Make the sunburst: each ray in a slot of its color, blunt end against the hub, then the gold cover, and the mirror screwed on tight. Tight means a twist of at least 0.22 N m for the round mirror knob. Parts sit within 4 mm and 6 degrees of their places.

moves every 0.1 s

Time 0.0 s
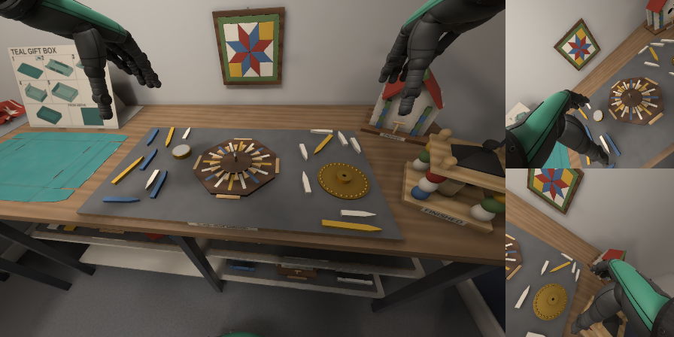C545 R557536327500600500525500597096t515488623i521606624m504606625r487607622l472604602e610524252 L447532328500600500476500403096t515512623i521394624m504394625r488393622l472396602e381533270

hold
Lm500502500
Li498500500m500519499r500511501l500502501
Li496500500m500544485r500542494l502524507
Li495500500m501554462r502563467l506554496
Lm502539457r503549448l507560467
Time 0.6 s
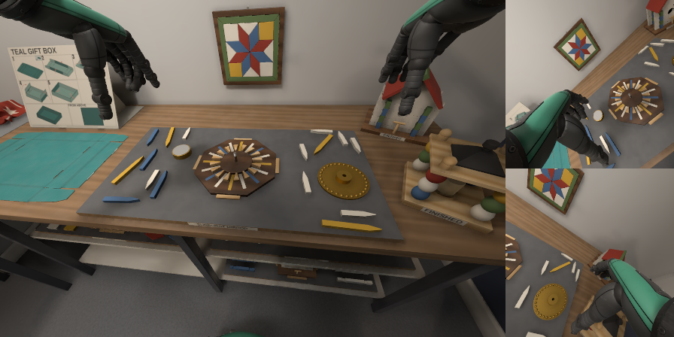C545 R557536327500600500525500597096t515488623i521606624m504606625r487607622l472604602e610524252 L447532328500600500476500403079t515512623i517394624m505441607r488440612l475426609e381533270

Li498500500m501516471l504536455
Lm501503489l501509467
Lm501501494l500499486
Lm500500495r500499495l501499494
Rm500498500
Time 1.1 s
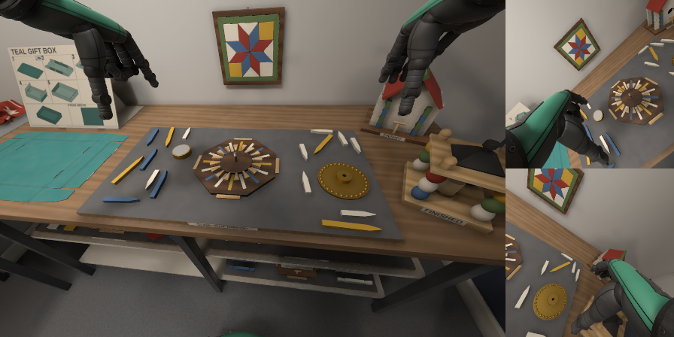C545 R557536327500600500525500597096t515488623i521606624m504606625r487607622l472604602e610523252 L447532328500600500476500403072t515512623i515394624m506457575r490461569l479461561e381533270

Ri498500500m500481499r500489501l500498501 Lm500500499
Ri496500500m500456485r500458494l502476507
Ri495500500m502446462r502437467l506446496
Rm502461457r503452448l507440467
Ri498500500m502484471l504464455
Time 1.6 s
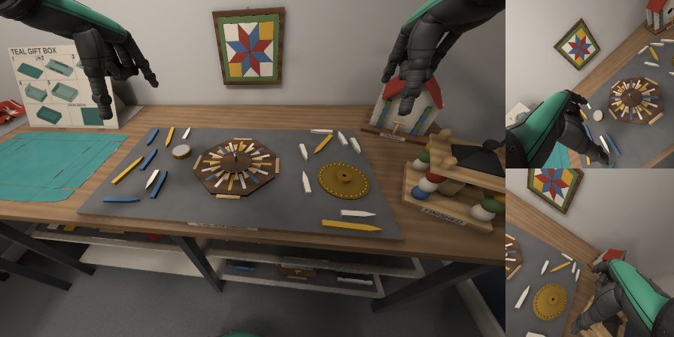C545 R557536327500600500525500597073t515488623i516604624m506547590r489542589l477547595e610523252 L447532328500600500475500403072t515512623i515394624m506457574r490460566l479461559e381533270

Rl501491467
Rm500499494l500501488
Ri500499500m500500495r500500495l501501494
R499504498t500506502i500494502 L499504502500497500500t500494502i500505502
R498510496500500499500t500511501i500489501 L497510507500494500500t500489502i500511502
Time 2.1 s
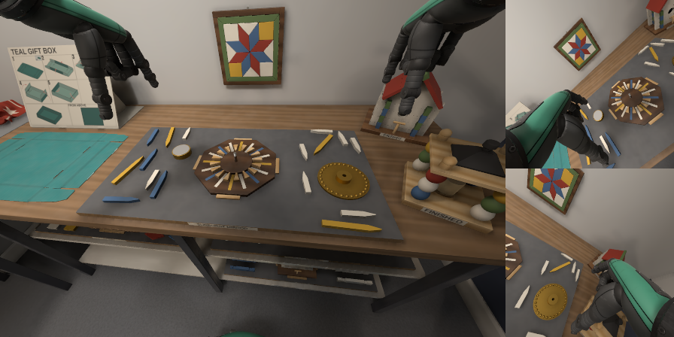C545 R557537327500600500525500597069t515489623i515603625m506543574r490540567l479539560e610524252 L447532329500600500477500403070t515511623i515396624m506457574r490460566l479461559e381533270

R496515493t500511501i500485501 L495515512500488500500t500489501i500511501
R494516490500499498500t500511500i500489500 L493516518500483500500t500489500i500512500
R493516489499499498500t500511500i500490500 L492516521500480500500t500491499i500510499
R493515488499499497500t500511500i500489500 L491516522500479500500t500490500i500511500
R493515488t500511500i500489500 L491516522501479500500t500489500i500512500
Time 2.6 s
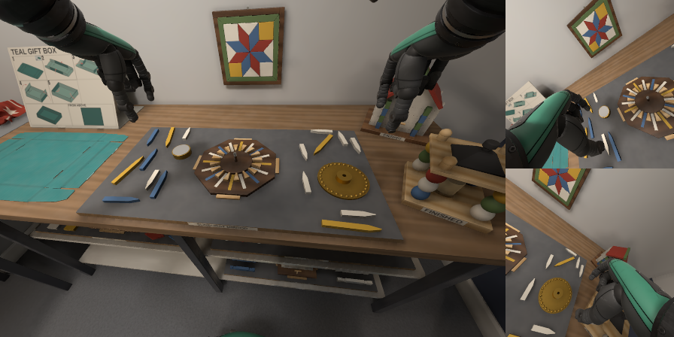C545 R555544322504600499524500597040t515508625i515582626m506543574r490540566l479539560e611527251 L444540337500600500504500400042t515493624i515416625m506457574r490460566l479461559e382535273

R493516487500499498500t500510500i500489500 L491516522500479500500t500489500i500512500
R494516488500499498500t500510500i500488500 L491516522500479501500t500490500i500512500
R494516488499499497500t500509500i500489500 L492516522500479501500t500491500i500512500
R493516488499499497500t500510500i500494500 L492516522501479501500t500491500i500505500
R492516488499499498500t500501499i500497499 L491516522501479500500t500491500i500505500
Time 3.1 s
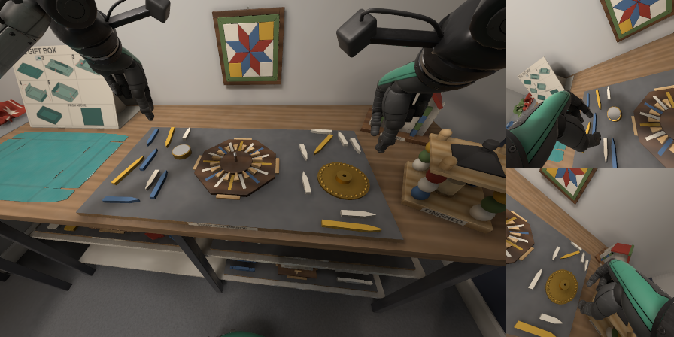C545 R552553316508600498523500597016t515523625i516566626m506543574r490540566l479539560e612529250 L439549348500600500540500408017t515477625i515433625m506457574r490460566l479461559e387539280

R493515488500499498500t500504499i500493498m500500498r500501498l500501498 L491516521500479500500t500497499i500505499m500500499r500500499l500500499
R493516488499499498500i500499500m500500501r500501500l500501500 L491516521500479500500t500499500i500502500m500499500r499500500l499500500
R493516488499499497500t500504500m500500501l500500501e499501501 L492516522500479500500t500499500i500501500l500500501
R493516488t500503501r500500501 L491516522500479500500t500494499i500504499m500500498r500499498l500500499
R493515488500499498500t500502500i500497499l500499500 L491516522500479501500t500498500i499500500m500501500r501500500l501500500e514500514
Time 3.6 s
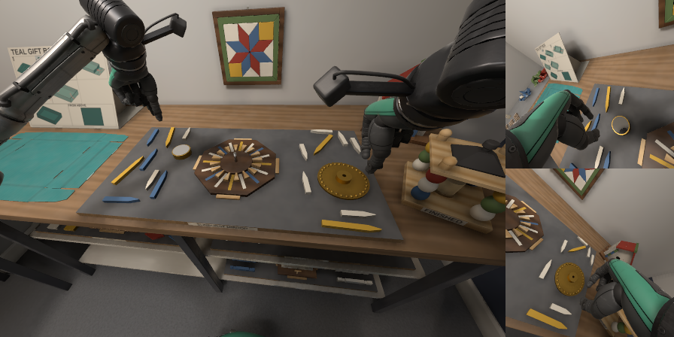C545 R548561310512599498521500598011t515528624i516564626m506543574r490541566l479539560e612531250 L435557359501600500570499429010t515471624i516437625m506456574r490460566l479461559e395542288

R493516487499499498500t500504499i500494499m500500497r500500497l500500497 L491516521500479501500t500499500m500500501e513493513
R493516488499499497500t499501500i499501500m500501500r499500500l501500500 L492515522501479501500r500500501l500500501e513490512
R493515488m500500501r500500501l500500501 L492515522501479500500i500499500e515491513
R493516487499499498500 L491516522501479500500e517493514
R493517488499499498500 L491517522500479500500e519496514
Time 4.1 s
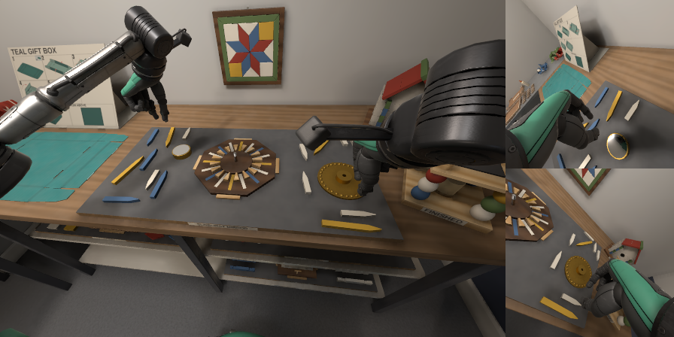C545 R545568305515599497520500598009t515530624i515564625m506543574r490540566l479539559e612534251 L431564369500600500589500455010t515471624i515436625m506456574r490460566l479461560e402539295

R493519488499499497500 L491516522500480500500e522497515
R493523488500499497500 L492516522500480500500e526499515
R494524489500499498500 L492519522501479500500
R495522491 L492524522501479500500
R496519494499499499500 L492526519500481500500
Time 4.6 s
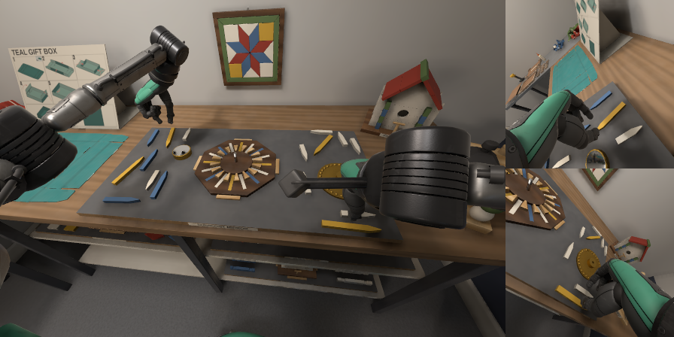C545 R542580299520598497518500598009t515530624i515564625m506543574r490540566l479539560e611538253 L426575381500600500600500493010t515471624i515436625m506456575r490460566l478461560e416539303

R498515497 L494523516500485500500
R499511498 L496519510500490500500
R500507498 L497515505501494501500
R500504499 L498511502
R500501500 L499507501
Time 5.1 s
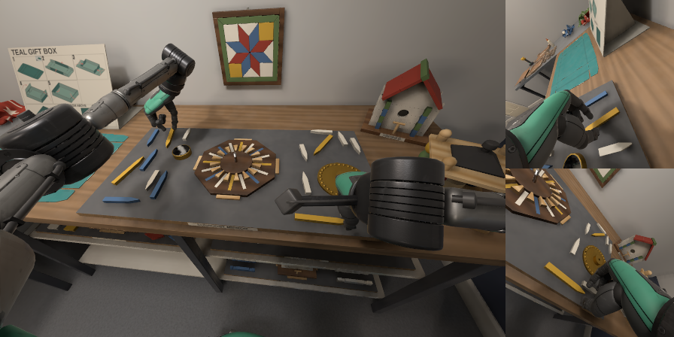C545 R541585298520598496517500599009t515530624i515564625m506543574r490540566l479539560e610541253 L424584386500600500599500510010t515471624i515436625m506456575r490460566l478461560e427541306

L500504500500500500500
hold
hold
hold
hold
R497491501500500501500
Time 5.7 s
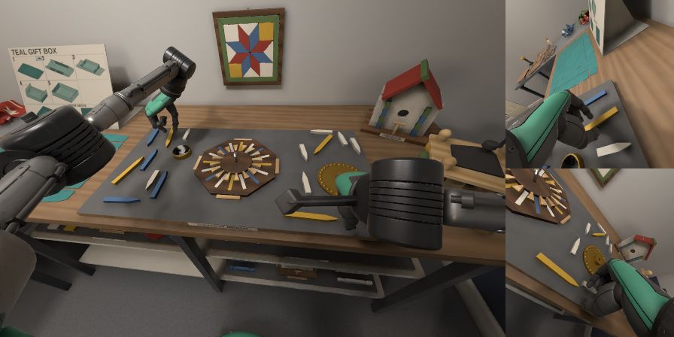C545 R542585298520598496517500599009t515530624i515564625m506543574r490540566l479539560e610541253 L424585386500600500599500510010t515471624i515436625m506456575r490460566l478461560e427541306

R492485503501500503500
R477489509502500508500e491498512
R463501514502499513500e485506517
R462509514502499514500e485511515
R471511511502499511500
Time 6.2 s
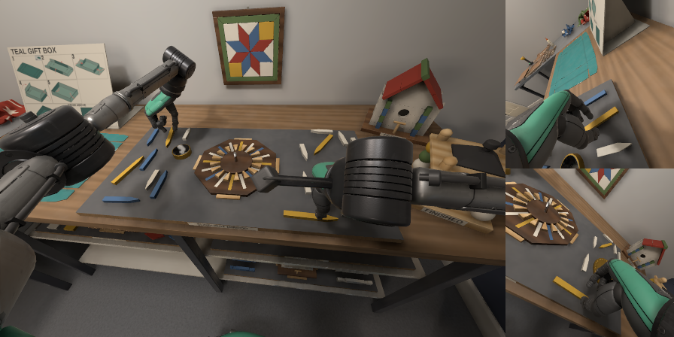C545 R528583303504600499516500599009t515530624i515564625m506543574r490540566l479539560e605541258 L424585386500600500599500510010t515471624i515436625m506456575r490460566l478461560e427541306

R485509505
R495506501
R499503500500500501500
R500501500
hold
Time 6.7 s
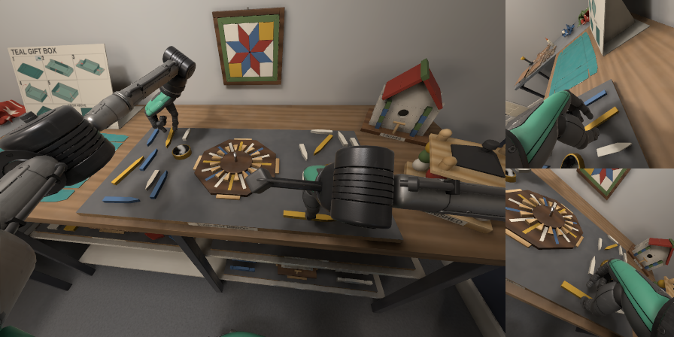C545 R525586304501600499516500599009t515530624i515564625m506543574r490540566l479539560e604544259 L424585386500600500599500510010t515471624i515436625m506456575r490460566l478461560e427541306

hold
hold
R500506500
R500513500
R500515499
R500511499
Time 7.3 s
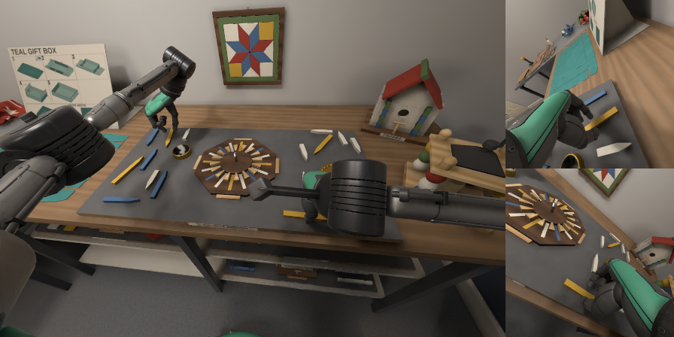C545 R525590304501600499516500599009t515530624i515564625m506543574r490540566l479539560e604546259 L424585386500600500599500510010t515471624i515436625m506456575r490460566l478461560e427541306

R500508499
R500506500
hold
Rt501500500
Rt500503500i500498500
Rt501506500i501496500
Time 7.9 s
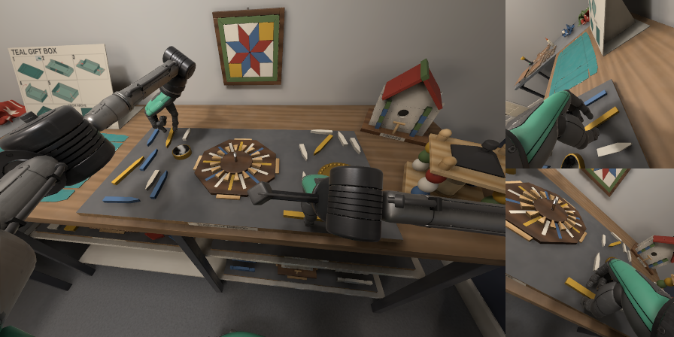C545 R525592304500600500516500599009t514529624i515564625m506543574r490540566l479539560e604547259 L424585386500600500599500510010t515471624i515436625m506456575r490460566l478461560e427541306

Ri501496500
Rt501507499i501496500
Rt500507499i500496500
Ri500496500
Rt501503499i500498499
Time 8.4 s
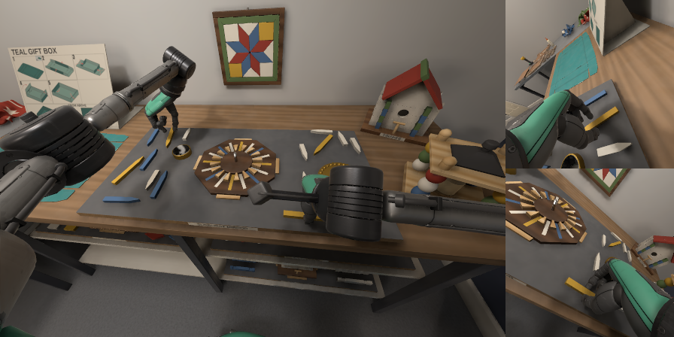C545 R525592304500600500516500599002t514534625i516559626m506543574r490540566l479539560e604547259 L424585386500600500599500510010t515471624i515436625m506456575r490460566l478461560e427541306

Rt501506498i500495498m500500497r500500497l500500498
Rl501500497
Rt501507498m500500497r500500497
Rm500500497r500500497l501501497
hold
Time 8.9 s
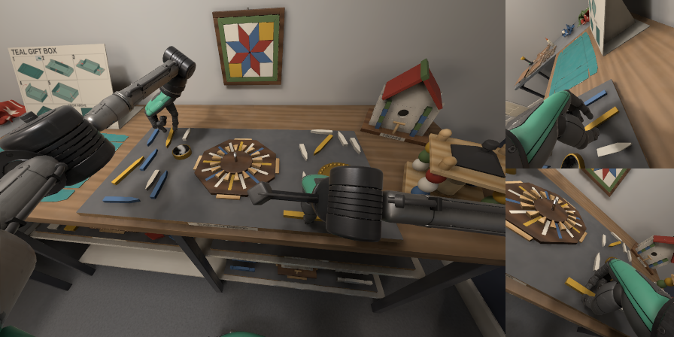C545 R525592304500600500516500599002t515534624i516558625m506544570r490540562l479540556e604547259 L424585386500600500599500510010t515471624i515436625m506456575r490460566l478461560e427541306

Ri501495498m500500497r500500497
Rm500500497r499501498l500501498
R500497500
R500489501
R498480506
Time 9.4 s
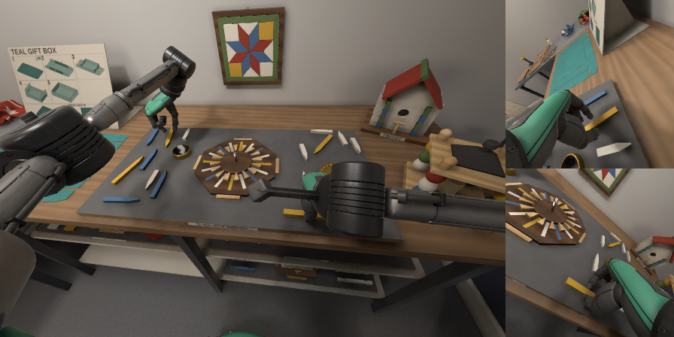C545 R525589304500600499516500599002t515534624i516558625m506544567r490541559l479541554e604547259 L424585386500600500599500510010t515471624i515436625m506456575r490460566l478461560e427541306

R495475515501499500500e494486509
R490477526
R486483539
R483490546
R482496549500499501500
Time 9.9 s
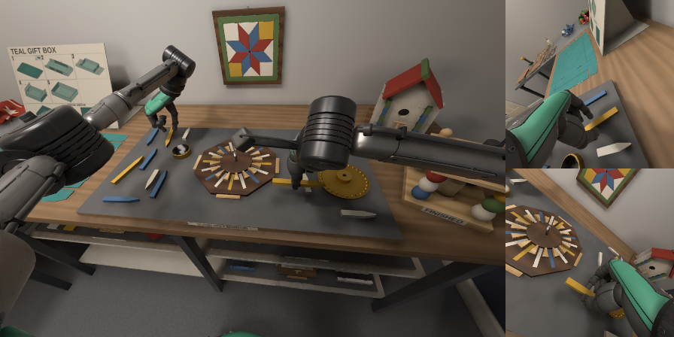C545 R519581321501600500515500599002t515534624i516558625m506544567r490541559l479541554e596542266 L423585386500600500599500510010t515471624i515436625m506456575r490460566l478461560e426541306

R482498549e473496518
R482500549501499500500
R484502544502499500500
R487506536
R491509525
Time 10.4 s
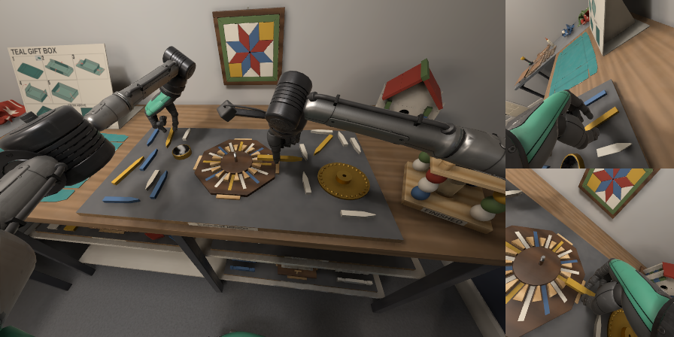C545 R511582342500600500513500599002t515534624i516558625m506544567r490541559l479541553e583541274 L424585386500600500599500510010t515471624i515436625m506456575r490460566l478461560e427541306

R495511515
R498511506
R500509502
R500505500
hold
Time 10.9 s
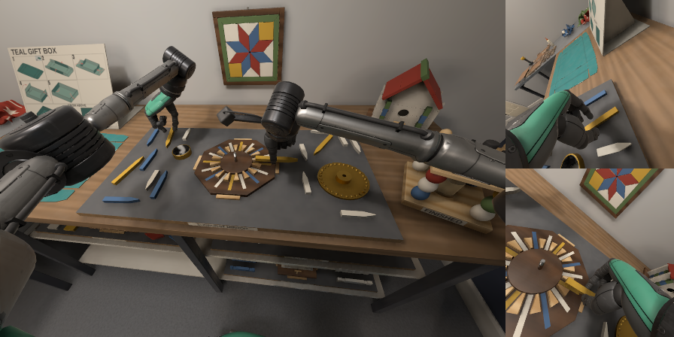C545 R510586345500600501513499599002t515534624i516558625m506544567r490541559l479541553e580543275 L424585386500600500599500510010t515471624i515436625m506456575r490460566l478461560e427541306

hold
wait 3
R499501499498500499500 L498503500500499500500
R498501499497500499500 L495507499
R497502500497500499500 L494509499501499500500
R497503500 L494509499501499500500
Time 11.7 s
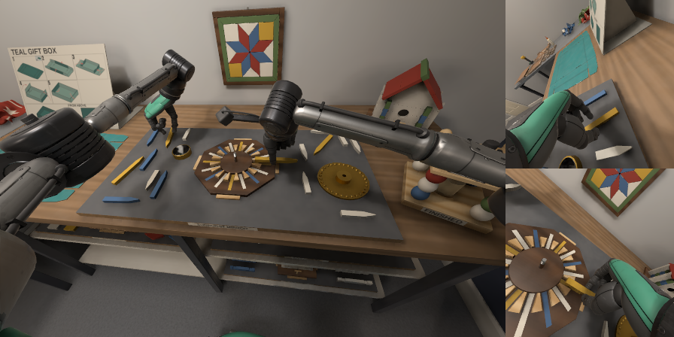C545 R510587345501600498513502599002t515534624i516558625m506544567r490541559l479541553e579543276 L422587386500600500599500511010t515471624i515436625m506456575r490460566l478461560e426542306

R497505500 L497509499
R498505500 L499509499
R498504500 L500508500
R497503500 L500506500t500497500i500502500
R497502500 Lt500495500i500504500
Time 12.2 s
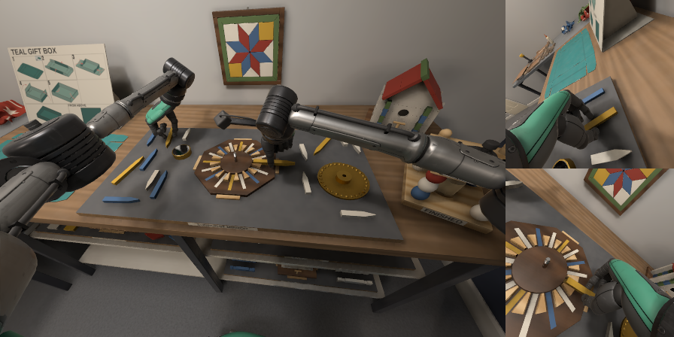C545 R508589345501600497513502599002t515534624i516558625m506544567r490541559l479541553e577544276 L421592386500600501599500512009t515470624i515436625m506456575r490460566l478461560e426544306

R498501500 Li500504500
Lt500496500i501505500
Lt500496500i501505500
Lt500496500i501506500
Lt500498499i501504499m500500499
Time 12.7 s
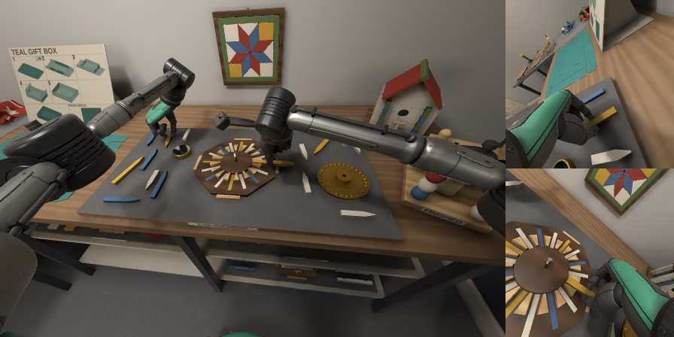C545 R508590345501600498514502599002t515534624i516558625m506544567r490541559l479541553e577544276 L421591386499600501599500512002t515465625i516440626m506456575r490460566l478461560e426544306

Lt500495498i501507497m500500497r500500497l501499498
R499500500t500503499i500497499 L500497500
Rt501500500i500501500 L501489500t500492498i501507498m500500497r500500497l501500497
Rt500499500 L502480498500502500500m500500497r500500497l500500498
Rt500499500i500502500 L504475495500506500500t501493498m500500497r500500497l500500498
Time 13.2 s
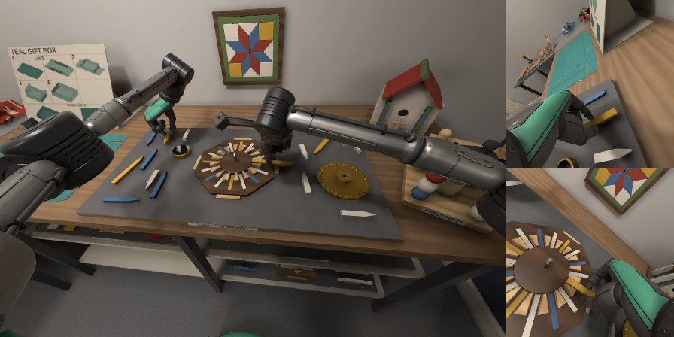C545 R507590345501600498513502599003t515533624i516559625m506544567r490541559l479541553e577544276 L422588386500600501599500511001t515464624i516441626m506456570r490460562l479460557e425543306

Rt500498500i500502500 L507474492500512500500e477491493
Rt500497500i500503500 L510475488500517500500i501508498m500500497r500499498l500499498
R500495500t500498500i500503500 L512482485500520500500
R500487500i499503501e501491501 L513491485500521500500
R504480501500502500500t500499500m500500502r500500502l500499501 L513498486500521500500
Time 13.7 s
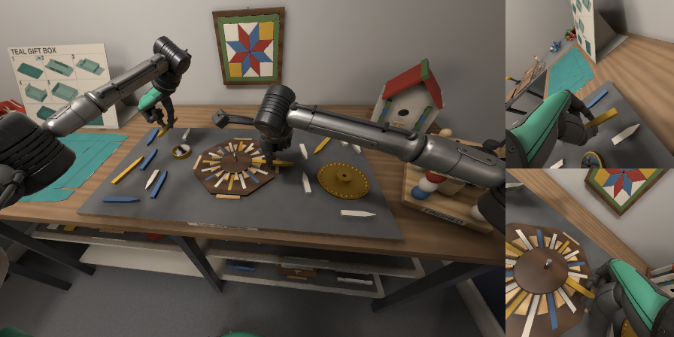C545 R507588345501600498513502599008t515530624i516563625m506544567r490541559l479541553e577543277 L427578380499600501599501483001t515465624i516441626m507456567r490459559l479459554e412541300

R510478502500506500500m500501503r500499504l500500502 L514500486500521500500
R518482504500512500500m500501504r500499505l500500503 L514499485500521500500
R526491505500517500500m500501503l500500503 L514499485500521500500
R531498507500520500500r500500502 L513500485499521500500
R533500507500520499500m500500502r500500501 L513500486499521500500
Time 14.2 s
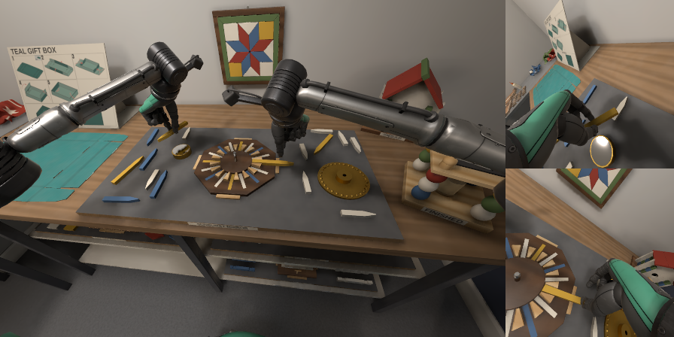C545 R517581347501600498534502594010t515530624i515564626m507545571r490540565l478540557e579540276 L433578373499600501586501449001t515465624i516441626m507456567r490459559l479459554e402542294

R533500507500520499500r500500501l500500501e504496498 L513500486500521500500
R533500507500521499500m500500502 L513500486500521500500
R533499507500521499500i500501500m500500501 L514499485500521500500
R533500507500521499500m500499501l501499501 L514500485500521500500
R533500508501521500500 L514499486500520500500
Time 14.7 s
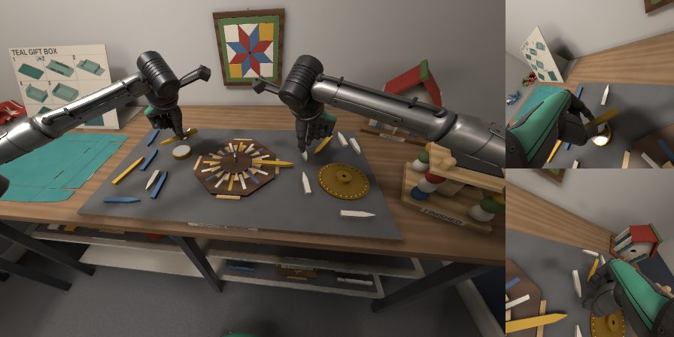C545 R534581351501600497565501576010t515530624i515564626m507544574r490540566l478540559e580540276 L440578366499600501562502421001t515465624i516441626m507456567r490459559l479459554e394542288

R533500508501521500500 L513499486500520500500
R532500507500521499500 L513499486500521500500
R532500506500520499500 L513500485500521500500
R532500506500520499500 L513500486500521499500
R533500507501521499500e497496502 L513500486499521499500
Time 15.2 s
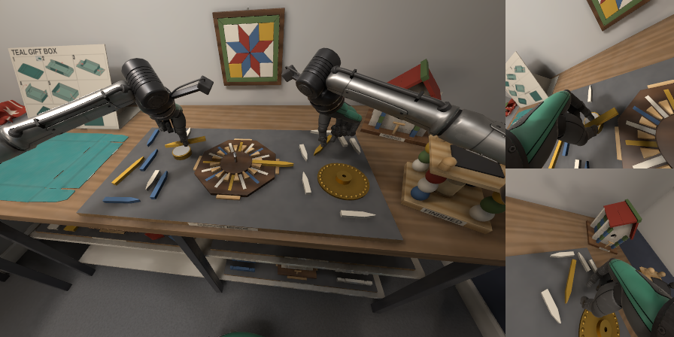C545 R550581355501600498588500548009t515530624i515564626m507544574r490540566l479539559e580540276 L447578359499600502530502405001t515465624i516441626m507456567r490459559l479459554e388541281

R532500507501521499500 L514499486500521500500e490493488
R532500507501521499500 L514500485500521500500
R533500507500520500500 L512503487500519500500
R533500507500520500500 L509512489499515500500
R529504506501519499500 L507516493500511500500
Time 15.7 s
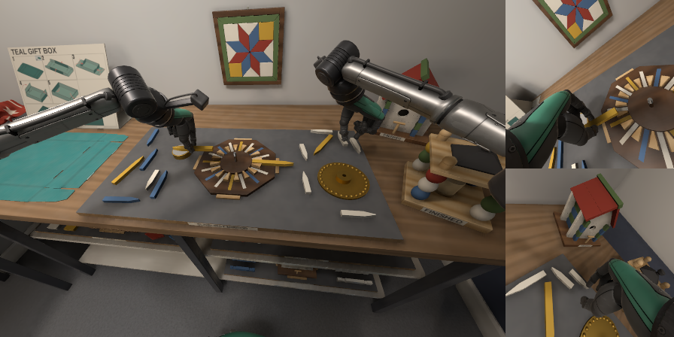C545 R566581359500600499599500514009t515530624i515564626m507544574r490540566l479539559e576538277 L453580353499600501497501400001t515465624i516441626m507456567r490459559l479459554e384539276

R524511505501516499500 L504515496500506500500
R516516503500511499500 L502511498500503500500t502493498i500507498r499499499
R510515502500506500500 L501507499
R504511501 L500505499
R501507501
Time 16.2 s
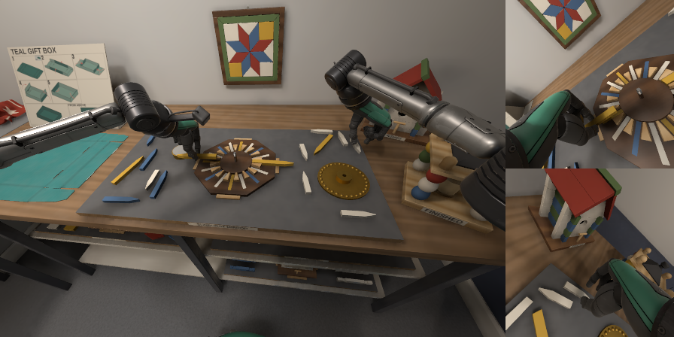C545 R574587360501600499600499497009t515530624i515564626m507544574r490540566l479539559e571540279 L454585351499600501491501400001t516465624i516441626m507456567r490458559l478459554e384539275

R500504500
L500499500
hold
hold
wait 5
R499500501 L500501501500503499500
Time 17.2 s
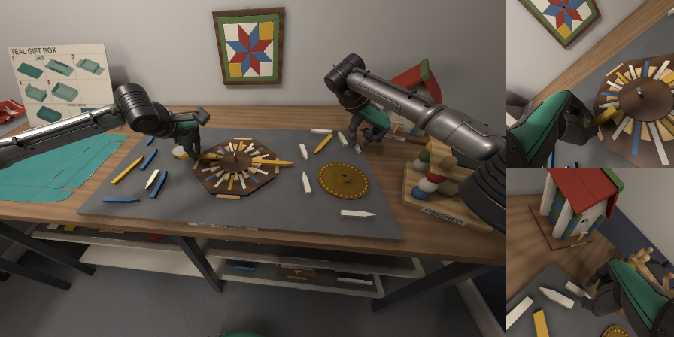C545 R574588360501600500600499497009t515530624i515564626m507544574r490540566l479539559e571541279 L454586351499600501491501400001t516465624i516441626m507456567r490458559l478459554e384539275

R498501502501501499500 L501502502499506498500t500493499i501507498
R498504502 L501503502499505498500
R499508501500500500500 L501503501
R500508500 L502504499
R500506500t500503500i500497500 L502504499
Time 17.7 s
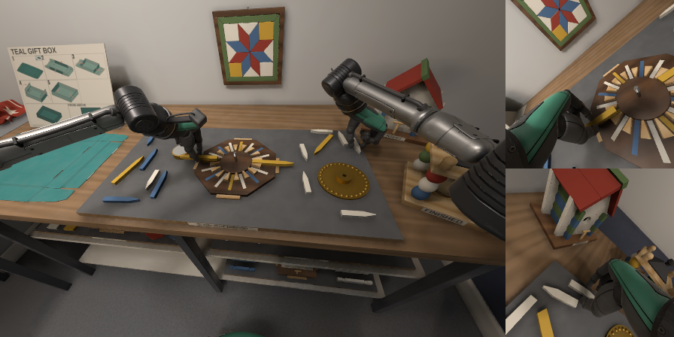C545 R574591361501600500600499496009t515530624i515564626m507544574r490540566l479539559e569542279 L455587352501600501485501401001t516465625i516441626m507456567r490458559l478459554e383540274

Rt500505500i500494500 L503504499
Ri500499500 L503504500
Rt500505500 L503503500
R499501500500500500500t500505500 L502502500
Rt500505500
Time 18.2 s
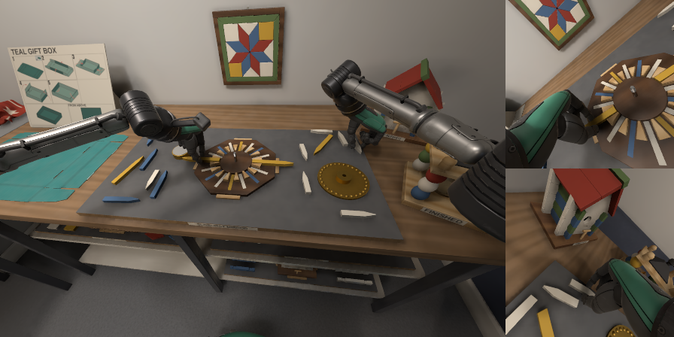C545 R574591361501600500600499496003t515535625i515564626m507543574r490540566l479539559e569542279 L456589352501600501485501401001t516465625i516441626m507456567r490458559l478459554e384540275

Rt500506500
Rt500506499
Rt500503499i500496499
Rt501506498i501491498m500500498r500501498l500500499
R501497499m500500497r500500497l500500497 Lt500497499i501504499
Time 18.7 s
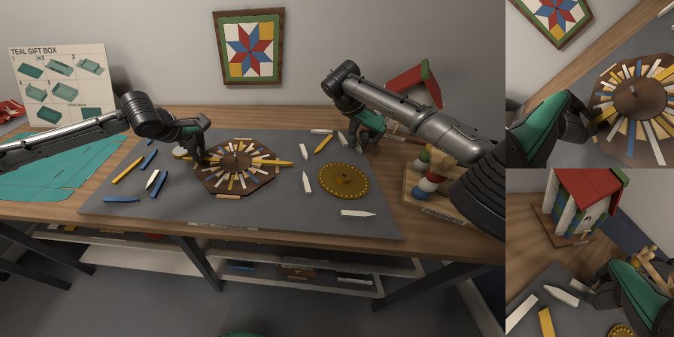C545 R573591361501600500600499496000t515538625i515563626m507543573r490540565l479539559e569542279 L457589352501600501485501401001t516465625i516441626m507456567r490458559l478459554e384540275

R500489499t501507498m500500497r500500497 L501500500t501500500i500501500
R496480498500498500500m500500497r500500497l501501498 Lt500501500i500499500
R488474496500494500500m500500497r500500497l501501498 L501500499t500501500i500498500
R477477492500489500500e516491496 Lt500502500i500497500
R466485488500485500500m500500497r500501498l500500498 Lt500503500i499497500
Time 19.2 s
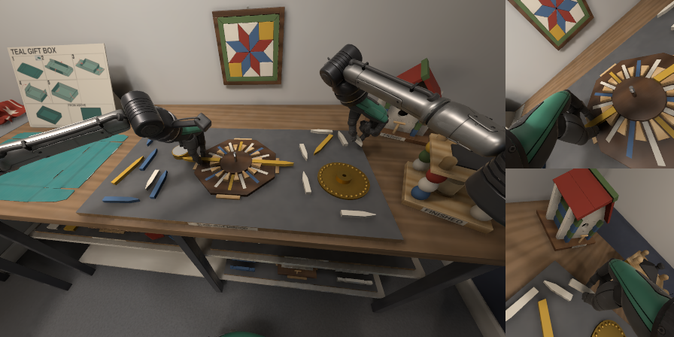C545 R569582360501600500600499504000t515538625i515562626m507544569r490540561l479540555e573539278 L457589352501600501485501401005t516467625i516439626m507456567r490458559l478459554e384540275

R460493485500482500500 L500496500t500505499i499495499m500500502r500500502l500500502
R458498484500481500500 L499488499t499504499i499496499m500501505r500501505l501502503
R458499485500481500500e507498497 L494481496i500498500m500501505l500501504
R458499485499481500500e503492499 L486478491t499500500r500501504l501501503
R458498485499481500500e501492500 L475482483500499500500i500501500m500500502r500500502l500500502
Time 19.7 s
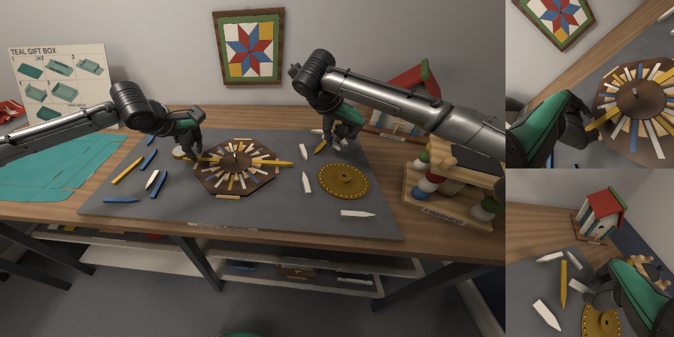C545 R548581352502600501594498535000t515538625i515562626m507544566r490541560l479540554e578538277 L454583350501600501485501401011t515471624i515434626m507457572r490460564l478461558e382539273

R457500484499481500500e498498501 L464491476500498500500m500500502r500500502
R458499485500481501500e498500501 L457498471500497500500
R458499485500481501500e496500501 L455500470500497501500
R458500484500481501500e494500502 L455501469499497501500m500499501
R458499484500481500500 L456500470
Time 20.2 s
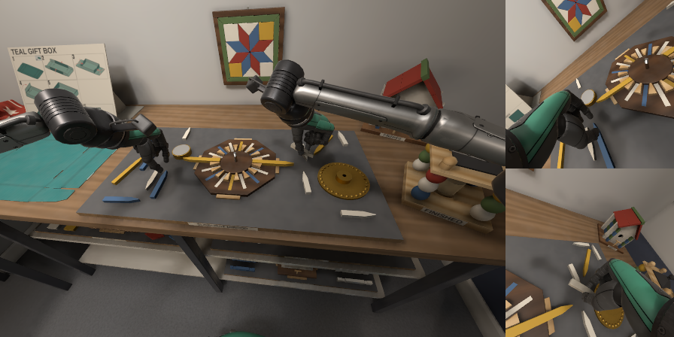C545 R527581345501600501577498564000t515538625i515562626m507544566r490541560l479540554e576537277 L434581337500600501490501401010t515471624i515435626m507457574r490460566l478461559e374530249

R458500485500481500500 L455500470499497500500
R458499485499481500500 L455499470e502487443
R462501486499483500500 L459503473500497500500e505491449
R469503489500486500500 L467510478500498500500
R479507493500490501500 L477514485
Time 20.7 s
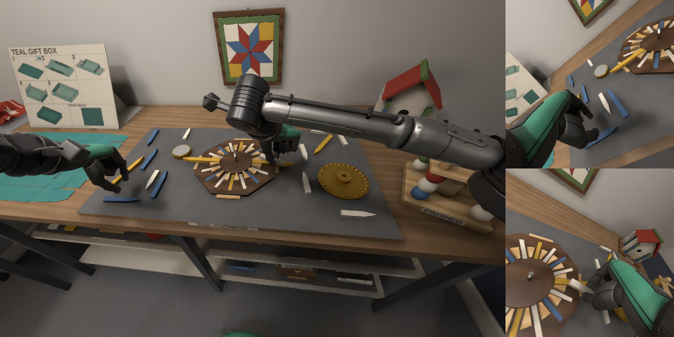C545 R508582338502600501554498584000t515538625i515562626m507544566r490541560l479540554e571538279 L414583323501600501494501400010t515471624i515435625m507456574r490460566l478461559e374524223

R487511496500494501500 L487515491
R495511498 L494511497
R498509499500499500500 L498508499
R500504500 L500504500
hold
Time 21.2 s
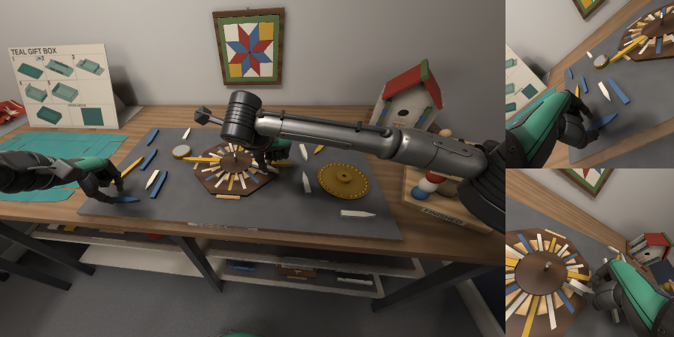C545 R505586336501600500549499587000t515538625i515562626m507544566r490541560l479540554e570540279 L410588320500600500494500400010t515471624i515435625m507456574r490460566l478461559e375522219

hold
L500500500500499500500
hold
hold
hold
R500501499499502501500 L501501498
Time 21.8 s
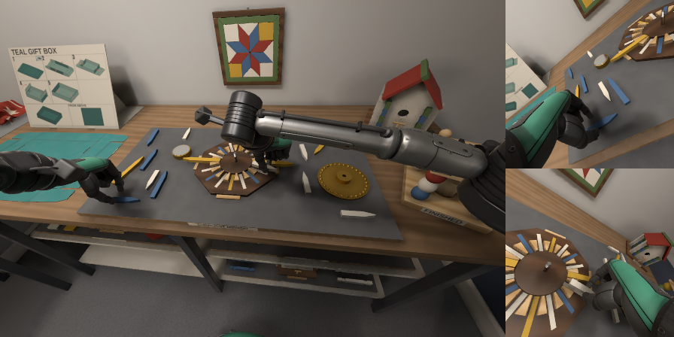C545 R505586336501600500549499587000t515538625i515562626m507544566r490541560l479540554e570540279 L410588320500600500495500400010t515471624i515435625m507456574r490460566l478461559e375522220

R499502497498504502500 L502503497500500501500
R498503498498504501500 L502506497
R498504500 L501508499
R498505501 L500508500
R498505501 L499506500t500497500i500503500
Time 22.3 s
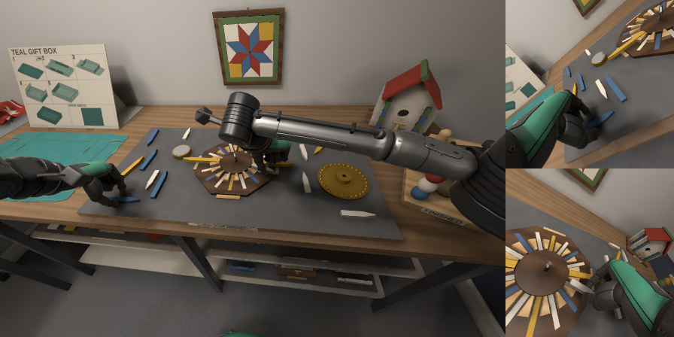C545 R504588336500600498553501585000t515538625i515562626m507544566r490541560l479540554e568541279 L410591320499600500495500400010t515471624i515435625m507456574r490460566l478461559e375522220

R498504501 Lt500495500i500505500
R498504501 Lt500495500i500505500
R498503501 L500502499t500495500i501507500
R498501501 Lt500495500i501507500
L500502499t500497500i501508500
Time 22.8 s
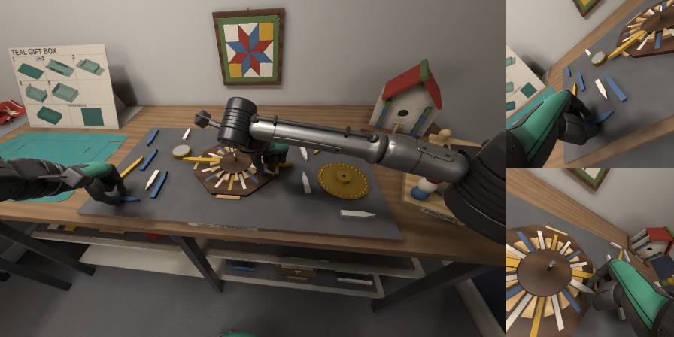C545 R503590337500600498553501585000t515538625i515562626m507544566r490541560l479540554e567542280 L410591320499600501495501400002t515465625i515440627m507456574r490460566l478461559e375522220

R499500500 Lt500496499i501507498
Lt501494497i502508496m500500497r500500497l501500498
hold
Lm500500497r500500497l501500497
Rt500504499i500497499 L501498499t501494499m500500497r500500497
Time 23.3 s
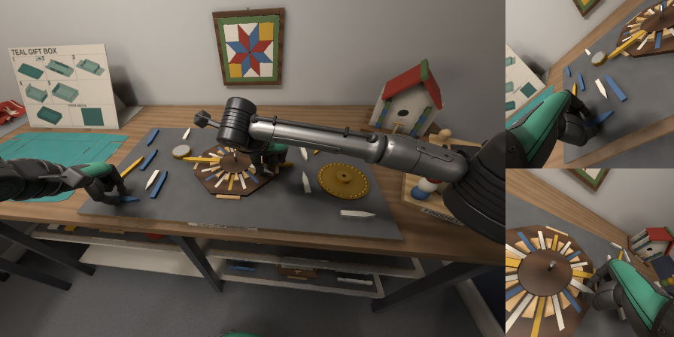C545 R503590337500600498553501585000t515538625i515562626m507544566r490541560l479540554e567542279 L410592320499600501495501400001t515465624i516441626m507456571r490460563l479461557e375522220

R499500501t500499500i500499500 L501489499m500500497l500500498
Ri500501500 L508480500499502500500
R499500500t500499500i500502500 L518475502500505500500i500507498m500500497r500499498l500499498
Rt500498500i500503500 L534478504500509500500e496507515
Rt500497500i499503500e501497500 L548485505500513500500e494511527
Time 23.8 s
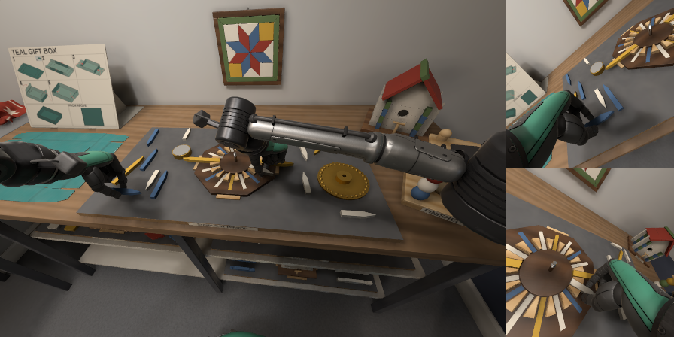C545 R502589337500600498553501585003t515536625i515564626m507544566r490541560l479540554e567542280 L417583321499600500489500401002t515465625i516441626m507456567r490459560l478460554e375523222

R500496501t500495500i499505500m500500501r500500501l500500501 L557492506500516500500
R501488501t501494500i500506500m500500502r500500502l500500502 L560496507500517500500
R506481503501502500500t500495499i500501499r500498503l500500503 L561499506500517499500
R514478507501506500500t500498499i500497500m500500502r500498503l500500503 L561500505500517499500
R525483513502511500500i500495500m499500502r500499503 L560500506500516499500
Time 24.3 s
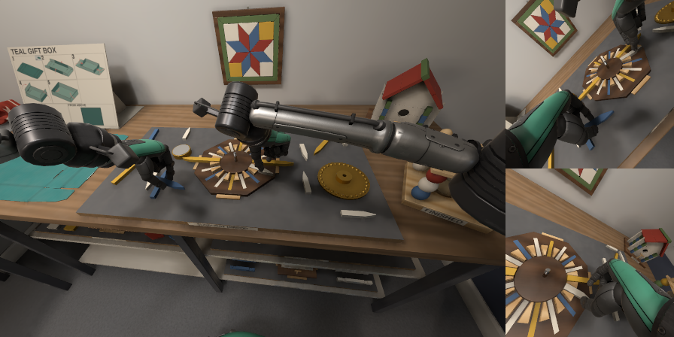C545 R505583338500600499556500583011t515529624i515568625m507544568r490539563l478540557e568538280 L447581324500600500461500408002t515465625i516441626m507456566r490459559l478460554e373529245

R536491519503516500500m499500502l500500502 L560499507501516500500
R543498523504519500500m500500502e512497497 L560500507501516500500
R545500525505520501500m500500502r500501501 L560500506500517499500
R545500525505520501500m500500502r500501502l501499501 L560499506500517499500
R545500524505520501500m500500502r500501501 L560499506501516499500e535515552
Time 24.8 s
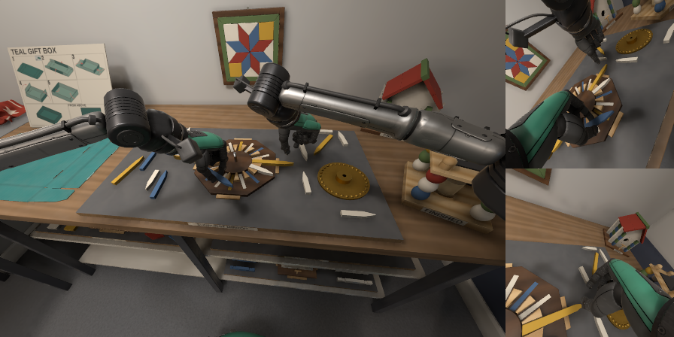C545 R525581349500600506579496562009t515530624i515564625m506543571r490540565l478540559e573538278 L477581327500600500437500422002t515465625i516441626m507456566r490459559l478460554e383539274

R545500523504520501500m500500502 L555500505501515499500
R544500524504520501500m500500502 L545503504501512500500
R544500524505520501500 L531506503500508500500
R544501523505520502500e497498501 L517510502500505499500
R544500523505520502500e494497501 L507510501
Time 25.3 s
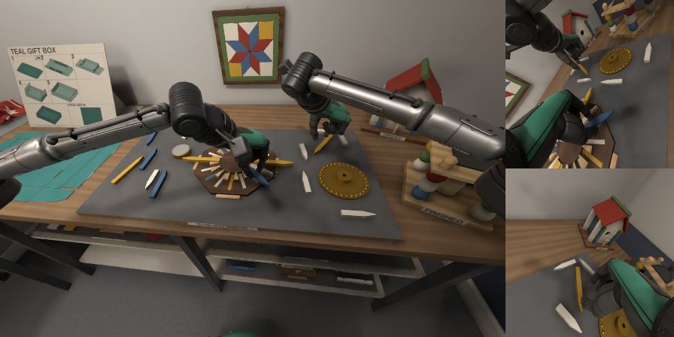C545 R547581362500599514595495531009t515530624i515564625m506543574r490540566l479539559e573538278 L497583329500600500424500435002t515465625i516441626m507456566r490459559l478460554e397544290

R544499523505520503500e489497503 L502508500
R539503521505518502500e485500504 L501504499
R533510518504515502500
R522514512503510501500
R513514507502506501500
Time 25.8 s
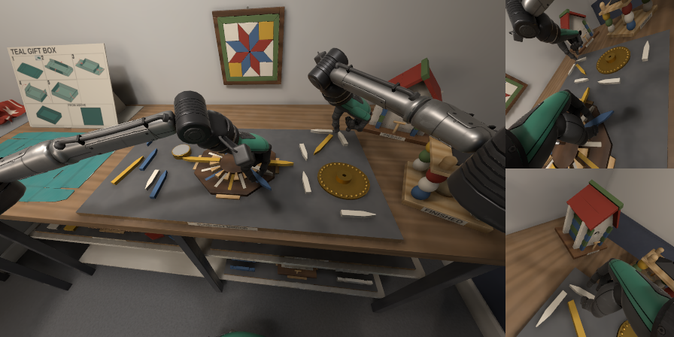C545 R565584372501598520600499503009t515530624i515564625m506543574r490540566l479539559e566538280 L498586329501600500423501436002t515465625i516441626m507456566r490459559l478460554e397545290

R505511503
R501508501
R500504500
L500500500t501493498i501506499r500499499
hold
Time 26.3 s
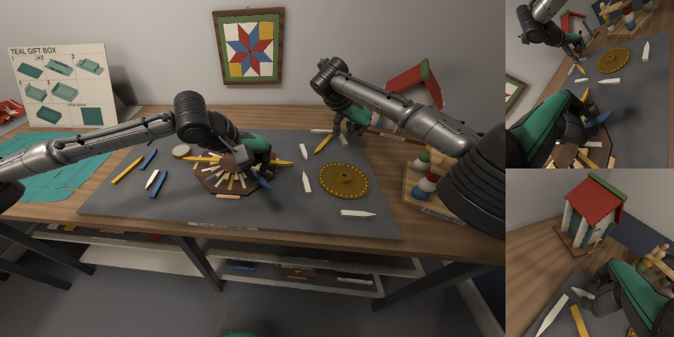C545 R567588373501598521600499501009t515530624i515564625m506543574r490540566l479539559e565540280 L498586329501600500423501436002t515465625i516441626m507456566r490459559l478460554e397545290

hold
hold
hold
R500501500 L500501501500501501500
R500502500 L500502503
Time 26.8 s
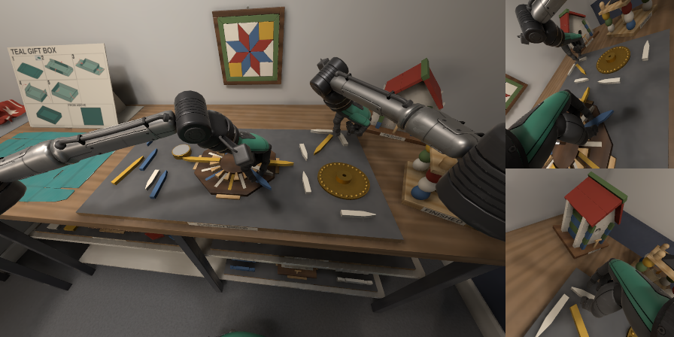C545 R567588373501598521600499501009t515530624i515564625m506543574r490540566l479539559e565540280 L498586330500600500423501436001t515465624i516441626m507456566r490458559l478460554e397545290

R500506500 L500503503
R500508499 L500503502
R500508499 L499504501
R500505499t500502500i500497500 L498504501
R500503500t500504500i500495500 L498505502
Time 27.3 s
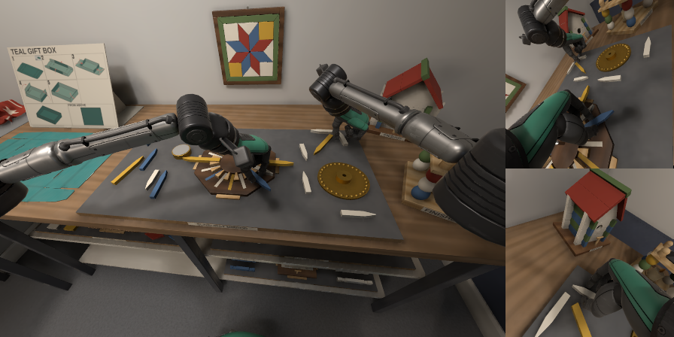C545 R567591373501598521600499501008t515530624i515563626m506543574r490540566l479539559e564541280 L497588331500600500423500437001t515465624i516441626m507456566r490458559l478460554e397546290

Rt500504500i500495500 L498504502
R500501500t500504500i501495500 L499503502
Rt500505500i501495500 L499501502
Rt500505500
Rt500504499i500496499
Rt501506498i501494498m500500497r500500497l500500498
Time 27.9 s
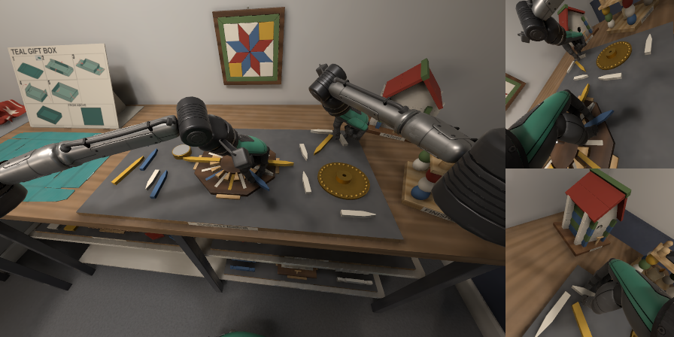C545 R567591373501598521600499501003t515533625i516558626m506543574r490540566l479539559e564541280 L497589331500600500423500437001t515465624i516441626m507456566r490458559l478460554e397546290

hold
Rt501509498i501492498m500500497r500500497l500500497
R500497500m500500497r500500497 Lt500497499i500504499
R500489500m500500497r500500497l500501498 L500500501t501500500i500501500
R496480499500497500500t501507498i501493498m500500497r500501498l500501498 Lt500501500i500499500
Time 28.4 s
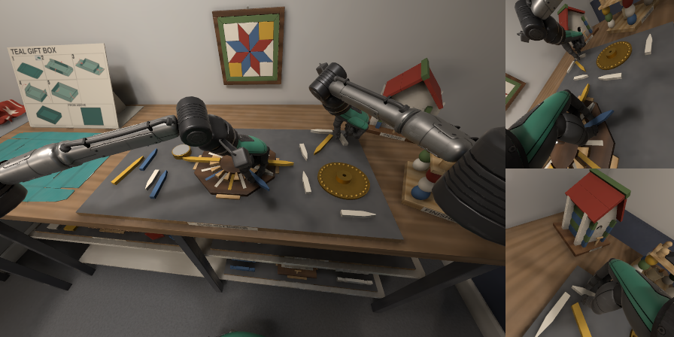C545 R566589373501598521600499501002t515534625i516557626m507543569r490540561l479540556e564541280 L497589331500600500423500437002t515465625i515440626m507456566r490458559l478460554e397546289

R488474496500494500500m500501498 Lt500501500i500498500
R478473493500489500500m500501500 Lt500502500i500497500
R469472491500484500500e518488496 Lt500503500i500497500
R464477489500481500500e517490496 L499496499t500504500i499494499m500500502r500500502l500500502
R461484488500480500500e513493497 L499488499i499495499m500501505r500502503l500500503
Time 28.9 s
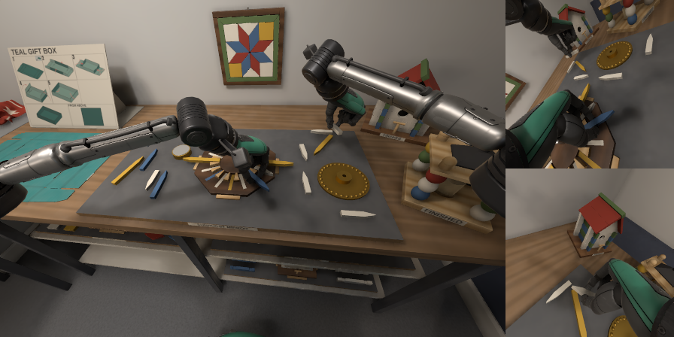C545 R555577369497598521598498521002t515533625i516557626m507544568r490541560l478540554e572536279 L496589332500600500423500437008t515469625i515436626m507456567r490458559l478460554e397546289

R460494488500480500500 L493481501500503500500i500498500m499500505r500503504l500500503
R461497489500480500500 L483478503500506500500i500501500m499500505r500502503
R461499489499480500500 L468483505500510501500m500500502r500500502l500500502
R461499489499480500500 L455491506500514500500m500500502r500500502
R460499488500480500500 L446497508500517500500r500500502
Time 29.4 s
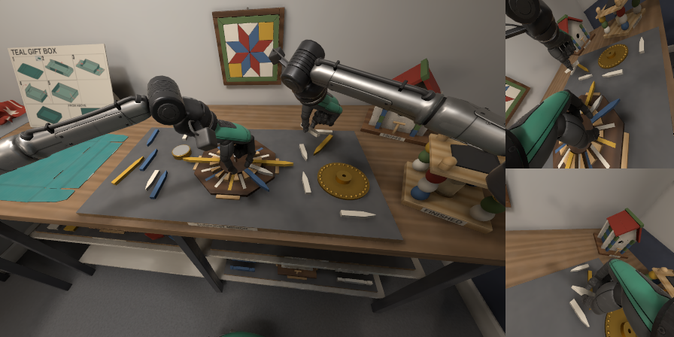C545 R535576364491598518585498553002t515533625i516557626m507544568r490541560l478540554e575537278 L485581333500600501415500447010t515471625i515435626m506457573r490461564l478460558e390542283

R460499489500480500500e500499500 L443499509500518500500r500499502
R460499489500480501500e498498501 L444500509500518500500i500501500m500500501l501501501
R461500489500480501500 L444500509500518500500
R461500489500480500500 L444500509500519500500
R461500489500480500500 L443500508500519500500
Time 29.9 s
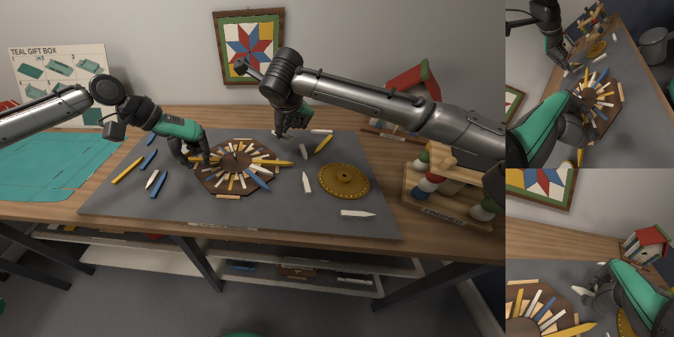C545 R515576358485598513561498579002t515533625i516557626m507544568r490541560l478540554e574537278 L457581338500600501403500475010t515471625i515436626m506457574r490460566l479461559e380538269

R461499489500480500500 L443500508500519501500
R461499489499480501500 L443499509500519501500
R460499489499480501500e490499503 L444500509500519501500
R461499489500481500500e489498503 L444501509500518501500
R461499489500480500500e488499503 L444500509500518501500
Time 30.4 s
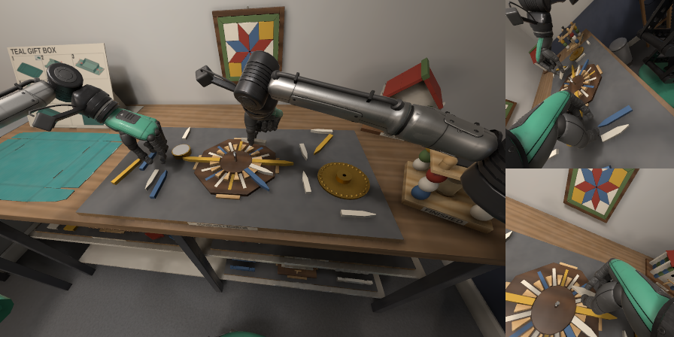C545 R495575352482598507531499595002t515533625i516557626m507544568r490541560l478540554e569537279 L428581341500600501400500506009t515471625i515436626m506457574r490460566l479461559e380537268

R461499489500480500500e486501502 L444499509500519501500
R461500489500480501500e485502502 L449504508500517501500
R460500488500480501500e483500503 L459511507500514501500
R460503489500480501500e483494503 L472516505500510502500
R460508489500480500500e481495502 L484515503500506502500
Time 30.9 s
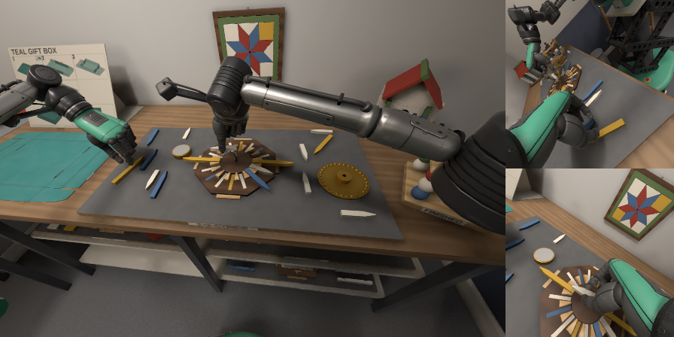C545 R475576346480598499497500600002t515533625i516557626m507544568r490541560l478540554e561536281 L405584345501600501405500531009t515471625i515436626m506457574r490460566l479461559e383540274

R464513490500482500500e481502501 L492511502
R471517491500486501500e484510501 L497508500
R480518493500490501500 L500505500
R489515497500494500500 L501502500
R495511498
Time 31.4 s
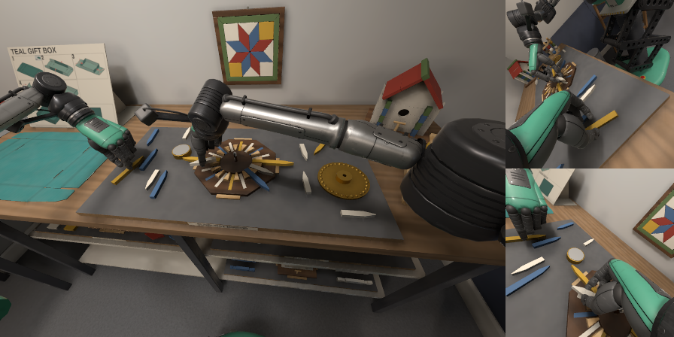C545 R462584342481598495474500597002t515533625i516557626m507544568r490541560l478540554e553539281 L403588345499600501406499533009t515471625i515436626m506457574r490460566l479461559e384541275

R499508500
R500504500500500501500
R500502500
hold
hold
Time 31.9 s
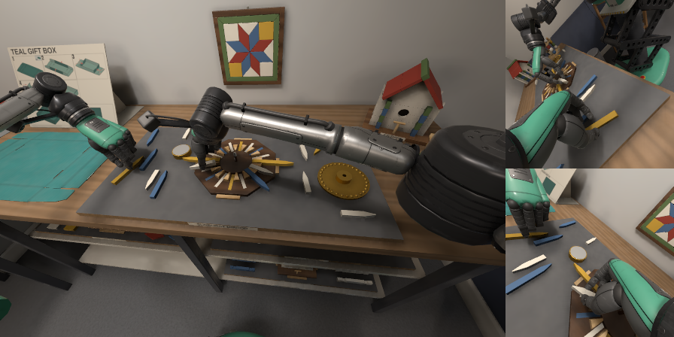C545 R461586342481598495474500596002t515533625i516557626m507544568r490541560l478540554e553541281 L403588345499600501406499533009t515471625i515436626m506457574r490460566l479461559e384541275

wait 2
R502500499500501500500 L499502499499501500500
R503501499500502500500 L498504498
R503502500 L499507498499501500500
R502503500 L500508498
R502504500 L500508499
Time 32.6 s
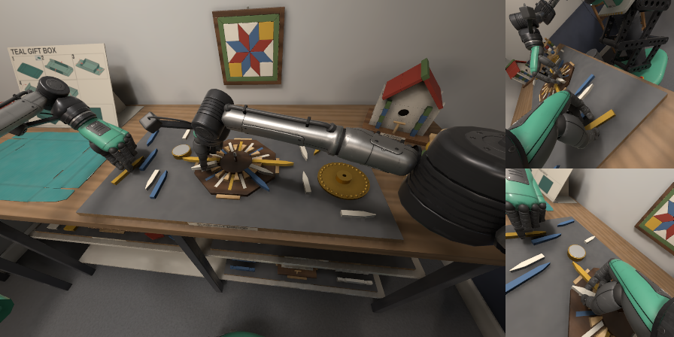C545 R462587342480598495475500597002t515533625i516557626m507544568r490541560l478540554e554541281 L403590345499600499406500535009t515471625i515436626m506457574r490460566l479461559e384541275

R502505500 L500505500t500497500i500504500
R502504501 L500503500t500494500i501506500
R503504501 Li501506500
Lt500495500i501507500
R502502501 Lt500495500i501507500
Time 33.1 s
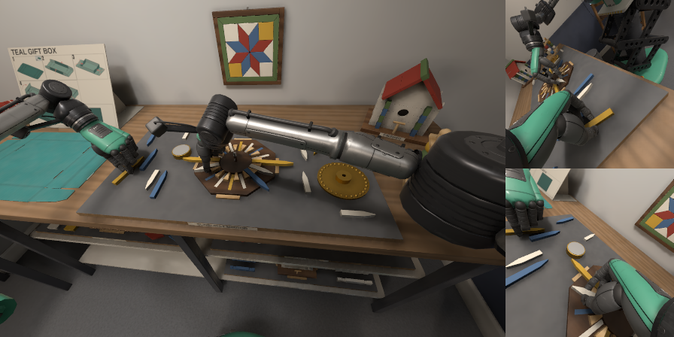C545 R464589343480598495475500597002t515534625i516557626m507544568r490541560l478540554e555542281 L403592345500600500406500535002t515466625i516440627m506457574r490460566l479461559e384542276

Rt500506499 Lt500497499i501505498
R500500500 Lt500494497i501508496m500500497r500500497l500500498
hold
Lt500491498i501509498m500500497r500500497l500500497
Lm500500497r500500497
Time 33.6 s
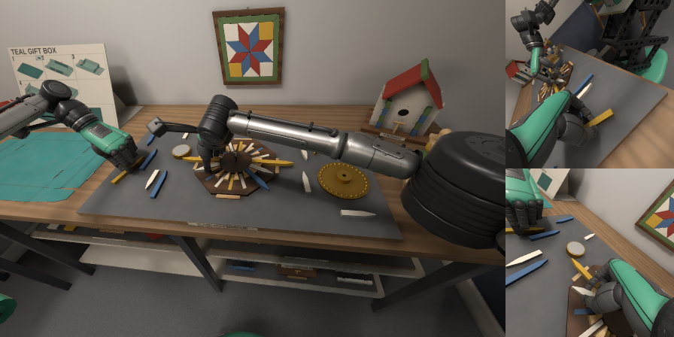C545 R464589343480598495475500597003t515533625i516557626m507544568r490541560l478540554e555542281 L403592345500600499406500535001t515465624i516442626m506456571r490460563l479461557e384542276

Rt501503499i501497499 L500497500m500500497r500500497l500500498e500496502
Rt501500500i500499500 L501489501e500494501
Rt500499500i500501500 L507480503500499500500t501491498m500500497r500499498l500499498
Rt500498500i500502500 L517475505500498500500
Rt500498500i500502500 L532477510500497500500
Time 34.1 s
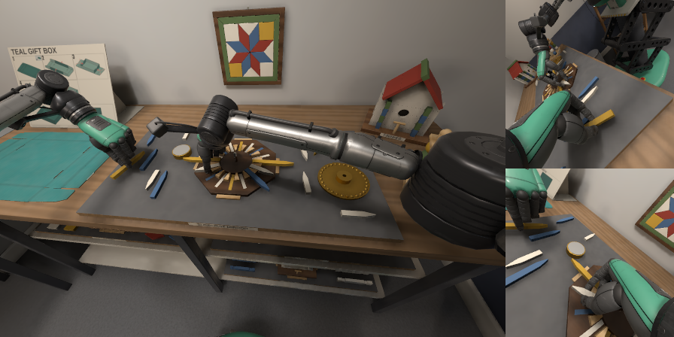C545 R464589343481598495475500597005t515531625i516559626m507544568r490541560l478540554e555542281 L406586346499600499406500533001t515465625i516441626m506456567r490459559l478460554e385540276

Rt500497500i500503500 L546483516500496500500
R501495500t500497499i499505499m500500502r500500502l500500501 L555491520500496500500
R502488500i499505499m500499503l500499503 L558496521500495500500
R507481497500501500500t500500499m500499504r499500503l501498503 L558499520500495500500
R516479492500502499500m500499503l501499503e517487500 L558499519501494499500e521502522
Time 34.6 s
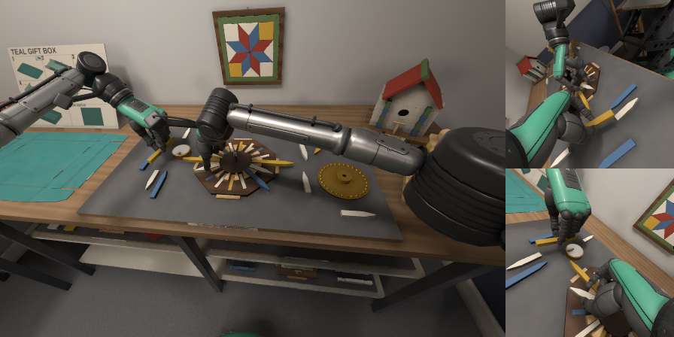C545 R465585342480598495476500597011t515528624i515564625m507544571r490541562l479539557e556541281 L432581355499600499403499526001t515465625i516441626m506456567r490459559l478460554e393542286

R530483487500504498500m500500502r500500502l500500502e530488498 L558499519501494499500e523501522
R543490481500505497500m500500502r500500502e542491494 L558499520501495500500e527501523
R552497477500506496500l500500501e548496490 L558500520500495500500t502492497r499499499e531502524
R555500476500506496500r500500501e549496486 L558499520500495499500
R555500476499506496500i500499500r500499501e547496483 L557499520501494499500
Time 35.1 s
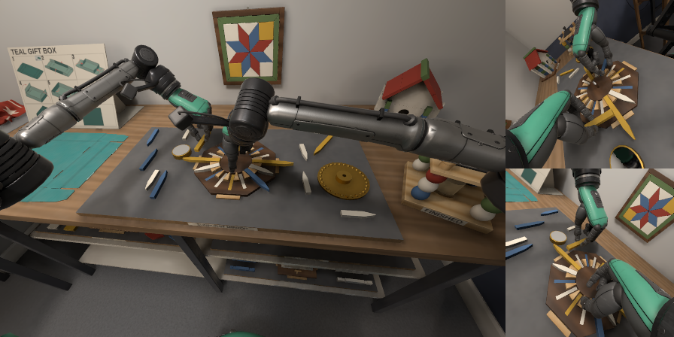C545 R485581333485599497484500599010t515529624i515565625m507543574r490541565l478539559e576537277 L460581365500600499401500517001t515465625i516441626m506456567r490458559l478459554e407542298

R554500476499506496500e546496480 L557499520501494500500
R554501476499506495500e543497478 L552501518501495500500
R555501476499506495500e542497475 L543504515501496500500
R555500476499506496500e541496471 L529507511
R554500476500506496500e540497467 L516510506501498499500
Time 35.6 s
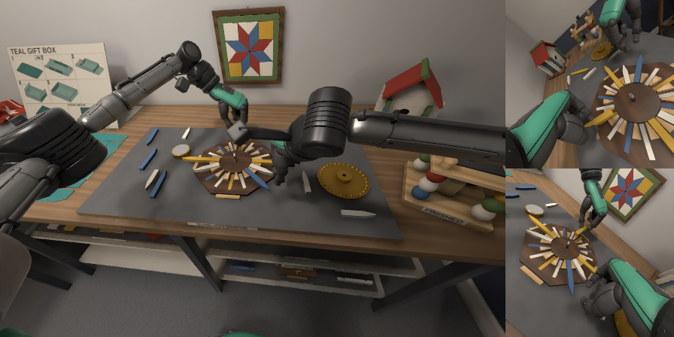C545 R513581321491600498495501600010t515529624i515564625m507543574r490540566l478539559e598535265 L484582374500600499400500510001t515465625i516441626m506456567r490458559l478459553e424542306

R554500476500506496500e537497464 L507510503
R554500475500506495500e535498461 L502508500
R555500475500507495500e534498457 L500505500
R555500476500506495500e531498453
R550505478499506496500e526500455
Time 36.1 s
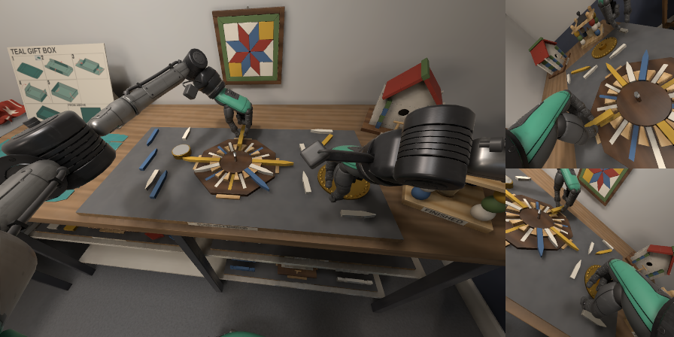C545 R540581309497600500506500600010t515529624i515564625m507543574r490540566l478539559e616534245 L486586375501600500400501509001t515465625i516441626m506456567r490458559l478459553e426543306

R541512482499505497500
R528517488500503498500
R516515493500502498500 L500499500
R508511497
R503508499
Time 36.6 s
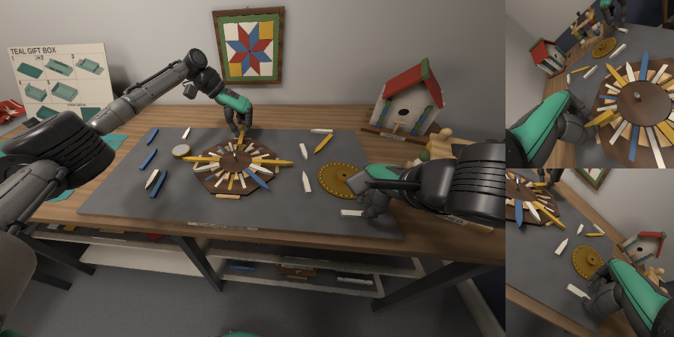C545 R553587304501600500511500599010t515529624i515564625m507543574r490540566l478539559e622536232 L486586375501600500400501509001t515465625i516441626m506456567r490458559l478459553e426543306

R501505500
hold
hold
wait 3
R499501500 L499501500500501501500
R499504500 L498502500500502501500
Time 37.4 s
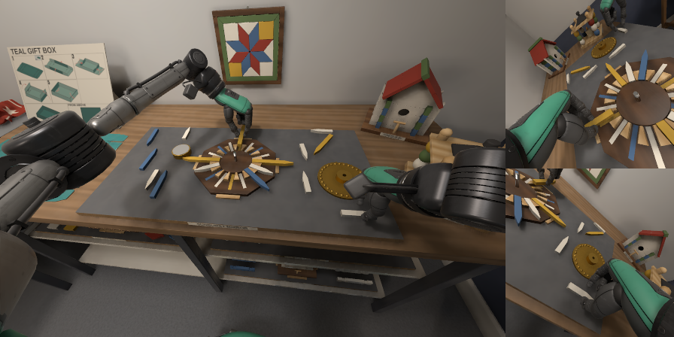C545 R553588304501600500511500599010t515529624i515564625m507543574r490540566l478539559e622537232 L485586375500600500400500510001t515465625i516441626m506456567r490458559l478459553e426543306

R499507499 L498503499
R499508499 L499504498
R499507499 L499504498
R500506500t500502500i500497500 L499505497
Rt500504500i500495500 L499504497
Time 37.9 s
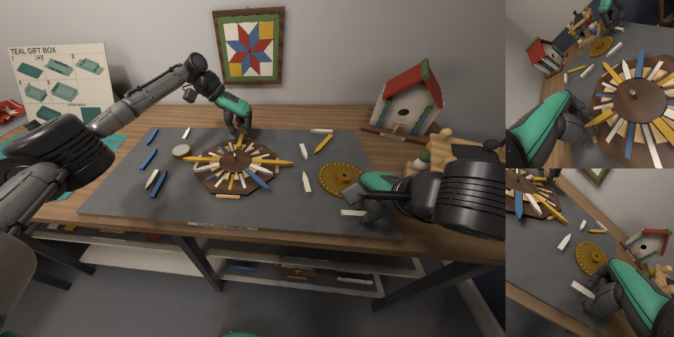C545 R553592304501600500511500599008t515530624i515563626m507543574r490540566l478539559e622538232 L485588374500600500401500510001t515465625i516441626m506456567r490458559l478459553e425544306

Ri500495500 L500504497
Rt500504501i501494500 L500502498
Rt500503500i501493499 L500502498
Rt500504500i501492499
Rt500503499i500496499 L500500499
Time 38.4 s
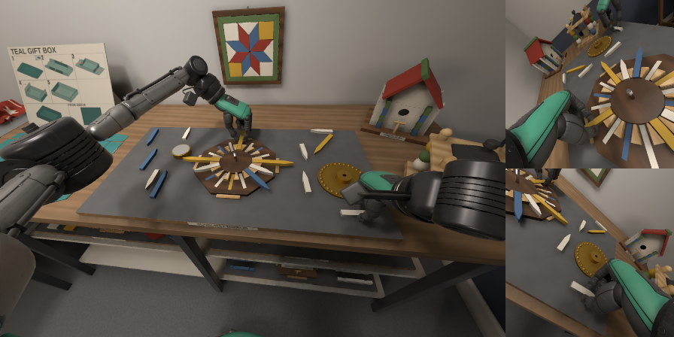C545 R553592304501600500511500599002t515534625i516558626m507543574r490540566l478539559e622538232 L485589373500600500401500511001t516465625i516441626m506456567r490458559l478459553e424545305

Rt500507498i501492497m500500498r500501498l501500499
Rt501507498m500500497r500500497l501500497
Rt501507498i501492498m500500497r500500497
R500497499m500500497r500500497l500500497 Lt501496499i501505499
R499490500500499500500m500500497r500500497 L500500499t500499500i500501500
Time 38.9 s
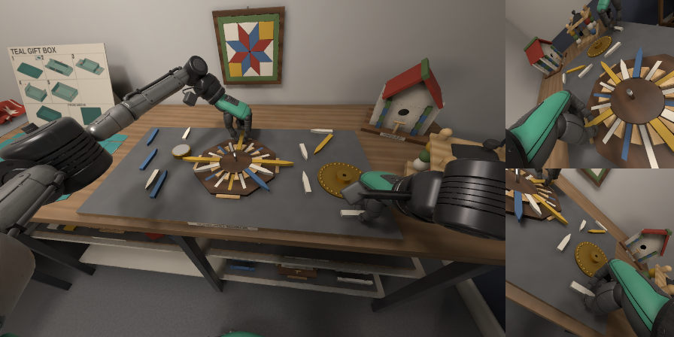C545 R553591304501600500511500599001t515534624i516558626m507544570r490540562l479539556e622538232 L485589373500600500401500510002t516465625i516441627m506456567r490458559l478459553e424545305

R495481505500498500500 Lt500501500i500499500
R488475512500497500500m500500497r500501498l500501499 Lt500501500i500498500
R479476522500495500500e487489529 Lt500502500i500498500
R469483532500493500500e481490539 Lt500503500i499497500
R463490538500492500500 L499495500t500505500i499493499m500500502r500500502l500500502
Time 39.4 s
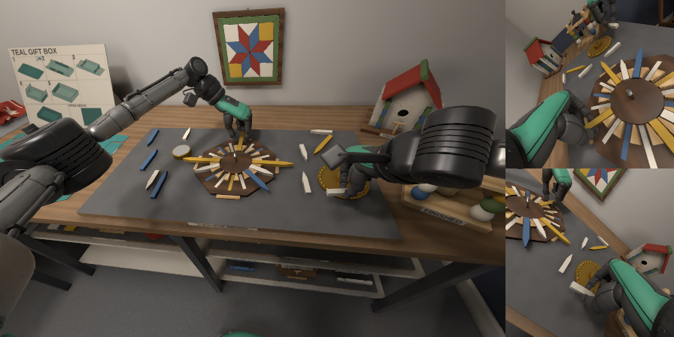C545 R543582314501600500503500600002t515534624i516558626m507544567r490541560l478540554e617534242 L485590373500600500401500511007t515469625i515438627m506456567r490458559l478459554e424545305

R461496540500491500500 L499488499t500503500i499495499m500499504r500502503l501502503
R461499541500491500500 L494480495i500498499m500499504r501503504
R461500541501491501500 L487478489m500499503r500502503l501501504
R461500540501491501500e466499534 L476482481500499500500i500501500m500500502r500500502
R461500540501491500500 L466490472i500501500m500500502r500500502
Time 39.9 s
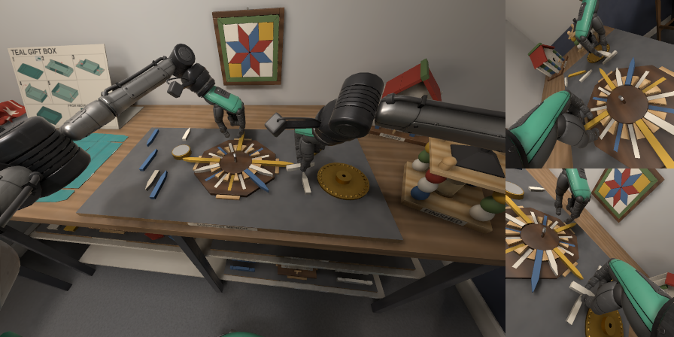C545 R524581334501600500488501599002t515534624i516558626m507544567r490541560l478540554e601534262 L478581367500600501400500510011t515471625i515435626m507456572r490461564l479461559e416543303

R461500540501491500500 L458497466499499500500r500500502
R461500540501492500500 L456499465m500500502r500499501e452498468
R465501537501492500500 L456500465499499500500r500499501e455496465
R472504530501494501500 L457501464m500501501e459492464
R481508521501496501500 L457501464499499500500
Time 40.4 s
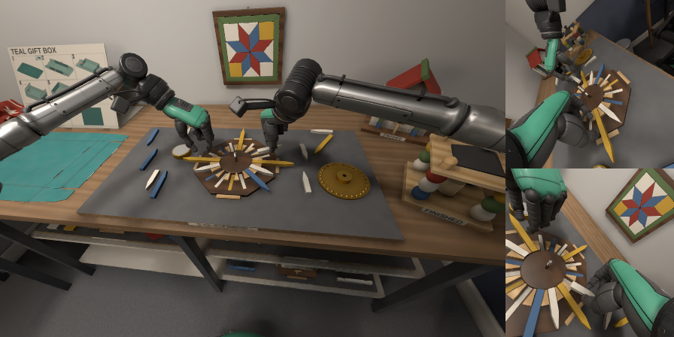C545 R507582352501600500475501597002t515534624i516558626m507544567r490541560l478540554e582535275 L457581350500600500400500508010t515471625i515435626m507456574r490460566l479461559e393542286

R489511512501498500500 L457500464
R495510506501498500500 L457499464499499500500
R499508502 L457500465
R501505500 L461504468
L468511474499499500500
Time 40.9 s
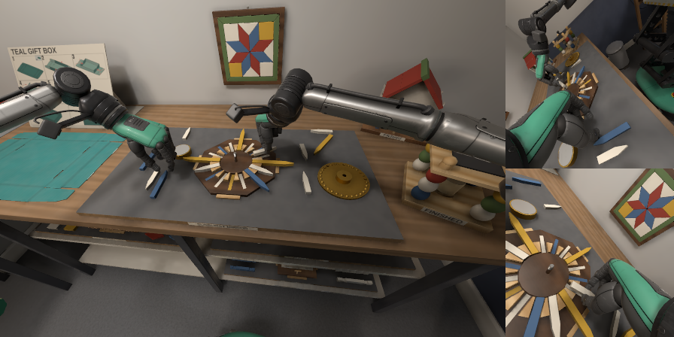C545 R505586354501600500473500596002t515534624i516558626m507544567r490541560l478540554e578537277 L437582333500600500400500507010t515471625i515435625m507457574r490460566l479461559e378536265

L478516482
L487515490
L494512495
L498508498
L500504500
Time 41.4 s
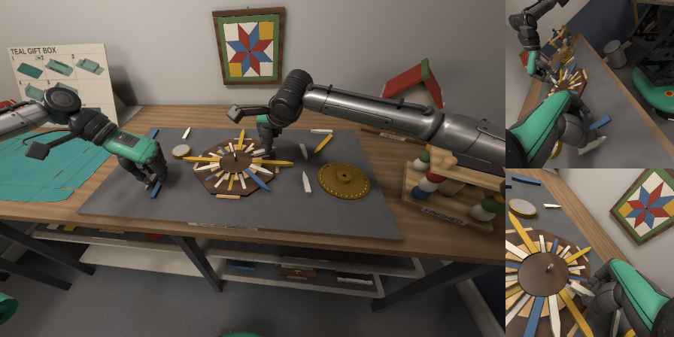C545 R505586354501600500473500596002t515534624i516558626m507544567r490541560l478540554e578537276 L432588329500600499400500506010t515471625i515435625m507457574r490460566l479461559e376534258

L500502500
L500500500
hold
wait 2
R501501500500503500500 L501501500
R501502500501505501500 L502503500501500501500
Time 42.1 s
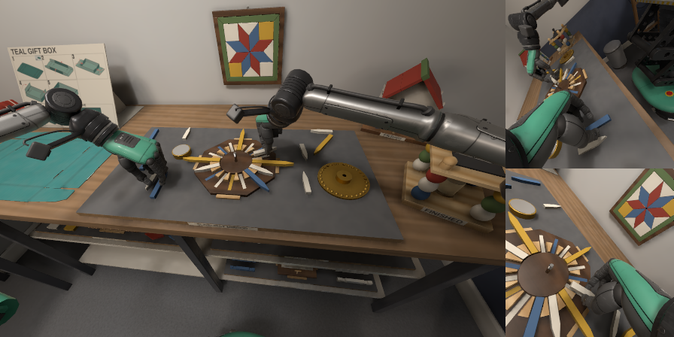C545 R505586354501600500474500597002t515534624i516558626m507544567r490541560l478540554e578537277 L432588329499600499400500506010t515471625i515435625m507457574r490460566l479461559e376534258

R500503500501504501500 L501506500
R499503499 L501507499
R498504499 L500507500
R497504499 L500506500t500495500i500503500
R497504499 Lt499493499i500505500
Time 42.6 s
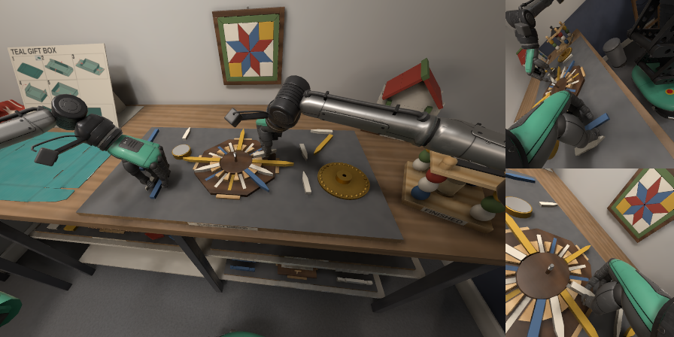C545 R505588354500600501477499597002t515534624i516558626m507544567r490541560l478540554e578538277 L432591329499600500400499506009t515470625i515436626m507457574r490460566l479461559e376534259

R497504499 Lt499493499i500505500
R497503499 Lt500494500i501506500
Lt501500500i500503500
R499500500 Lt501497499i501506498m500500499r500500499
Lt501495498i501507498m500500497r500500497l500500498
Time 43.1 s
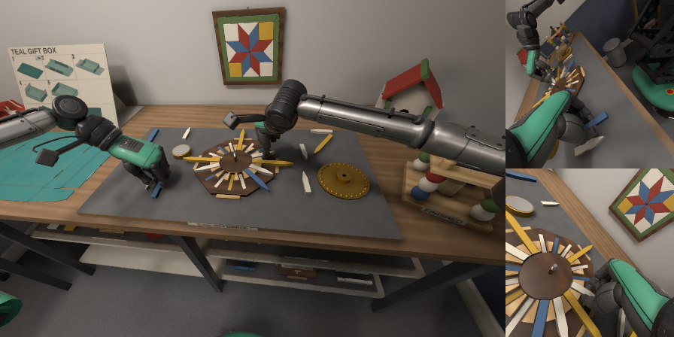C545 R504589354500600501477499597002t515534624i516558626m507544567r490541560l478540554e577539277 L432592329499600500400499506002t515466625i516441626m507457574r490460566l479461559e376534259

Lt500492498i501507498
Lm500500497r500500497l501500497
Lm500500497r500500497
R499500499t501503499i501496499 L500496500m500500497l500499498
Rt501500500i500499500 L500489500
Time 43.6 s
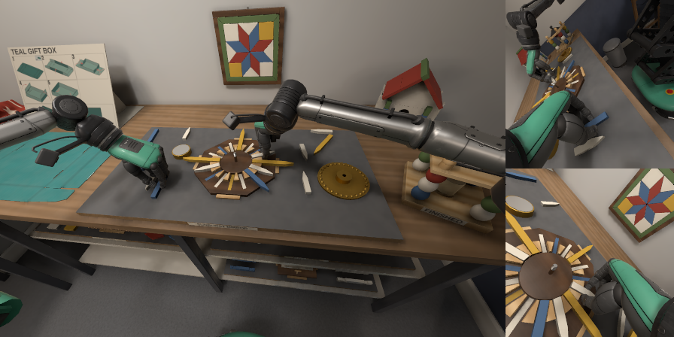C545 R504589354500600501477499597002t515534624i516558626m507544567r490541560l478540554e577539277 L432592329499600500400499506001t515465625i516441626m507456569r490460561l479461556e376534259

R499501500t500499500i500501500 L505480504500498500500m500500498r500499499l500499498
Rt500499500i500502500 L511475511500494500500
Rt500498500i500503500 L520477520500489500500
Rt500498500i499503500 L528484528500484500500r499499499
R500496500t500496500i499506500 L534492533500480499500
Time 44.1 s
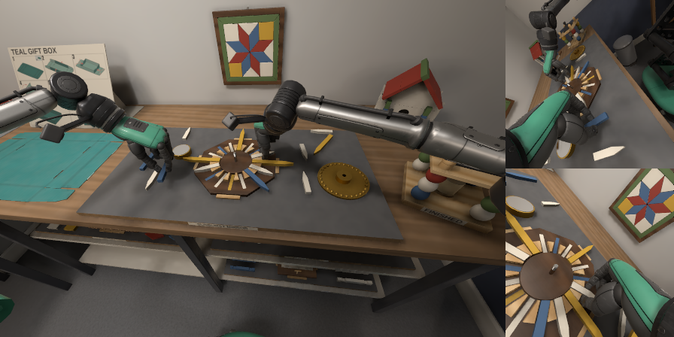C545 R503589354500600501477499597006t515531625i516560626m507544567r490541560l478540554e577539277 L439582336498600500400498492001t515465625i516441626m507456567r490459560l479460554e378536264

R501488500t500495500i499508499m500500502r500500502l500500502 L535496536501479499500
R506480503500502500500t500497500i499505499m500501504r500500503l500499504e502488500 L535499536501479500500
R515477508500504500500t500501500i500501500r500500504e503486499 L536499536501479500500e517507530
R527482515499506500500i500498500m499501503 L536500536501478500500
R538491522499509500500r500500502l501500502 L536499536501478499500
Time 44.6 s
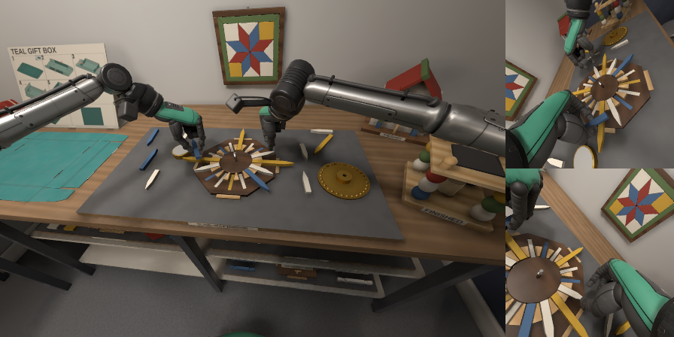C545 R509581357500600501482499598012t515528625i515566626m507544571r490541564l478539558e578535277 L457581354499600500410499457001t515465625i516441626m507456567r490459559l479460554e387540279

R545498527500511500500m500500502r500500502 L532502532501481499500
R547500529500511500500 L526504527501484500500
R547500528500511500500m500500502r500499501 L518508519501489500500
R547500528500511499500e500497499 L511510511501493500500
R547500527500511499500m500499501 L504511504
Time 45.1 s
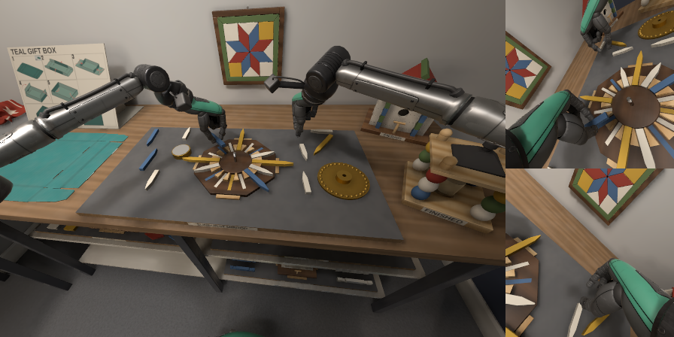C545 R532581371500600500501500600011t515529625i515565625m506544573r490540566l479539560e580535276 L468583366500600500422500437001t515465625i516441626m507456567r490459559l479460554e395543288

R547499528500511499500m500499501 L501508501
R542504525500510500500 L500505500
R534510520500509500500
R524514514500506500500
R513514508501503499500
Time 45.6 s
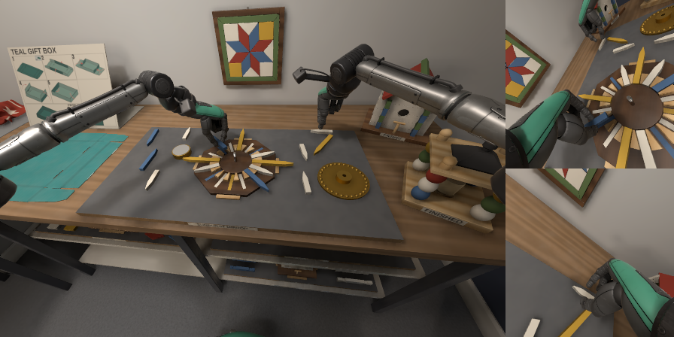C545 R551584382500600499516501599010t515529625i515564625m506543574r490540566l479539560e575536278 L469586367500600500423500436001t515465625i516441626m507456567r490459559l479460554e395544288

R506511503501501499500
R502508501
R501504501
hold
hold
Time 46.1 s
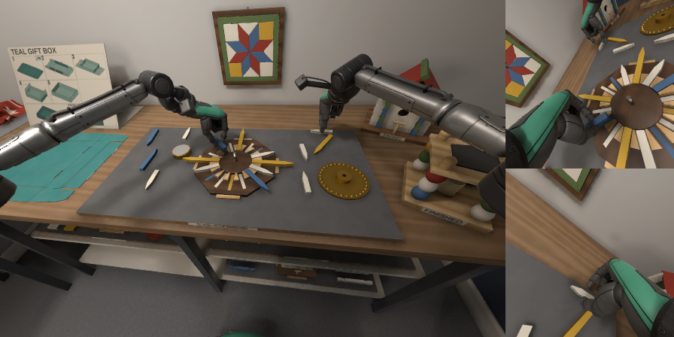C545 R552588383501600500517500599010t515529625i515564625m506543574r490540566l479539560e574538278 L469586367500600500423500436001t515465625i516441626m507456567r490459559l479460554e395544288

Lt502493498
hold
hold
R500501499500501500500 L500500499
R501502499 L499501498499500501500
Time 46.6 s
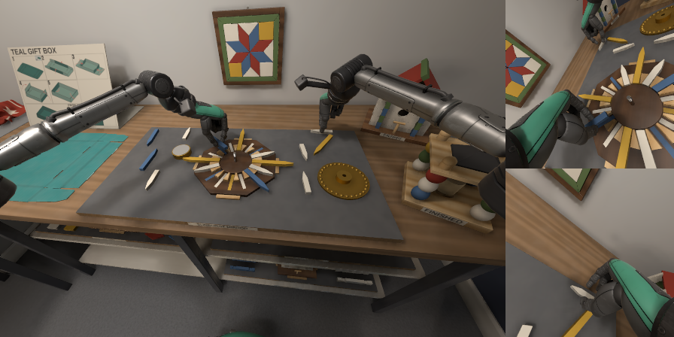C545 R552588383501600500518500598010t515529625i515564625m506543574r490540566l479539560e574538278 L469586367500600500423500436001t515465625i516441626m507456567r490459559l479460554e395544288

R501505499500501500500 L500503498
R500508499 L501504498
R500508499 L501504498
R500506500t500504500i500497500 L501504498
Rt500506500i501495500 L501504497
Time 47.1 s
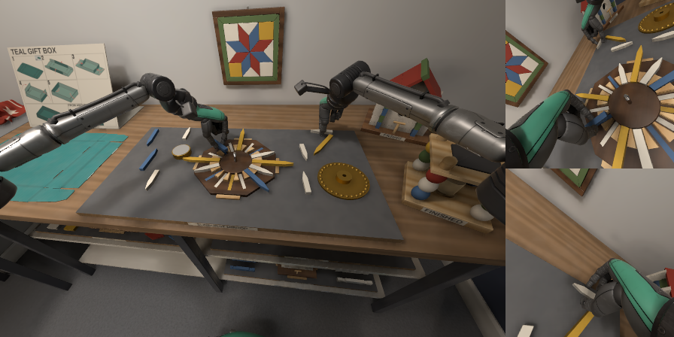C545 R553591383501600500519500598009t515530625i515564625m506543574r490540566l479539560e574540278 L469588366499600500423499436001t515465625i516441626m507456567r490459559l479460554e395544288

Rt500506500i501495500 L502504497
Rt500506500i500495500 L502503498
Rt500506499i500495500 L502502499
R500501500i500497499m500500499
Rt501507497i501494497m500500497r500500498l500500498
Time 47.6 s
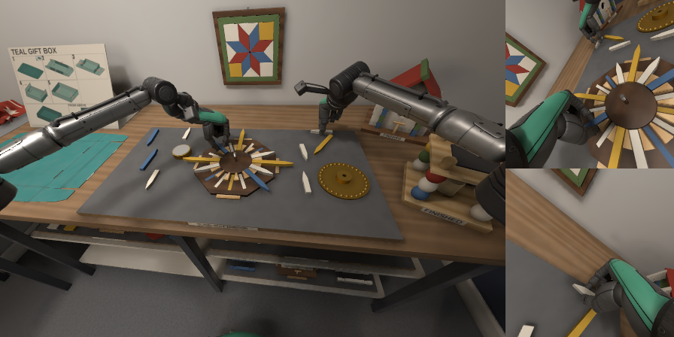C545 R553591383501600500519500598002t515535625i516559626m506543574r490540566l479539560e574540278 L469589365499600500423499436001t515465625i516441626m507456567r490459559l479460554e395545288

Rr500500497
Rt501506498m500500497r500500497l501500497
Ri501495499m500500497r500500497
R500496500m500500497r500500497l500500498 Lt500497499i500503499
R500488500 Lt500501500i500501500
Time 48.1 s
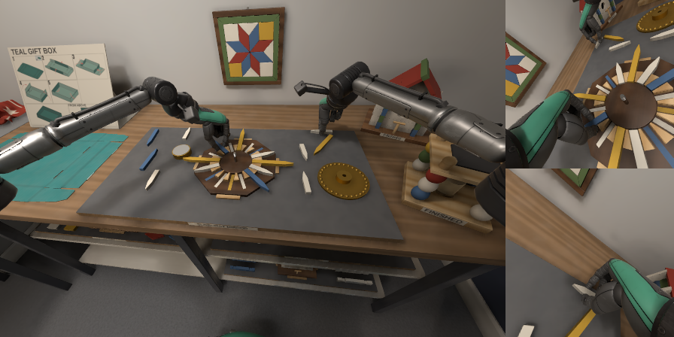C545 R553591383501600500519500598001t515535624i516559625m507544569r490540561l479539556e574540278 L469589365499600500423499436001t515465625i516441626m507456567r490459559l479460554e395545288

R495479496500498500500m500500497r500501498l500501498 Li500499500
R487474491500494500500e511487496 L500499499t500501500i500498500
R475477483500489501500e516488495 Lt501502500i500497500
R465484476500485500500r499501499l500501499 Lt500503500i499497500
R458493471500482500500 L500495500t500504500i499496500m500500502r500500502l500500502
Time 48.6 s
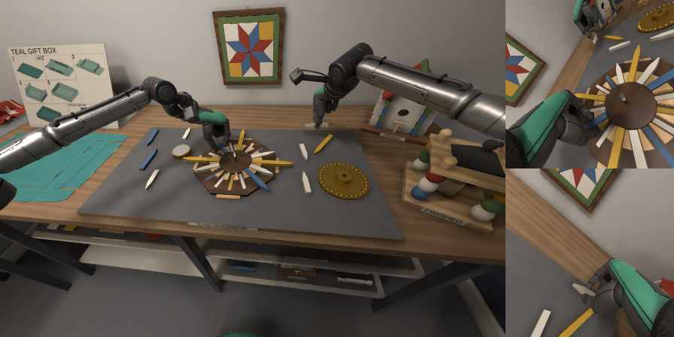C545 R544582377501600500506500600001t515535624i516559626m507544566r490541559l479540554e580535276 L469589365499600500423499436006t515468625i515438626m507456567r490459559l479460554e395545288

R456497470500480500500 L499488500m500500505r500502503l500500503
R457499470500480501500 L497481501500498500500i500499500m499500505r500502503l500500503
R456499470500481501500 L494479501500494500500m499501503r500501503
R456499470500481501500e502500499 L490483503500489500500m500500502l500500502
R456500470500480500500 L485491505500484500500m500500502r500500502
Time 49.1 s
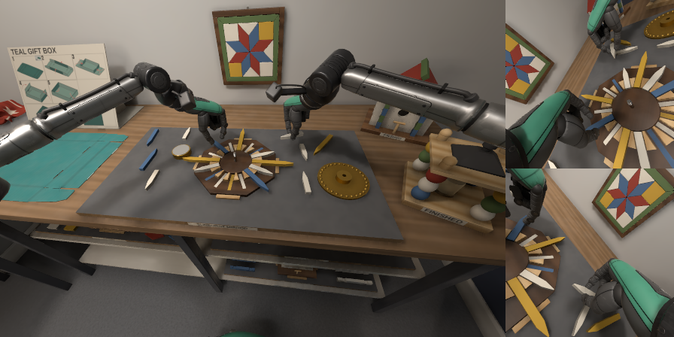C545 R522581362500600501473499596001t515535624i516559626m507544566r490541559l478541553e584537274 L467582365499600500428499431010t515471625i515435626m506457572r490461564l478460557e394542287

R457499470500480500500 L482498506500480501500
R456500470499481500500 L482501506500479501500r500499502
R456499470499481500500 L482500507500479500500l501501501
R456500470500481501500 L481499507500480500500
R456500470500481501500e489501505 L481500506500480500500
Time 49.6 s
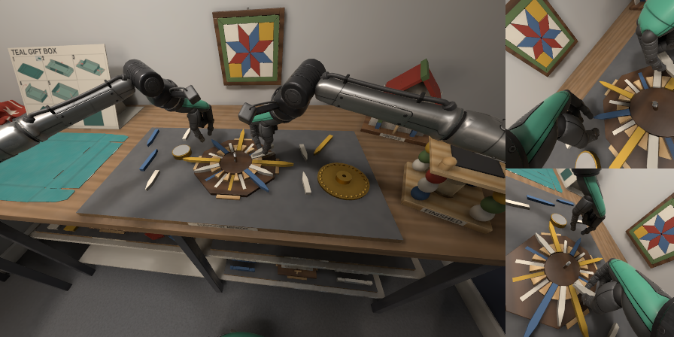C545 R500581347501600501442500582001t515535624i516559626m507544566r490541559l478541553e581538275 L458581369499600499456499410010t515471625i515435626m506457574r490460566l479461559e391541285

R456499470500481500500 L481500506500479501500e497495498
R457499470500480500500 L481500506500479501500
R457499470500480500500 L482498507501479501500
R461501472500483501500 L482499506500480500500
R467504477500486500500 L482500506500480500500
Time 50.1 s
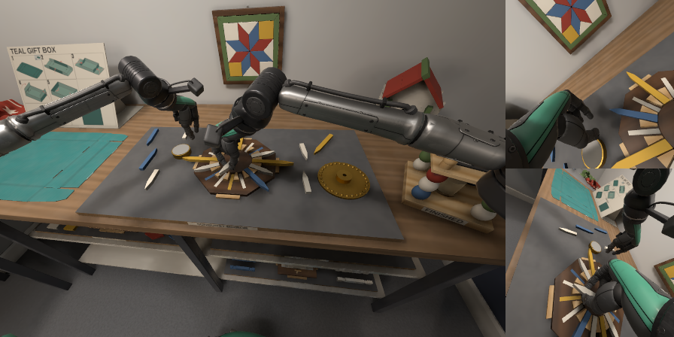C545 R479581332500600501419499559001t515535624i516559626m507544566r490541559l478541553e573539278 L449580372499600499490499400010t515471625i515435626m506457574r490460566l479461559e390540284

R478508484500490500500 L481500506500479500500
R487510491500494500500 L482500507500479501500
R494510496 L482500507500479501500
R498508499 L483500507500480501500
L481500506500480500500
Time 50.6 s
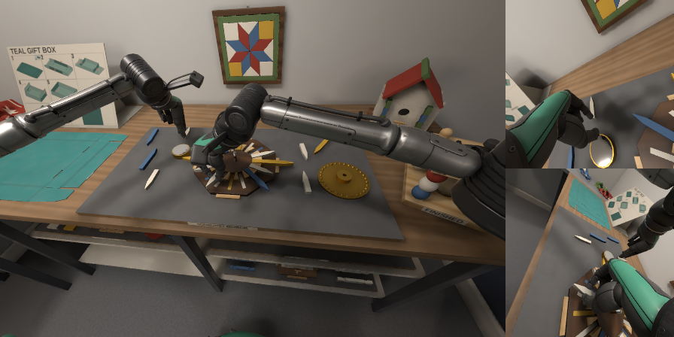C545 R472585328500600501414499550001t515535624i516559626m507544566r490541559l478541553e569542279 L439581375499600499526500404010t515471625i515435626m506457574r490460566l479461559e392540285

R501502500 L481499506500480500500
L481499506500479500500
L482500506500479501500
L482500507500479501500
L482500507500480501500e509497508
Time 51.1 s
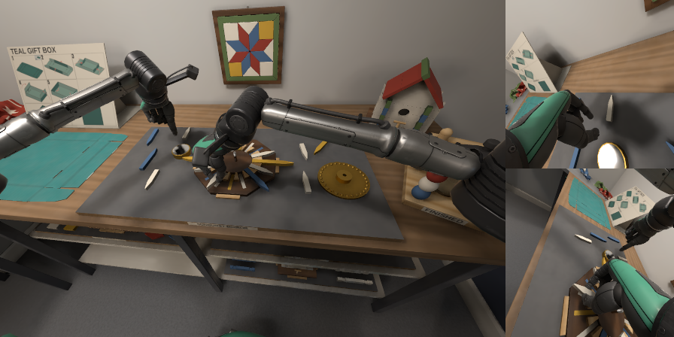C545 R472586328500600501414499550001t515535624i516559626m507544566r490541559l478541553e569542279 L430581378499600499559500419010t515471625i515435626m506457574r490460566l479461559e395541289

L482499507501480500500
L482499506501479500500
L481500506500479500500
L481500507500479501500
R500499500 L482500507500480501500
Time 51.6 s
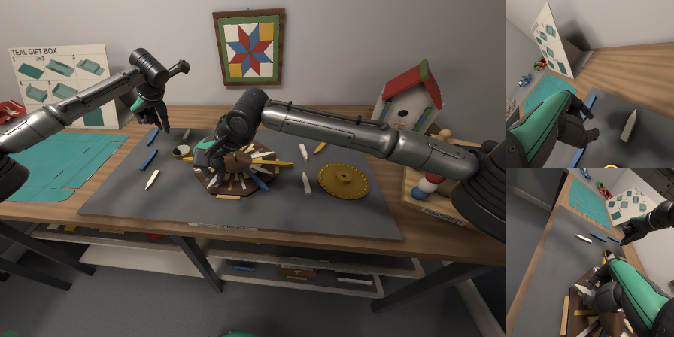C545 R472586328500600501414499550001t515535624i516559626m507544566r490541559l478541553e569542279 L421581382500600500583500445010t515471625i515435626m506457574r490460566l479461559e400541293

L482500506500480500500
L482499506500480500500
L482499506501479500500
L482499506501479501500
L481500507500479501500
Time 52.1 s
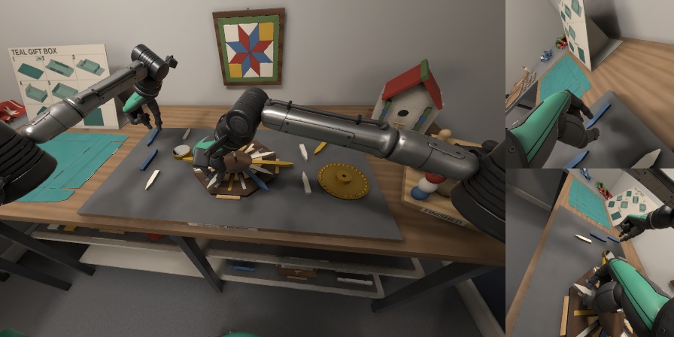C545 R472586328500600501414499550001t515535624i516559626m507544566r490541559l478541553e569542279 L412581385500600500597500478010t515471625i515435626m506457574r490460566l479461559e408541298

L483503506500482500500
L486510505500485500500
L491514503500490500500
L495514501500494501500
Rt501505499i500494498 L497511500501497501500
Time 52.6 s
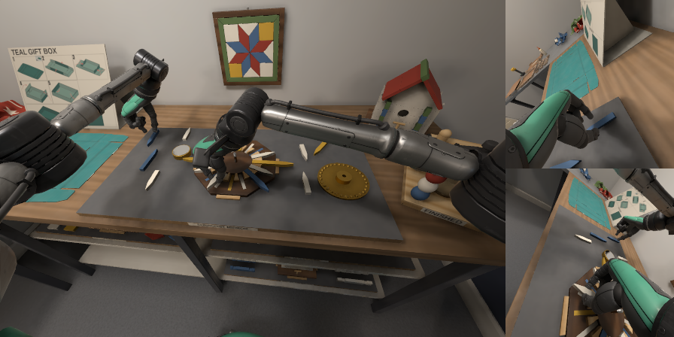C545 R472586328500600501414499550001t515535624i516559626m507544566r490541559l478541553e569542279 L405586387500600500600500500010t515471625i515435626m506457574r490460566l479461559e417541303

L499508500
L500504500
hold
hold
hold
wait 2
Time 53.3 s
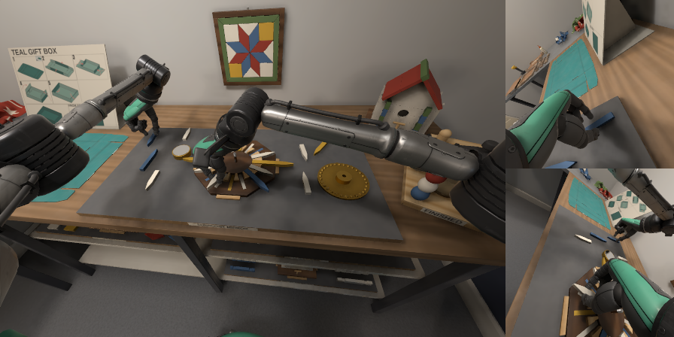C545 R472586328500600501414499550002t515535625i516559625m507544566r490541559l478541553e569542279 L405588387499600501600501501010t515471625i515435626m506457574r490460566l479461559e417542303

R500501500499499500500 L500501500
R500502500 L500503499
R501503501499500499500 L500506499
R501504501 L500507499
R501504502 L500507500
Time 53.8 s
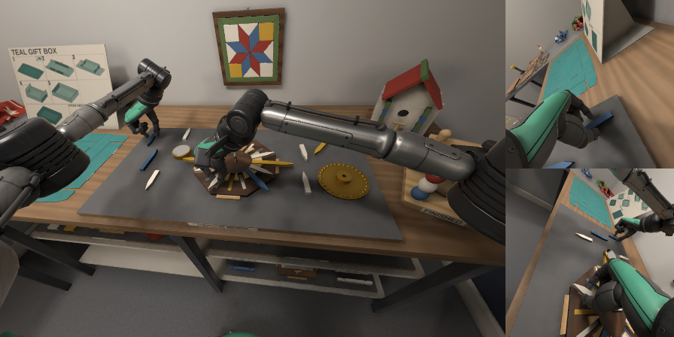C545 R473588328501600500413501550002t515535625i516559625m507544566r490541559l478541553e569543279 L405591387499600501600501501010t515471625i515435626m506457574r490460566l479461559e416543302

R501504501 L500506500t500496500i500505500
R502504502 Lt500494500i501507500
R502504502 Lt500494500i501508500
R501503503 Lt500494499i501509499
R501502502 Lt500498499i501505498
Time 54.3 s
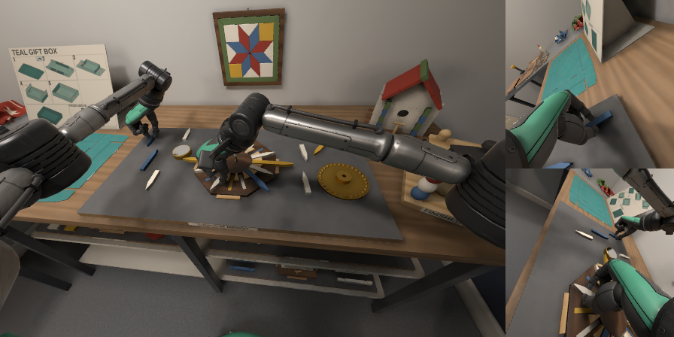C545 R473590330501600500413501550002t515535625i516559625m507544566r490541559l478541553e569544279 L405591387499600501600501501002t515466625i515441627m506457574r490460566l479461559e417544303

Lt500494498i501509497m500500499r500500498l500500499
Lt501493498m500500497r500500497l500500497
Lr500500497
Lm500500497r500500497l501500498
Lm500500497r500500497l501499498
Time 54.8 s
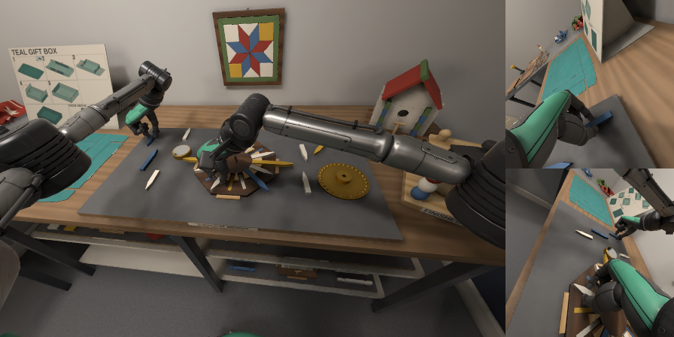C545 R473590330501600500413501550002t515535625i516559625m507544566r490541559l478541553e569544279 L405592387499600501600501501002t515466625i516442626m506457570r490460562l479461556e417544303

Rt500503499i500497499 L501497500
R500499501t499500500i500499500 L501489499m500500497r500499498l500499498
Rt500499500i500501500 L505480495500502500500e490491497
Rt501498500i500502500 L512474488500506500500e480490492
Ri500503500 L521477479499510500500
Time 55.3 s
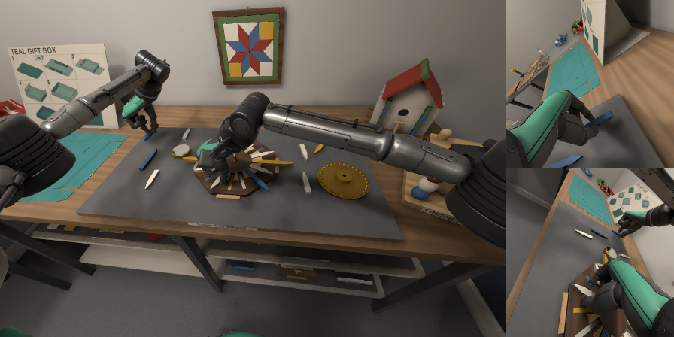C545 R473589330501600500413501550005t515533625i516560625m507544566r490541559l478541553e569544279 L408584384499600501600501496002t515466625i516442626m506456567r490459560l479459554e413541301

Rt500498500 L531484470499514500500
R501496500t500496500i500503500m500500502r500500502l500500502 L537493463499517500500
R501488500t500497500m500499504r500499505l500499504e501492501 L540498461500518500500
R507481499500498500500i499502500m500498504e506489500 L540500461499518499500
R516478499500495500500m500499503r500499504l501499503 L540500461499518499500
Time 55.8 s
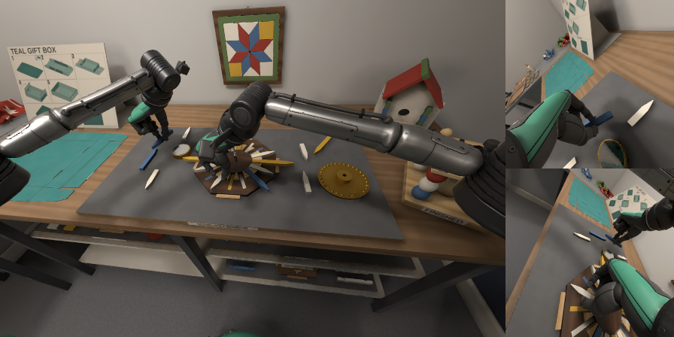C545 R475584330501600500413501549009t515529625i515564625m507542571r490540563l478540557e570541279 L427581367499600501595501468002t515466625i516442626m506456567r490459560l479459554e400542292

R530482499500492500500m500500502r500500502l501499502 L540499461499518499500
R543490499500489501500m500500502r500500502 L541499462500518500500e491498492
R552498499499487500500m500501502l500500501 L541500462499518500500
R555501499499486500500 L540500462499518500500
R554501498500485500500m499501501 L540501461499518500500
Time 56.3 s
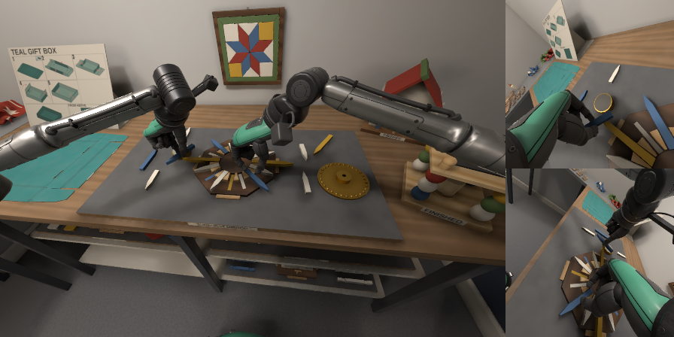C545 R498581329500600500405500530010t515529625i515565626m507543573r490540566l478539559e584543274 L447581348499600502581502441002t515466625i516442626m506456567r490459560l479459554e395542288

R554501498500485500500m499501501e529505483 L539500462499518500500
R553500498500486500500 L536501466499516499500
R554499499500486500500 L530503472499513499500
R549505499499487499500 L521507480499509500500
R540512499499489499500 L512510488500506500500
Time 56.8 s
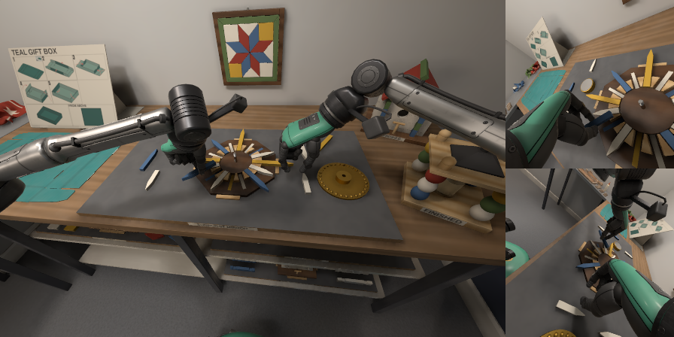C545 R523582329500600500400500507010t515529625i515565626m506544574r490540566l478539559e597546265 L461583334499600501565502424002t515466625i516442626m506456567r490459560l479459554e397544290

R527516499499493500500 L506510495
R515515500500496500500 L501508498
R507511500500498499500 L500505500
R502508500
R500505500
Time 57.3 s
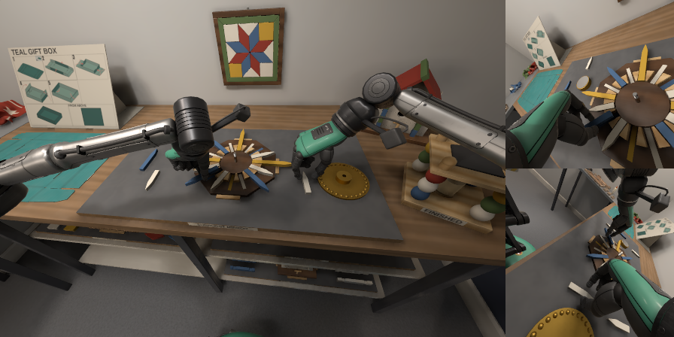C545 R529588328500600500400500501010t515529625i515565626m506544574r490540566l478539559e599549263 L462586333500600501564501423002t515466625i516442626m506456567r490459560l479459554e397546290

hold
hold
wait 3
R499500499 L501500500499500499500
R499502499500499501500 L502501500498499499500
R499505499 L503502500499499499500
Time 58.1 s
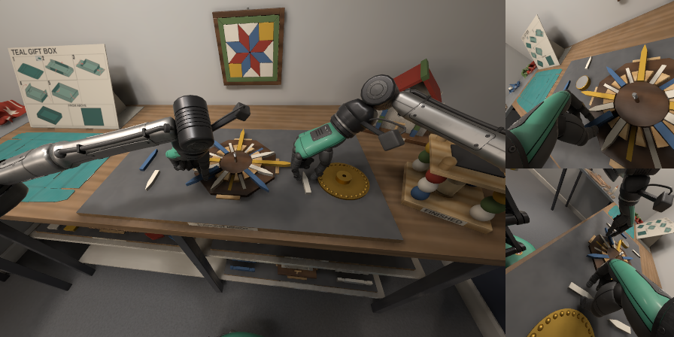C545 R529589328500600500400500501010t515529625i515565626m506544574r490540566l478539559e599550263 L463586333501600500564500423002t515466625i516442626m506456567r490459560l479459554e397546290

R500508500 L502503501
R500508500e501499500 L502504501e501498501
R500506500t500504500i501497500e501499500 L502505501
R500502500t500506500i501494500 L502504501
Rt500506500 L502504501
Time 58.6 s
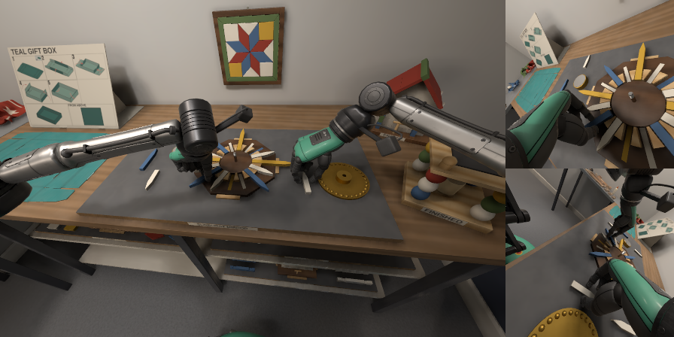C545 R529591328500600500400500500007t515531625i516562626m506544574r490540566l478539559e599550263 L464588334501600500565500424002t515466625i516442626m506456567r490459560l479459554e398546291

Rt500507500i500494500 L502502502
Rt500507499i500494500 L502502502
Rt500505498i500496499
Rt500507497i501494497m500500497r500501498l501500498
Rr500500497
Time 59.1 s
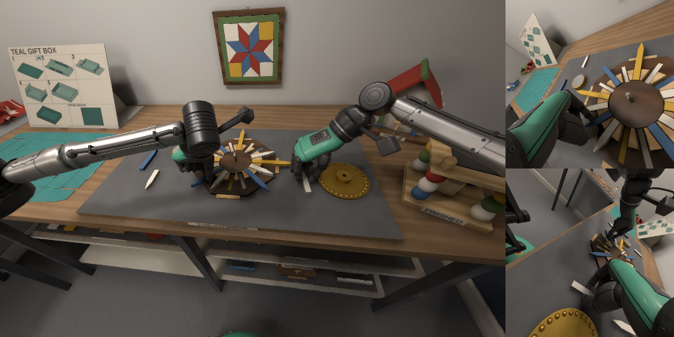C545 R529592328500600500400500500002t515534625i516559626m506544573r490540565l478539559e599550263 L465589334501600500565500424002t515466625i516442626m506456567r490459560l479459554e399546291

Rm500500497r500500497l501500497
Rm500500497r500500497
R500496500m500500497r500500497l500500498 Lt500496499i500503499
R500488500 Lt499500500i500501500
R496479505500502500500m500500497r500501498l500501498 Lt500501500i500499500
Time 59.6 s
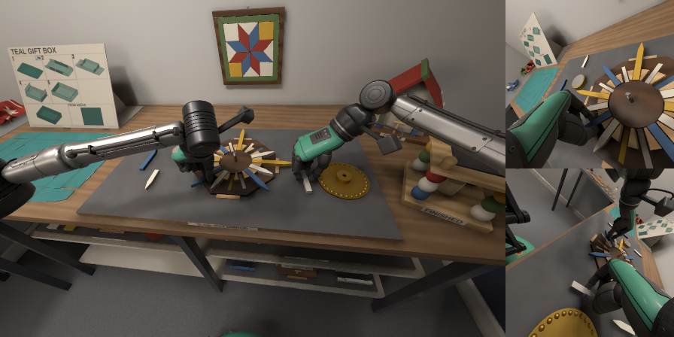C545 R529590328500600500400500500002t515535624i516559625m506544569r490540561l479539555e599549263 L465589334501600500565500424003t515467625i516442626m506456567r490459560l479459554e399546291

R490475511500505500500 Lt500502500i500498500
R481478521500508500500 Lt501502500i500498500
R474484530500511500500 Lt500503500i499497500
R469492536500513500500 L500495500t500504500i499494500m500500502r500500502l500500502
R467497538501515500500e465490521 L499487500t500502499i500496499m500499503l500501504
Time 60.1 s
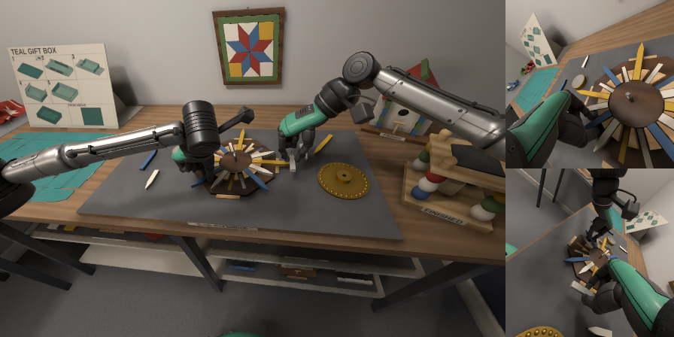C545 R519581340500600499401500515002t515535624i516559625m506544567r490541559l479540554e589545271 L464589334501600500565500424008t515471625i515438626m506456568r490459560l479459554e399546291

R467499538501515500500e463490519 L494481502500497500500m500499504r500500502
R467499538501515500500e459490518 L485480506500494500500m500500502r500500502l501501503
R467501537501515500500e455492516 L473485512500489500500m500500502r500500502l500500502
R467501538501515500500e450490514 L461491517500484500500m500500502r500500502l500500501
R470502534501513500500e449487510 L454497520500480500500r500500502l500500501
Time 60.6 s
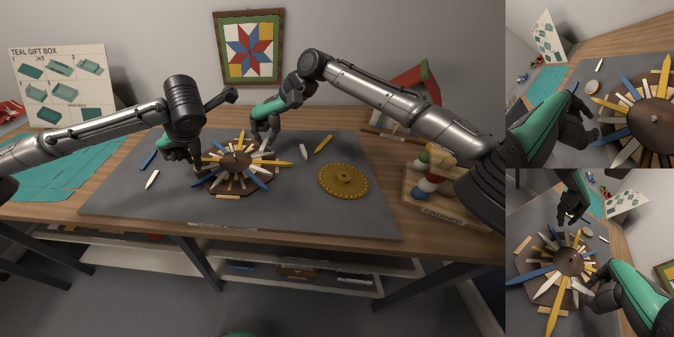C545 R503581359500600500408500539002t515535624i516559625m506544567r490541559l479540554e567540280 L455581339501600500575499434010t515471624i516435625m506456572r490459564l478460559e395543289

R475504529501511500500e451489506 L451500521500479501500m500500502
R483507521501508500500 L452499522500479501500
R491511512501505500500 L452500521500480501500m500501501
R497511506 L453500521500480501500
R499508502 L452500521500480501500
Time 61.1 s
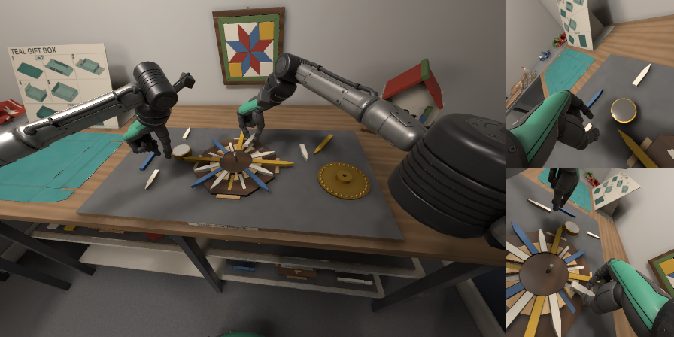C545 R495584368500600500413500550002t515535624i516559625m506544567r490541559l479540554e550538281 L431581349500600500593500464010t515471624i516435625m507457574r490459565l478460559e391541284

R500505500 L457503519501481501500e498496498
R500502500 L464509516501485501500
L476513511501490500500
L486514506500494500500
L494511502
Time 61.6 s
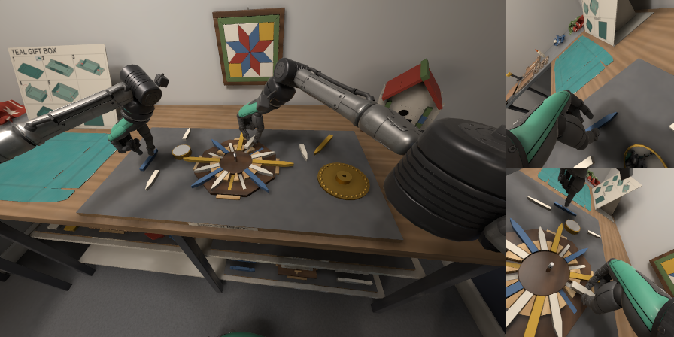C545 R495586368500600501413499550002t515535624i516559625m506544567r490541559l479540554e549539281 L415586356500600500599500486010t515471624i516435625m507457574r490459565l478460559e390541284

L498508500
Rt502506498r500501499 L500504500
hold
L501500500
hold
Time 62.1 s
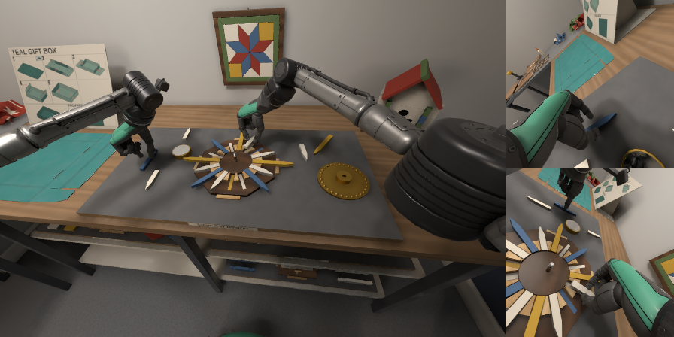C545 R495586368500600501413499550002t516535624i516558625m506544567r490542559l479540554e549538281 L414588357500600500599500487010t515471624i516435625m507457574r490459565l478460559e391542284

hold
hold
R499500500 L501502500500499500500
R499501501501499499500 L501504500500499501500
R498502500 L501507499
R499503499t500506499 L500508499
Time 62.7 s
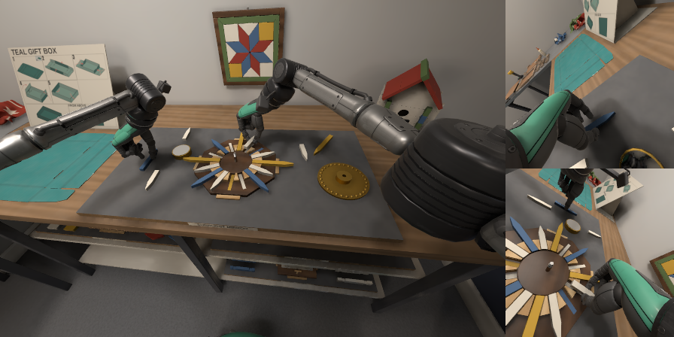C545 R495586368500600501413500549002t516535624i516558625m506544567r490542559l479540554e548538281 L414590357499600500599501488010t515471624i516435625m507457574r490459565l478460559e391543284

R499504498 L500507500
R499504498 L500505500t500499501i500502500
R499504497 Lt500497500i500505500
R499504497 Lt500496500
R499503497 Lt499495500i500505500
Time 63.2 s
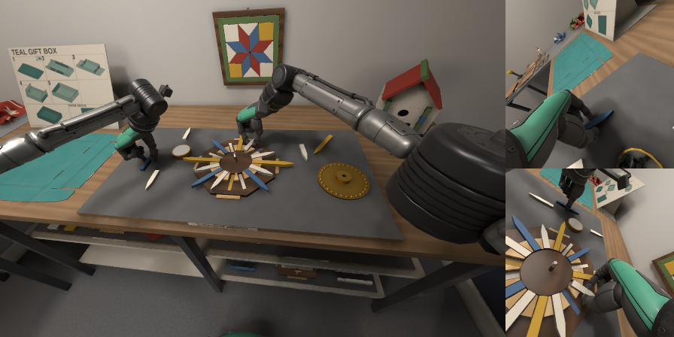C545 R494589367501600502413500549002t515534625i516558625m506544567r490542559l479540554e550540281 L414592357499600500599501488006t515469624i515438626m507457574r490459565l478460559e391543284

Lt500496500i501506500
R499500499 Lt500496500i501506500
Lt501500500
L501502500t500496499i501507498m500500499l500500499
Lt500494498i501508497m500500497r500500497l500500497
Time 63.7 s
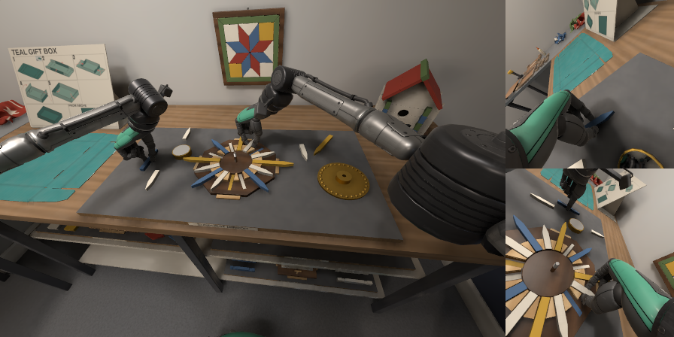C545 R494589367500600501413500549002t515534625i516558625m506544567r490542559l479540554e551540281 L414591357498600500599502488002t515467625i516442627m507457574r490459565l478460559e391543284

Lt500492498i501508497
R500500500t500503499i500497499 L501497500m500500497r500500497l501499498
Rt500501500i500499500 L502489500m500500497r500500497l501499498
Rt500499500i500501500 L508480500501502499500m500500497l500499498
Rt500498500i500502500 L518475501501505500500
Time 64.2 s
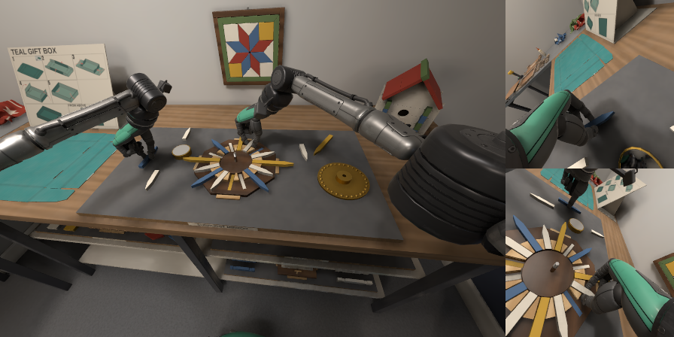C545 R494589367500600501413500549003t515534625i516559626m506544567r490542559l479540554e551540281 L416588357499600501599501487001t515466624i516442626m507456569r490459561l479459555e391543284

Rt500497500i500502500 L533478502500509500500t501493498m500500497r500499498l500500498e511492513
Ri499503500 L548484504499512500500e518491519
R501496500t500496500i499503500 L558491504500514500500e523493522
R501488500 L561496504500515500500e527498523
R507481500500501500500m500500502r500500502l500500502 L561500504500515500500e528496522
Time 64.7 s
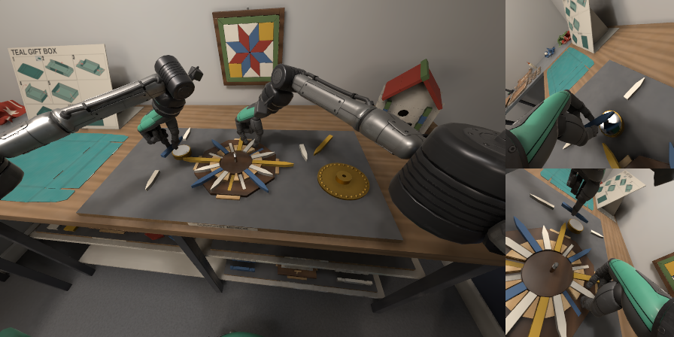C545 R494588367501600501413500549009t515529625i515563625m506544567r490542559l479540554e551540281 L439581359499600501595501467001t515466624i516442626m507456566r490458559l478459553e400540293

R517478500500502500500i500501500l500499504 L561500504500515500500e530489522
R531483500500503500500t500501500i500501500m500500502 L561499504500515499500e531485520
R545491501500504500500m500500502r500500502l501499503 L561499504500515499500e534490519
R553497502500505500500m500500502l500500502 L561499504500516500500
R556500501499506500500m500500502r500500502l500500502 L560500504500516500500
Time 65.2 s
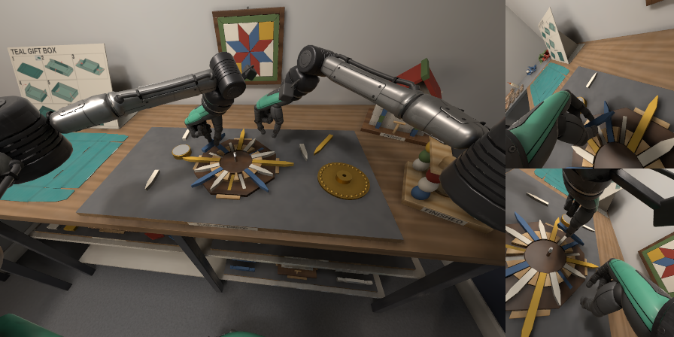C545 R510581367501600502416500554010t515529625i515564626m506544570r490542562l479539558e566537280 L469581361499600501583501444001t515466624i516442626m507456566r490458559l478459553e417535303

R556500501499506500500m500500502r500500502e536500491 L560500504500515499500
R556499501499505500500m500500502e532498489 L560500504500515499500
R556500501500505500500m500500502r500500502e529499489 L555501504500514499500
R556500501500505500500m500500502r500499501 L545502503501511500500
R551504501500505500500m500500502r500499501 L530506502501508500500
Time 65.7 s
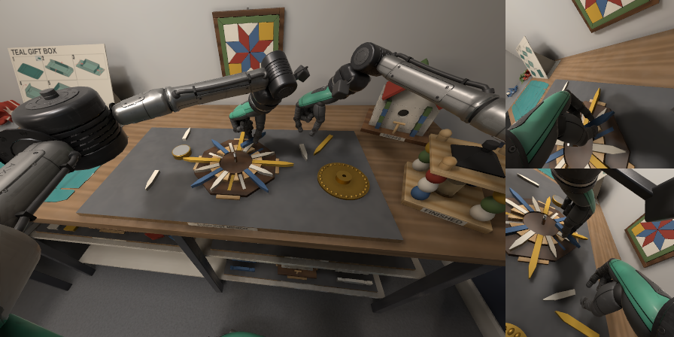C545 R538581368501600501422500562010t515529625i515564626m506544573r490541565l478539560e582538275 L497582363499600500567501426001t515466624i516442626m507456566r490458559l478459553e436535309

R540509501499504500500 L517510501
R527514501499503500500m500500501r500499501 L507510501500502499500
R516513500 L503508500
R507511499 L500504500
R503507500
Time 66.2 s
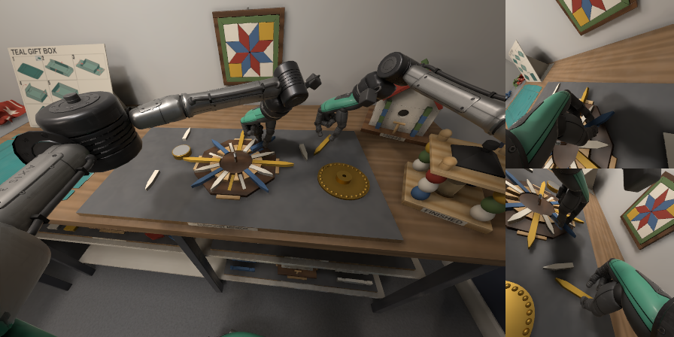C545 R552587368500600500424500565010t515529625i515564626m506544574r490540566l478539560e587541272 L502586364500600500563501423001t515466624i516442626m507456566r490458559l478459553e440537309

R500504500
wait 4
R500500500
hold
hold
hold
R501501500 L499501500
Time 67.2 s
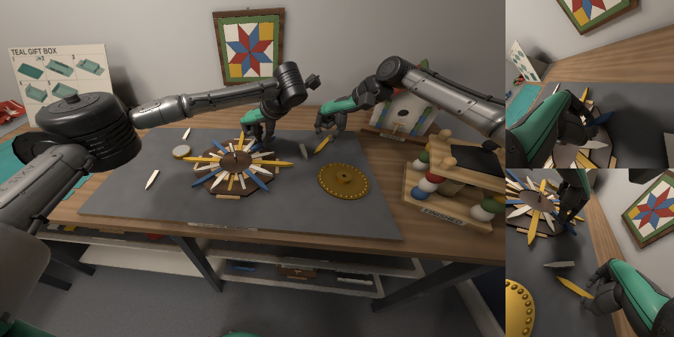C545 R552588368500600500424500565010t515529625i515564626m506544574r490540566l478539560e586542273 L502586364500600501563501423001t515466624i516442626m507456566r490458559l478459553e440537309

R501503500501500499500 L498502500499499499500
R501506500 L498504500
R500508500 L499504499
R500508499 L499504498
R500506500t500504500i500497500 L498504498
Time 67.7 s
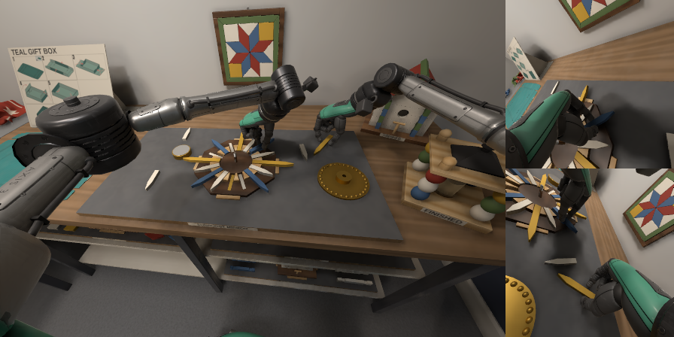C545 R552591368501600501424500565009t515530625i515564626m506544574r490540566l478539560e586543272 L501588363501600500564499423001t515466624i516442626m507456566r490458559l478459553e439538309

Rt500506500i500495500 L497504498
R500501500t500506500i500495500 L498504498
Rt500507500i501494500 L498503499
Rt500507499i501494500 L498502499
Rt500505498i500497499
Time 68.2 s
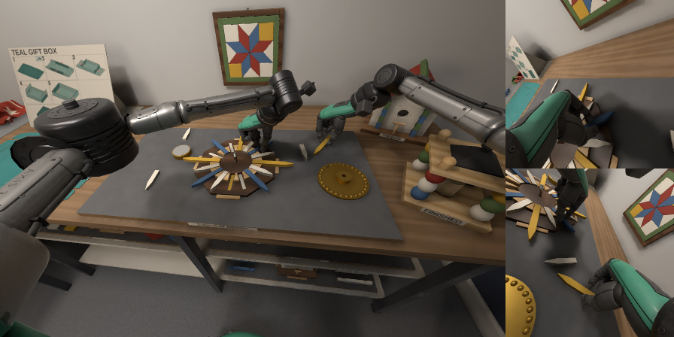C545 R552591368501600501424500565002t515534626i516559627m506544574r490540566l478539560e586543272 L500589363501600500564499423001t515466624i516442626m507456566r490458559l478459553e438539309

Rt501508497i501494497m500500498r500501498l501500498
Rm500500497r500500497
Rt501507498m500500497r500500497l501500497
Rm500500497r500500497
Rm500500497r500500497l500500498 Lt501496499i501504499
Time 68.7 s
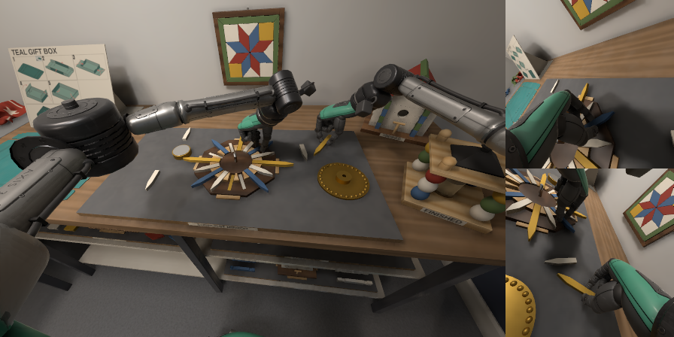C545 R552592368501600501424500565001t515535625i516559625m506544570r491540562l479539556e586543272 L500589363501600500564499423002t515466624i516442626m507456566r490458559l478459553e438539309

Lt500501500i500501500
Rm500500497r499501498l500501498 Li500499500
Lt500501500i500498500
Lt500502500i500497500
Lt500503500i499497500
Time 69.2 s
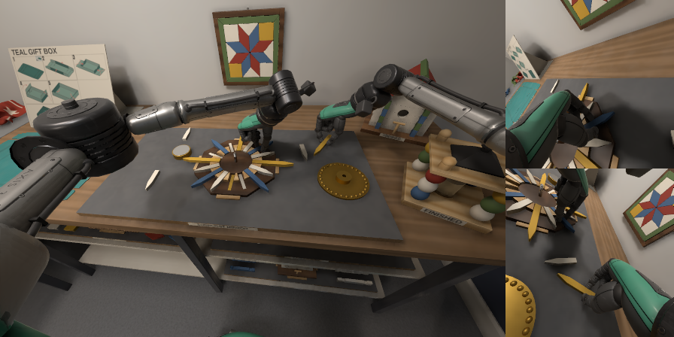C545 R552592368501600501424500565001t515535625i516559625m507544567r490541560l479540554e586543272 L500589363501600500564499423005t515469625i516440626m507456566r490458559l478459553e438539309

Lt500504500i499493500m500500502r500500502l500500502
Lt500502500r500502503l501502503
Li499494499m500500502r500502504l501502503
Li499497499m500500502r500502503l500501503
Li499500500m500500502r500500502l500500502
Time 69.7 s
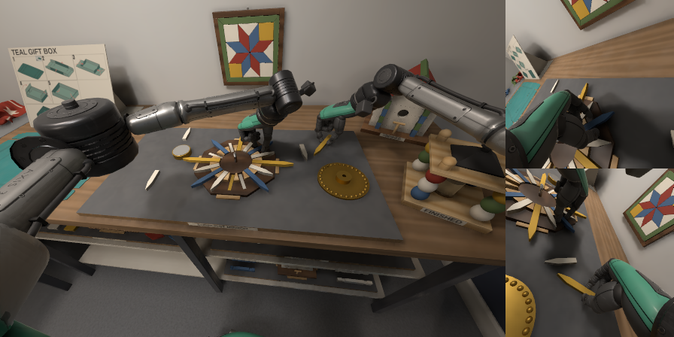C545 R552592368501600501424500565001t515535625i516559625m507544567r490541560l479540554e586543272 L500589363501600500564499423011t515471625i515433625m507456569r491461563l479461557e438539309

Li500502501m500500502r500500502l500500502
R499497499 Li500503500m499500502
R499489499 Lm499500502r499500502l500500501
R494480496500499500500 L499496500i500502500m500500502r499499501
R485474491500497501500e507487498 L499488500500499500500i500502500m500500502r500499501e499491501
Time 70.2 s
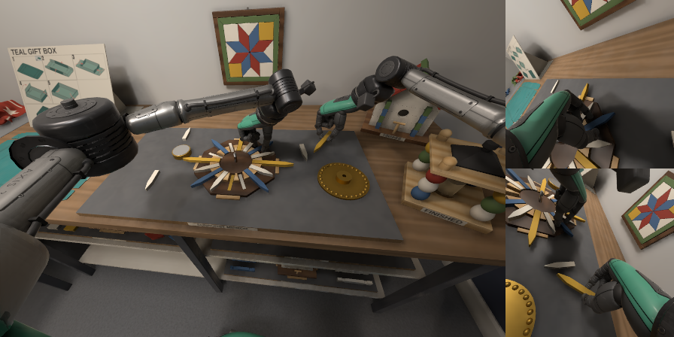C545 R550587367501600501424500565001t515535625i516559625m507544567r490541560l479540554e587542272 L500588363501600500564499423010t515471625i515435626m506457572r490460566l478461559e438539308

R472477482500494501500 L493481502501497500500i500501500m500500502
R460483475500491500500 L484478506502494500500m500500502
R453491470500489500500 L471483511502490500500
R450496469499488500500 L459491517503485499500
R450499469499488501500e498500501 L451498521504482499500
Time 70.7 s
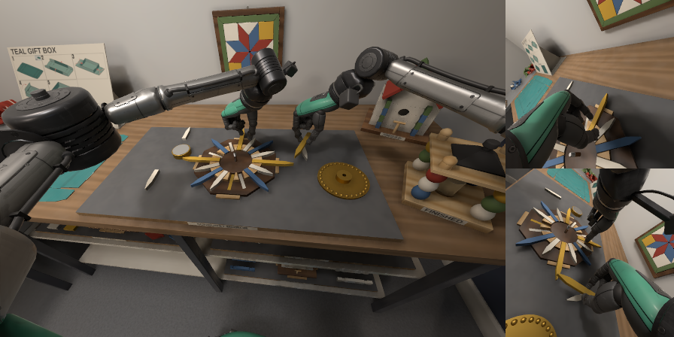C545 R530581354501600501414500551001t515535625i516559625m507544567r490541560l479540554e591539270 L487581368501600504576501435010t515471625i515436625m506457574r490460566l479461559e432535308

R450500469499488501500 L448500523505481499500
R450499468500488501500 L448500522505481499500e480499495
R450500468500488500500 L448500521505481499500e482499495
R450499468500488501500 L449500522505481498500e484500495
R450499469499489501500 L449500522505482498500e486501495
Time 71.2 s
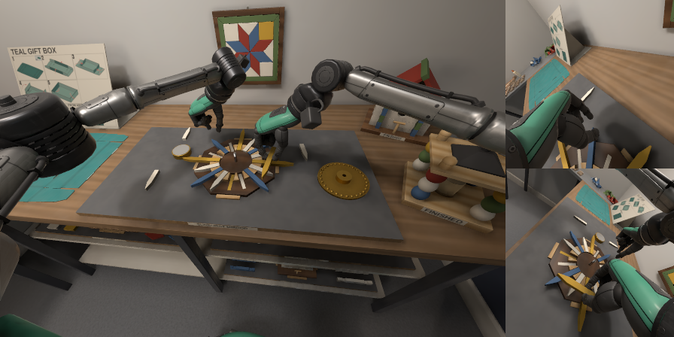C545 R505581338500600501405500532001t515535625i516559625m507544567r490541560l479540554e587539272 L461581379501599512593503463010t515471625i515436625m506457574r490460566l479461559e423535305

R450500469499489501500 L449500522505482498500e489501496
R450499469500488501500 L448499522505481498500e491501496
R455501471500489501500 L453503520505483497500e495502499
R464504476500491500500 L462510516504486497500
R475507484500494500500 L475514511503491498500
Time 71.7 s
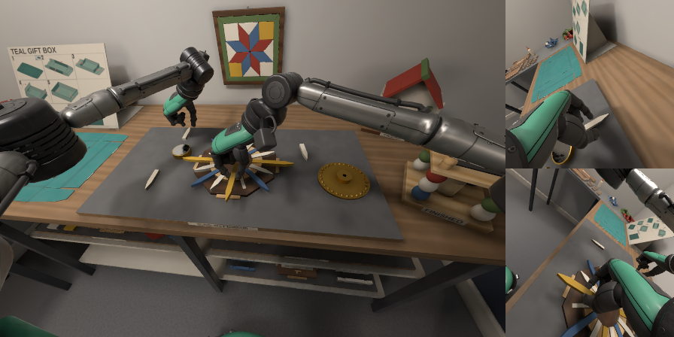C545 R483582325500600500401500515001t515535625i516559625m507544567r490541560l479540554e578540277 L438583389502598520600500491010t515471625i515436625m506457574r490460566l479461559e419536304

R485510491 L486515506502494500500
R493510496500499501500 L494511503
R498508498 L498508501
R500504499
L500501499
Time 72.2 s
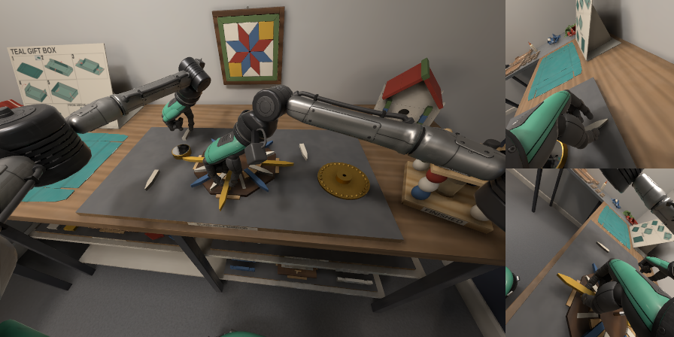C545 R480586323499600500401499513001t515535625i516559625m507544567r490541560l479540554e575542277 L436588390500598521600501494010t515471625i515436625m506457574r490460566l479461559e419539304

R500500500
hold
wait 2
R501501501499500499500 L500501500500500499500
R502503502499500498500 L500503500
R502504503 L500506500
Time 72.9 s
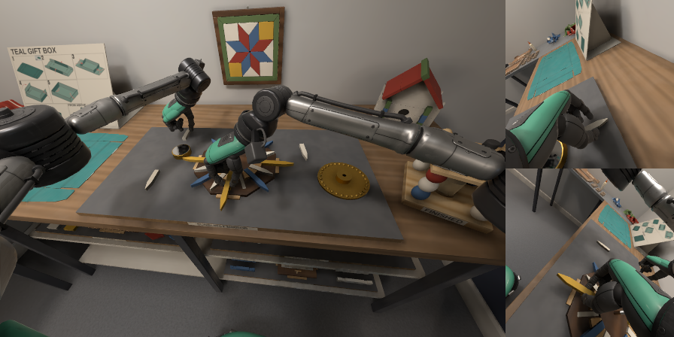C545 R481586323500600499401500513001t515535625i516559625m507544567r490541560l479540554e575542277 L436588390501598521600500494010t515471625i515436625m506457574r490460566l479461559e419539304

R501504502 L500508500
R501504502 L501508499
R500505502 L501506499t500496500i500503500
R500504503 Lt501494500i501505500
R500504502 L499501500i501505500
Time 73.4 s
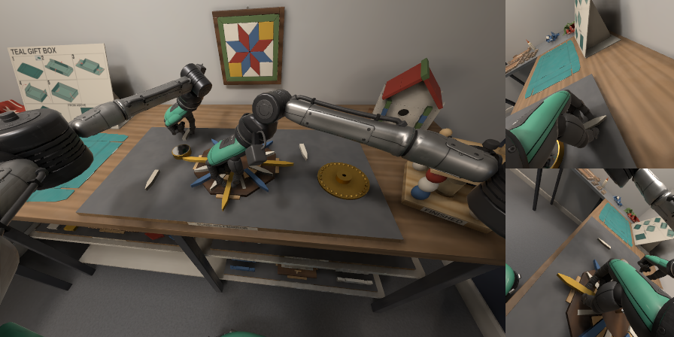C545 R481589325500600499401500513001t515535625i516559625m507544567r490541560l479540554e574543278 L436591390501598521600500494006t515469625i515439626m506457574r490460566l479461559e419540304

R500503503 Lt500494500i501506500
Lt500494500i500505500
Lt500496499i500502499
Lt501492497i501506497m500500498r500500498l500499499
Lm500500497r500500497l501500497
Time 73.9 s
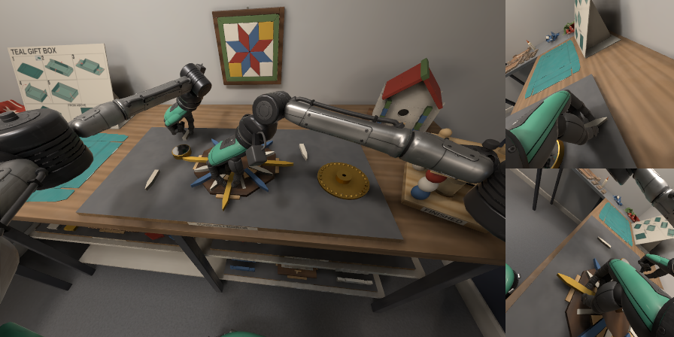C545 R481589325500600499401500513001t515535625i516559625m507544567r490541560l479540554e573544278 L436591390501598521600500494002t515467625i516442625m506457574r490460566l478461559e419540304

Lt500491497i501507498m500500497l501500497
Lt500492498m500500497r500500497l501500498
R501500501t500503499i500497499
Rt501500500i500499500 Lm500500497r500500497l500499498
R500500501t500499500i500501500
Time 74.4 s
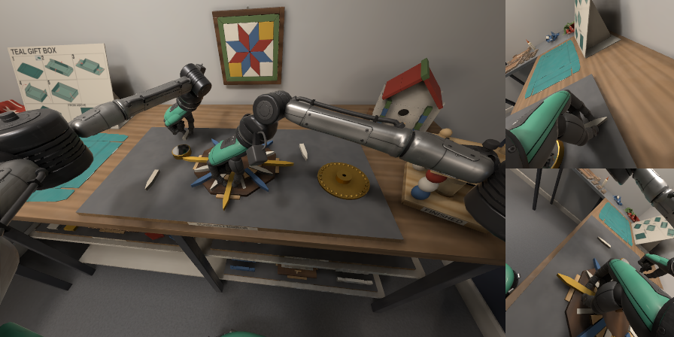C545 R481589326500600499401500513002t515535625i516560625m507544567r490541560l479540554e574544278 L436591390501598521600500494002t515466625i516442625m507457569r490460561l479460555e419540304

Rt500498500i500502500
Rt500498500i500502500 L500497500m500499498r499499499l500499499
Rt500497500i500503500 L501489499
R500496500t500496500i499504500 L506480497500499500500t500493498i501506498
R501488500t500495500i499504500 L515474493500496500500i501506499l500500501
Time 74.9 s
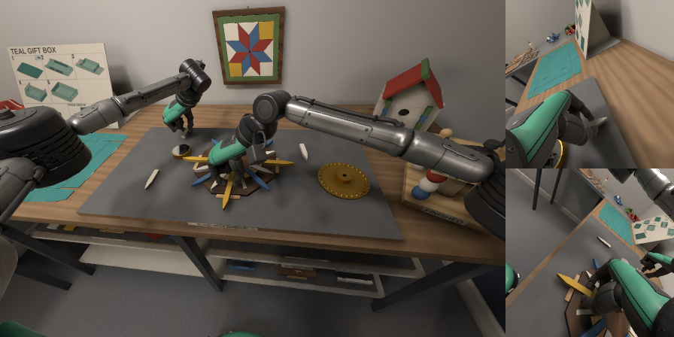C545 R481589326501600499401501513007t515531625i516563625m507544567r490541560l479540554e573544277 L436588390501598521600500495002t515466625i516442626m507455567r490459559l478459553e419539304

R507480503i500502500m500500502r500500502l500500501e503488500 L527477486500493500500m500501501
R516477509500499500500t500499500i500499500m500499503l500500502 L539484480500491501500r500500501
R529482516500498500500i500499500m500498504r500500502 L546492477500489501500t501494499e525497508
R540491523500496500500t500501500m500499504r500500502l500500502 L549498476499488500500e530497508
R548498528500495500500m500500502r500500502 L549500477499487500500e532488507
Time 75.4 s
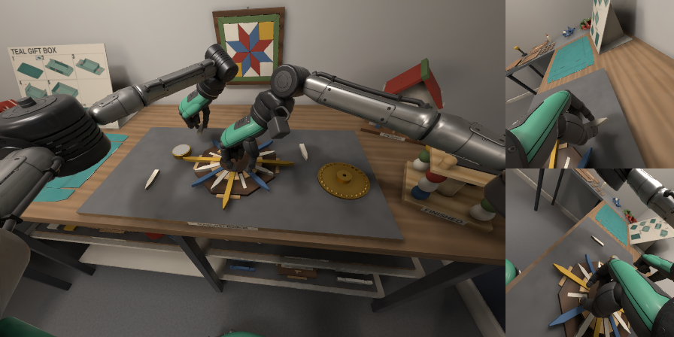C545 R491581332500600500401501511010t515529625i515564625m507542571r490541562l478540556e577540277 L455581381497598521599500511002t515466625i516442626m507456567r490459560l478459554e429537307

R551500529500495500500m500500502r500500502l500500502 L549500476500488500500l501501500e534478506
R551501528500495500500m500501502r500500502 L543501478500489500500t501493498i501508497e533478504
R551499529501495500500r500500502 L535502482500491500500m500500499r500499499l501500499e529485502
R549500528501495500500l501499501 L524506487499493500500t501492498e523494501
R549501528500495499500 L514510492499496500500t501493498i501506498e514499500
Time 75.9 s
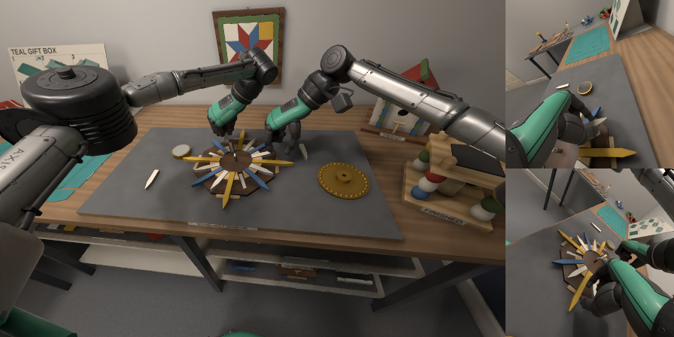C545 R516581346500600500400500502010t515529625i515564625m507543574r490541565l478540559e579541276 L474582371493598521596501527002t515466625i516443626m507456567r490458560l479459554e444529309

R545503526500495499500 L506510497499498499500i501505498e507500500
R536510521500496499500 L502509499m500500501l500500501e503499500
R525515514 L500505499t501494498r500500501e501499500
R515514508500499499500
R507511504
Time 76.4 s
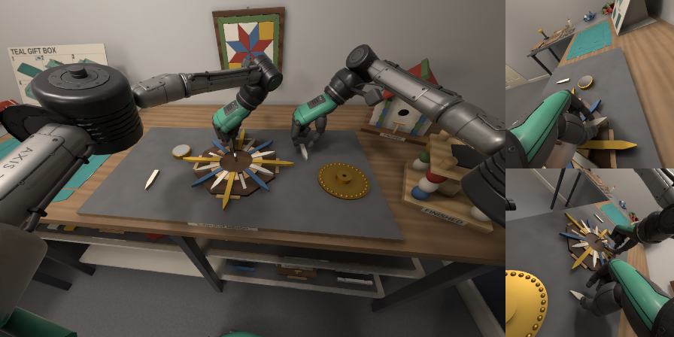C545 R533585356500600500400500497010t515529625i515564625m507543574r490541566l479539559e570539279 L476586370494598520596500529002t515466625i516442625m507456568r490458560l478459555e446529309

R502509501
L500500500
R500502500
hold
hold
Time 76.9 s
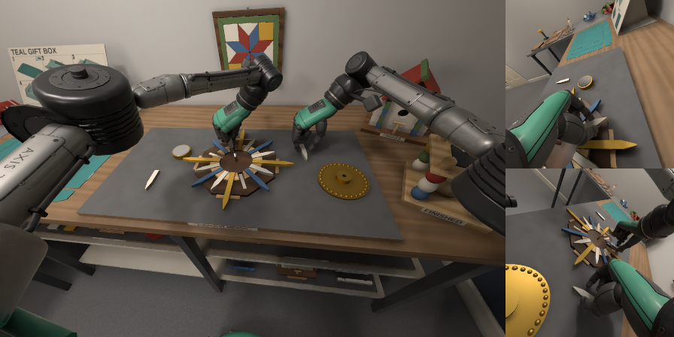C545 R534588356501600500400501496010t515529625i515564625m507543574r490541566l479539559e569540279 L476586371494598520596500529002t515466625i516442625m507456568r490458560l478459555e446529309

hold
hold
R500501500501499500500 L500500499500498501500
R500503500 L501501499501496501500e506498500
R500506499 L501502498501496501500
R500508499 L501503498e503496500
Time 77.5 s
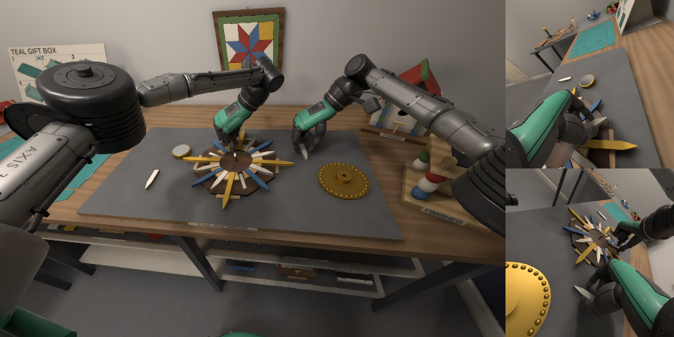C545 R534590356501600501400501495010t515529625i515564625m507543574r490541566l479539559e569541279 L476587370492597521594501533002t515466625i516442625m507456568r490458560l478459555e447529309

R500507500 L500504498
R500505500t500503500i500497500 L501504498
R499503500t500506500i500495500 L501504497
Ri500495500 L501503497
Rt500505500i501494500 L500502497
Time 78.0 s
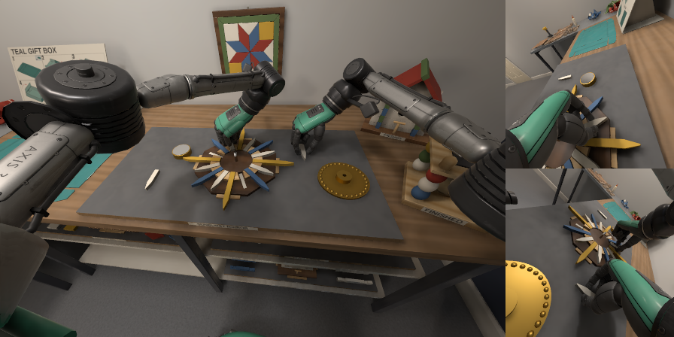C545 R533591356500600501400500495003t515534625i515561626m507543574r490541566l479539559e569542279 L477588369492597521594501533002t515466625i516442625m507456568r490458560l478459555e448529309

Rt500505500i501493500 L500502498
Rt500502499i501496499
Rt500506498i501493497m500500499r500500499l500500499
Ri501493497m500500497r500500497l500500497
Rt501507498i501492498
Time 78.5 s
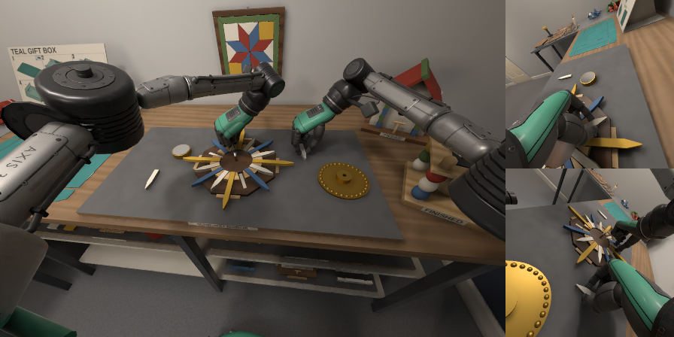C545 R533591356500600501400500495001t515535625i516559626m507543572r490541564l478539557e569542279 L477589368492597521594501533002t515466625i516442625m507456568r490458560l478459555e447529309

Rm500500497r500500497l501500498
Rm500500497r500500497l501501498 Lt500497499i500503499
Rm500500497 Lt500499500i500501500
Lt500501500i500499500
Rm500501498r500501498l500500499 Lt500502500i500498500
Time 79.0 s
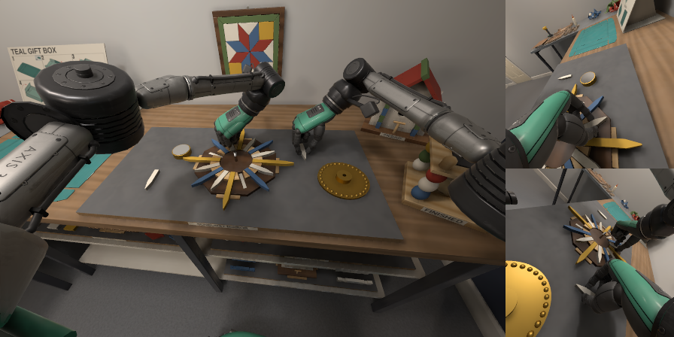C545 R533591356500600501400500495001t515535624i516559626m507544568r490541560l479540555e569542279 L477589368492597521594501533004t515467625i516441626m507456568r490458560l478459555e447529309

Lt500502500i500498500
Lt500503500i500497500
hold
hold
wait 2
R501498500
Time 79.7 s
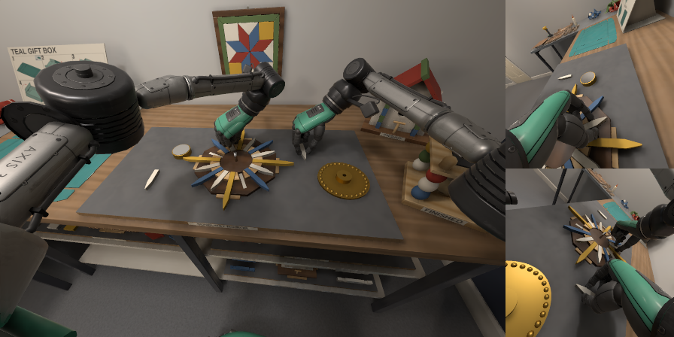C545 R533591356500600501400500495002t515535624i516559626m507545567r490541559l479540554e569542279 L477589368492597521594501533008t515470625i516438626m507456568r490458560l478459555e447529309

R501490499
R496480496500499500500 L500496500t500502500i499499500
R488474491500498500500 L499488499e501488499
R477476484500497500500 L494481495499502500500t500501500m500500502r500500501l500501501e494479498
R466484476500495500500 L485478490498504500500i500499500r500501503l500500502e481472495
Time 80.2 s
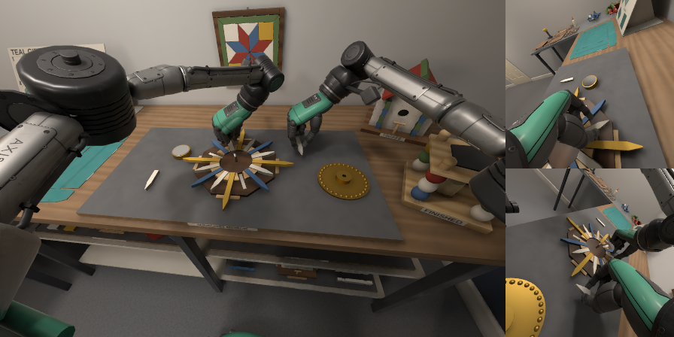C545 R527582352501600501400501492002t515535625i516559626m507545567r490541559l479540554e573540278 L475584367492598520595501531010t515471625i515437626m507456569r490459561l478460555e446525308

R460493471500494500500 L471484482496506500500m500500502r500502503l500500502
R457497470499494500500 L459491475495508500500t500499500m500500502r500501503
R458499470499494501500e504503499 L451498469494510500500m500500502r500500502l500500502
R458499470499494501500 L449499468494511500500m499500502r500500502
R459499469500494501500 L449499467493511500500m499500502
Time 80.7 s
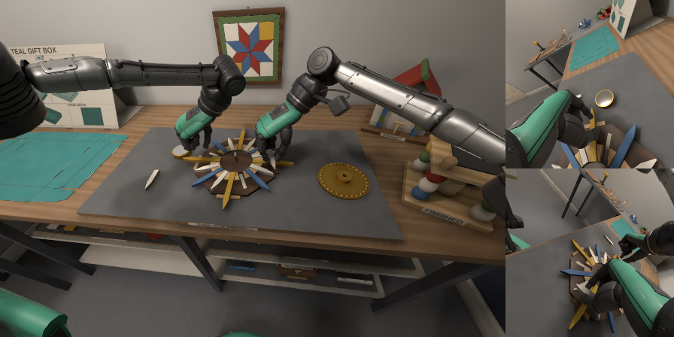C545 R506581337500600500402500482002t515535625i516559626m507545567r490541559l479540554e577541277 L455581354495599513599503516009t515471625i515436626m506457572r490460565l478460558e421517302

R458499469500494501500 L450499468493511500500m500500502r500500501l501501501
R462501473499495501500 L449500468493511500500m500500502l501501501
R469504478499496500500 L449500468494511499500
R478507485500497500500 L454503471494510499500
R488510491500498500500e497502501 L463510476495508499500
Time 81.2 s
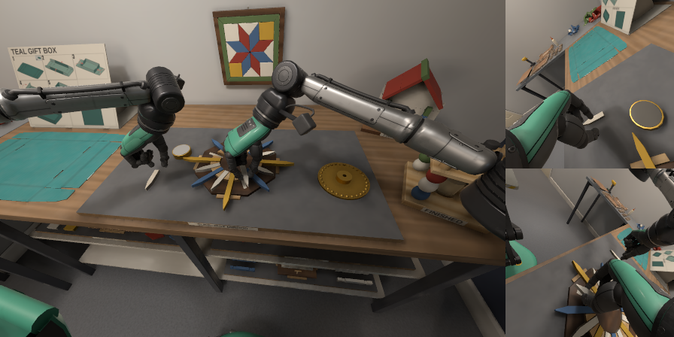C545 R491583326500600500403500474002t515535625i516559626m507545567r490541559l479540554e573544278 L431582338498600503600502497009t515471625i515436626m506457574r490460566l479461559e394521286

R495510495 L475514484496506500500
R499508499 L486515490e488508487
R500505500 L494511496499501500500e495502495
L498508498e498500499
L499505500
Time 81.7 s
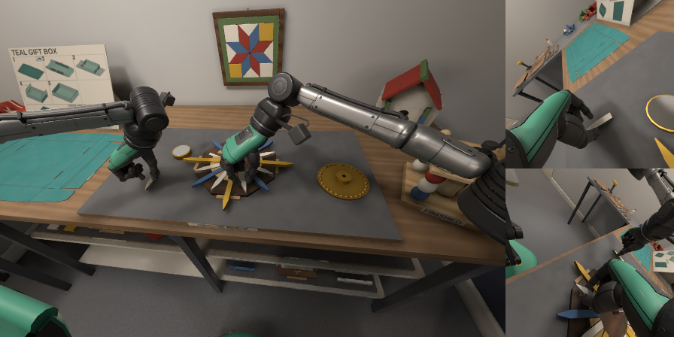C545 R490586325500600500403500474002t515535625i516559626m507545567r490541559l479540554e572544278 L425588334499600500600501493009t515471625i515436626m506457574r490460566l479461559e387525279

hold
hold
hold
L500499499
hold
hold
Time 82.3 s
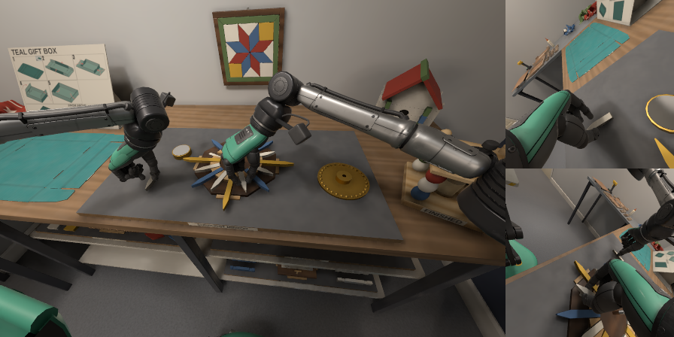C545 R490586325500600500403500474002t515535625i516559626m507545567r490541559l479540554e572544278 L425588334499600500600501493009t515471625i515436626m506457574r490460566l479461559e387525279

hold
R501500500500498501500 L500501500500501500500
R501501500500497501500 L499503500
R501503501 L499506500
R500504501 L499508499
R500504502 L500508499
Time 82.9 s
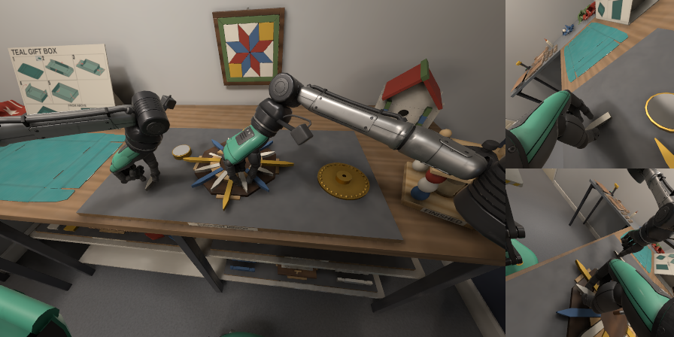C545 R490587325499600499404499471002t515535625i516559626m507545567r490541559l479540554e572545278 L425590334499600500600501492009t515471625i515436626m506457574r490460566l479461559e387526279

R499504502 L500506500t500496500i500504500
R499504503 Lt500494500i500506500
R499504503 L500501500t500494500i500506500
R499503502 Lt500494500i501507500
R499502502 Lt500498499i500504499
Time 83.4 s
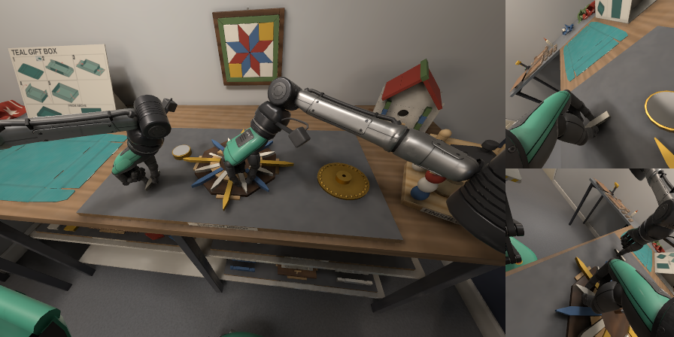C545 R490589327499600499404499472002t515535625i516559626m507545567r490541559l479540554e570546278 L425592335499600501600501492002t515466625i515441626m506457574r490460566l479461559e387526279

Lt501494498i501507498m500500499r500500499
Lt501493497i501507497m500500497r500500497l500500497
Lt501492498i502508498
Rt502507498 Lm500500497r500500497
Li501508498m500500497r500500497l501499498
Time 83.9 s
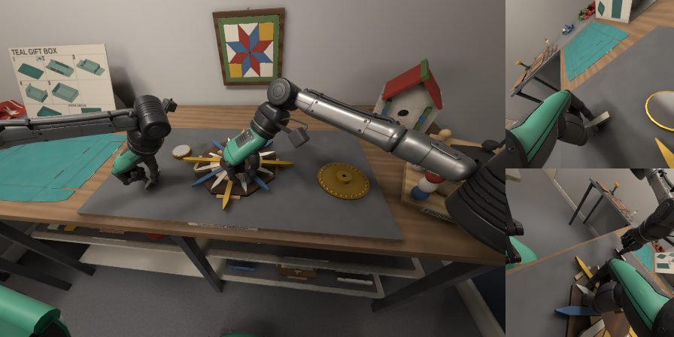C545 R490589327499600500404499472002t515535625i516559626m507545567r490541559l479540554e570546278 L425592334499600501600501492001t515465624i516442626m506456571r490460563l479461557e387526280

Rt501503499i501496499 L500497500
Rt499500500i500499500 L501489500m500500497r500499498l500499498
Rt500499500i500501500 L502480501500503500500
Rt500499500i500502500 L504475502500506500500
Rt500498500i500503500 L507478505500511500500m500500499r500499499
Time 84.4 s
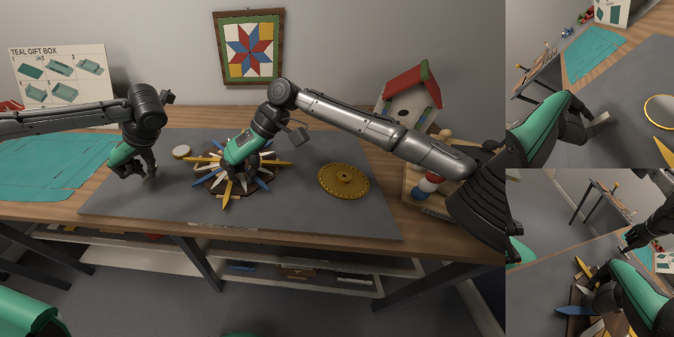C545 R490589327499600499404499472004t515533625i516560626m507545567r490541559l479540554e570546278 L425585335499600501599501488001t515465625i516442626m506456567r490459560l478459554e387525278

Rt500497500i499503500 L510485507500516500500
R500495500t500496500i499504500m500500502r500500501l500500501 L512492509500519500500e501496499
R501487500t500492499i499508499m500499504r500500503l500499502 L513497509500520500500e500496499
R506480500500502500500t500487499i500512499m500499505r500500504l500499504 L513499509500520500500e500497499
R513479501500505500500t500487500i500513500l501499504 L513499508501520500500
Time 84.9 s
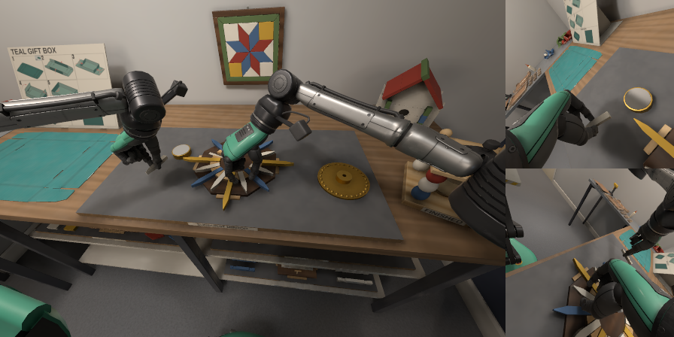C545 R491585327499600500404499472018t515524624i515570625m507544571r490541562l478539556e571544278 L431581339499600500591501458001t515465625i516442626m506456567r490459559l478459554e387523278

R524484501500510500500i500508500m499500502r500500502 L513499508501520500500
R535491501500515500500m499500502r500500502 L514499508500520500500
R543497502500518500500l500500501 L514500509500520500500
R545500502500518500500r500500502e542498480 L513500509500520499500
R544500502500518500500m500500501r500499501 L512500509500520499500
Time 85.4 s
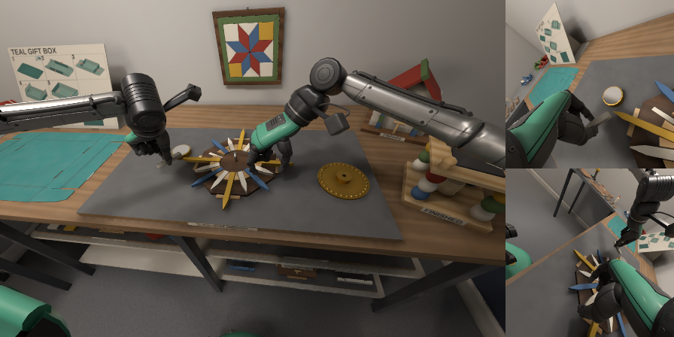C545 R507581328499600500400499497030t515515624i515578625m506544574r490541565l479539559e588543271 L438581343499600501571501430001t515465625i516442626m506456567r490459559l478459554e386524277

R543500501500518500500r500499501 L512499509501520500500
R543499501500519499500 L513499509501520500500
R544500502500519499500 L513500508501519500500
R544500502499519499500e528496474 L513500509500519499500e498499497
R544500501499518500500e526494474 L513500509500520499500e499498498
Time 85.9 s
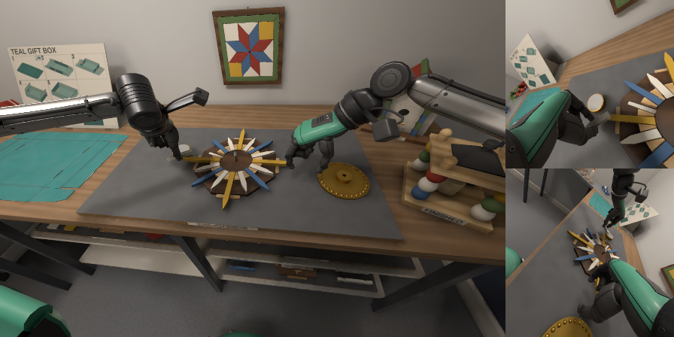C545 R529581329500600500404500529030t515515625i515578625m506543574r490540566l479539559e604542259 L444581348499600501543501410001t515465625i516442626m506456567r490459559l478459554e385525276

R544499501500518500500 L513499509500520500500
R544500501500518500500 L513499508501520500500
R539501502500517499500 L513499509501520500500
R532504501500514499500 L512499509500520499500
R522507501500509499500 L512500509500520499500
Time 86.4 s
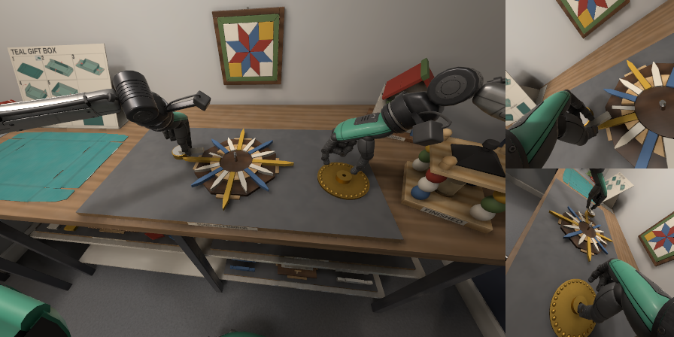C545 R549581329500600500417500555030t515515625i515578625m506543574r490540566l479539559e614541247 L451581353500600501510501400001t515465625i516442626m506456567r490459559l478459554e385525276

R513510500500505500500 L512500509500520499500
R506510500500502500500 L513500509500520500500
R502508500 L513499509500520500500
R500505500 L513499509501519500500
L513499509501519499500e505496505
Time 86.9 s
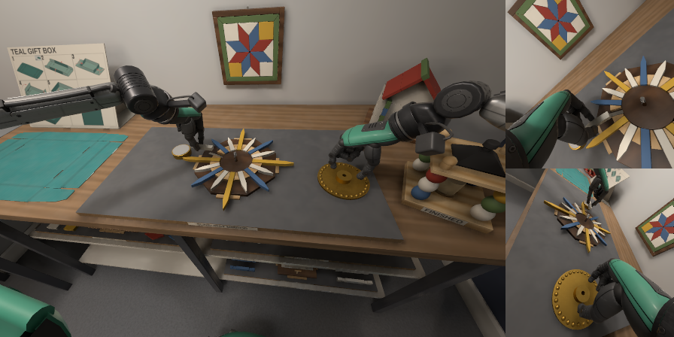C545 R553586329500600500420500559030t515515625i515578625m506543574r490540566l479539559e615542245 L457581357500600501475501403001t515465625i516442626m506456567r490459559l478459554e386525278

L512501508500518500500e507493507
L510503506500515500500
L507507504500510500500
L504510502500506499500
L501510501
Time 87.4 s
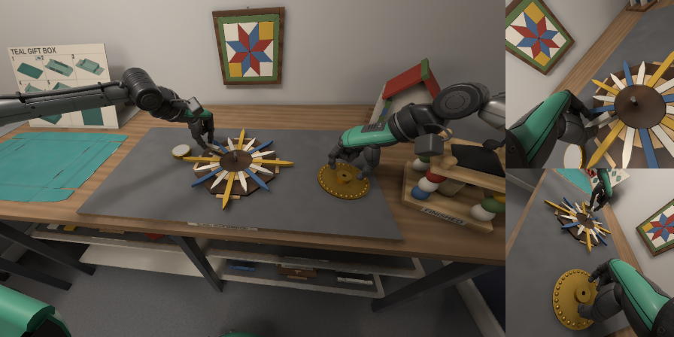C545 R553586329500600500419500559030t515515625i515578625m506543574r490540566l479539559e615542245 L462583360500600501454501411001t515465625i516442626m506456567r490459559l478459554e389523281

L500508500500501500500
L500504500
hold
hold
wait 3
R500501501500501500500 L500501500501500499500
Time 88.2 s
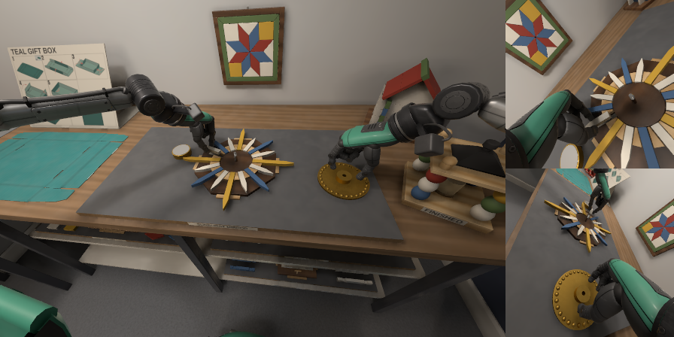C545 R553586329500600500419500559030t515515625i515578625m506543574r490540566l479539559e615542245 L462586360500600501453501411001t515465625i516442626m506456567r490459559l478459554e389524281

R500503501 L500502499
R500507500 L501504499
R500510499 L502504499500500499500
R500510499 L502504499
R500507500t500503500i500497500 L502504498
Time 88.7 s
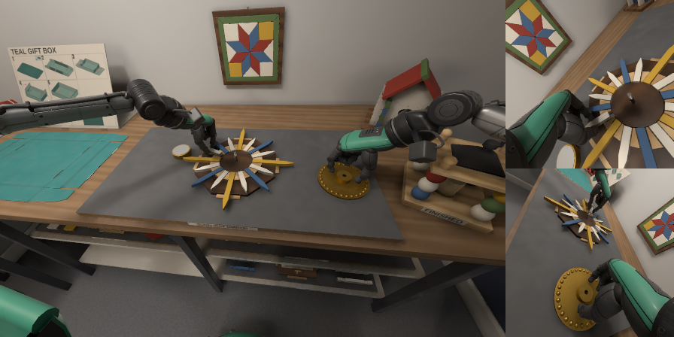C545 R553589329500600500420500560030t515515625i515578625m506543574r490540566l479539559e615544245 L462588360502600502453502412001t515465625i516442626m506456567r490459559l478459554e389525281

R500503500t500505500i500495500 L502504498
R500501500t500505500i500495500 L502504498
Rt500505500i500495500 L502502499
Rt500504500i500495500 L502501499
Rt500504500i500494500
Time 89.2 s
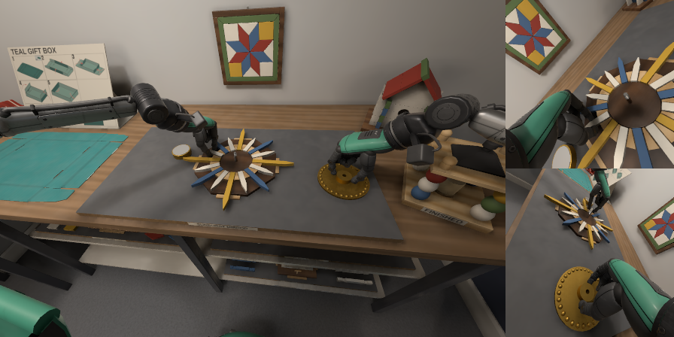C545 R553590330500600500420500560020t515522625i515571626m506543574r490540566l479539559e615544245 L463589360502600502453502412001t515465625i516442626m506456567r490459559l479459554e389525281

Rt500505500i500494500
Rt500501500i500498500
Rt500505499i500495499m500500499r500500499l500500499
Rt501506498i501494498m500500497r500500497l501500497
Rt501508498i501492498 Lt501497499i501504499
Rm500500497r500500497l501500497 L500500499t499500500i500501500
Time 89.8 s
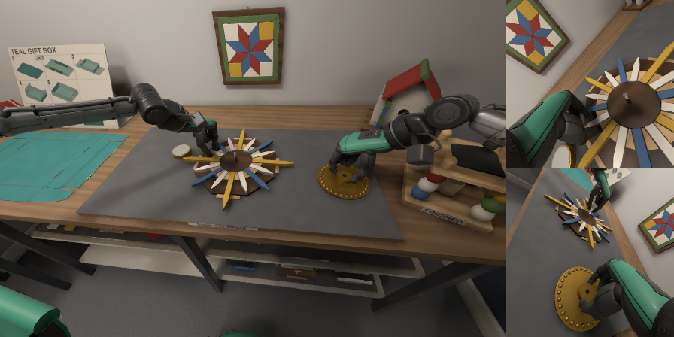C545 R553590330500600500420500560017t515524624i515568625m506544572r490540563l479539557e615544245 L463589360502600502453502412002t515466625i516442626m506456567r490459559l478459554e389525281

Rt500507499m500500497r500500497 Lt500501500i500499500
Rm500500497l500501498 Lt500501500i500498500
Lt500502500i499498500
Rm500500497r500501498l500501499 Lt500503500i499497500
Lt500505500i499495499m500500502r500500502l500500502
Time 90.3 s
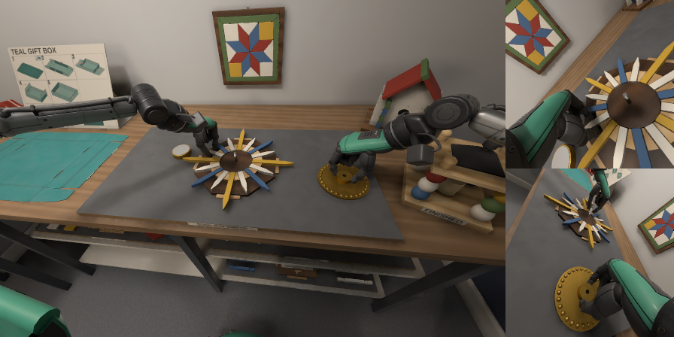C545 R553590330500600500420500560017t515524624i515568625m506544568r490540560l479540554e615544245 L464589359502600502453502412005t515468625i515439626m506456567r490459559l478459554e389525281

Li500496499m500499503r500501504l500501504
Li500499500m500499504r500501505
L500500500t501502500m500500502r500501503l501501503
R499495500 Li500501500m500500502r500500502l500500501
R499487500e500492502 Lm500500502l500500501
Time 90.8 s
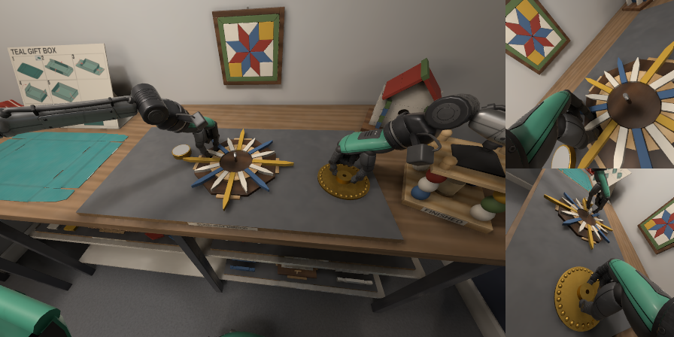C545 R553590330500600500420500560017t515524624i515568625m506544566r491541559l479540554e615544245 L464589359502600502453502412010t515471624i515437626m506456571r490460565l479461559e389525281

R494479501 Lr500500501
R486475503 Lm500500502
R473474507 L500496500t500507500i499494500
R461473511 L499488500t500514499i499489500m500501501
R453478512 L497481501500499500500t500517499i500484499m500501501
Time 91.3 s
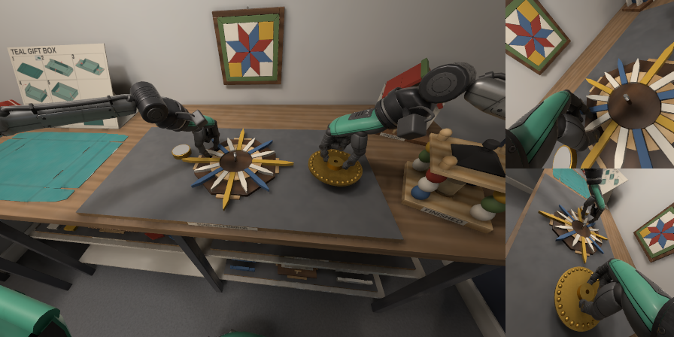C545 R543579332500600500420500560017t515524624i515568625m506544566r491541559l479540554e611539251 L463587359502600502453502412019t515477624i515431626m506456574r490460566l478460559e389525281

R451486512e475490530 L493478501500498500500t500519500i500483500
R452494512e473492529 L487482502500496500500t500512500i500486500
R452497513e471494527 L481490503499494500500t500505500
R452499513e469497526 L477497504499493501500
R451499513e466497525 L475500505499493501500
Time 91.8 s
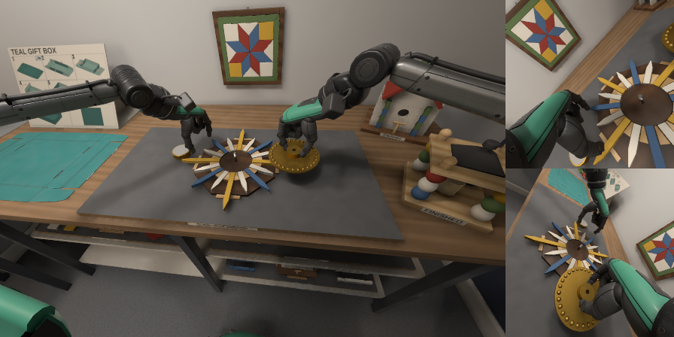C545 R519575339501600500420501560017t515524624i515568625m506544566r491541559l479540554e597536266 L456581361501600501460501408046t515495624i515412626m506457574r490460566l478460559e386525278

R452500512e465497523 L475501504500493501500
R452499512e462497522 L476499504500492500500
R452500512e461497519 L476499504500492500500
R452500512e458497518 L476499505500492501500
R457499511e461497514 L478502504499493501500
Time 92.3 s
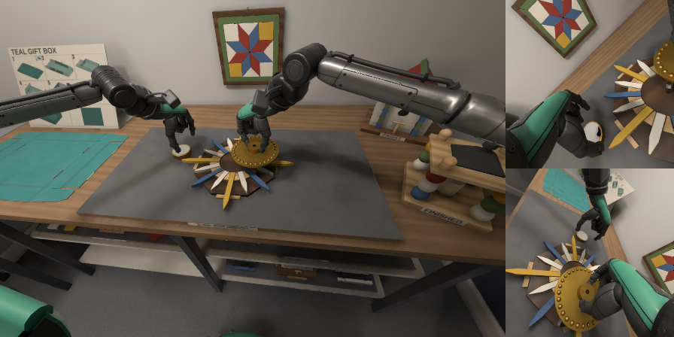C545 R495575345501600500420501560017t515524624i515568625m506544566r491541559l479540554e578534277 L444581363501600501473501404046t515495624i515412626m506457574r490460566l478460559e383527273

R465500509e467498510 L482505503499495501500
R476500506 L488508502500496500500
R486502504 L493510501
R494504502 L497510500
R498505501 L499508500
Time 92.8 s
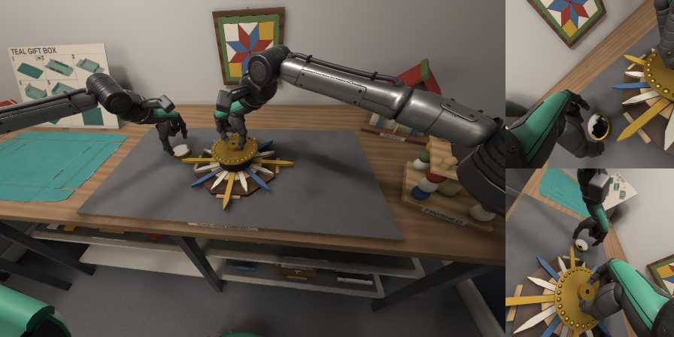C545 R484576348501600500420501560017t515524624i515568625m506544566r491541559l479540554e567534280 L438585364500600500479500402046t515495624i515412626m506457574r490460566l478460559e382529272

R500504500
R500501499 L501502500
hold
hold
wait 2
R501501500 L500501499
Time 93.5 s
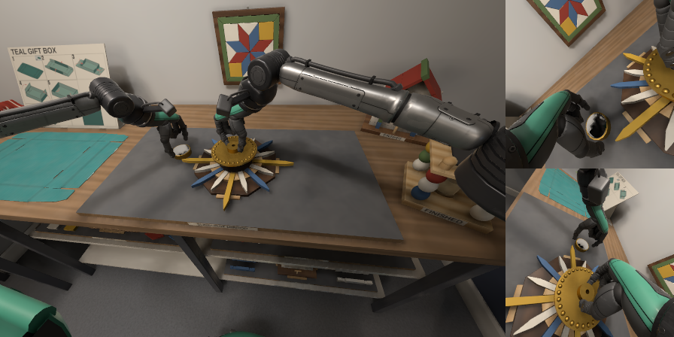C545 R483577348501600501420500560017t515524624i515568625m506544566r491541559l479540554e567535280 L438586364500600500479500402046t515495624i515412626m506457574r490460566l478460559e382529272

R501502500499499500500 L501503499500499501500
R501503500 L501508499
R500503500 L501511499
R499504499 L500511499
R499504499 L500508499t500495501i500502500
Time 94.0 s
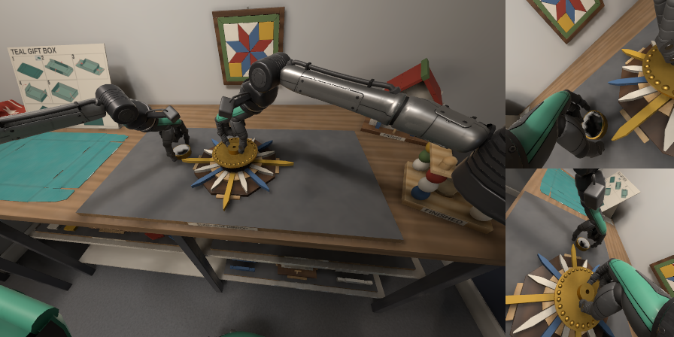C545 R484579348501600500419501559017t515524624i515568625m506544566r491541559l479540554e566536280 L438590364499600500479500402046t515495624i515412626m506457574r490460566l478460559e382529273

R500506499 L500504500t500493501i500504500
R500508500 Li500504500
R500509500 Lt500497500i500504500
R500508500 Lt500498500i500504500
R500505500 Lt500498500i500505500
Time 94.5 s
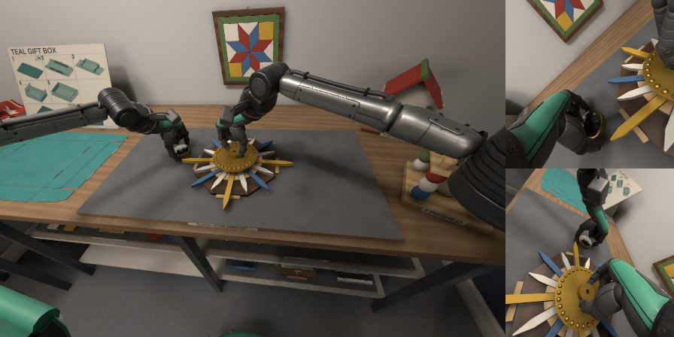C545 R484583348501600500419501559017t515524624i515568625m506544566r491541559l479540554e566538280 L439592364499600500479500402036t515488625i515418626m506457574r490460566l478460559e383529273

Lt500497500i500505500
R500500499 Lt500500499i500501500
Lt500495499i501505499m500500498r500500499l501500499
Lm500500497r500500497l500500497
R500501500 Lt500493500i500506500m500500497
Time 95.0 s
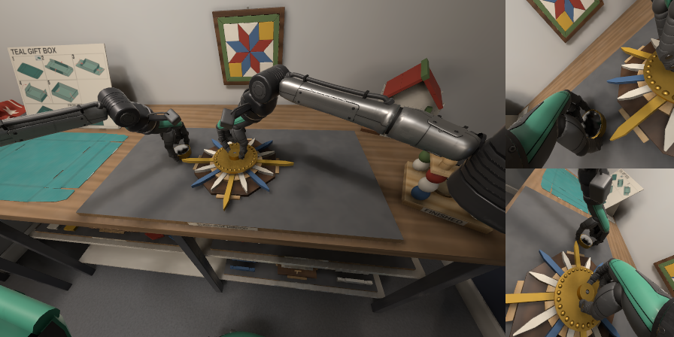C545 R484583348501600500419501559017t515524624i515568625m506544566r491541559l479540554e566538280 L439592364499600500479500402034t515487624i515421625m506456572r491460564l479460558e383529273

R500504500 Li500506500m500500497r500500497l500500498
R500506499 Lm500500497r500500497l501499498
R500506499 Lm500500497l501499498
Rt500504499i500497499
R500501500t500501500i500499500 Lm500499498r499499499l500500499
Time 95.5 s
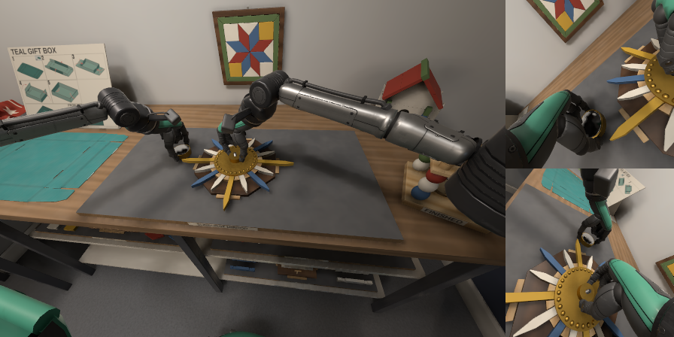C545 R484586348501600500419501559017t515524624i515568625m506544566r491541559l479540554e566539280 L439592364499600500479500402033t515486624i515420625m507456568r491460560l479459554e383529273

Rt500499500i500501500
Rt500498500i500502500
Rt500498500i500502500
Rt500497500i500503500
Rt500494500i500509500m500500503r500500502l500500502
Ri500510500m500500505r500499504l500499504
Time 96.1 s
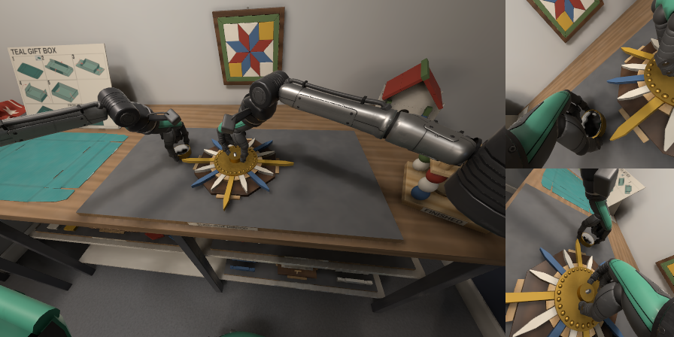C545 R484586348501600500419501559025t515519625i515573625m506543567r491541560l479540554e566539280 L438591364499600500479500402034t515486624i515420625m506455567r490459560l479460554e383529273

Ri500508500m500500506r500499504l500499504
Ri500501500m500500505r499500504
Ri500498500r500500502l500500502
Rr500500502
hold
hold
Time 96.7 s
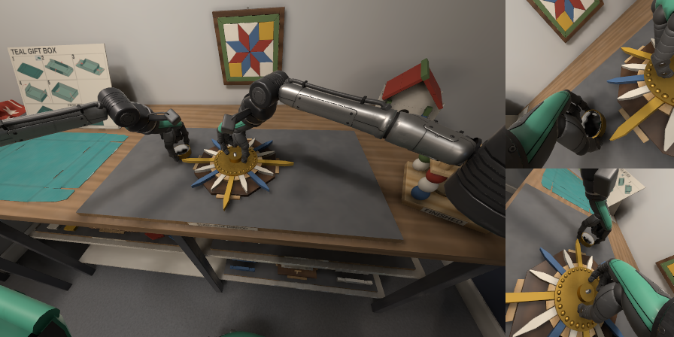C545 R484586348501600500419501559030t515515624i515578625m506543574r490540566l478539559e566539280 L439591364499600500479500402034t515486624i515420625m506455567r490459560l479460554e383529273

R501495500 L500495499
R501487499 L501487499
R506479498500501500500 L507479498501499500500
R514476494500502500500e516485497 L516475495500497500500
R526474491500504500500 L529474490500494500500
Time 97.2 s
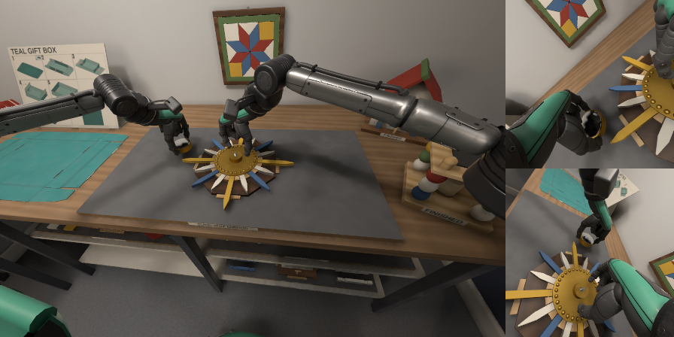C545 R487578347501600500421501561030t515515624i515578625m506543574r490540566l478539559e569536279 L443584362500600500482500402034t515486624i515420625m506455567r490459560l479460554e383528273

R537473487500505500500 L542473485500491500500
R544473485500506500500 L551478483500490500500
R547473483500506500500 L553488482499489500500
R547477483500506500500e541489478 L553496482499489500500e529481529
R547485484499506500500 L552499482499490500500e534480530
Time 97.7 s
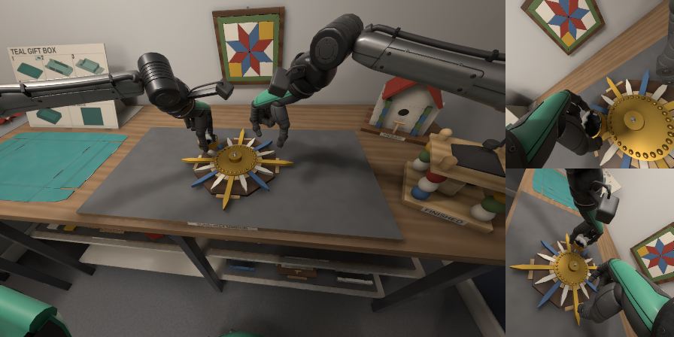C545 R509566339500600501427500569030t515515624i515578625m506543574r490540566l478539559e589530271 L467576354500600500500500400034t515486624i515420625m506455567r490459560l479460554e392521284

R546492484499507500500 L548499484500491499500e534483527
R546497483499507500500 L539500487500492499500e530489522
R546499483500506500500 L527501491500494499500e523492515
R546501483500506500500 L515503494
R545500484499506500500 L507504497499499500500
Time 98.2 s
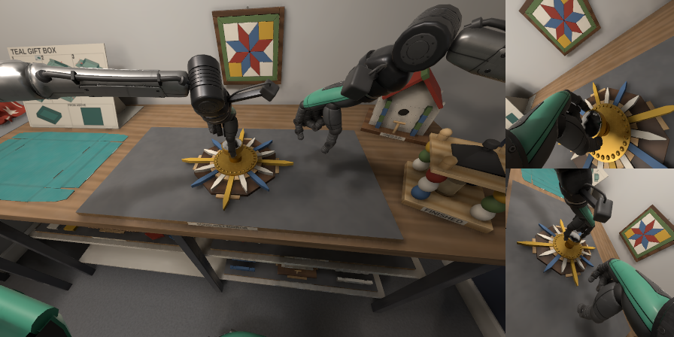C545 R532564331500600501436499576030t515515624i515578625m506543574r490540566l478539559e607530257 L482577349501600500510500401034t515486624i515420625m506455567r490459560l479460554e405515294

R545499484499506499500 L502504499
R541499485500505499500 L500504500500500500500
R534500487500505500500e517499473
R523501491
R514503495499502500500
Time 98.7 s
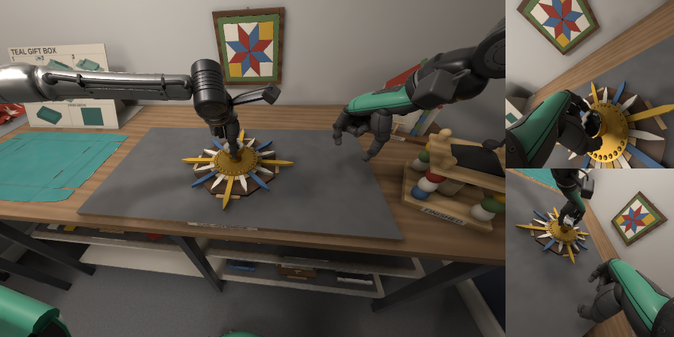C545 R548565325499600500442499581030t515515624i515578625m506543574r490540566l478539559e617531243 L483578349501600500510500401034t515486624i515420625m506455567r490459560l479460554e406515294

R506504498
R502504500
R500503500
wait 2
R500500500
Lt501495500r500499499
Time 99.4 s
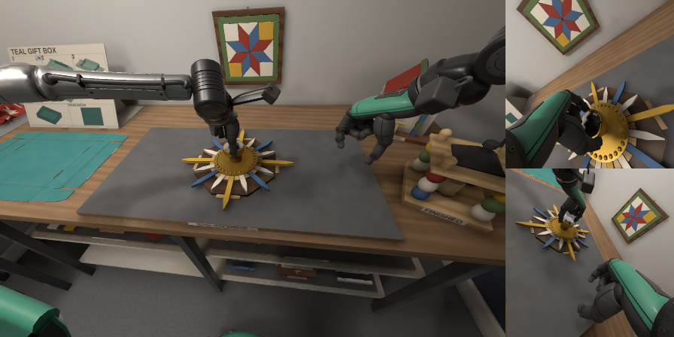C545 R550566325500600500442500582030t515515624i515578625m506543574r490540566l478539559e618532242 L483578349501600500510500401034t515486624i515420625m506455567r490459560l479460554e406515294

hold
hold
L501500498501500502500
L501500497501500503500
L502501497501500503500
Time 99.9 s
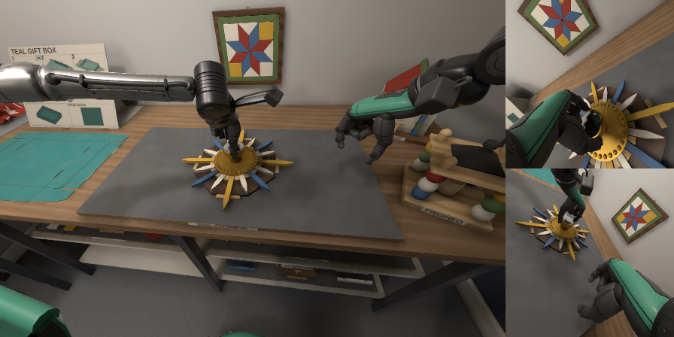C545 R550566325500600500442500582030t515515624i515578625m506543574r490540566l478539559e618532242 L483579349498600501510501401034t516487625i515421625m506455567r490458559l479460554e407515295

L501502499
L500504500
L499504500
L500504499
L500503499
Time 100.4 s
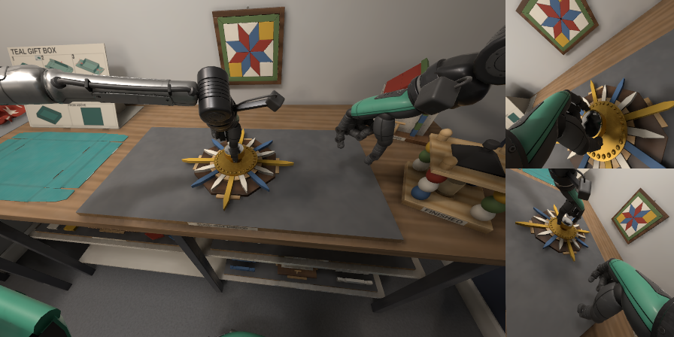C545 R550566325500600500442500582030t515515624i515578625m506543574r490540566l478539559e618532242 L483580349497600501510502401034t516487625i515420625m506455567r490458559l479460554e407515295

L500502500
L500502500
hold
hold
L500500499499519500500t500492499i501508499
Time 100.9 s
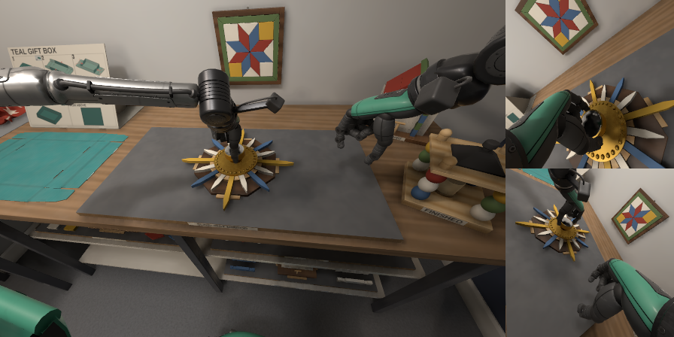C545 R550566325500600500442500582030t515515624i515578625m506543574r490540566l478539559e618532242 L483581349497600501509502400034t516487625i515420625m506455567r490458559l479460554e407516295

L500500499499538500500t500485498i501515498e473509483
L499500499499550500500t502477496i503524496m500500499r500500499l500499499
L499499499499551500500t501477496m500500497r500499498l500499498
L500500500498549500500t501477495i503525495r500499498
L500499500498546499500t500480496i502522496e491508494
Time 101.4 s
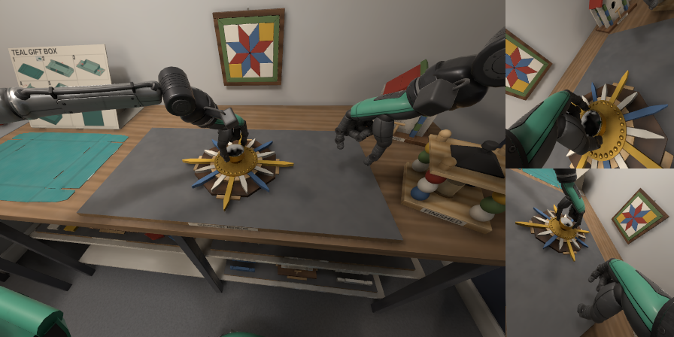C545 R550567325500600500442500582030t515515624i515578625m506543574r490540566l478539559e618532242 L483582349497600501433499426032t516485624i514421625m507455564r490458557l478459552e396521288

L500499500499532499500t500492499i501509499m500500501
L500499500500515499500t501500500i501499500m500500502r500501501l500500501
L500499500500504500500t500501500i501498500
Lt500501500i501498500
Lt500501500i500498500
Lt500504500i500496500r500500501
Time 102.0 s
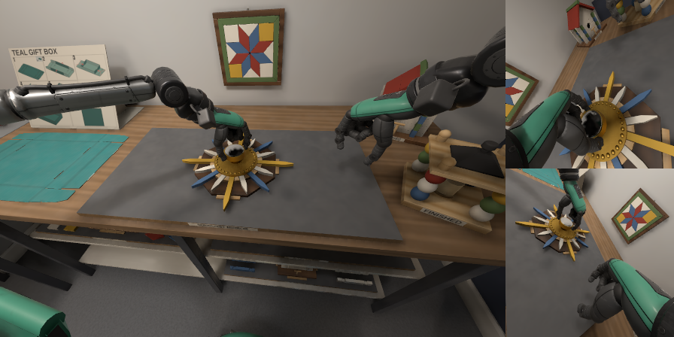C545 R550567325500600500442500582030t515515624i515578625m506543574r490540566l478539559e618532242 L483582349498600501419499441036t516488625i515418625m506455566r490458558l478459553e395523287

Lt499507500i500494500m500501504r500500502l500500502
Lm500500505l501503503
Lt499503500m500500506r500500502l501502503
Lm500500504r500500502l500500503
L500495499m500501503r500500502l500500503
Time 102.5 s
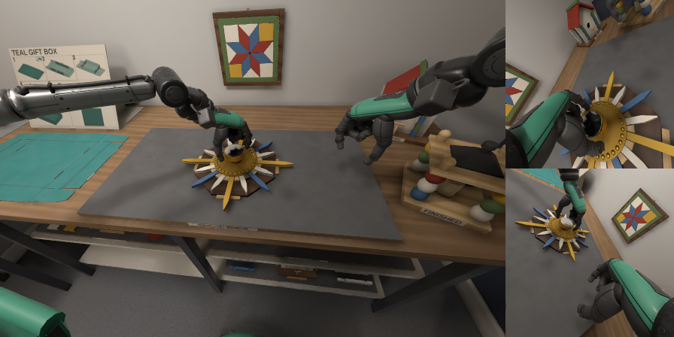C545 R550567325500600500442500582030t515515624i515578625m506543574r490540566l478539559e618532242 L483582349498600501419499441045t515495625i515413625m506456572r490459561l478460556e395523288

L500490499r500500502l500500502
L497488497r500500502
L493492495r500500502l501500501
L490495494499500499500r500500502
L489496494
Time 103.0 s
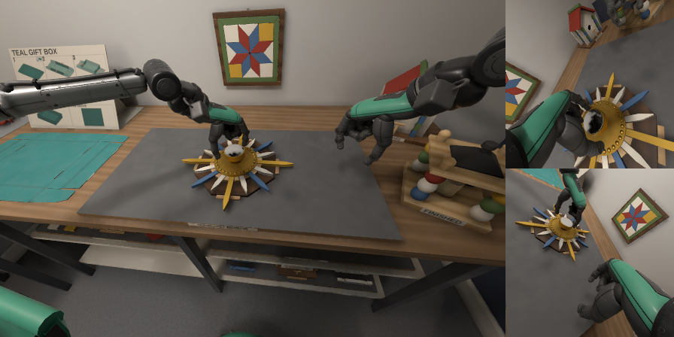C545 R550567325500600500442500582030t515515624i515578625m506543574r490540566l478539559e618532242 L481578347498600501419499441045t515495625i515412625m506457574r490459564l479461559e393523285

L492497495r500501501
L495498497
L498499499r500501501
hold
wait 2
L500499500500499499500
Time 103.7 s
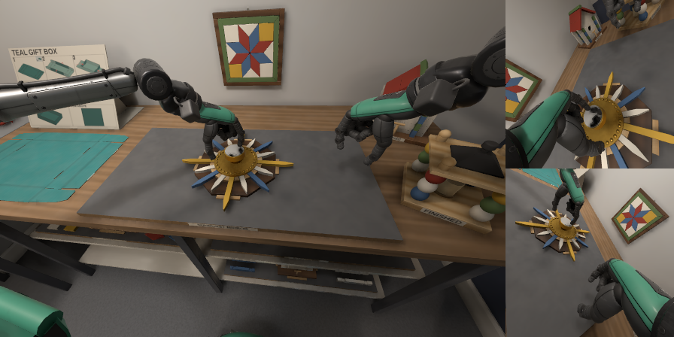C545 R550567325500600500442500582030t515515624i515578625m506543574r490540566l478539559e618532242 L478577346499600500419499441045t515495625i515412625m506457574r490460566l479461559e391524283

hold
L500500500500500500500
hold
hold
L500504499
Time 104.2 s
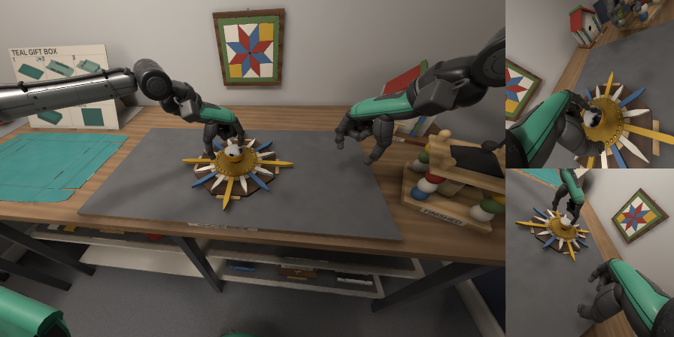C545 R550567325500600500442500582030t515515624i515578625m506543574r490540566l478539559e618532242 L478577346499600500419500441045t515495625i515412625m506457574r490460566l479461559e391524283

L500508496
L504508486
L506506476
L496505473
L481505478i502501501
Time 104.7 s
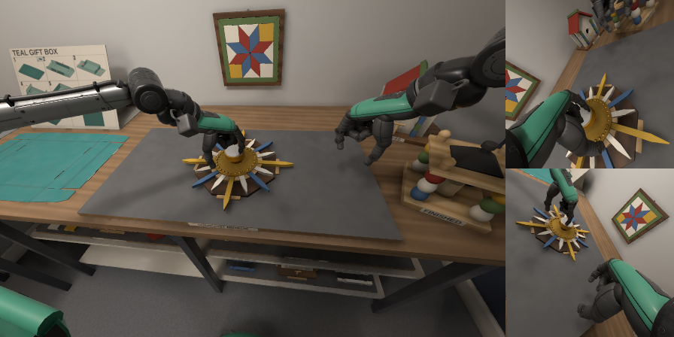C545 R550567325500600500442500582030t515515624i515578625m506543574r490540566l478539559e618532242 L478578338500600502420501441047t515495625i514409625m506457574r490460566l479461559e388525280

L470505491
L468505506i502506501
L476505522i500507501
L489505531i499506501e508493513
L507506531e516487524
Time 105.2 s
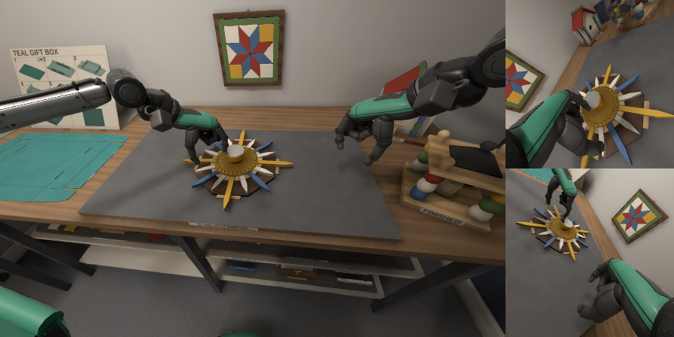C544 R550567325500600500442500582030t515515624i515578625m506543574r490540566l478539559e618532242 L469578345501600502419502441043t515495625i516416626m506457574r490460566l479461559e384528275

L521506524e521486527
L530507508i499497500e520489523
L531507492i500495500e514492517
L522507477i500494500e504496504
L509507469i500494499e494502494
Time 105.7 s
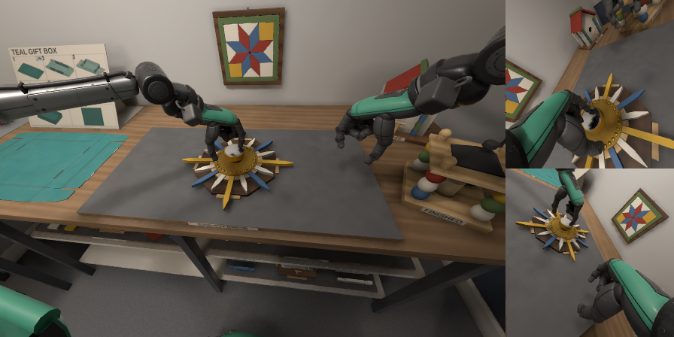C545 R550566325500600500442500582030t515515624i515578625m506543574r490540566l478539559e618532242 L480578344500600502420502441043t515494625i514416626m506457574r490460566l479461559e391523283

L492506469i501493499e485508483
L479506475e481512477
L471505490e483512478
L469504506i502504501e489509485
L476504522i500507501e499502499
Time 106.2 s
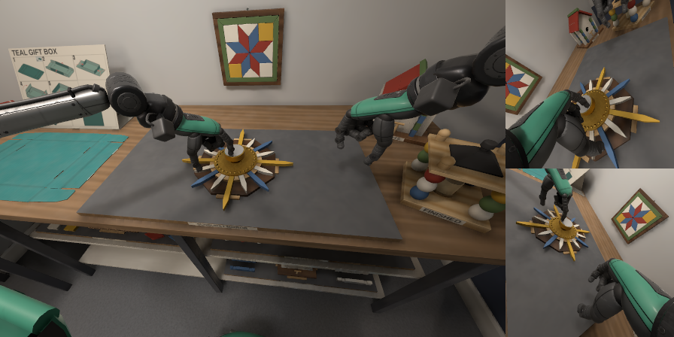C545 R550567325500600500442500582030t515515624i515578625m506543574r490540566l478539559e618532242 L470578339501600502419502441048t515494625i517406625m506457574r490460566l479461559e383528274

L489504532i499508501e508494512
L507505531i498506501e516489523
L521505524e521487527
L529506508e520489523
L530506493i499498500e515491516
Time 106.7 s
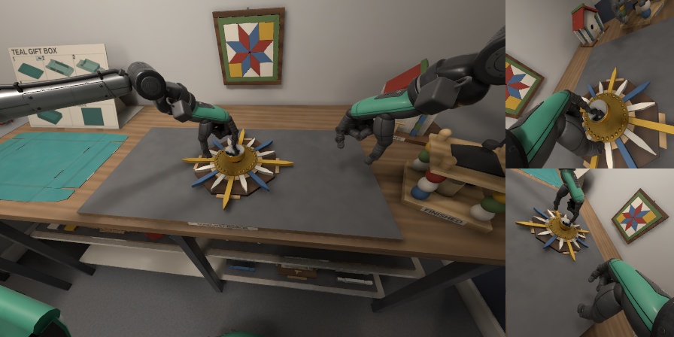C545 R550566325500600500442500582030t515515624i515578625m506543574r490540566l478539559e618532242 L476578348500600501419501441042t515495625i515418626m506457574r490460566l479461559e390523282

L521506478i499495500e504496504
L509506469499500501500i500494500e494501493
L492506469i501493500
L479506475i502495500
L471505490
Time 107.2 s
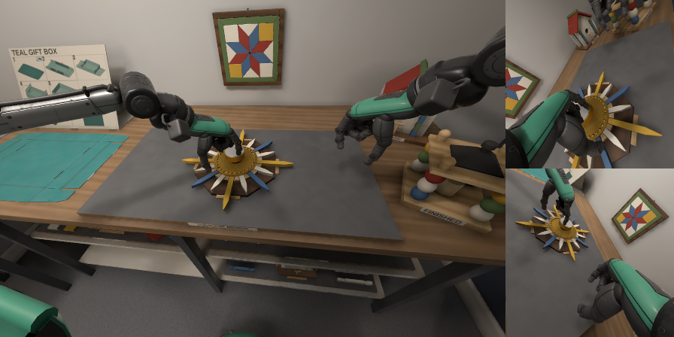C545 R550567325500600500442500582030t515515624i515578625m506543574r490540566l478539559e617532242 L475579337501600502419502441049t515495625i515405625m506457574r490460566l479461559e386526277

L469504506i502505501
L477504522i501507501
L489504531i500508501
L507505531i499507501
L521505525i498505500e521486528
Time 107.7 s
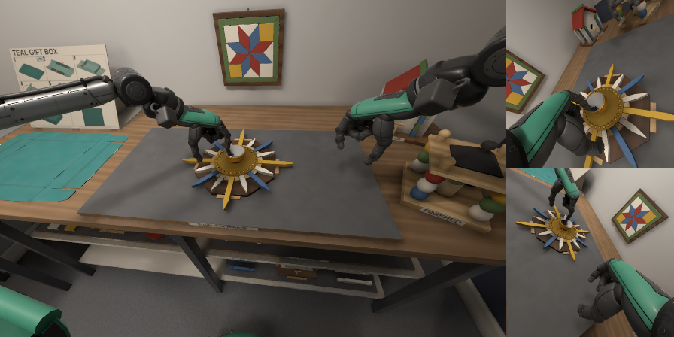C545 R550567325500600500442500582030t515515624i515578625m506543574r490540566l478539559e618532242 L471579348501600501419502441044t515495625i517415626m506457574r490460566l479461559e386527278

L529506509i498502500e519487523
L530506493i498498500e516489515
L521506478i499494500
L509506469i500493500
L492506469i501492500
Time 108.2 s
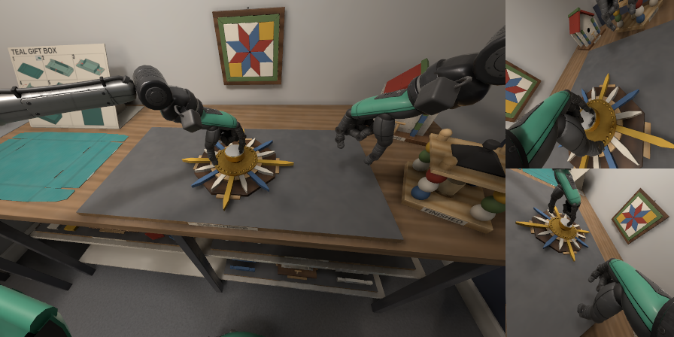C545 R550566325500600500442500582030t515515624i515578625m506543574r490540566l478539559e618532242 L480578341501600502420502441044t515494625i513413625m506457574r490460566l479461559e390523282

L479506475i502495500
L470505490i502499500
L469504506i502504501
L477504522i500506501
L489504531i500507501
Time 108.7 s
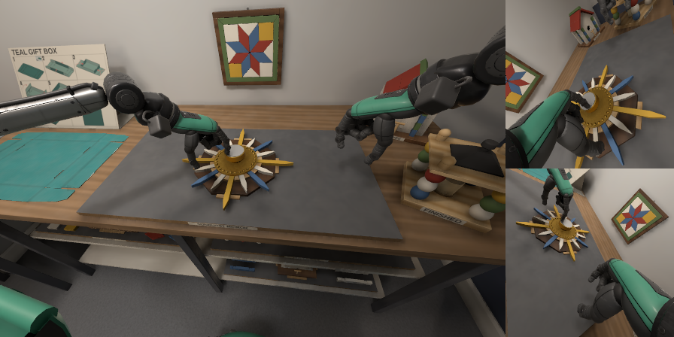C545 R550566325500600500442500582030t515515624i515578625m506543574r490540566l478539559e618532242 L468579342501600502419502441046t515495625i517409625m506457574r490460566l479461559e383528274

L507505531i499506500e517488524
L521505524i498504500e522485527
L529506509i498502500e521486523
L530506493i498498500e515491516
L521506478i499495500e504495503
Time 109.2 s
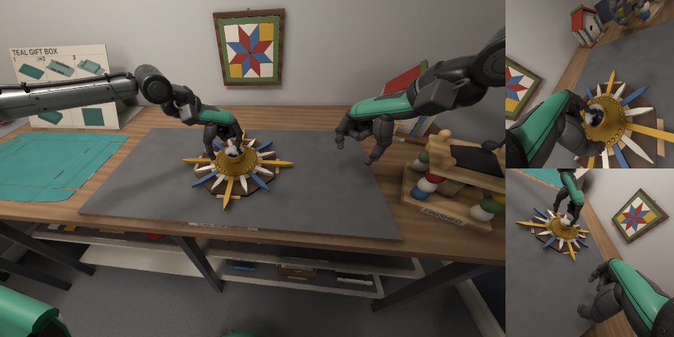C545 R550567325500600500442500582030t515515624i515578625m506543574r490540566l478539559e618532242 L479579347501600502419502441042t515495625i514418625m506457574r490460566l479461559e391522283

L509506469i500494501
L492506469i501494501
L479506475i502495501
L470505490i503499500
L469504506i503505500
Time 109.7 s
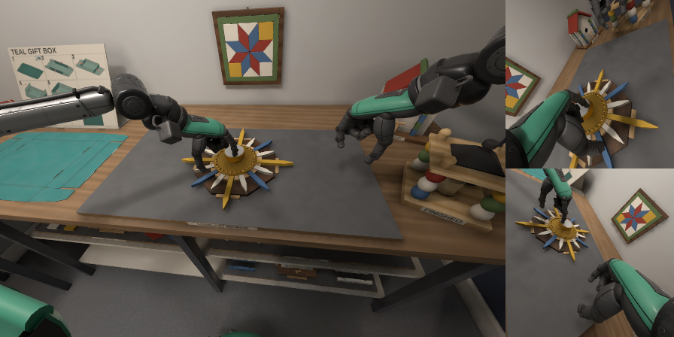C545 R550566325500600500442500582030t515515624i515578625m506543574r490540566l478539559e617532242 L472579337501600502419502441049t515495625i516405625m506457574r490460566l479461559e384526275

L477504522i501508500
L490504531i500508501
L507504531i499507501
L519505524i498505501e523486527
L525506507i498499500e518487520
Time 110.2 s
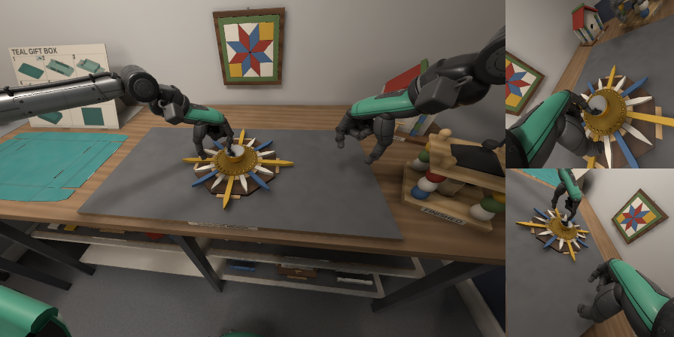C545 R550566325500600500442500582030t515515624i515578625m506543574r490540566l478539559e618532242 L473579349501600501419501441039t515495625i516423626m506457574r490460566l479461559e388524280

L525506493i498493500
L522503492i499489500
L518500499i500488500
L514501506i500489500
L511504507
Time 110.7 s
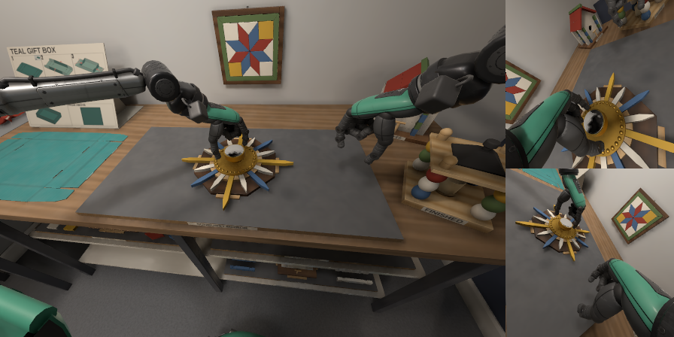C545 R549566324500600500442500582030t515515624i515578625m506543574r490540566l478539559e617532242 L482579348500600500419500441046t515494625i514409625m506457574r490460566l479461559e393520285

L506507504i501501500
L502509501i501503500
L500508500
L500505500i500502500
L500502500i500501500
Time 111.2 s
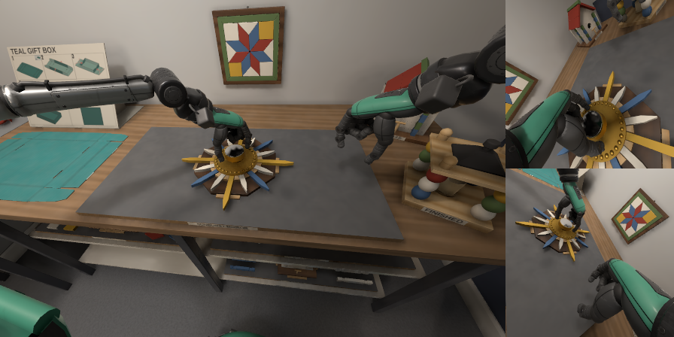C545 R549566325500600500442500582030t515515624i515578625m506543574r490540566l478539559e618532242 L483582349500600501419500441045t515495625i515412625m506457574r490460566l479461559e395521287

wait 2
Lt500498500i500502500
Lt500496500i500505500
hold
Lt500496500i500505500
Lt500497500i500505500
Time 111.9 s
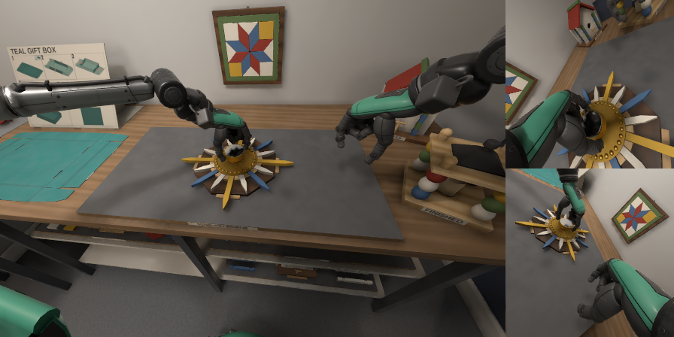C545 R550566325500600500442500582030t515515624i515578625m506543574r490540566l478539559e618532242 L483582349500600501419500441039t515491625i515417625m506457574r490460566l479461559e395521287

Lt500497500i500505500
Lt500497500i500505500
Lt500496500i500499500
Lt500501500i500501500
Lt501493499i501509499m500500499r500500499
Lt501484498i502519497m500500497r500500497l500500497
Lt501477496i502524495
Lm500500497r500500497
Lt501476496i502524495m500500497r500500497l501499498
Lm500500497r500500497l501499498
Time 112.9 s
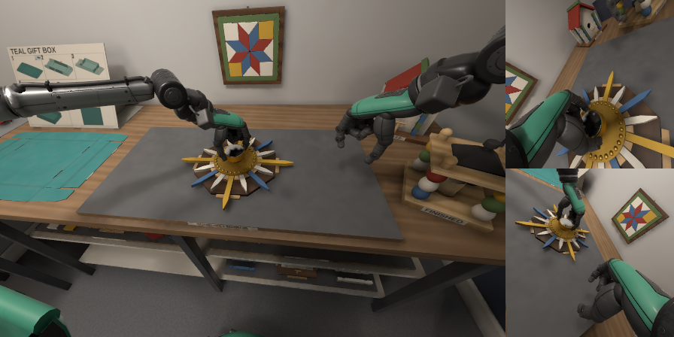C545 R549566325500600500442500582030t515515624i515578625m506543574r490540566l478539559e618532242 L483582348500600501419500441031t515486624i515423625m507457569r490460561l479460555e395521287

Lm500500497r500500497l500499498
hold
Lm500500497r500499497l500500498
hold
Lm500499497l500499498
L499498499r499499499
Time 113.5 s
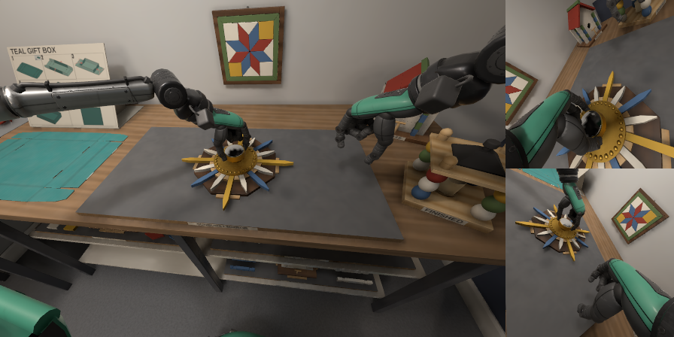C545 R549566325500600500442500582030t515515624i515578625m506543574r490540566l478539559e618532242 L483582348500600501419500441031t515486624i515423625m507456564r491459557l479459552e395521287

hold
hold
L500498500m500499499r500499499l500500499
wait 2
L500499500500508500500
L500499499500516500500
L500499499500521500500
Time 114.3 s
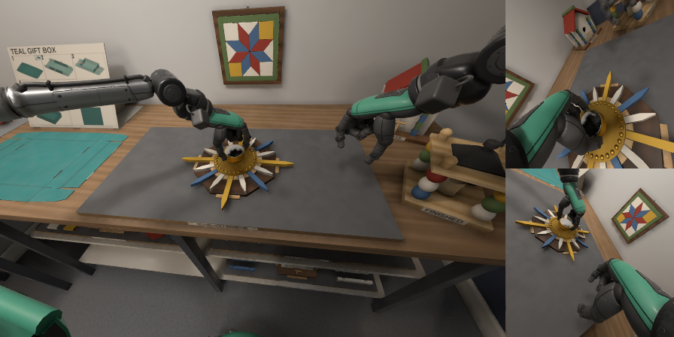C545 R549566325500600500442500582030t515515624i515578625m506543574r490540566l478539559e618532242 L483582349500600501414500449032t517485624i514422625m507455562r490458556l478458551e395522287

L500499499500521500500
L500499499500521500500e506503506
L499499499500521500500t497477496i504525495r500499500
L500499499500522500500
L500500499500522500500
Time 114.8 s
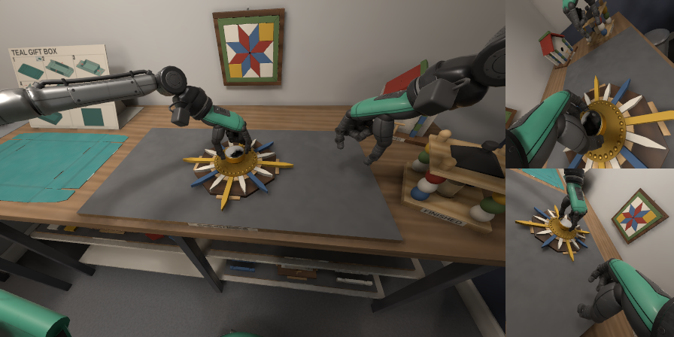C545 R550567325500600500442500582030t515515624i515578625m506543574r490540566l478539559e618532242 L483583349500600501402500483031t519485625i513422625m507455562r490457556l478458551e398525291

L500499499500522500500t494478495
L500499499500522500500
L500499499500522500500e513501510
L500499498500521500500t493478495
L500499498500514500500
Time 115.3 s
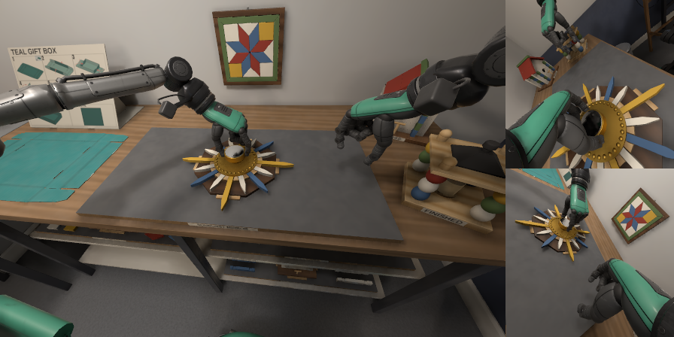C545 R550567325500600500442500582030t515515624i515578625m506543574r490540566l478539559e618532242 L483583349501600501402500517032t520485624i513422625m507455562r490457556l478458551e403527295

Lt490478495i505526494
L499499498500503501500
hold
Lt489478495
Lt494489498i503513498
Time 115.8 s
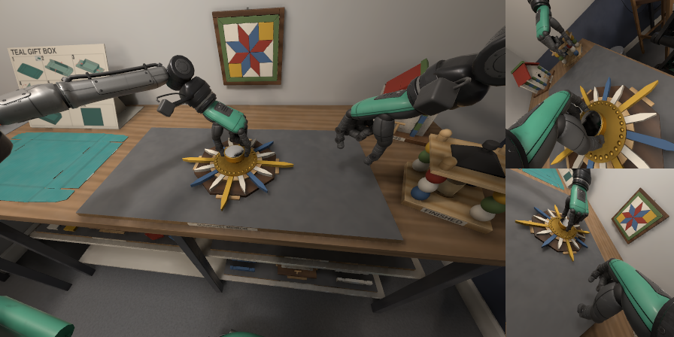C545 R550567325500600500442500582030t515515624i515578625m506543574r490540566l478539559e618532242 L483583348501600501403500522032t520486624i513422625m507455562r490457556l478458551e404527296

Lt500499500i500500501
Lt500501500i500499500
L500499499t500501500i500499500
Lt500502500i500499500
Lt500502500i500499500
Lt498508500i501492500m500501504r500502503l500501503
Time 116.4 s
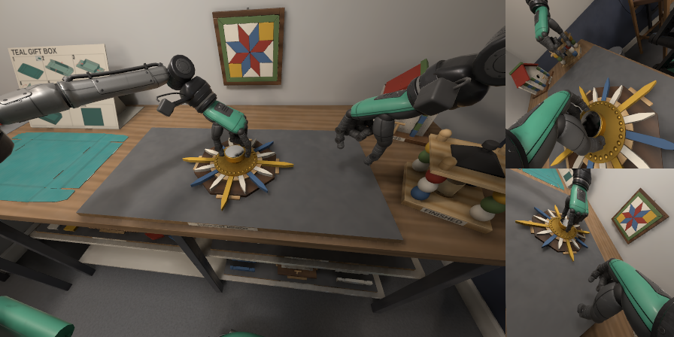C545 R550567325500600500442500582030t515515624i515578625m506543574r490540566l478539559e618532242 L483583348500600501403500524037t520488624i513418626m507455562r490457556l478458551e404527296

Lt497506500i502493500m500502507r500503504
Lt496504500i501496500m500502507r500500505l501502506
Li501500500m500500506r500501504l501501504
L500495500t498500500m500500505r500500502l500500503
L499488500r500500502l500500502
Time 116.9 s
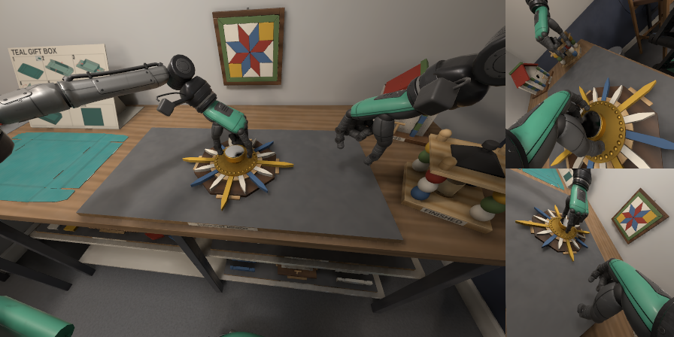C545 R550567325500600500442500582030t515515624i515578625m506543574r490540566l478539559e618532242 L483583348500600501403500524045t516495624i515412626m507457572r490459562l478460557e405527296

L493480499500498500500r500500502l501501502
L483475498500495500500r500501503l501500501
L469473497500491500500r500500502l500500501
L457473496500487500500r500500502l500500501e470496474
L448475495500485500500e466498467
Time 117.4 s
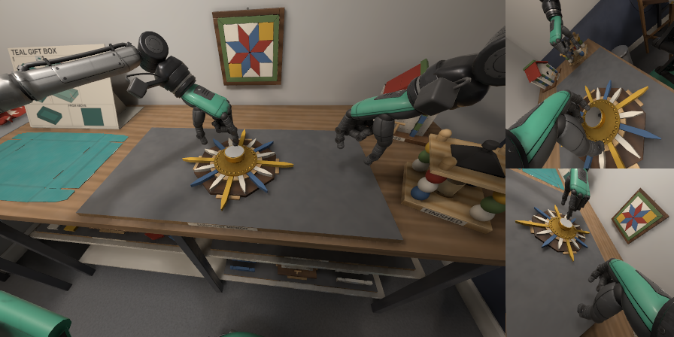C545 R550567325500600500442500582030t515515624i515578625m506543574r490540566l478539559e618532242 L472571347500600501401500513045t515494624i515412626m507457574r490460566l479461559e396524289

L446477494500484500500e468502466
L446483495499484500500e471507466
L446492495499485500500e475511467
L446498495499485500500
L446500495500485501500
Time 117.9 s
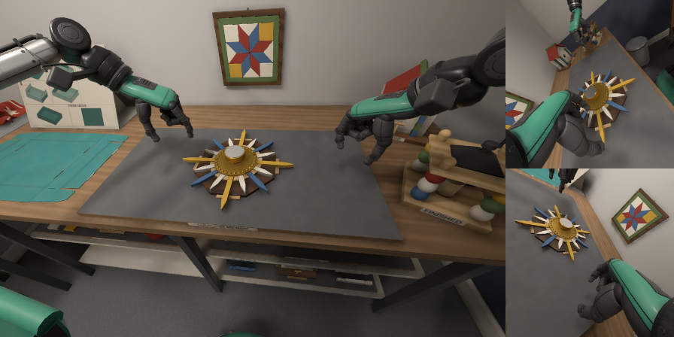C545 R550567325500600500442500582030t515515624i515578625m506543574r490540566l478539559e618532242 L445564345501600501401501486045t515494624i515412626m507457574r490460566l479461560e382528272

L446500495499484501500
L446499495499484501500
L451499495500486500500
L460500496500489500500
L473501497500492500500
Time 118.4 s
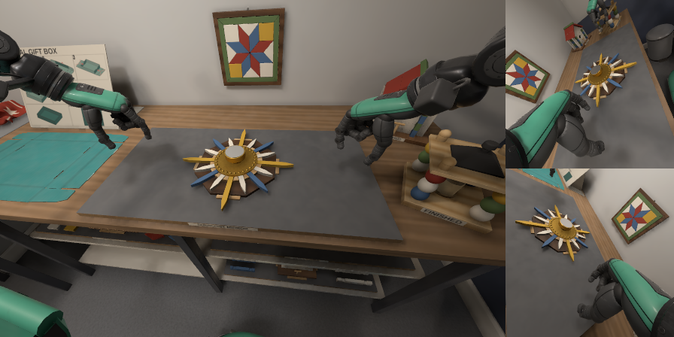C545 R550567325500600500442500582030t515515624i515578625m506543574r490540566l478539559e618532242 L420565342501600500408501461045t515494624i515412626m507457574r490460566l479461560e376535258

L484503499500495501500
L493504500
L498504500
L500503500
hold
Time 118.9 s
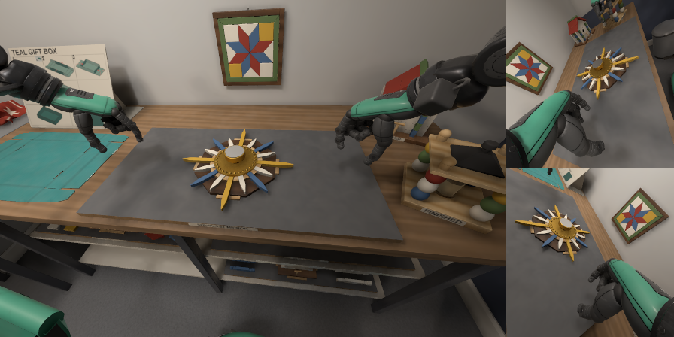C545 R550567325500600500442500582030t515515624i515578625m506543574r490540566l478539559e618532242 L415566342500600500410500457045t515494624i515412626m507457574r490460566l479461560e375536255

hold
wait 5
L501500499
hold
L500500500
hold
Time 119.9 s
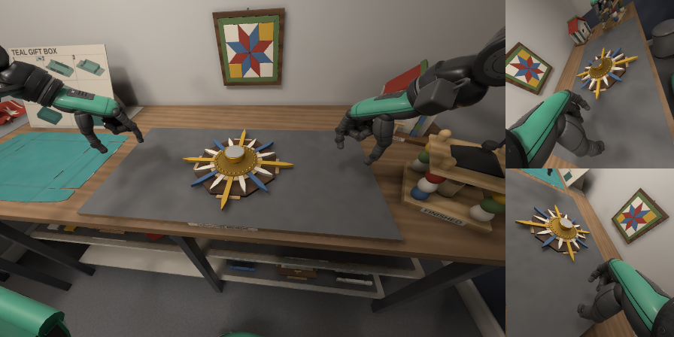C545 R550567325500600500442500582030t515515624i515578625m506543574r490540566l478539559e618532242 L416567342500600500410500457045t515494624i515412626m507457574r490460566l479461560e375536255

L500500500
hold
hold
hold
hold
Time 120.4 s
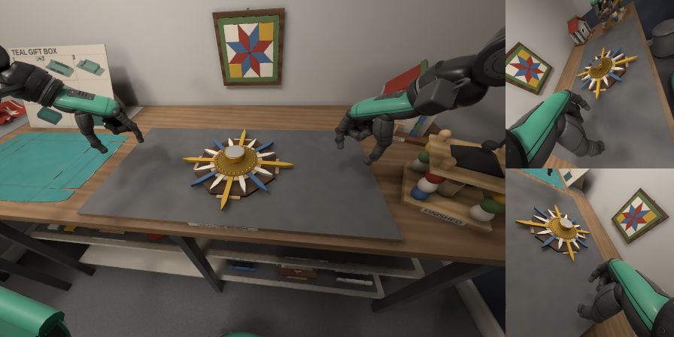C545 R550567325500600500442500582030t515515624i515578625m506543574r490540566l478539559e618532242 L416567342500600500410500457045t515494624i515412626m507457574r490460566l479461560e375536255

done
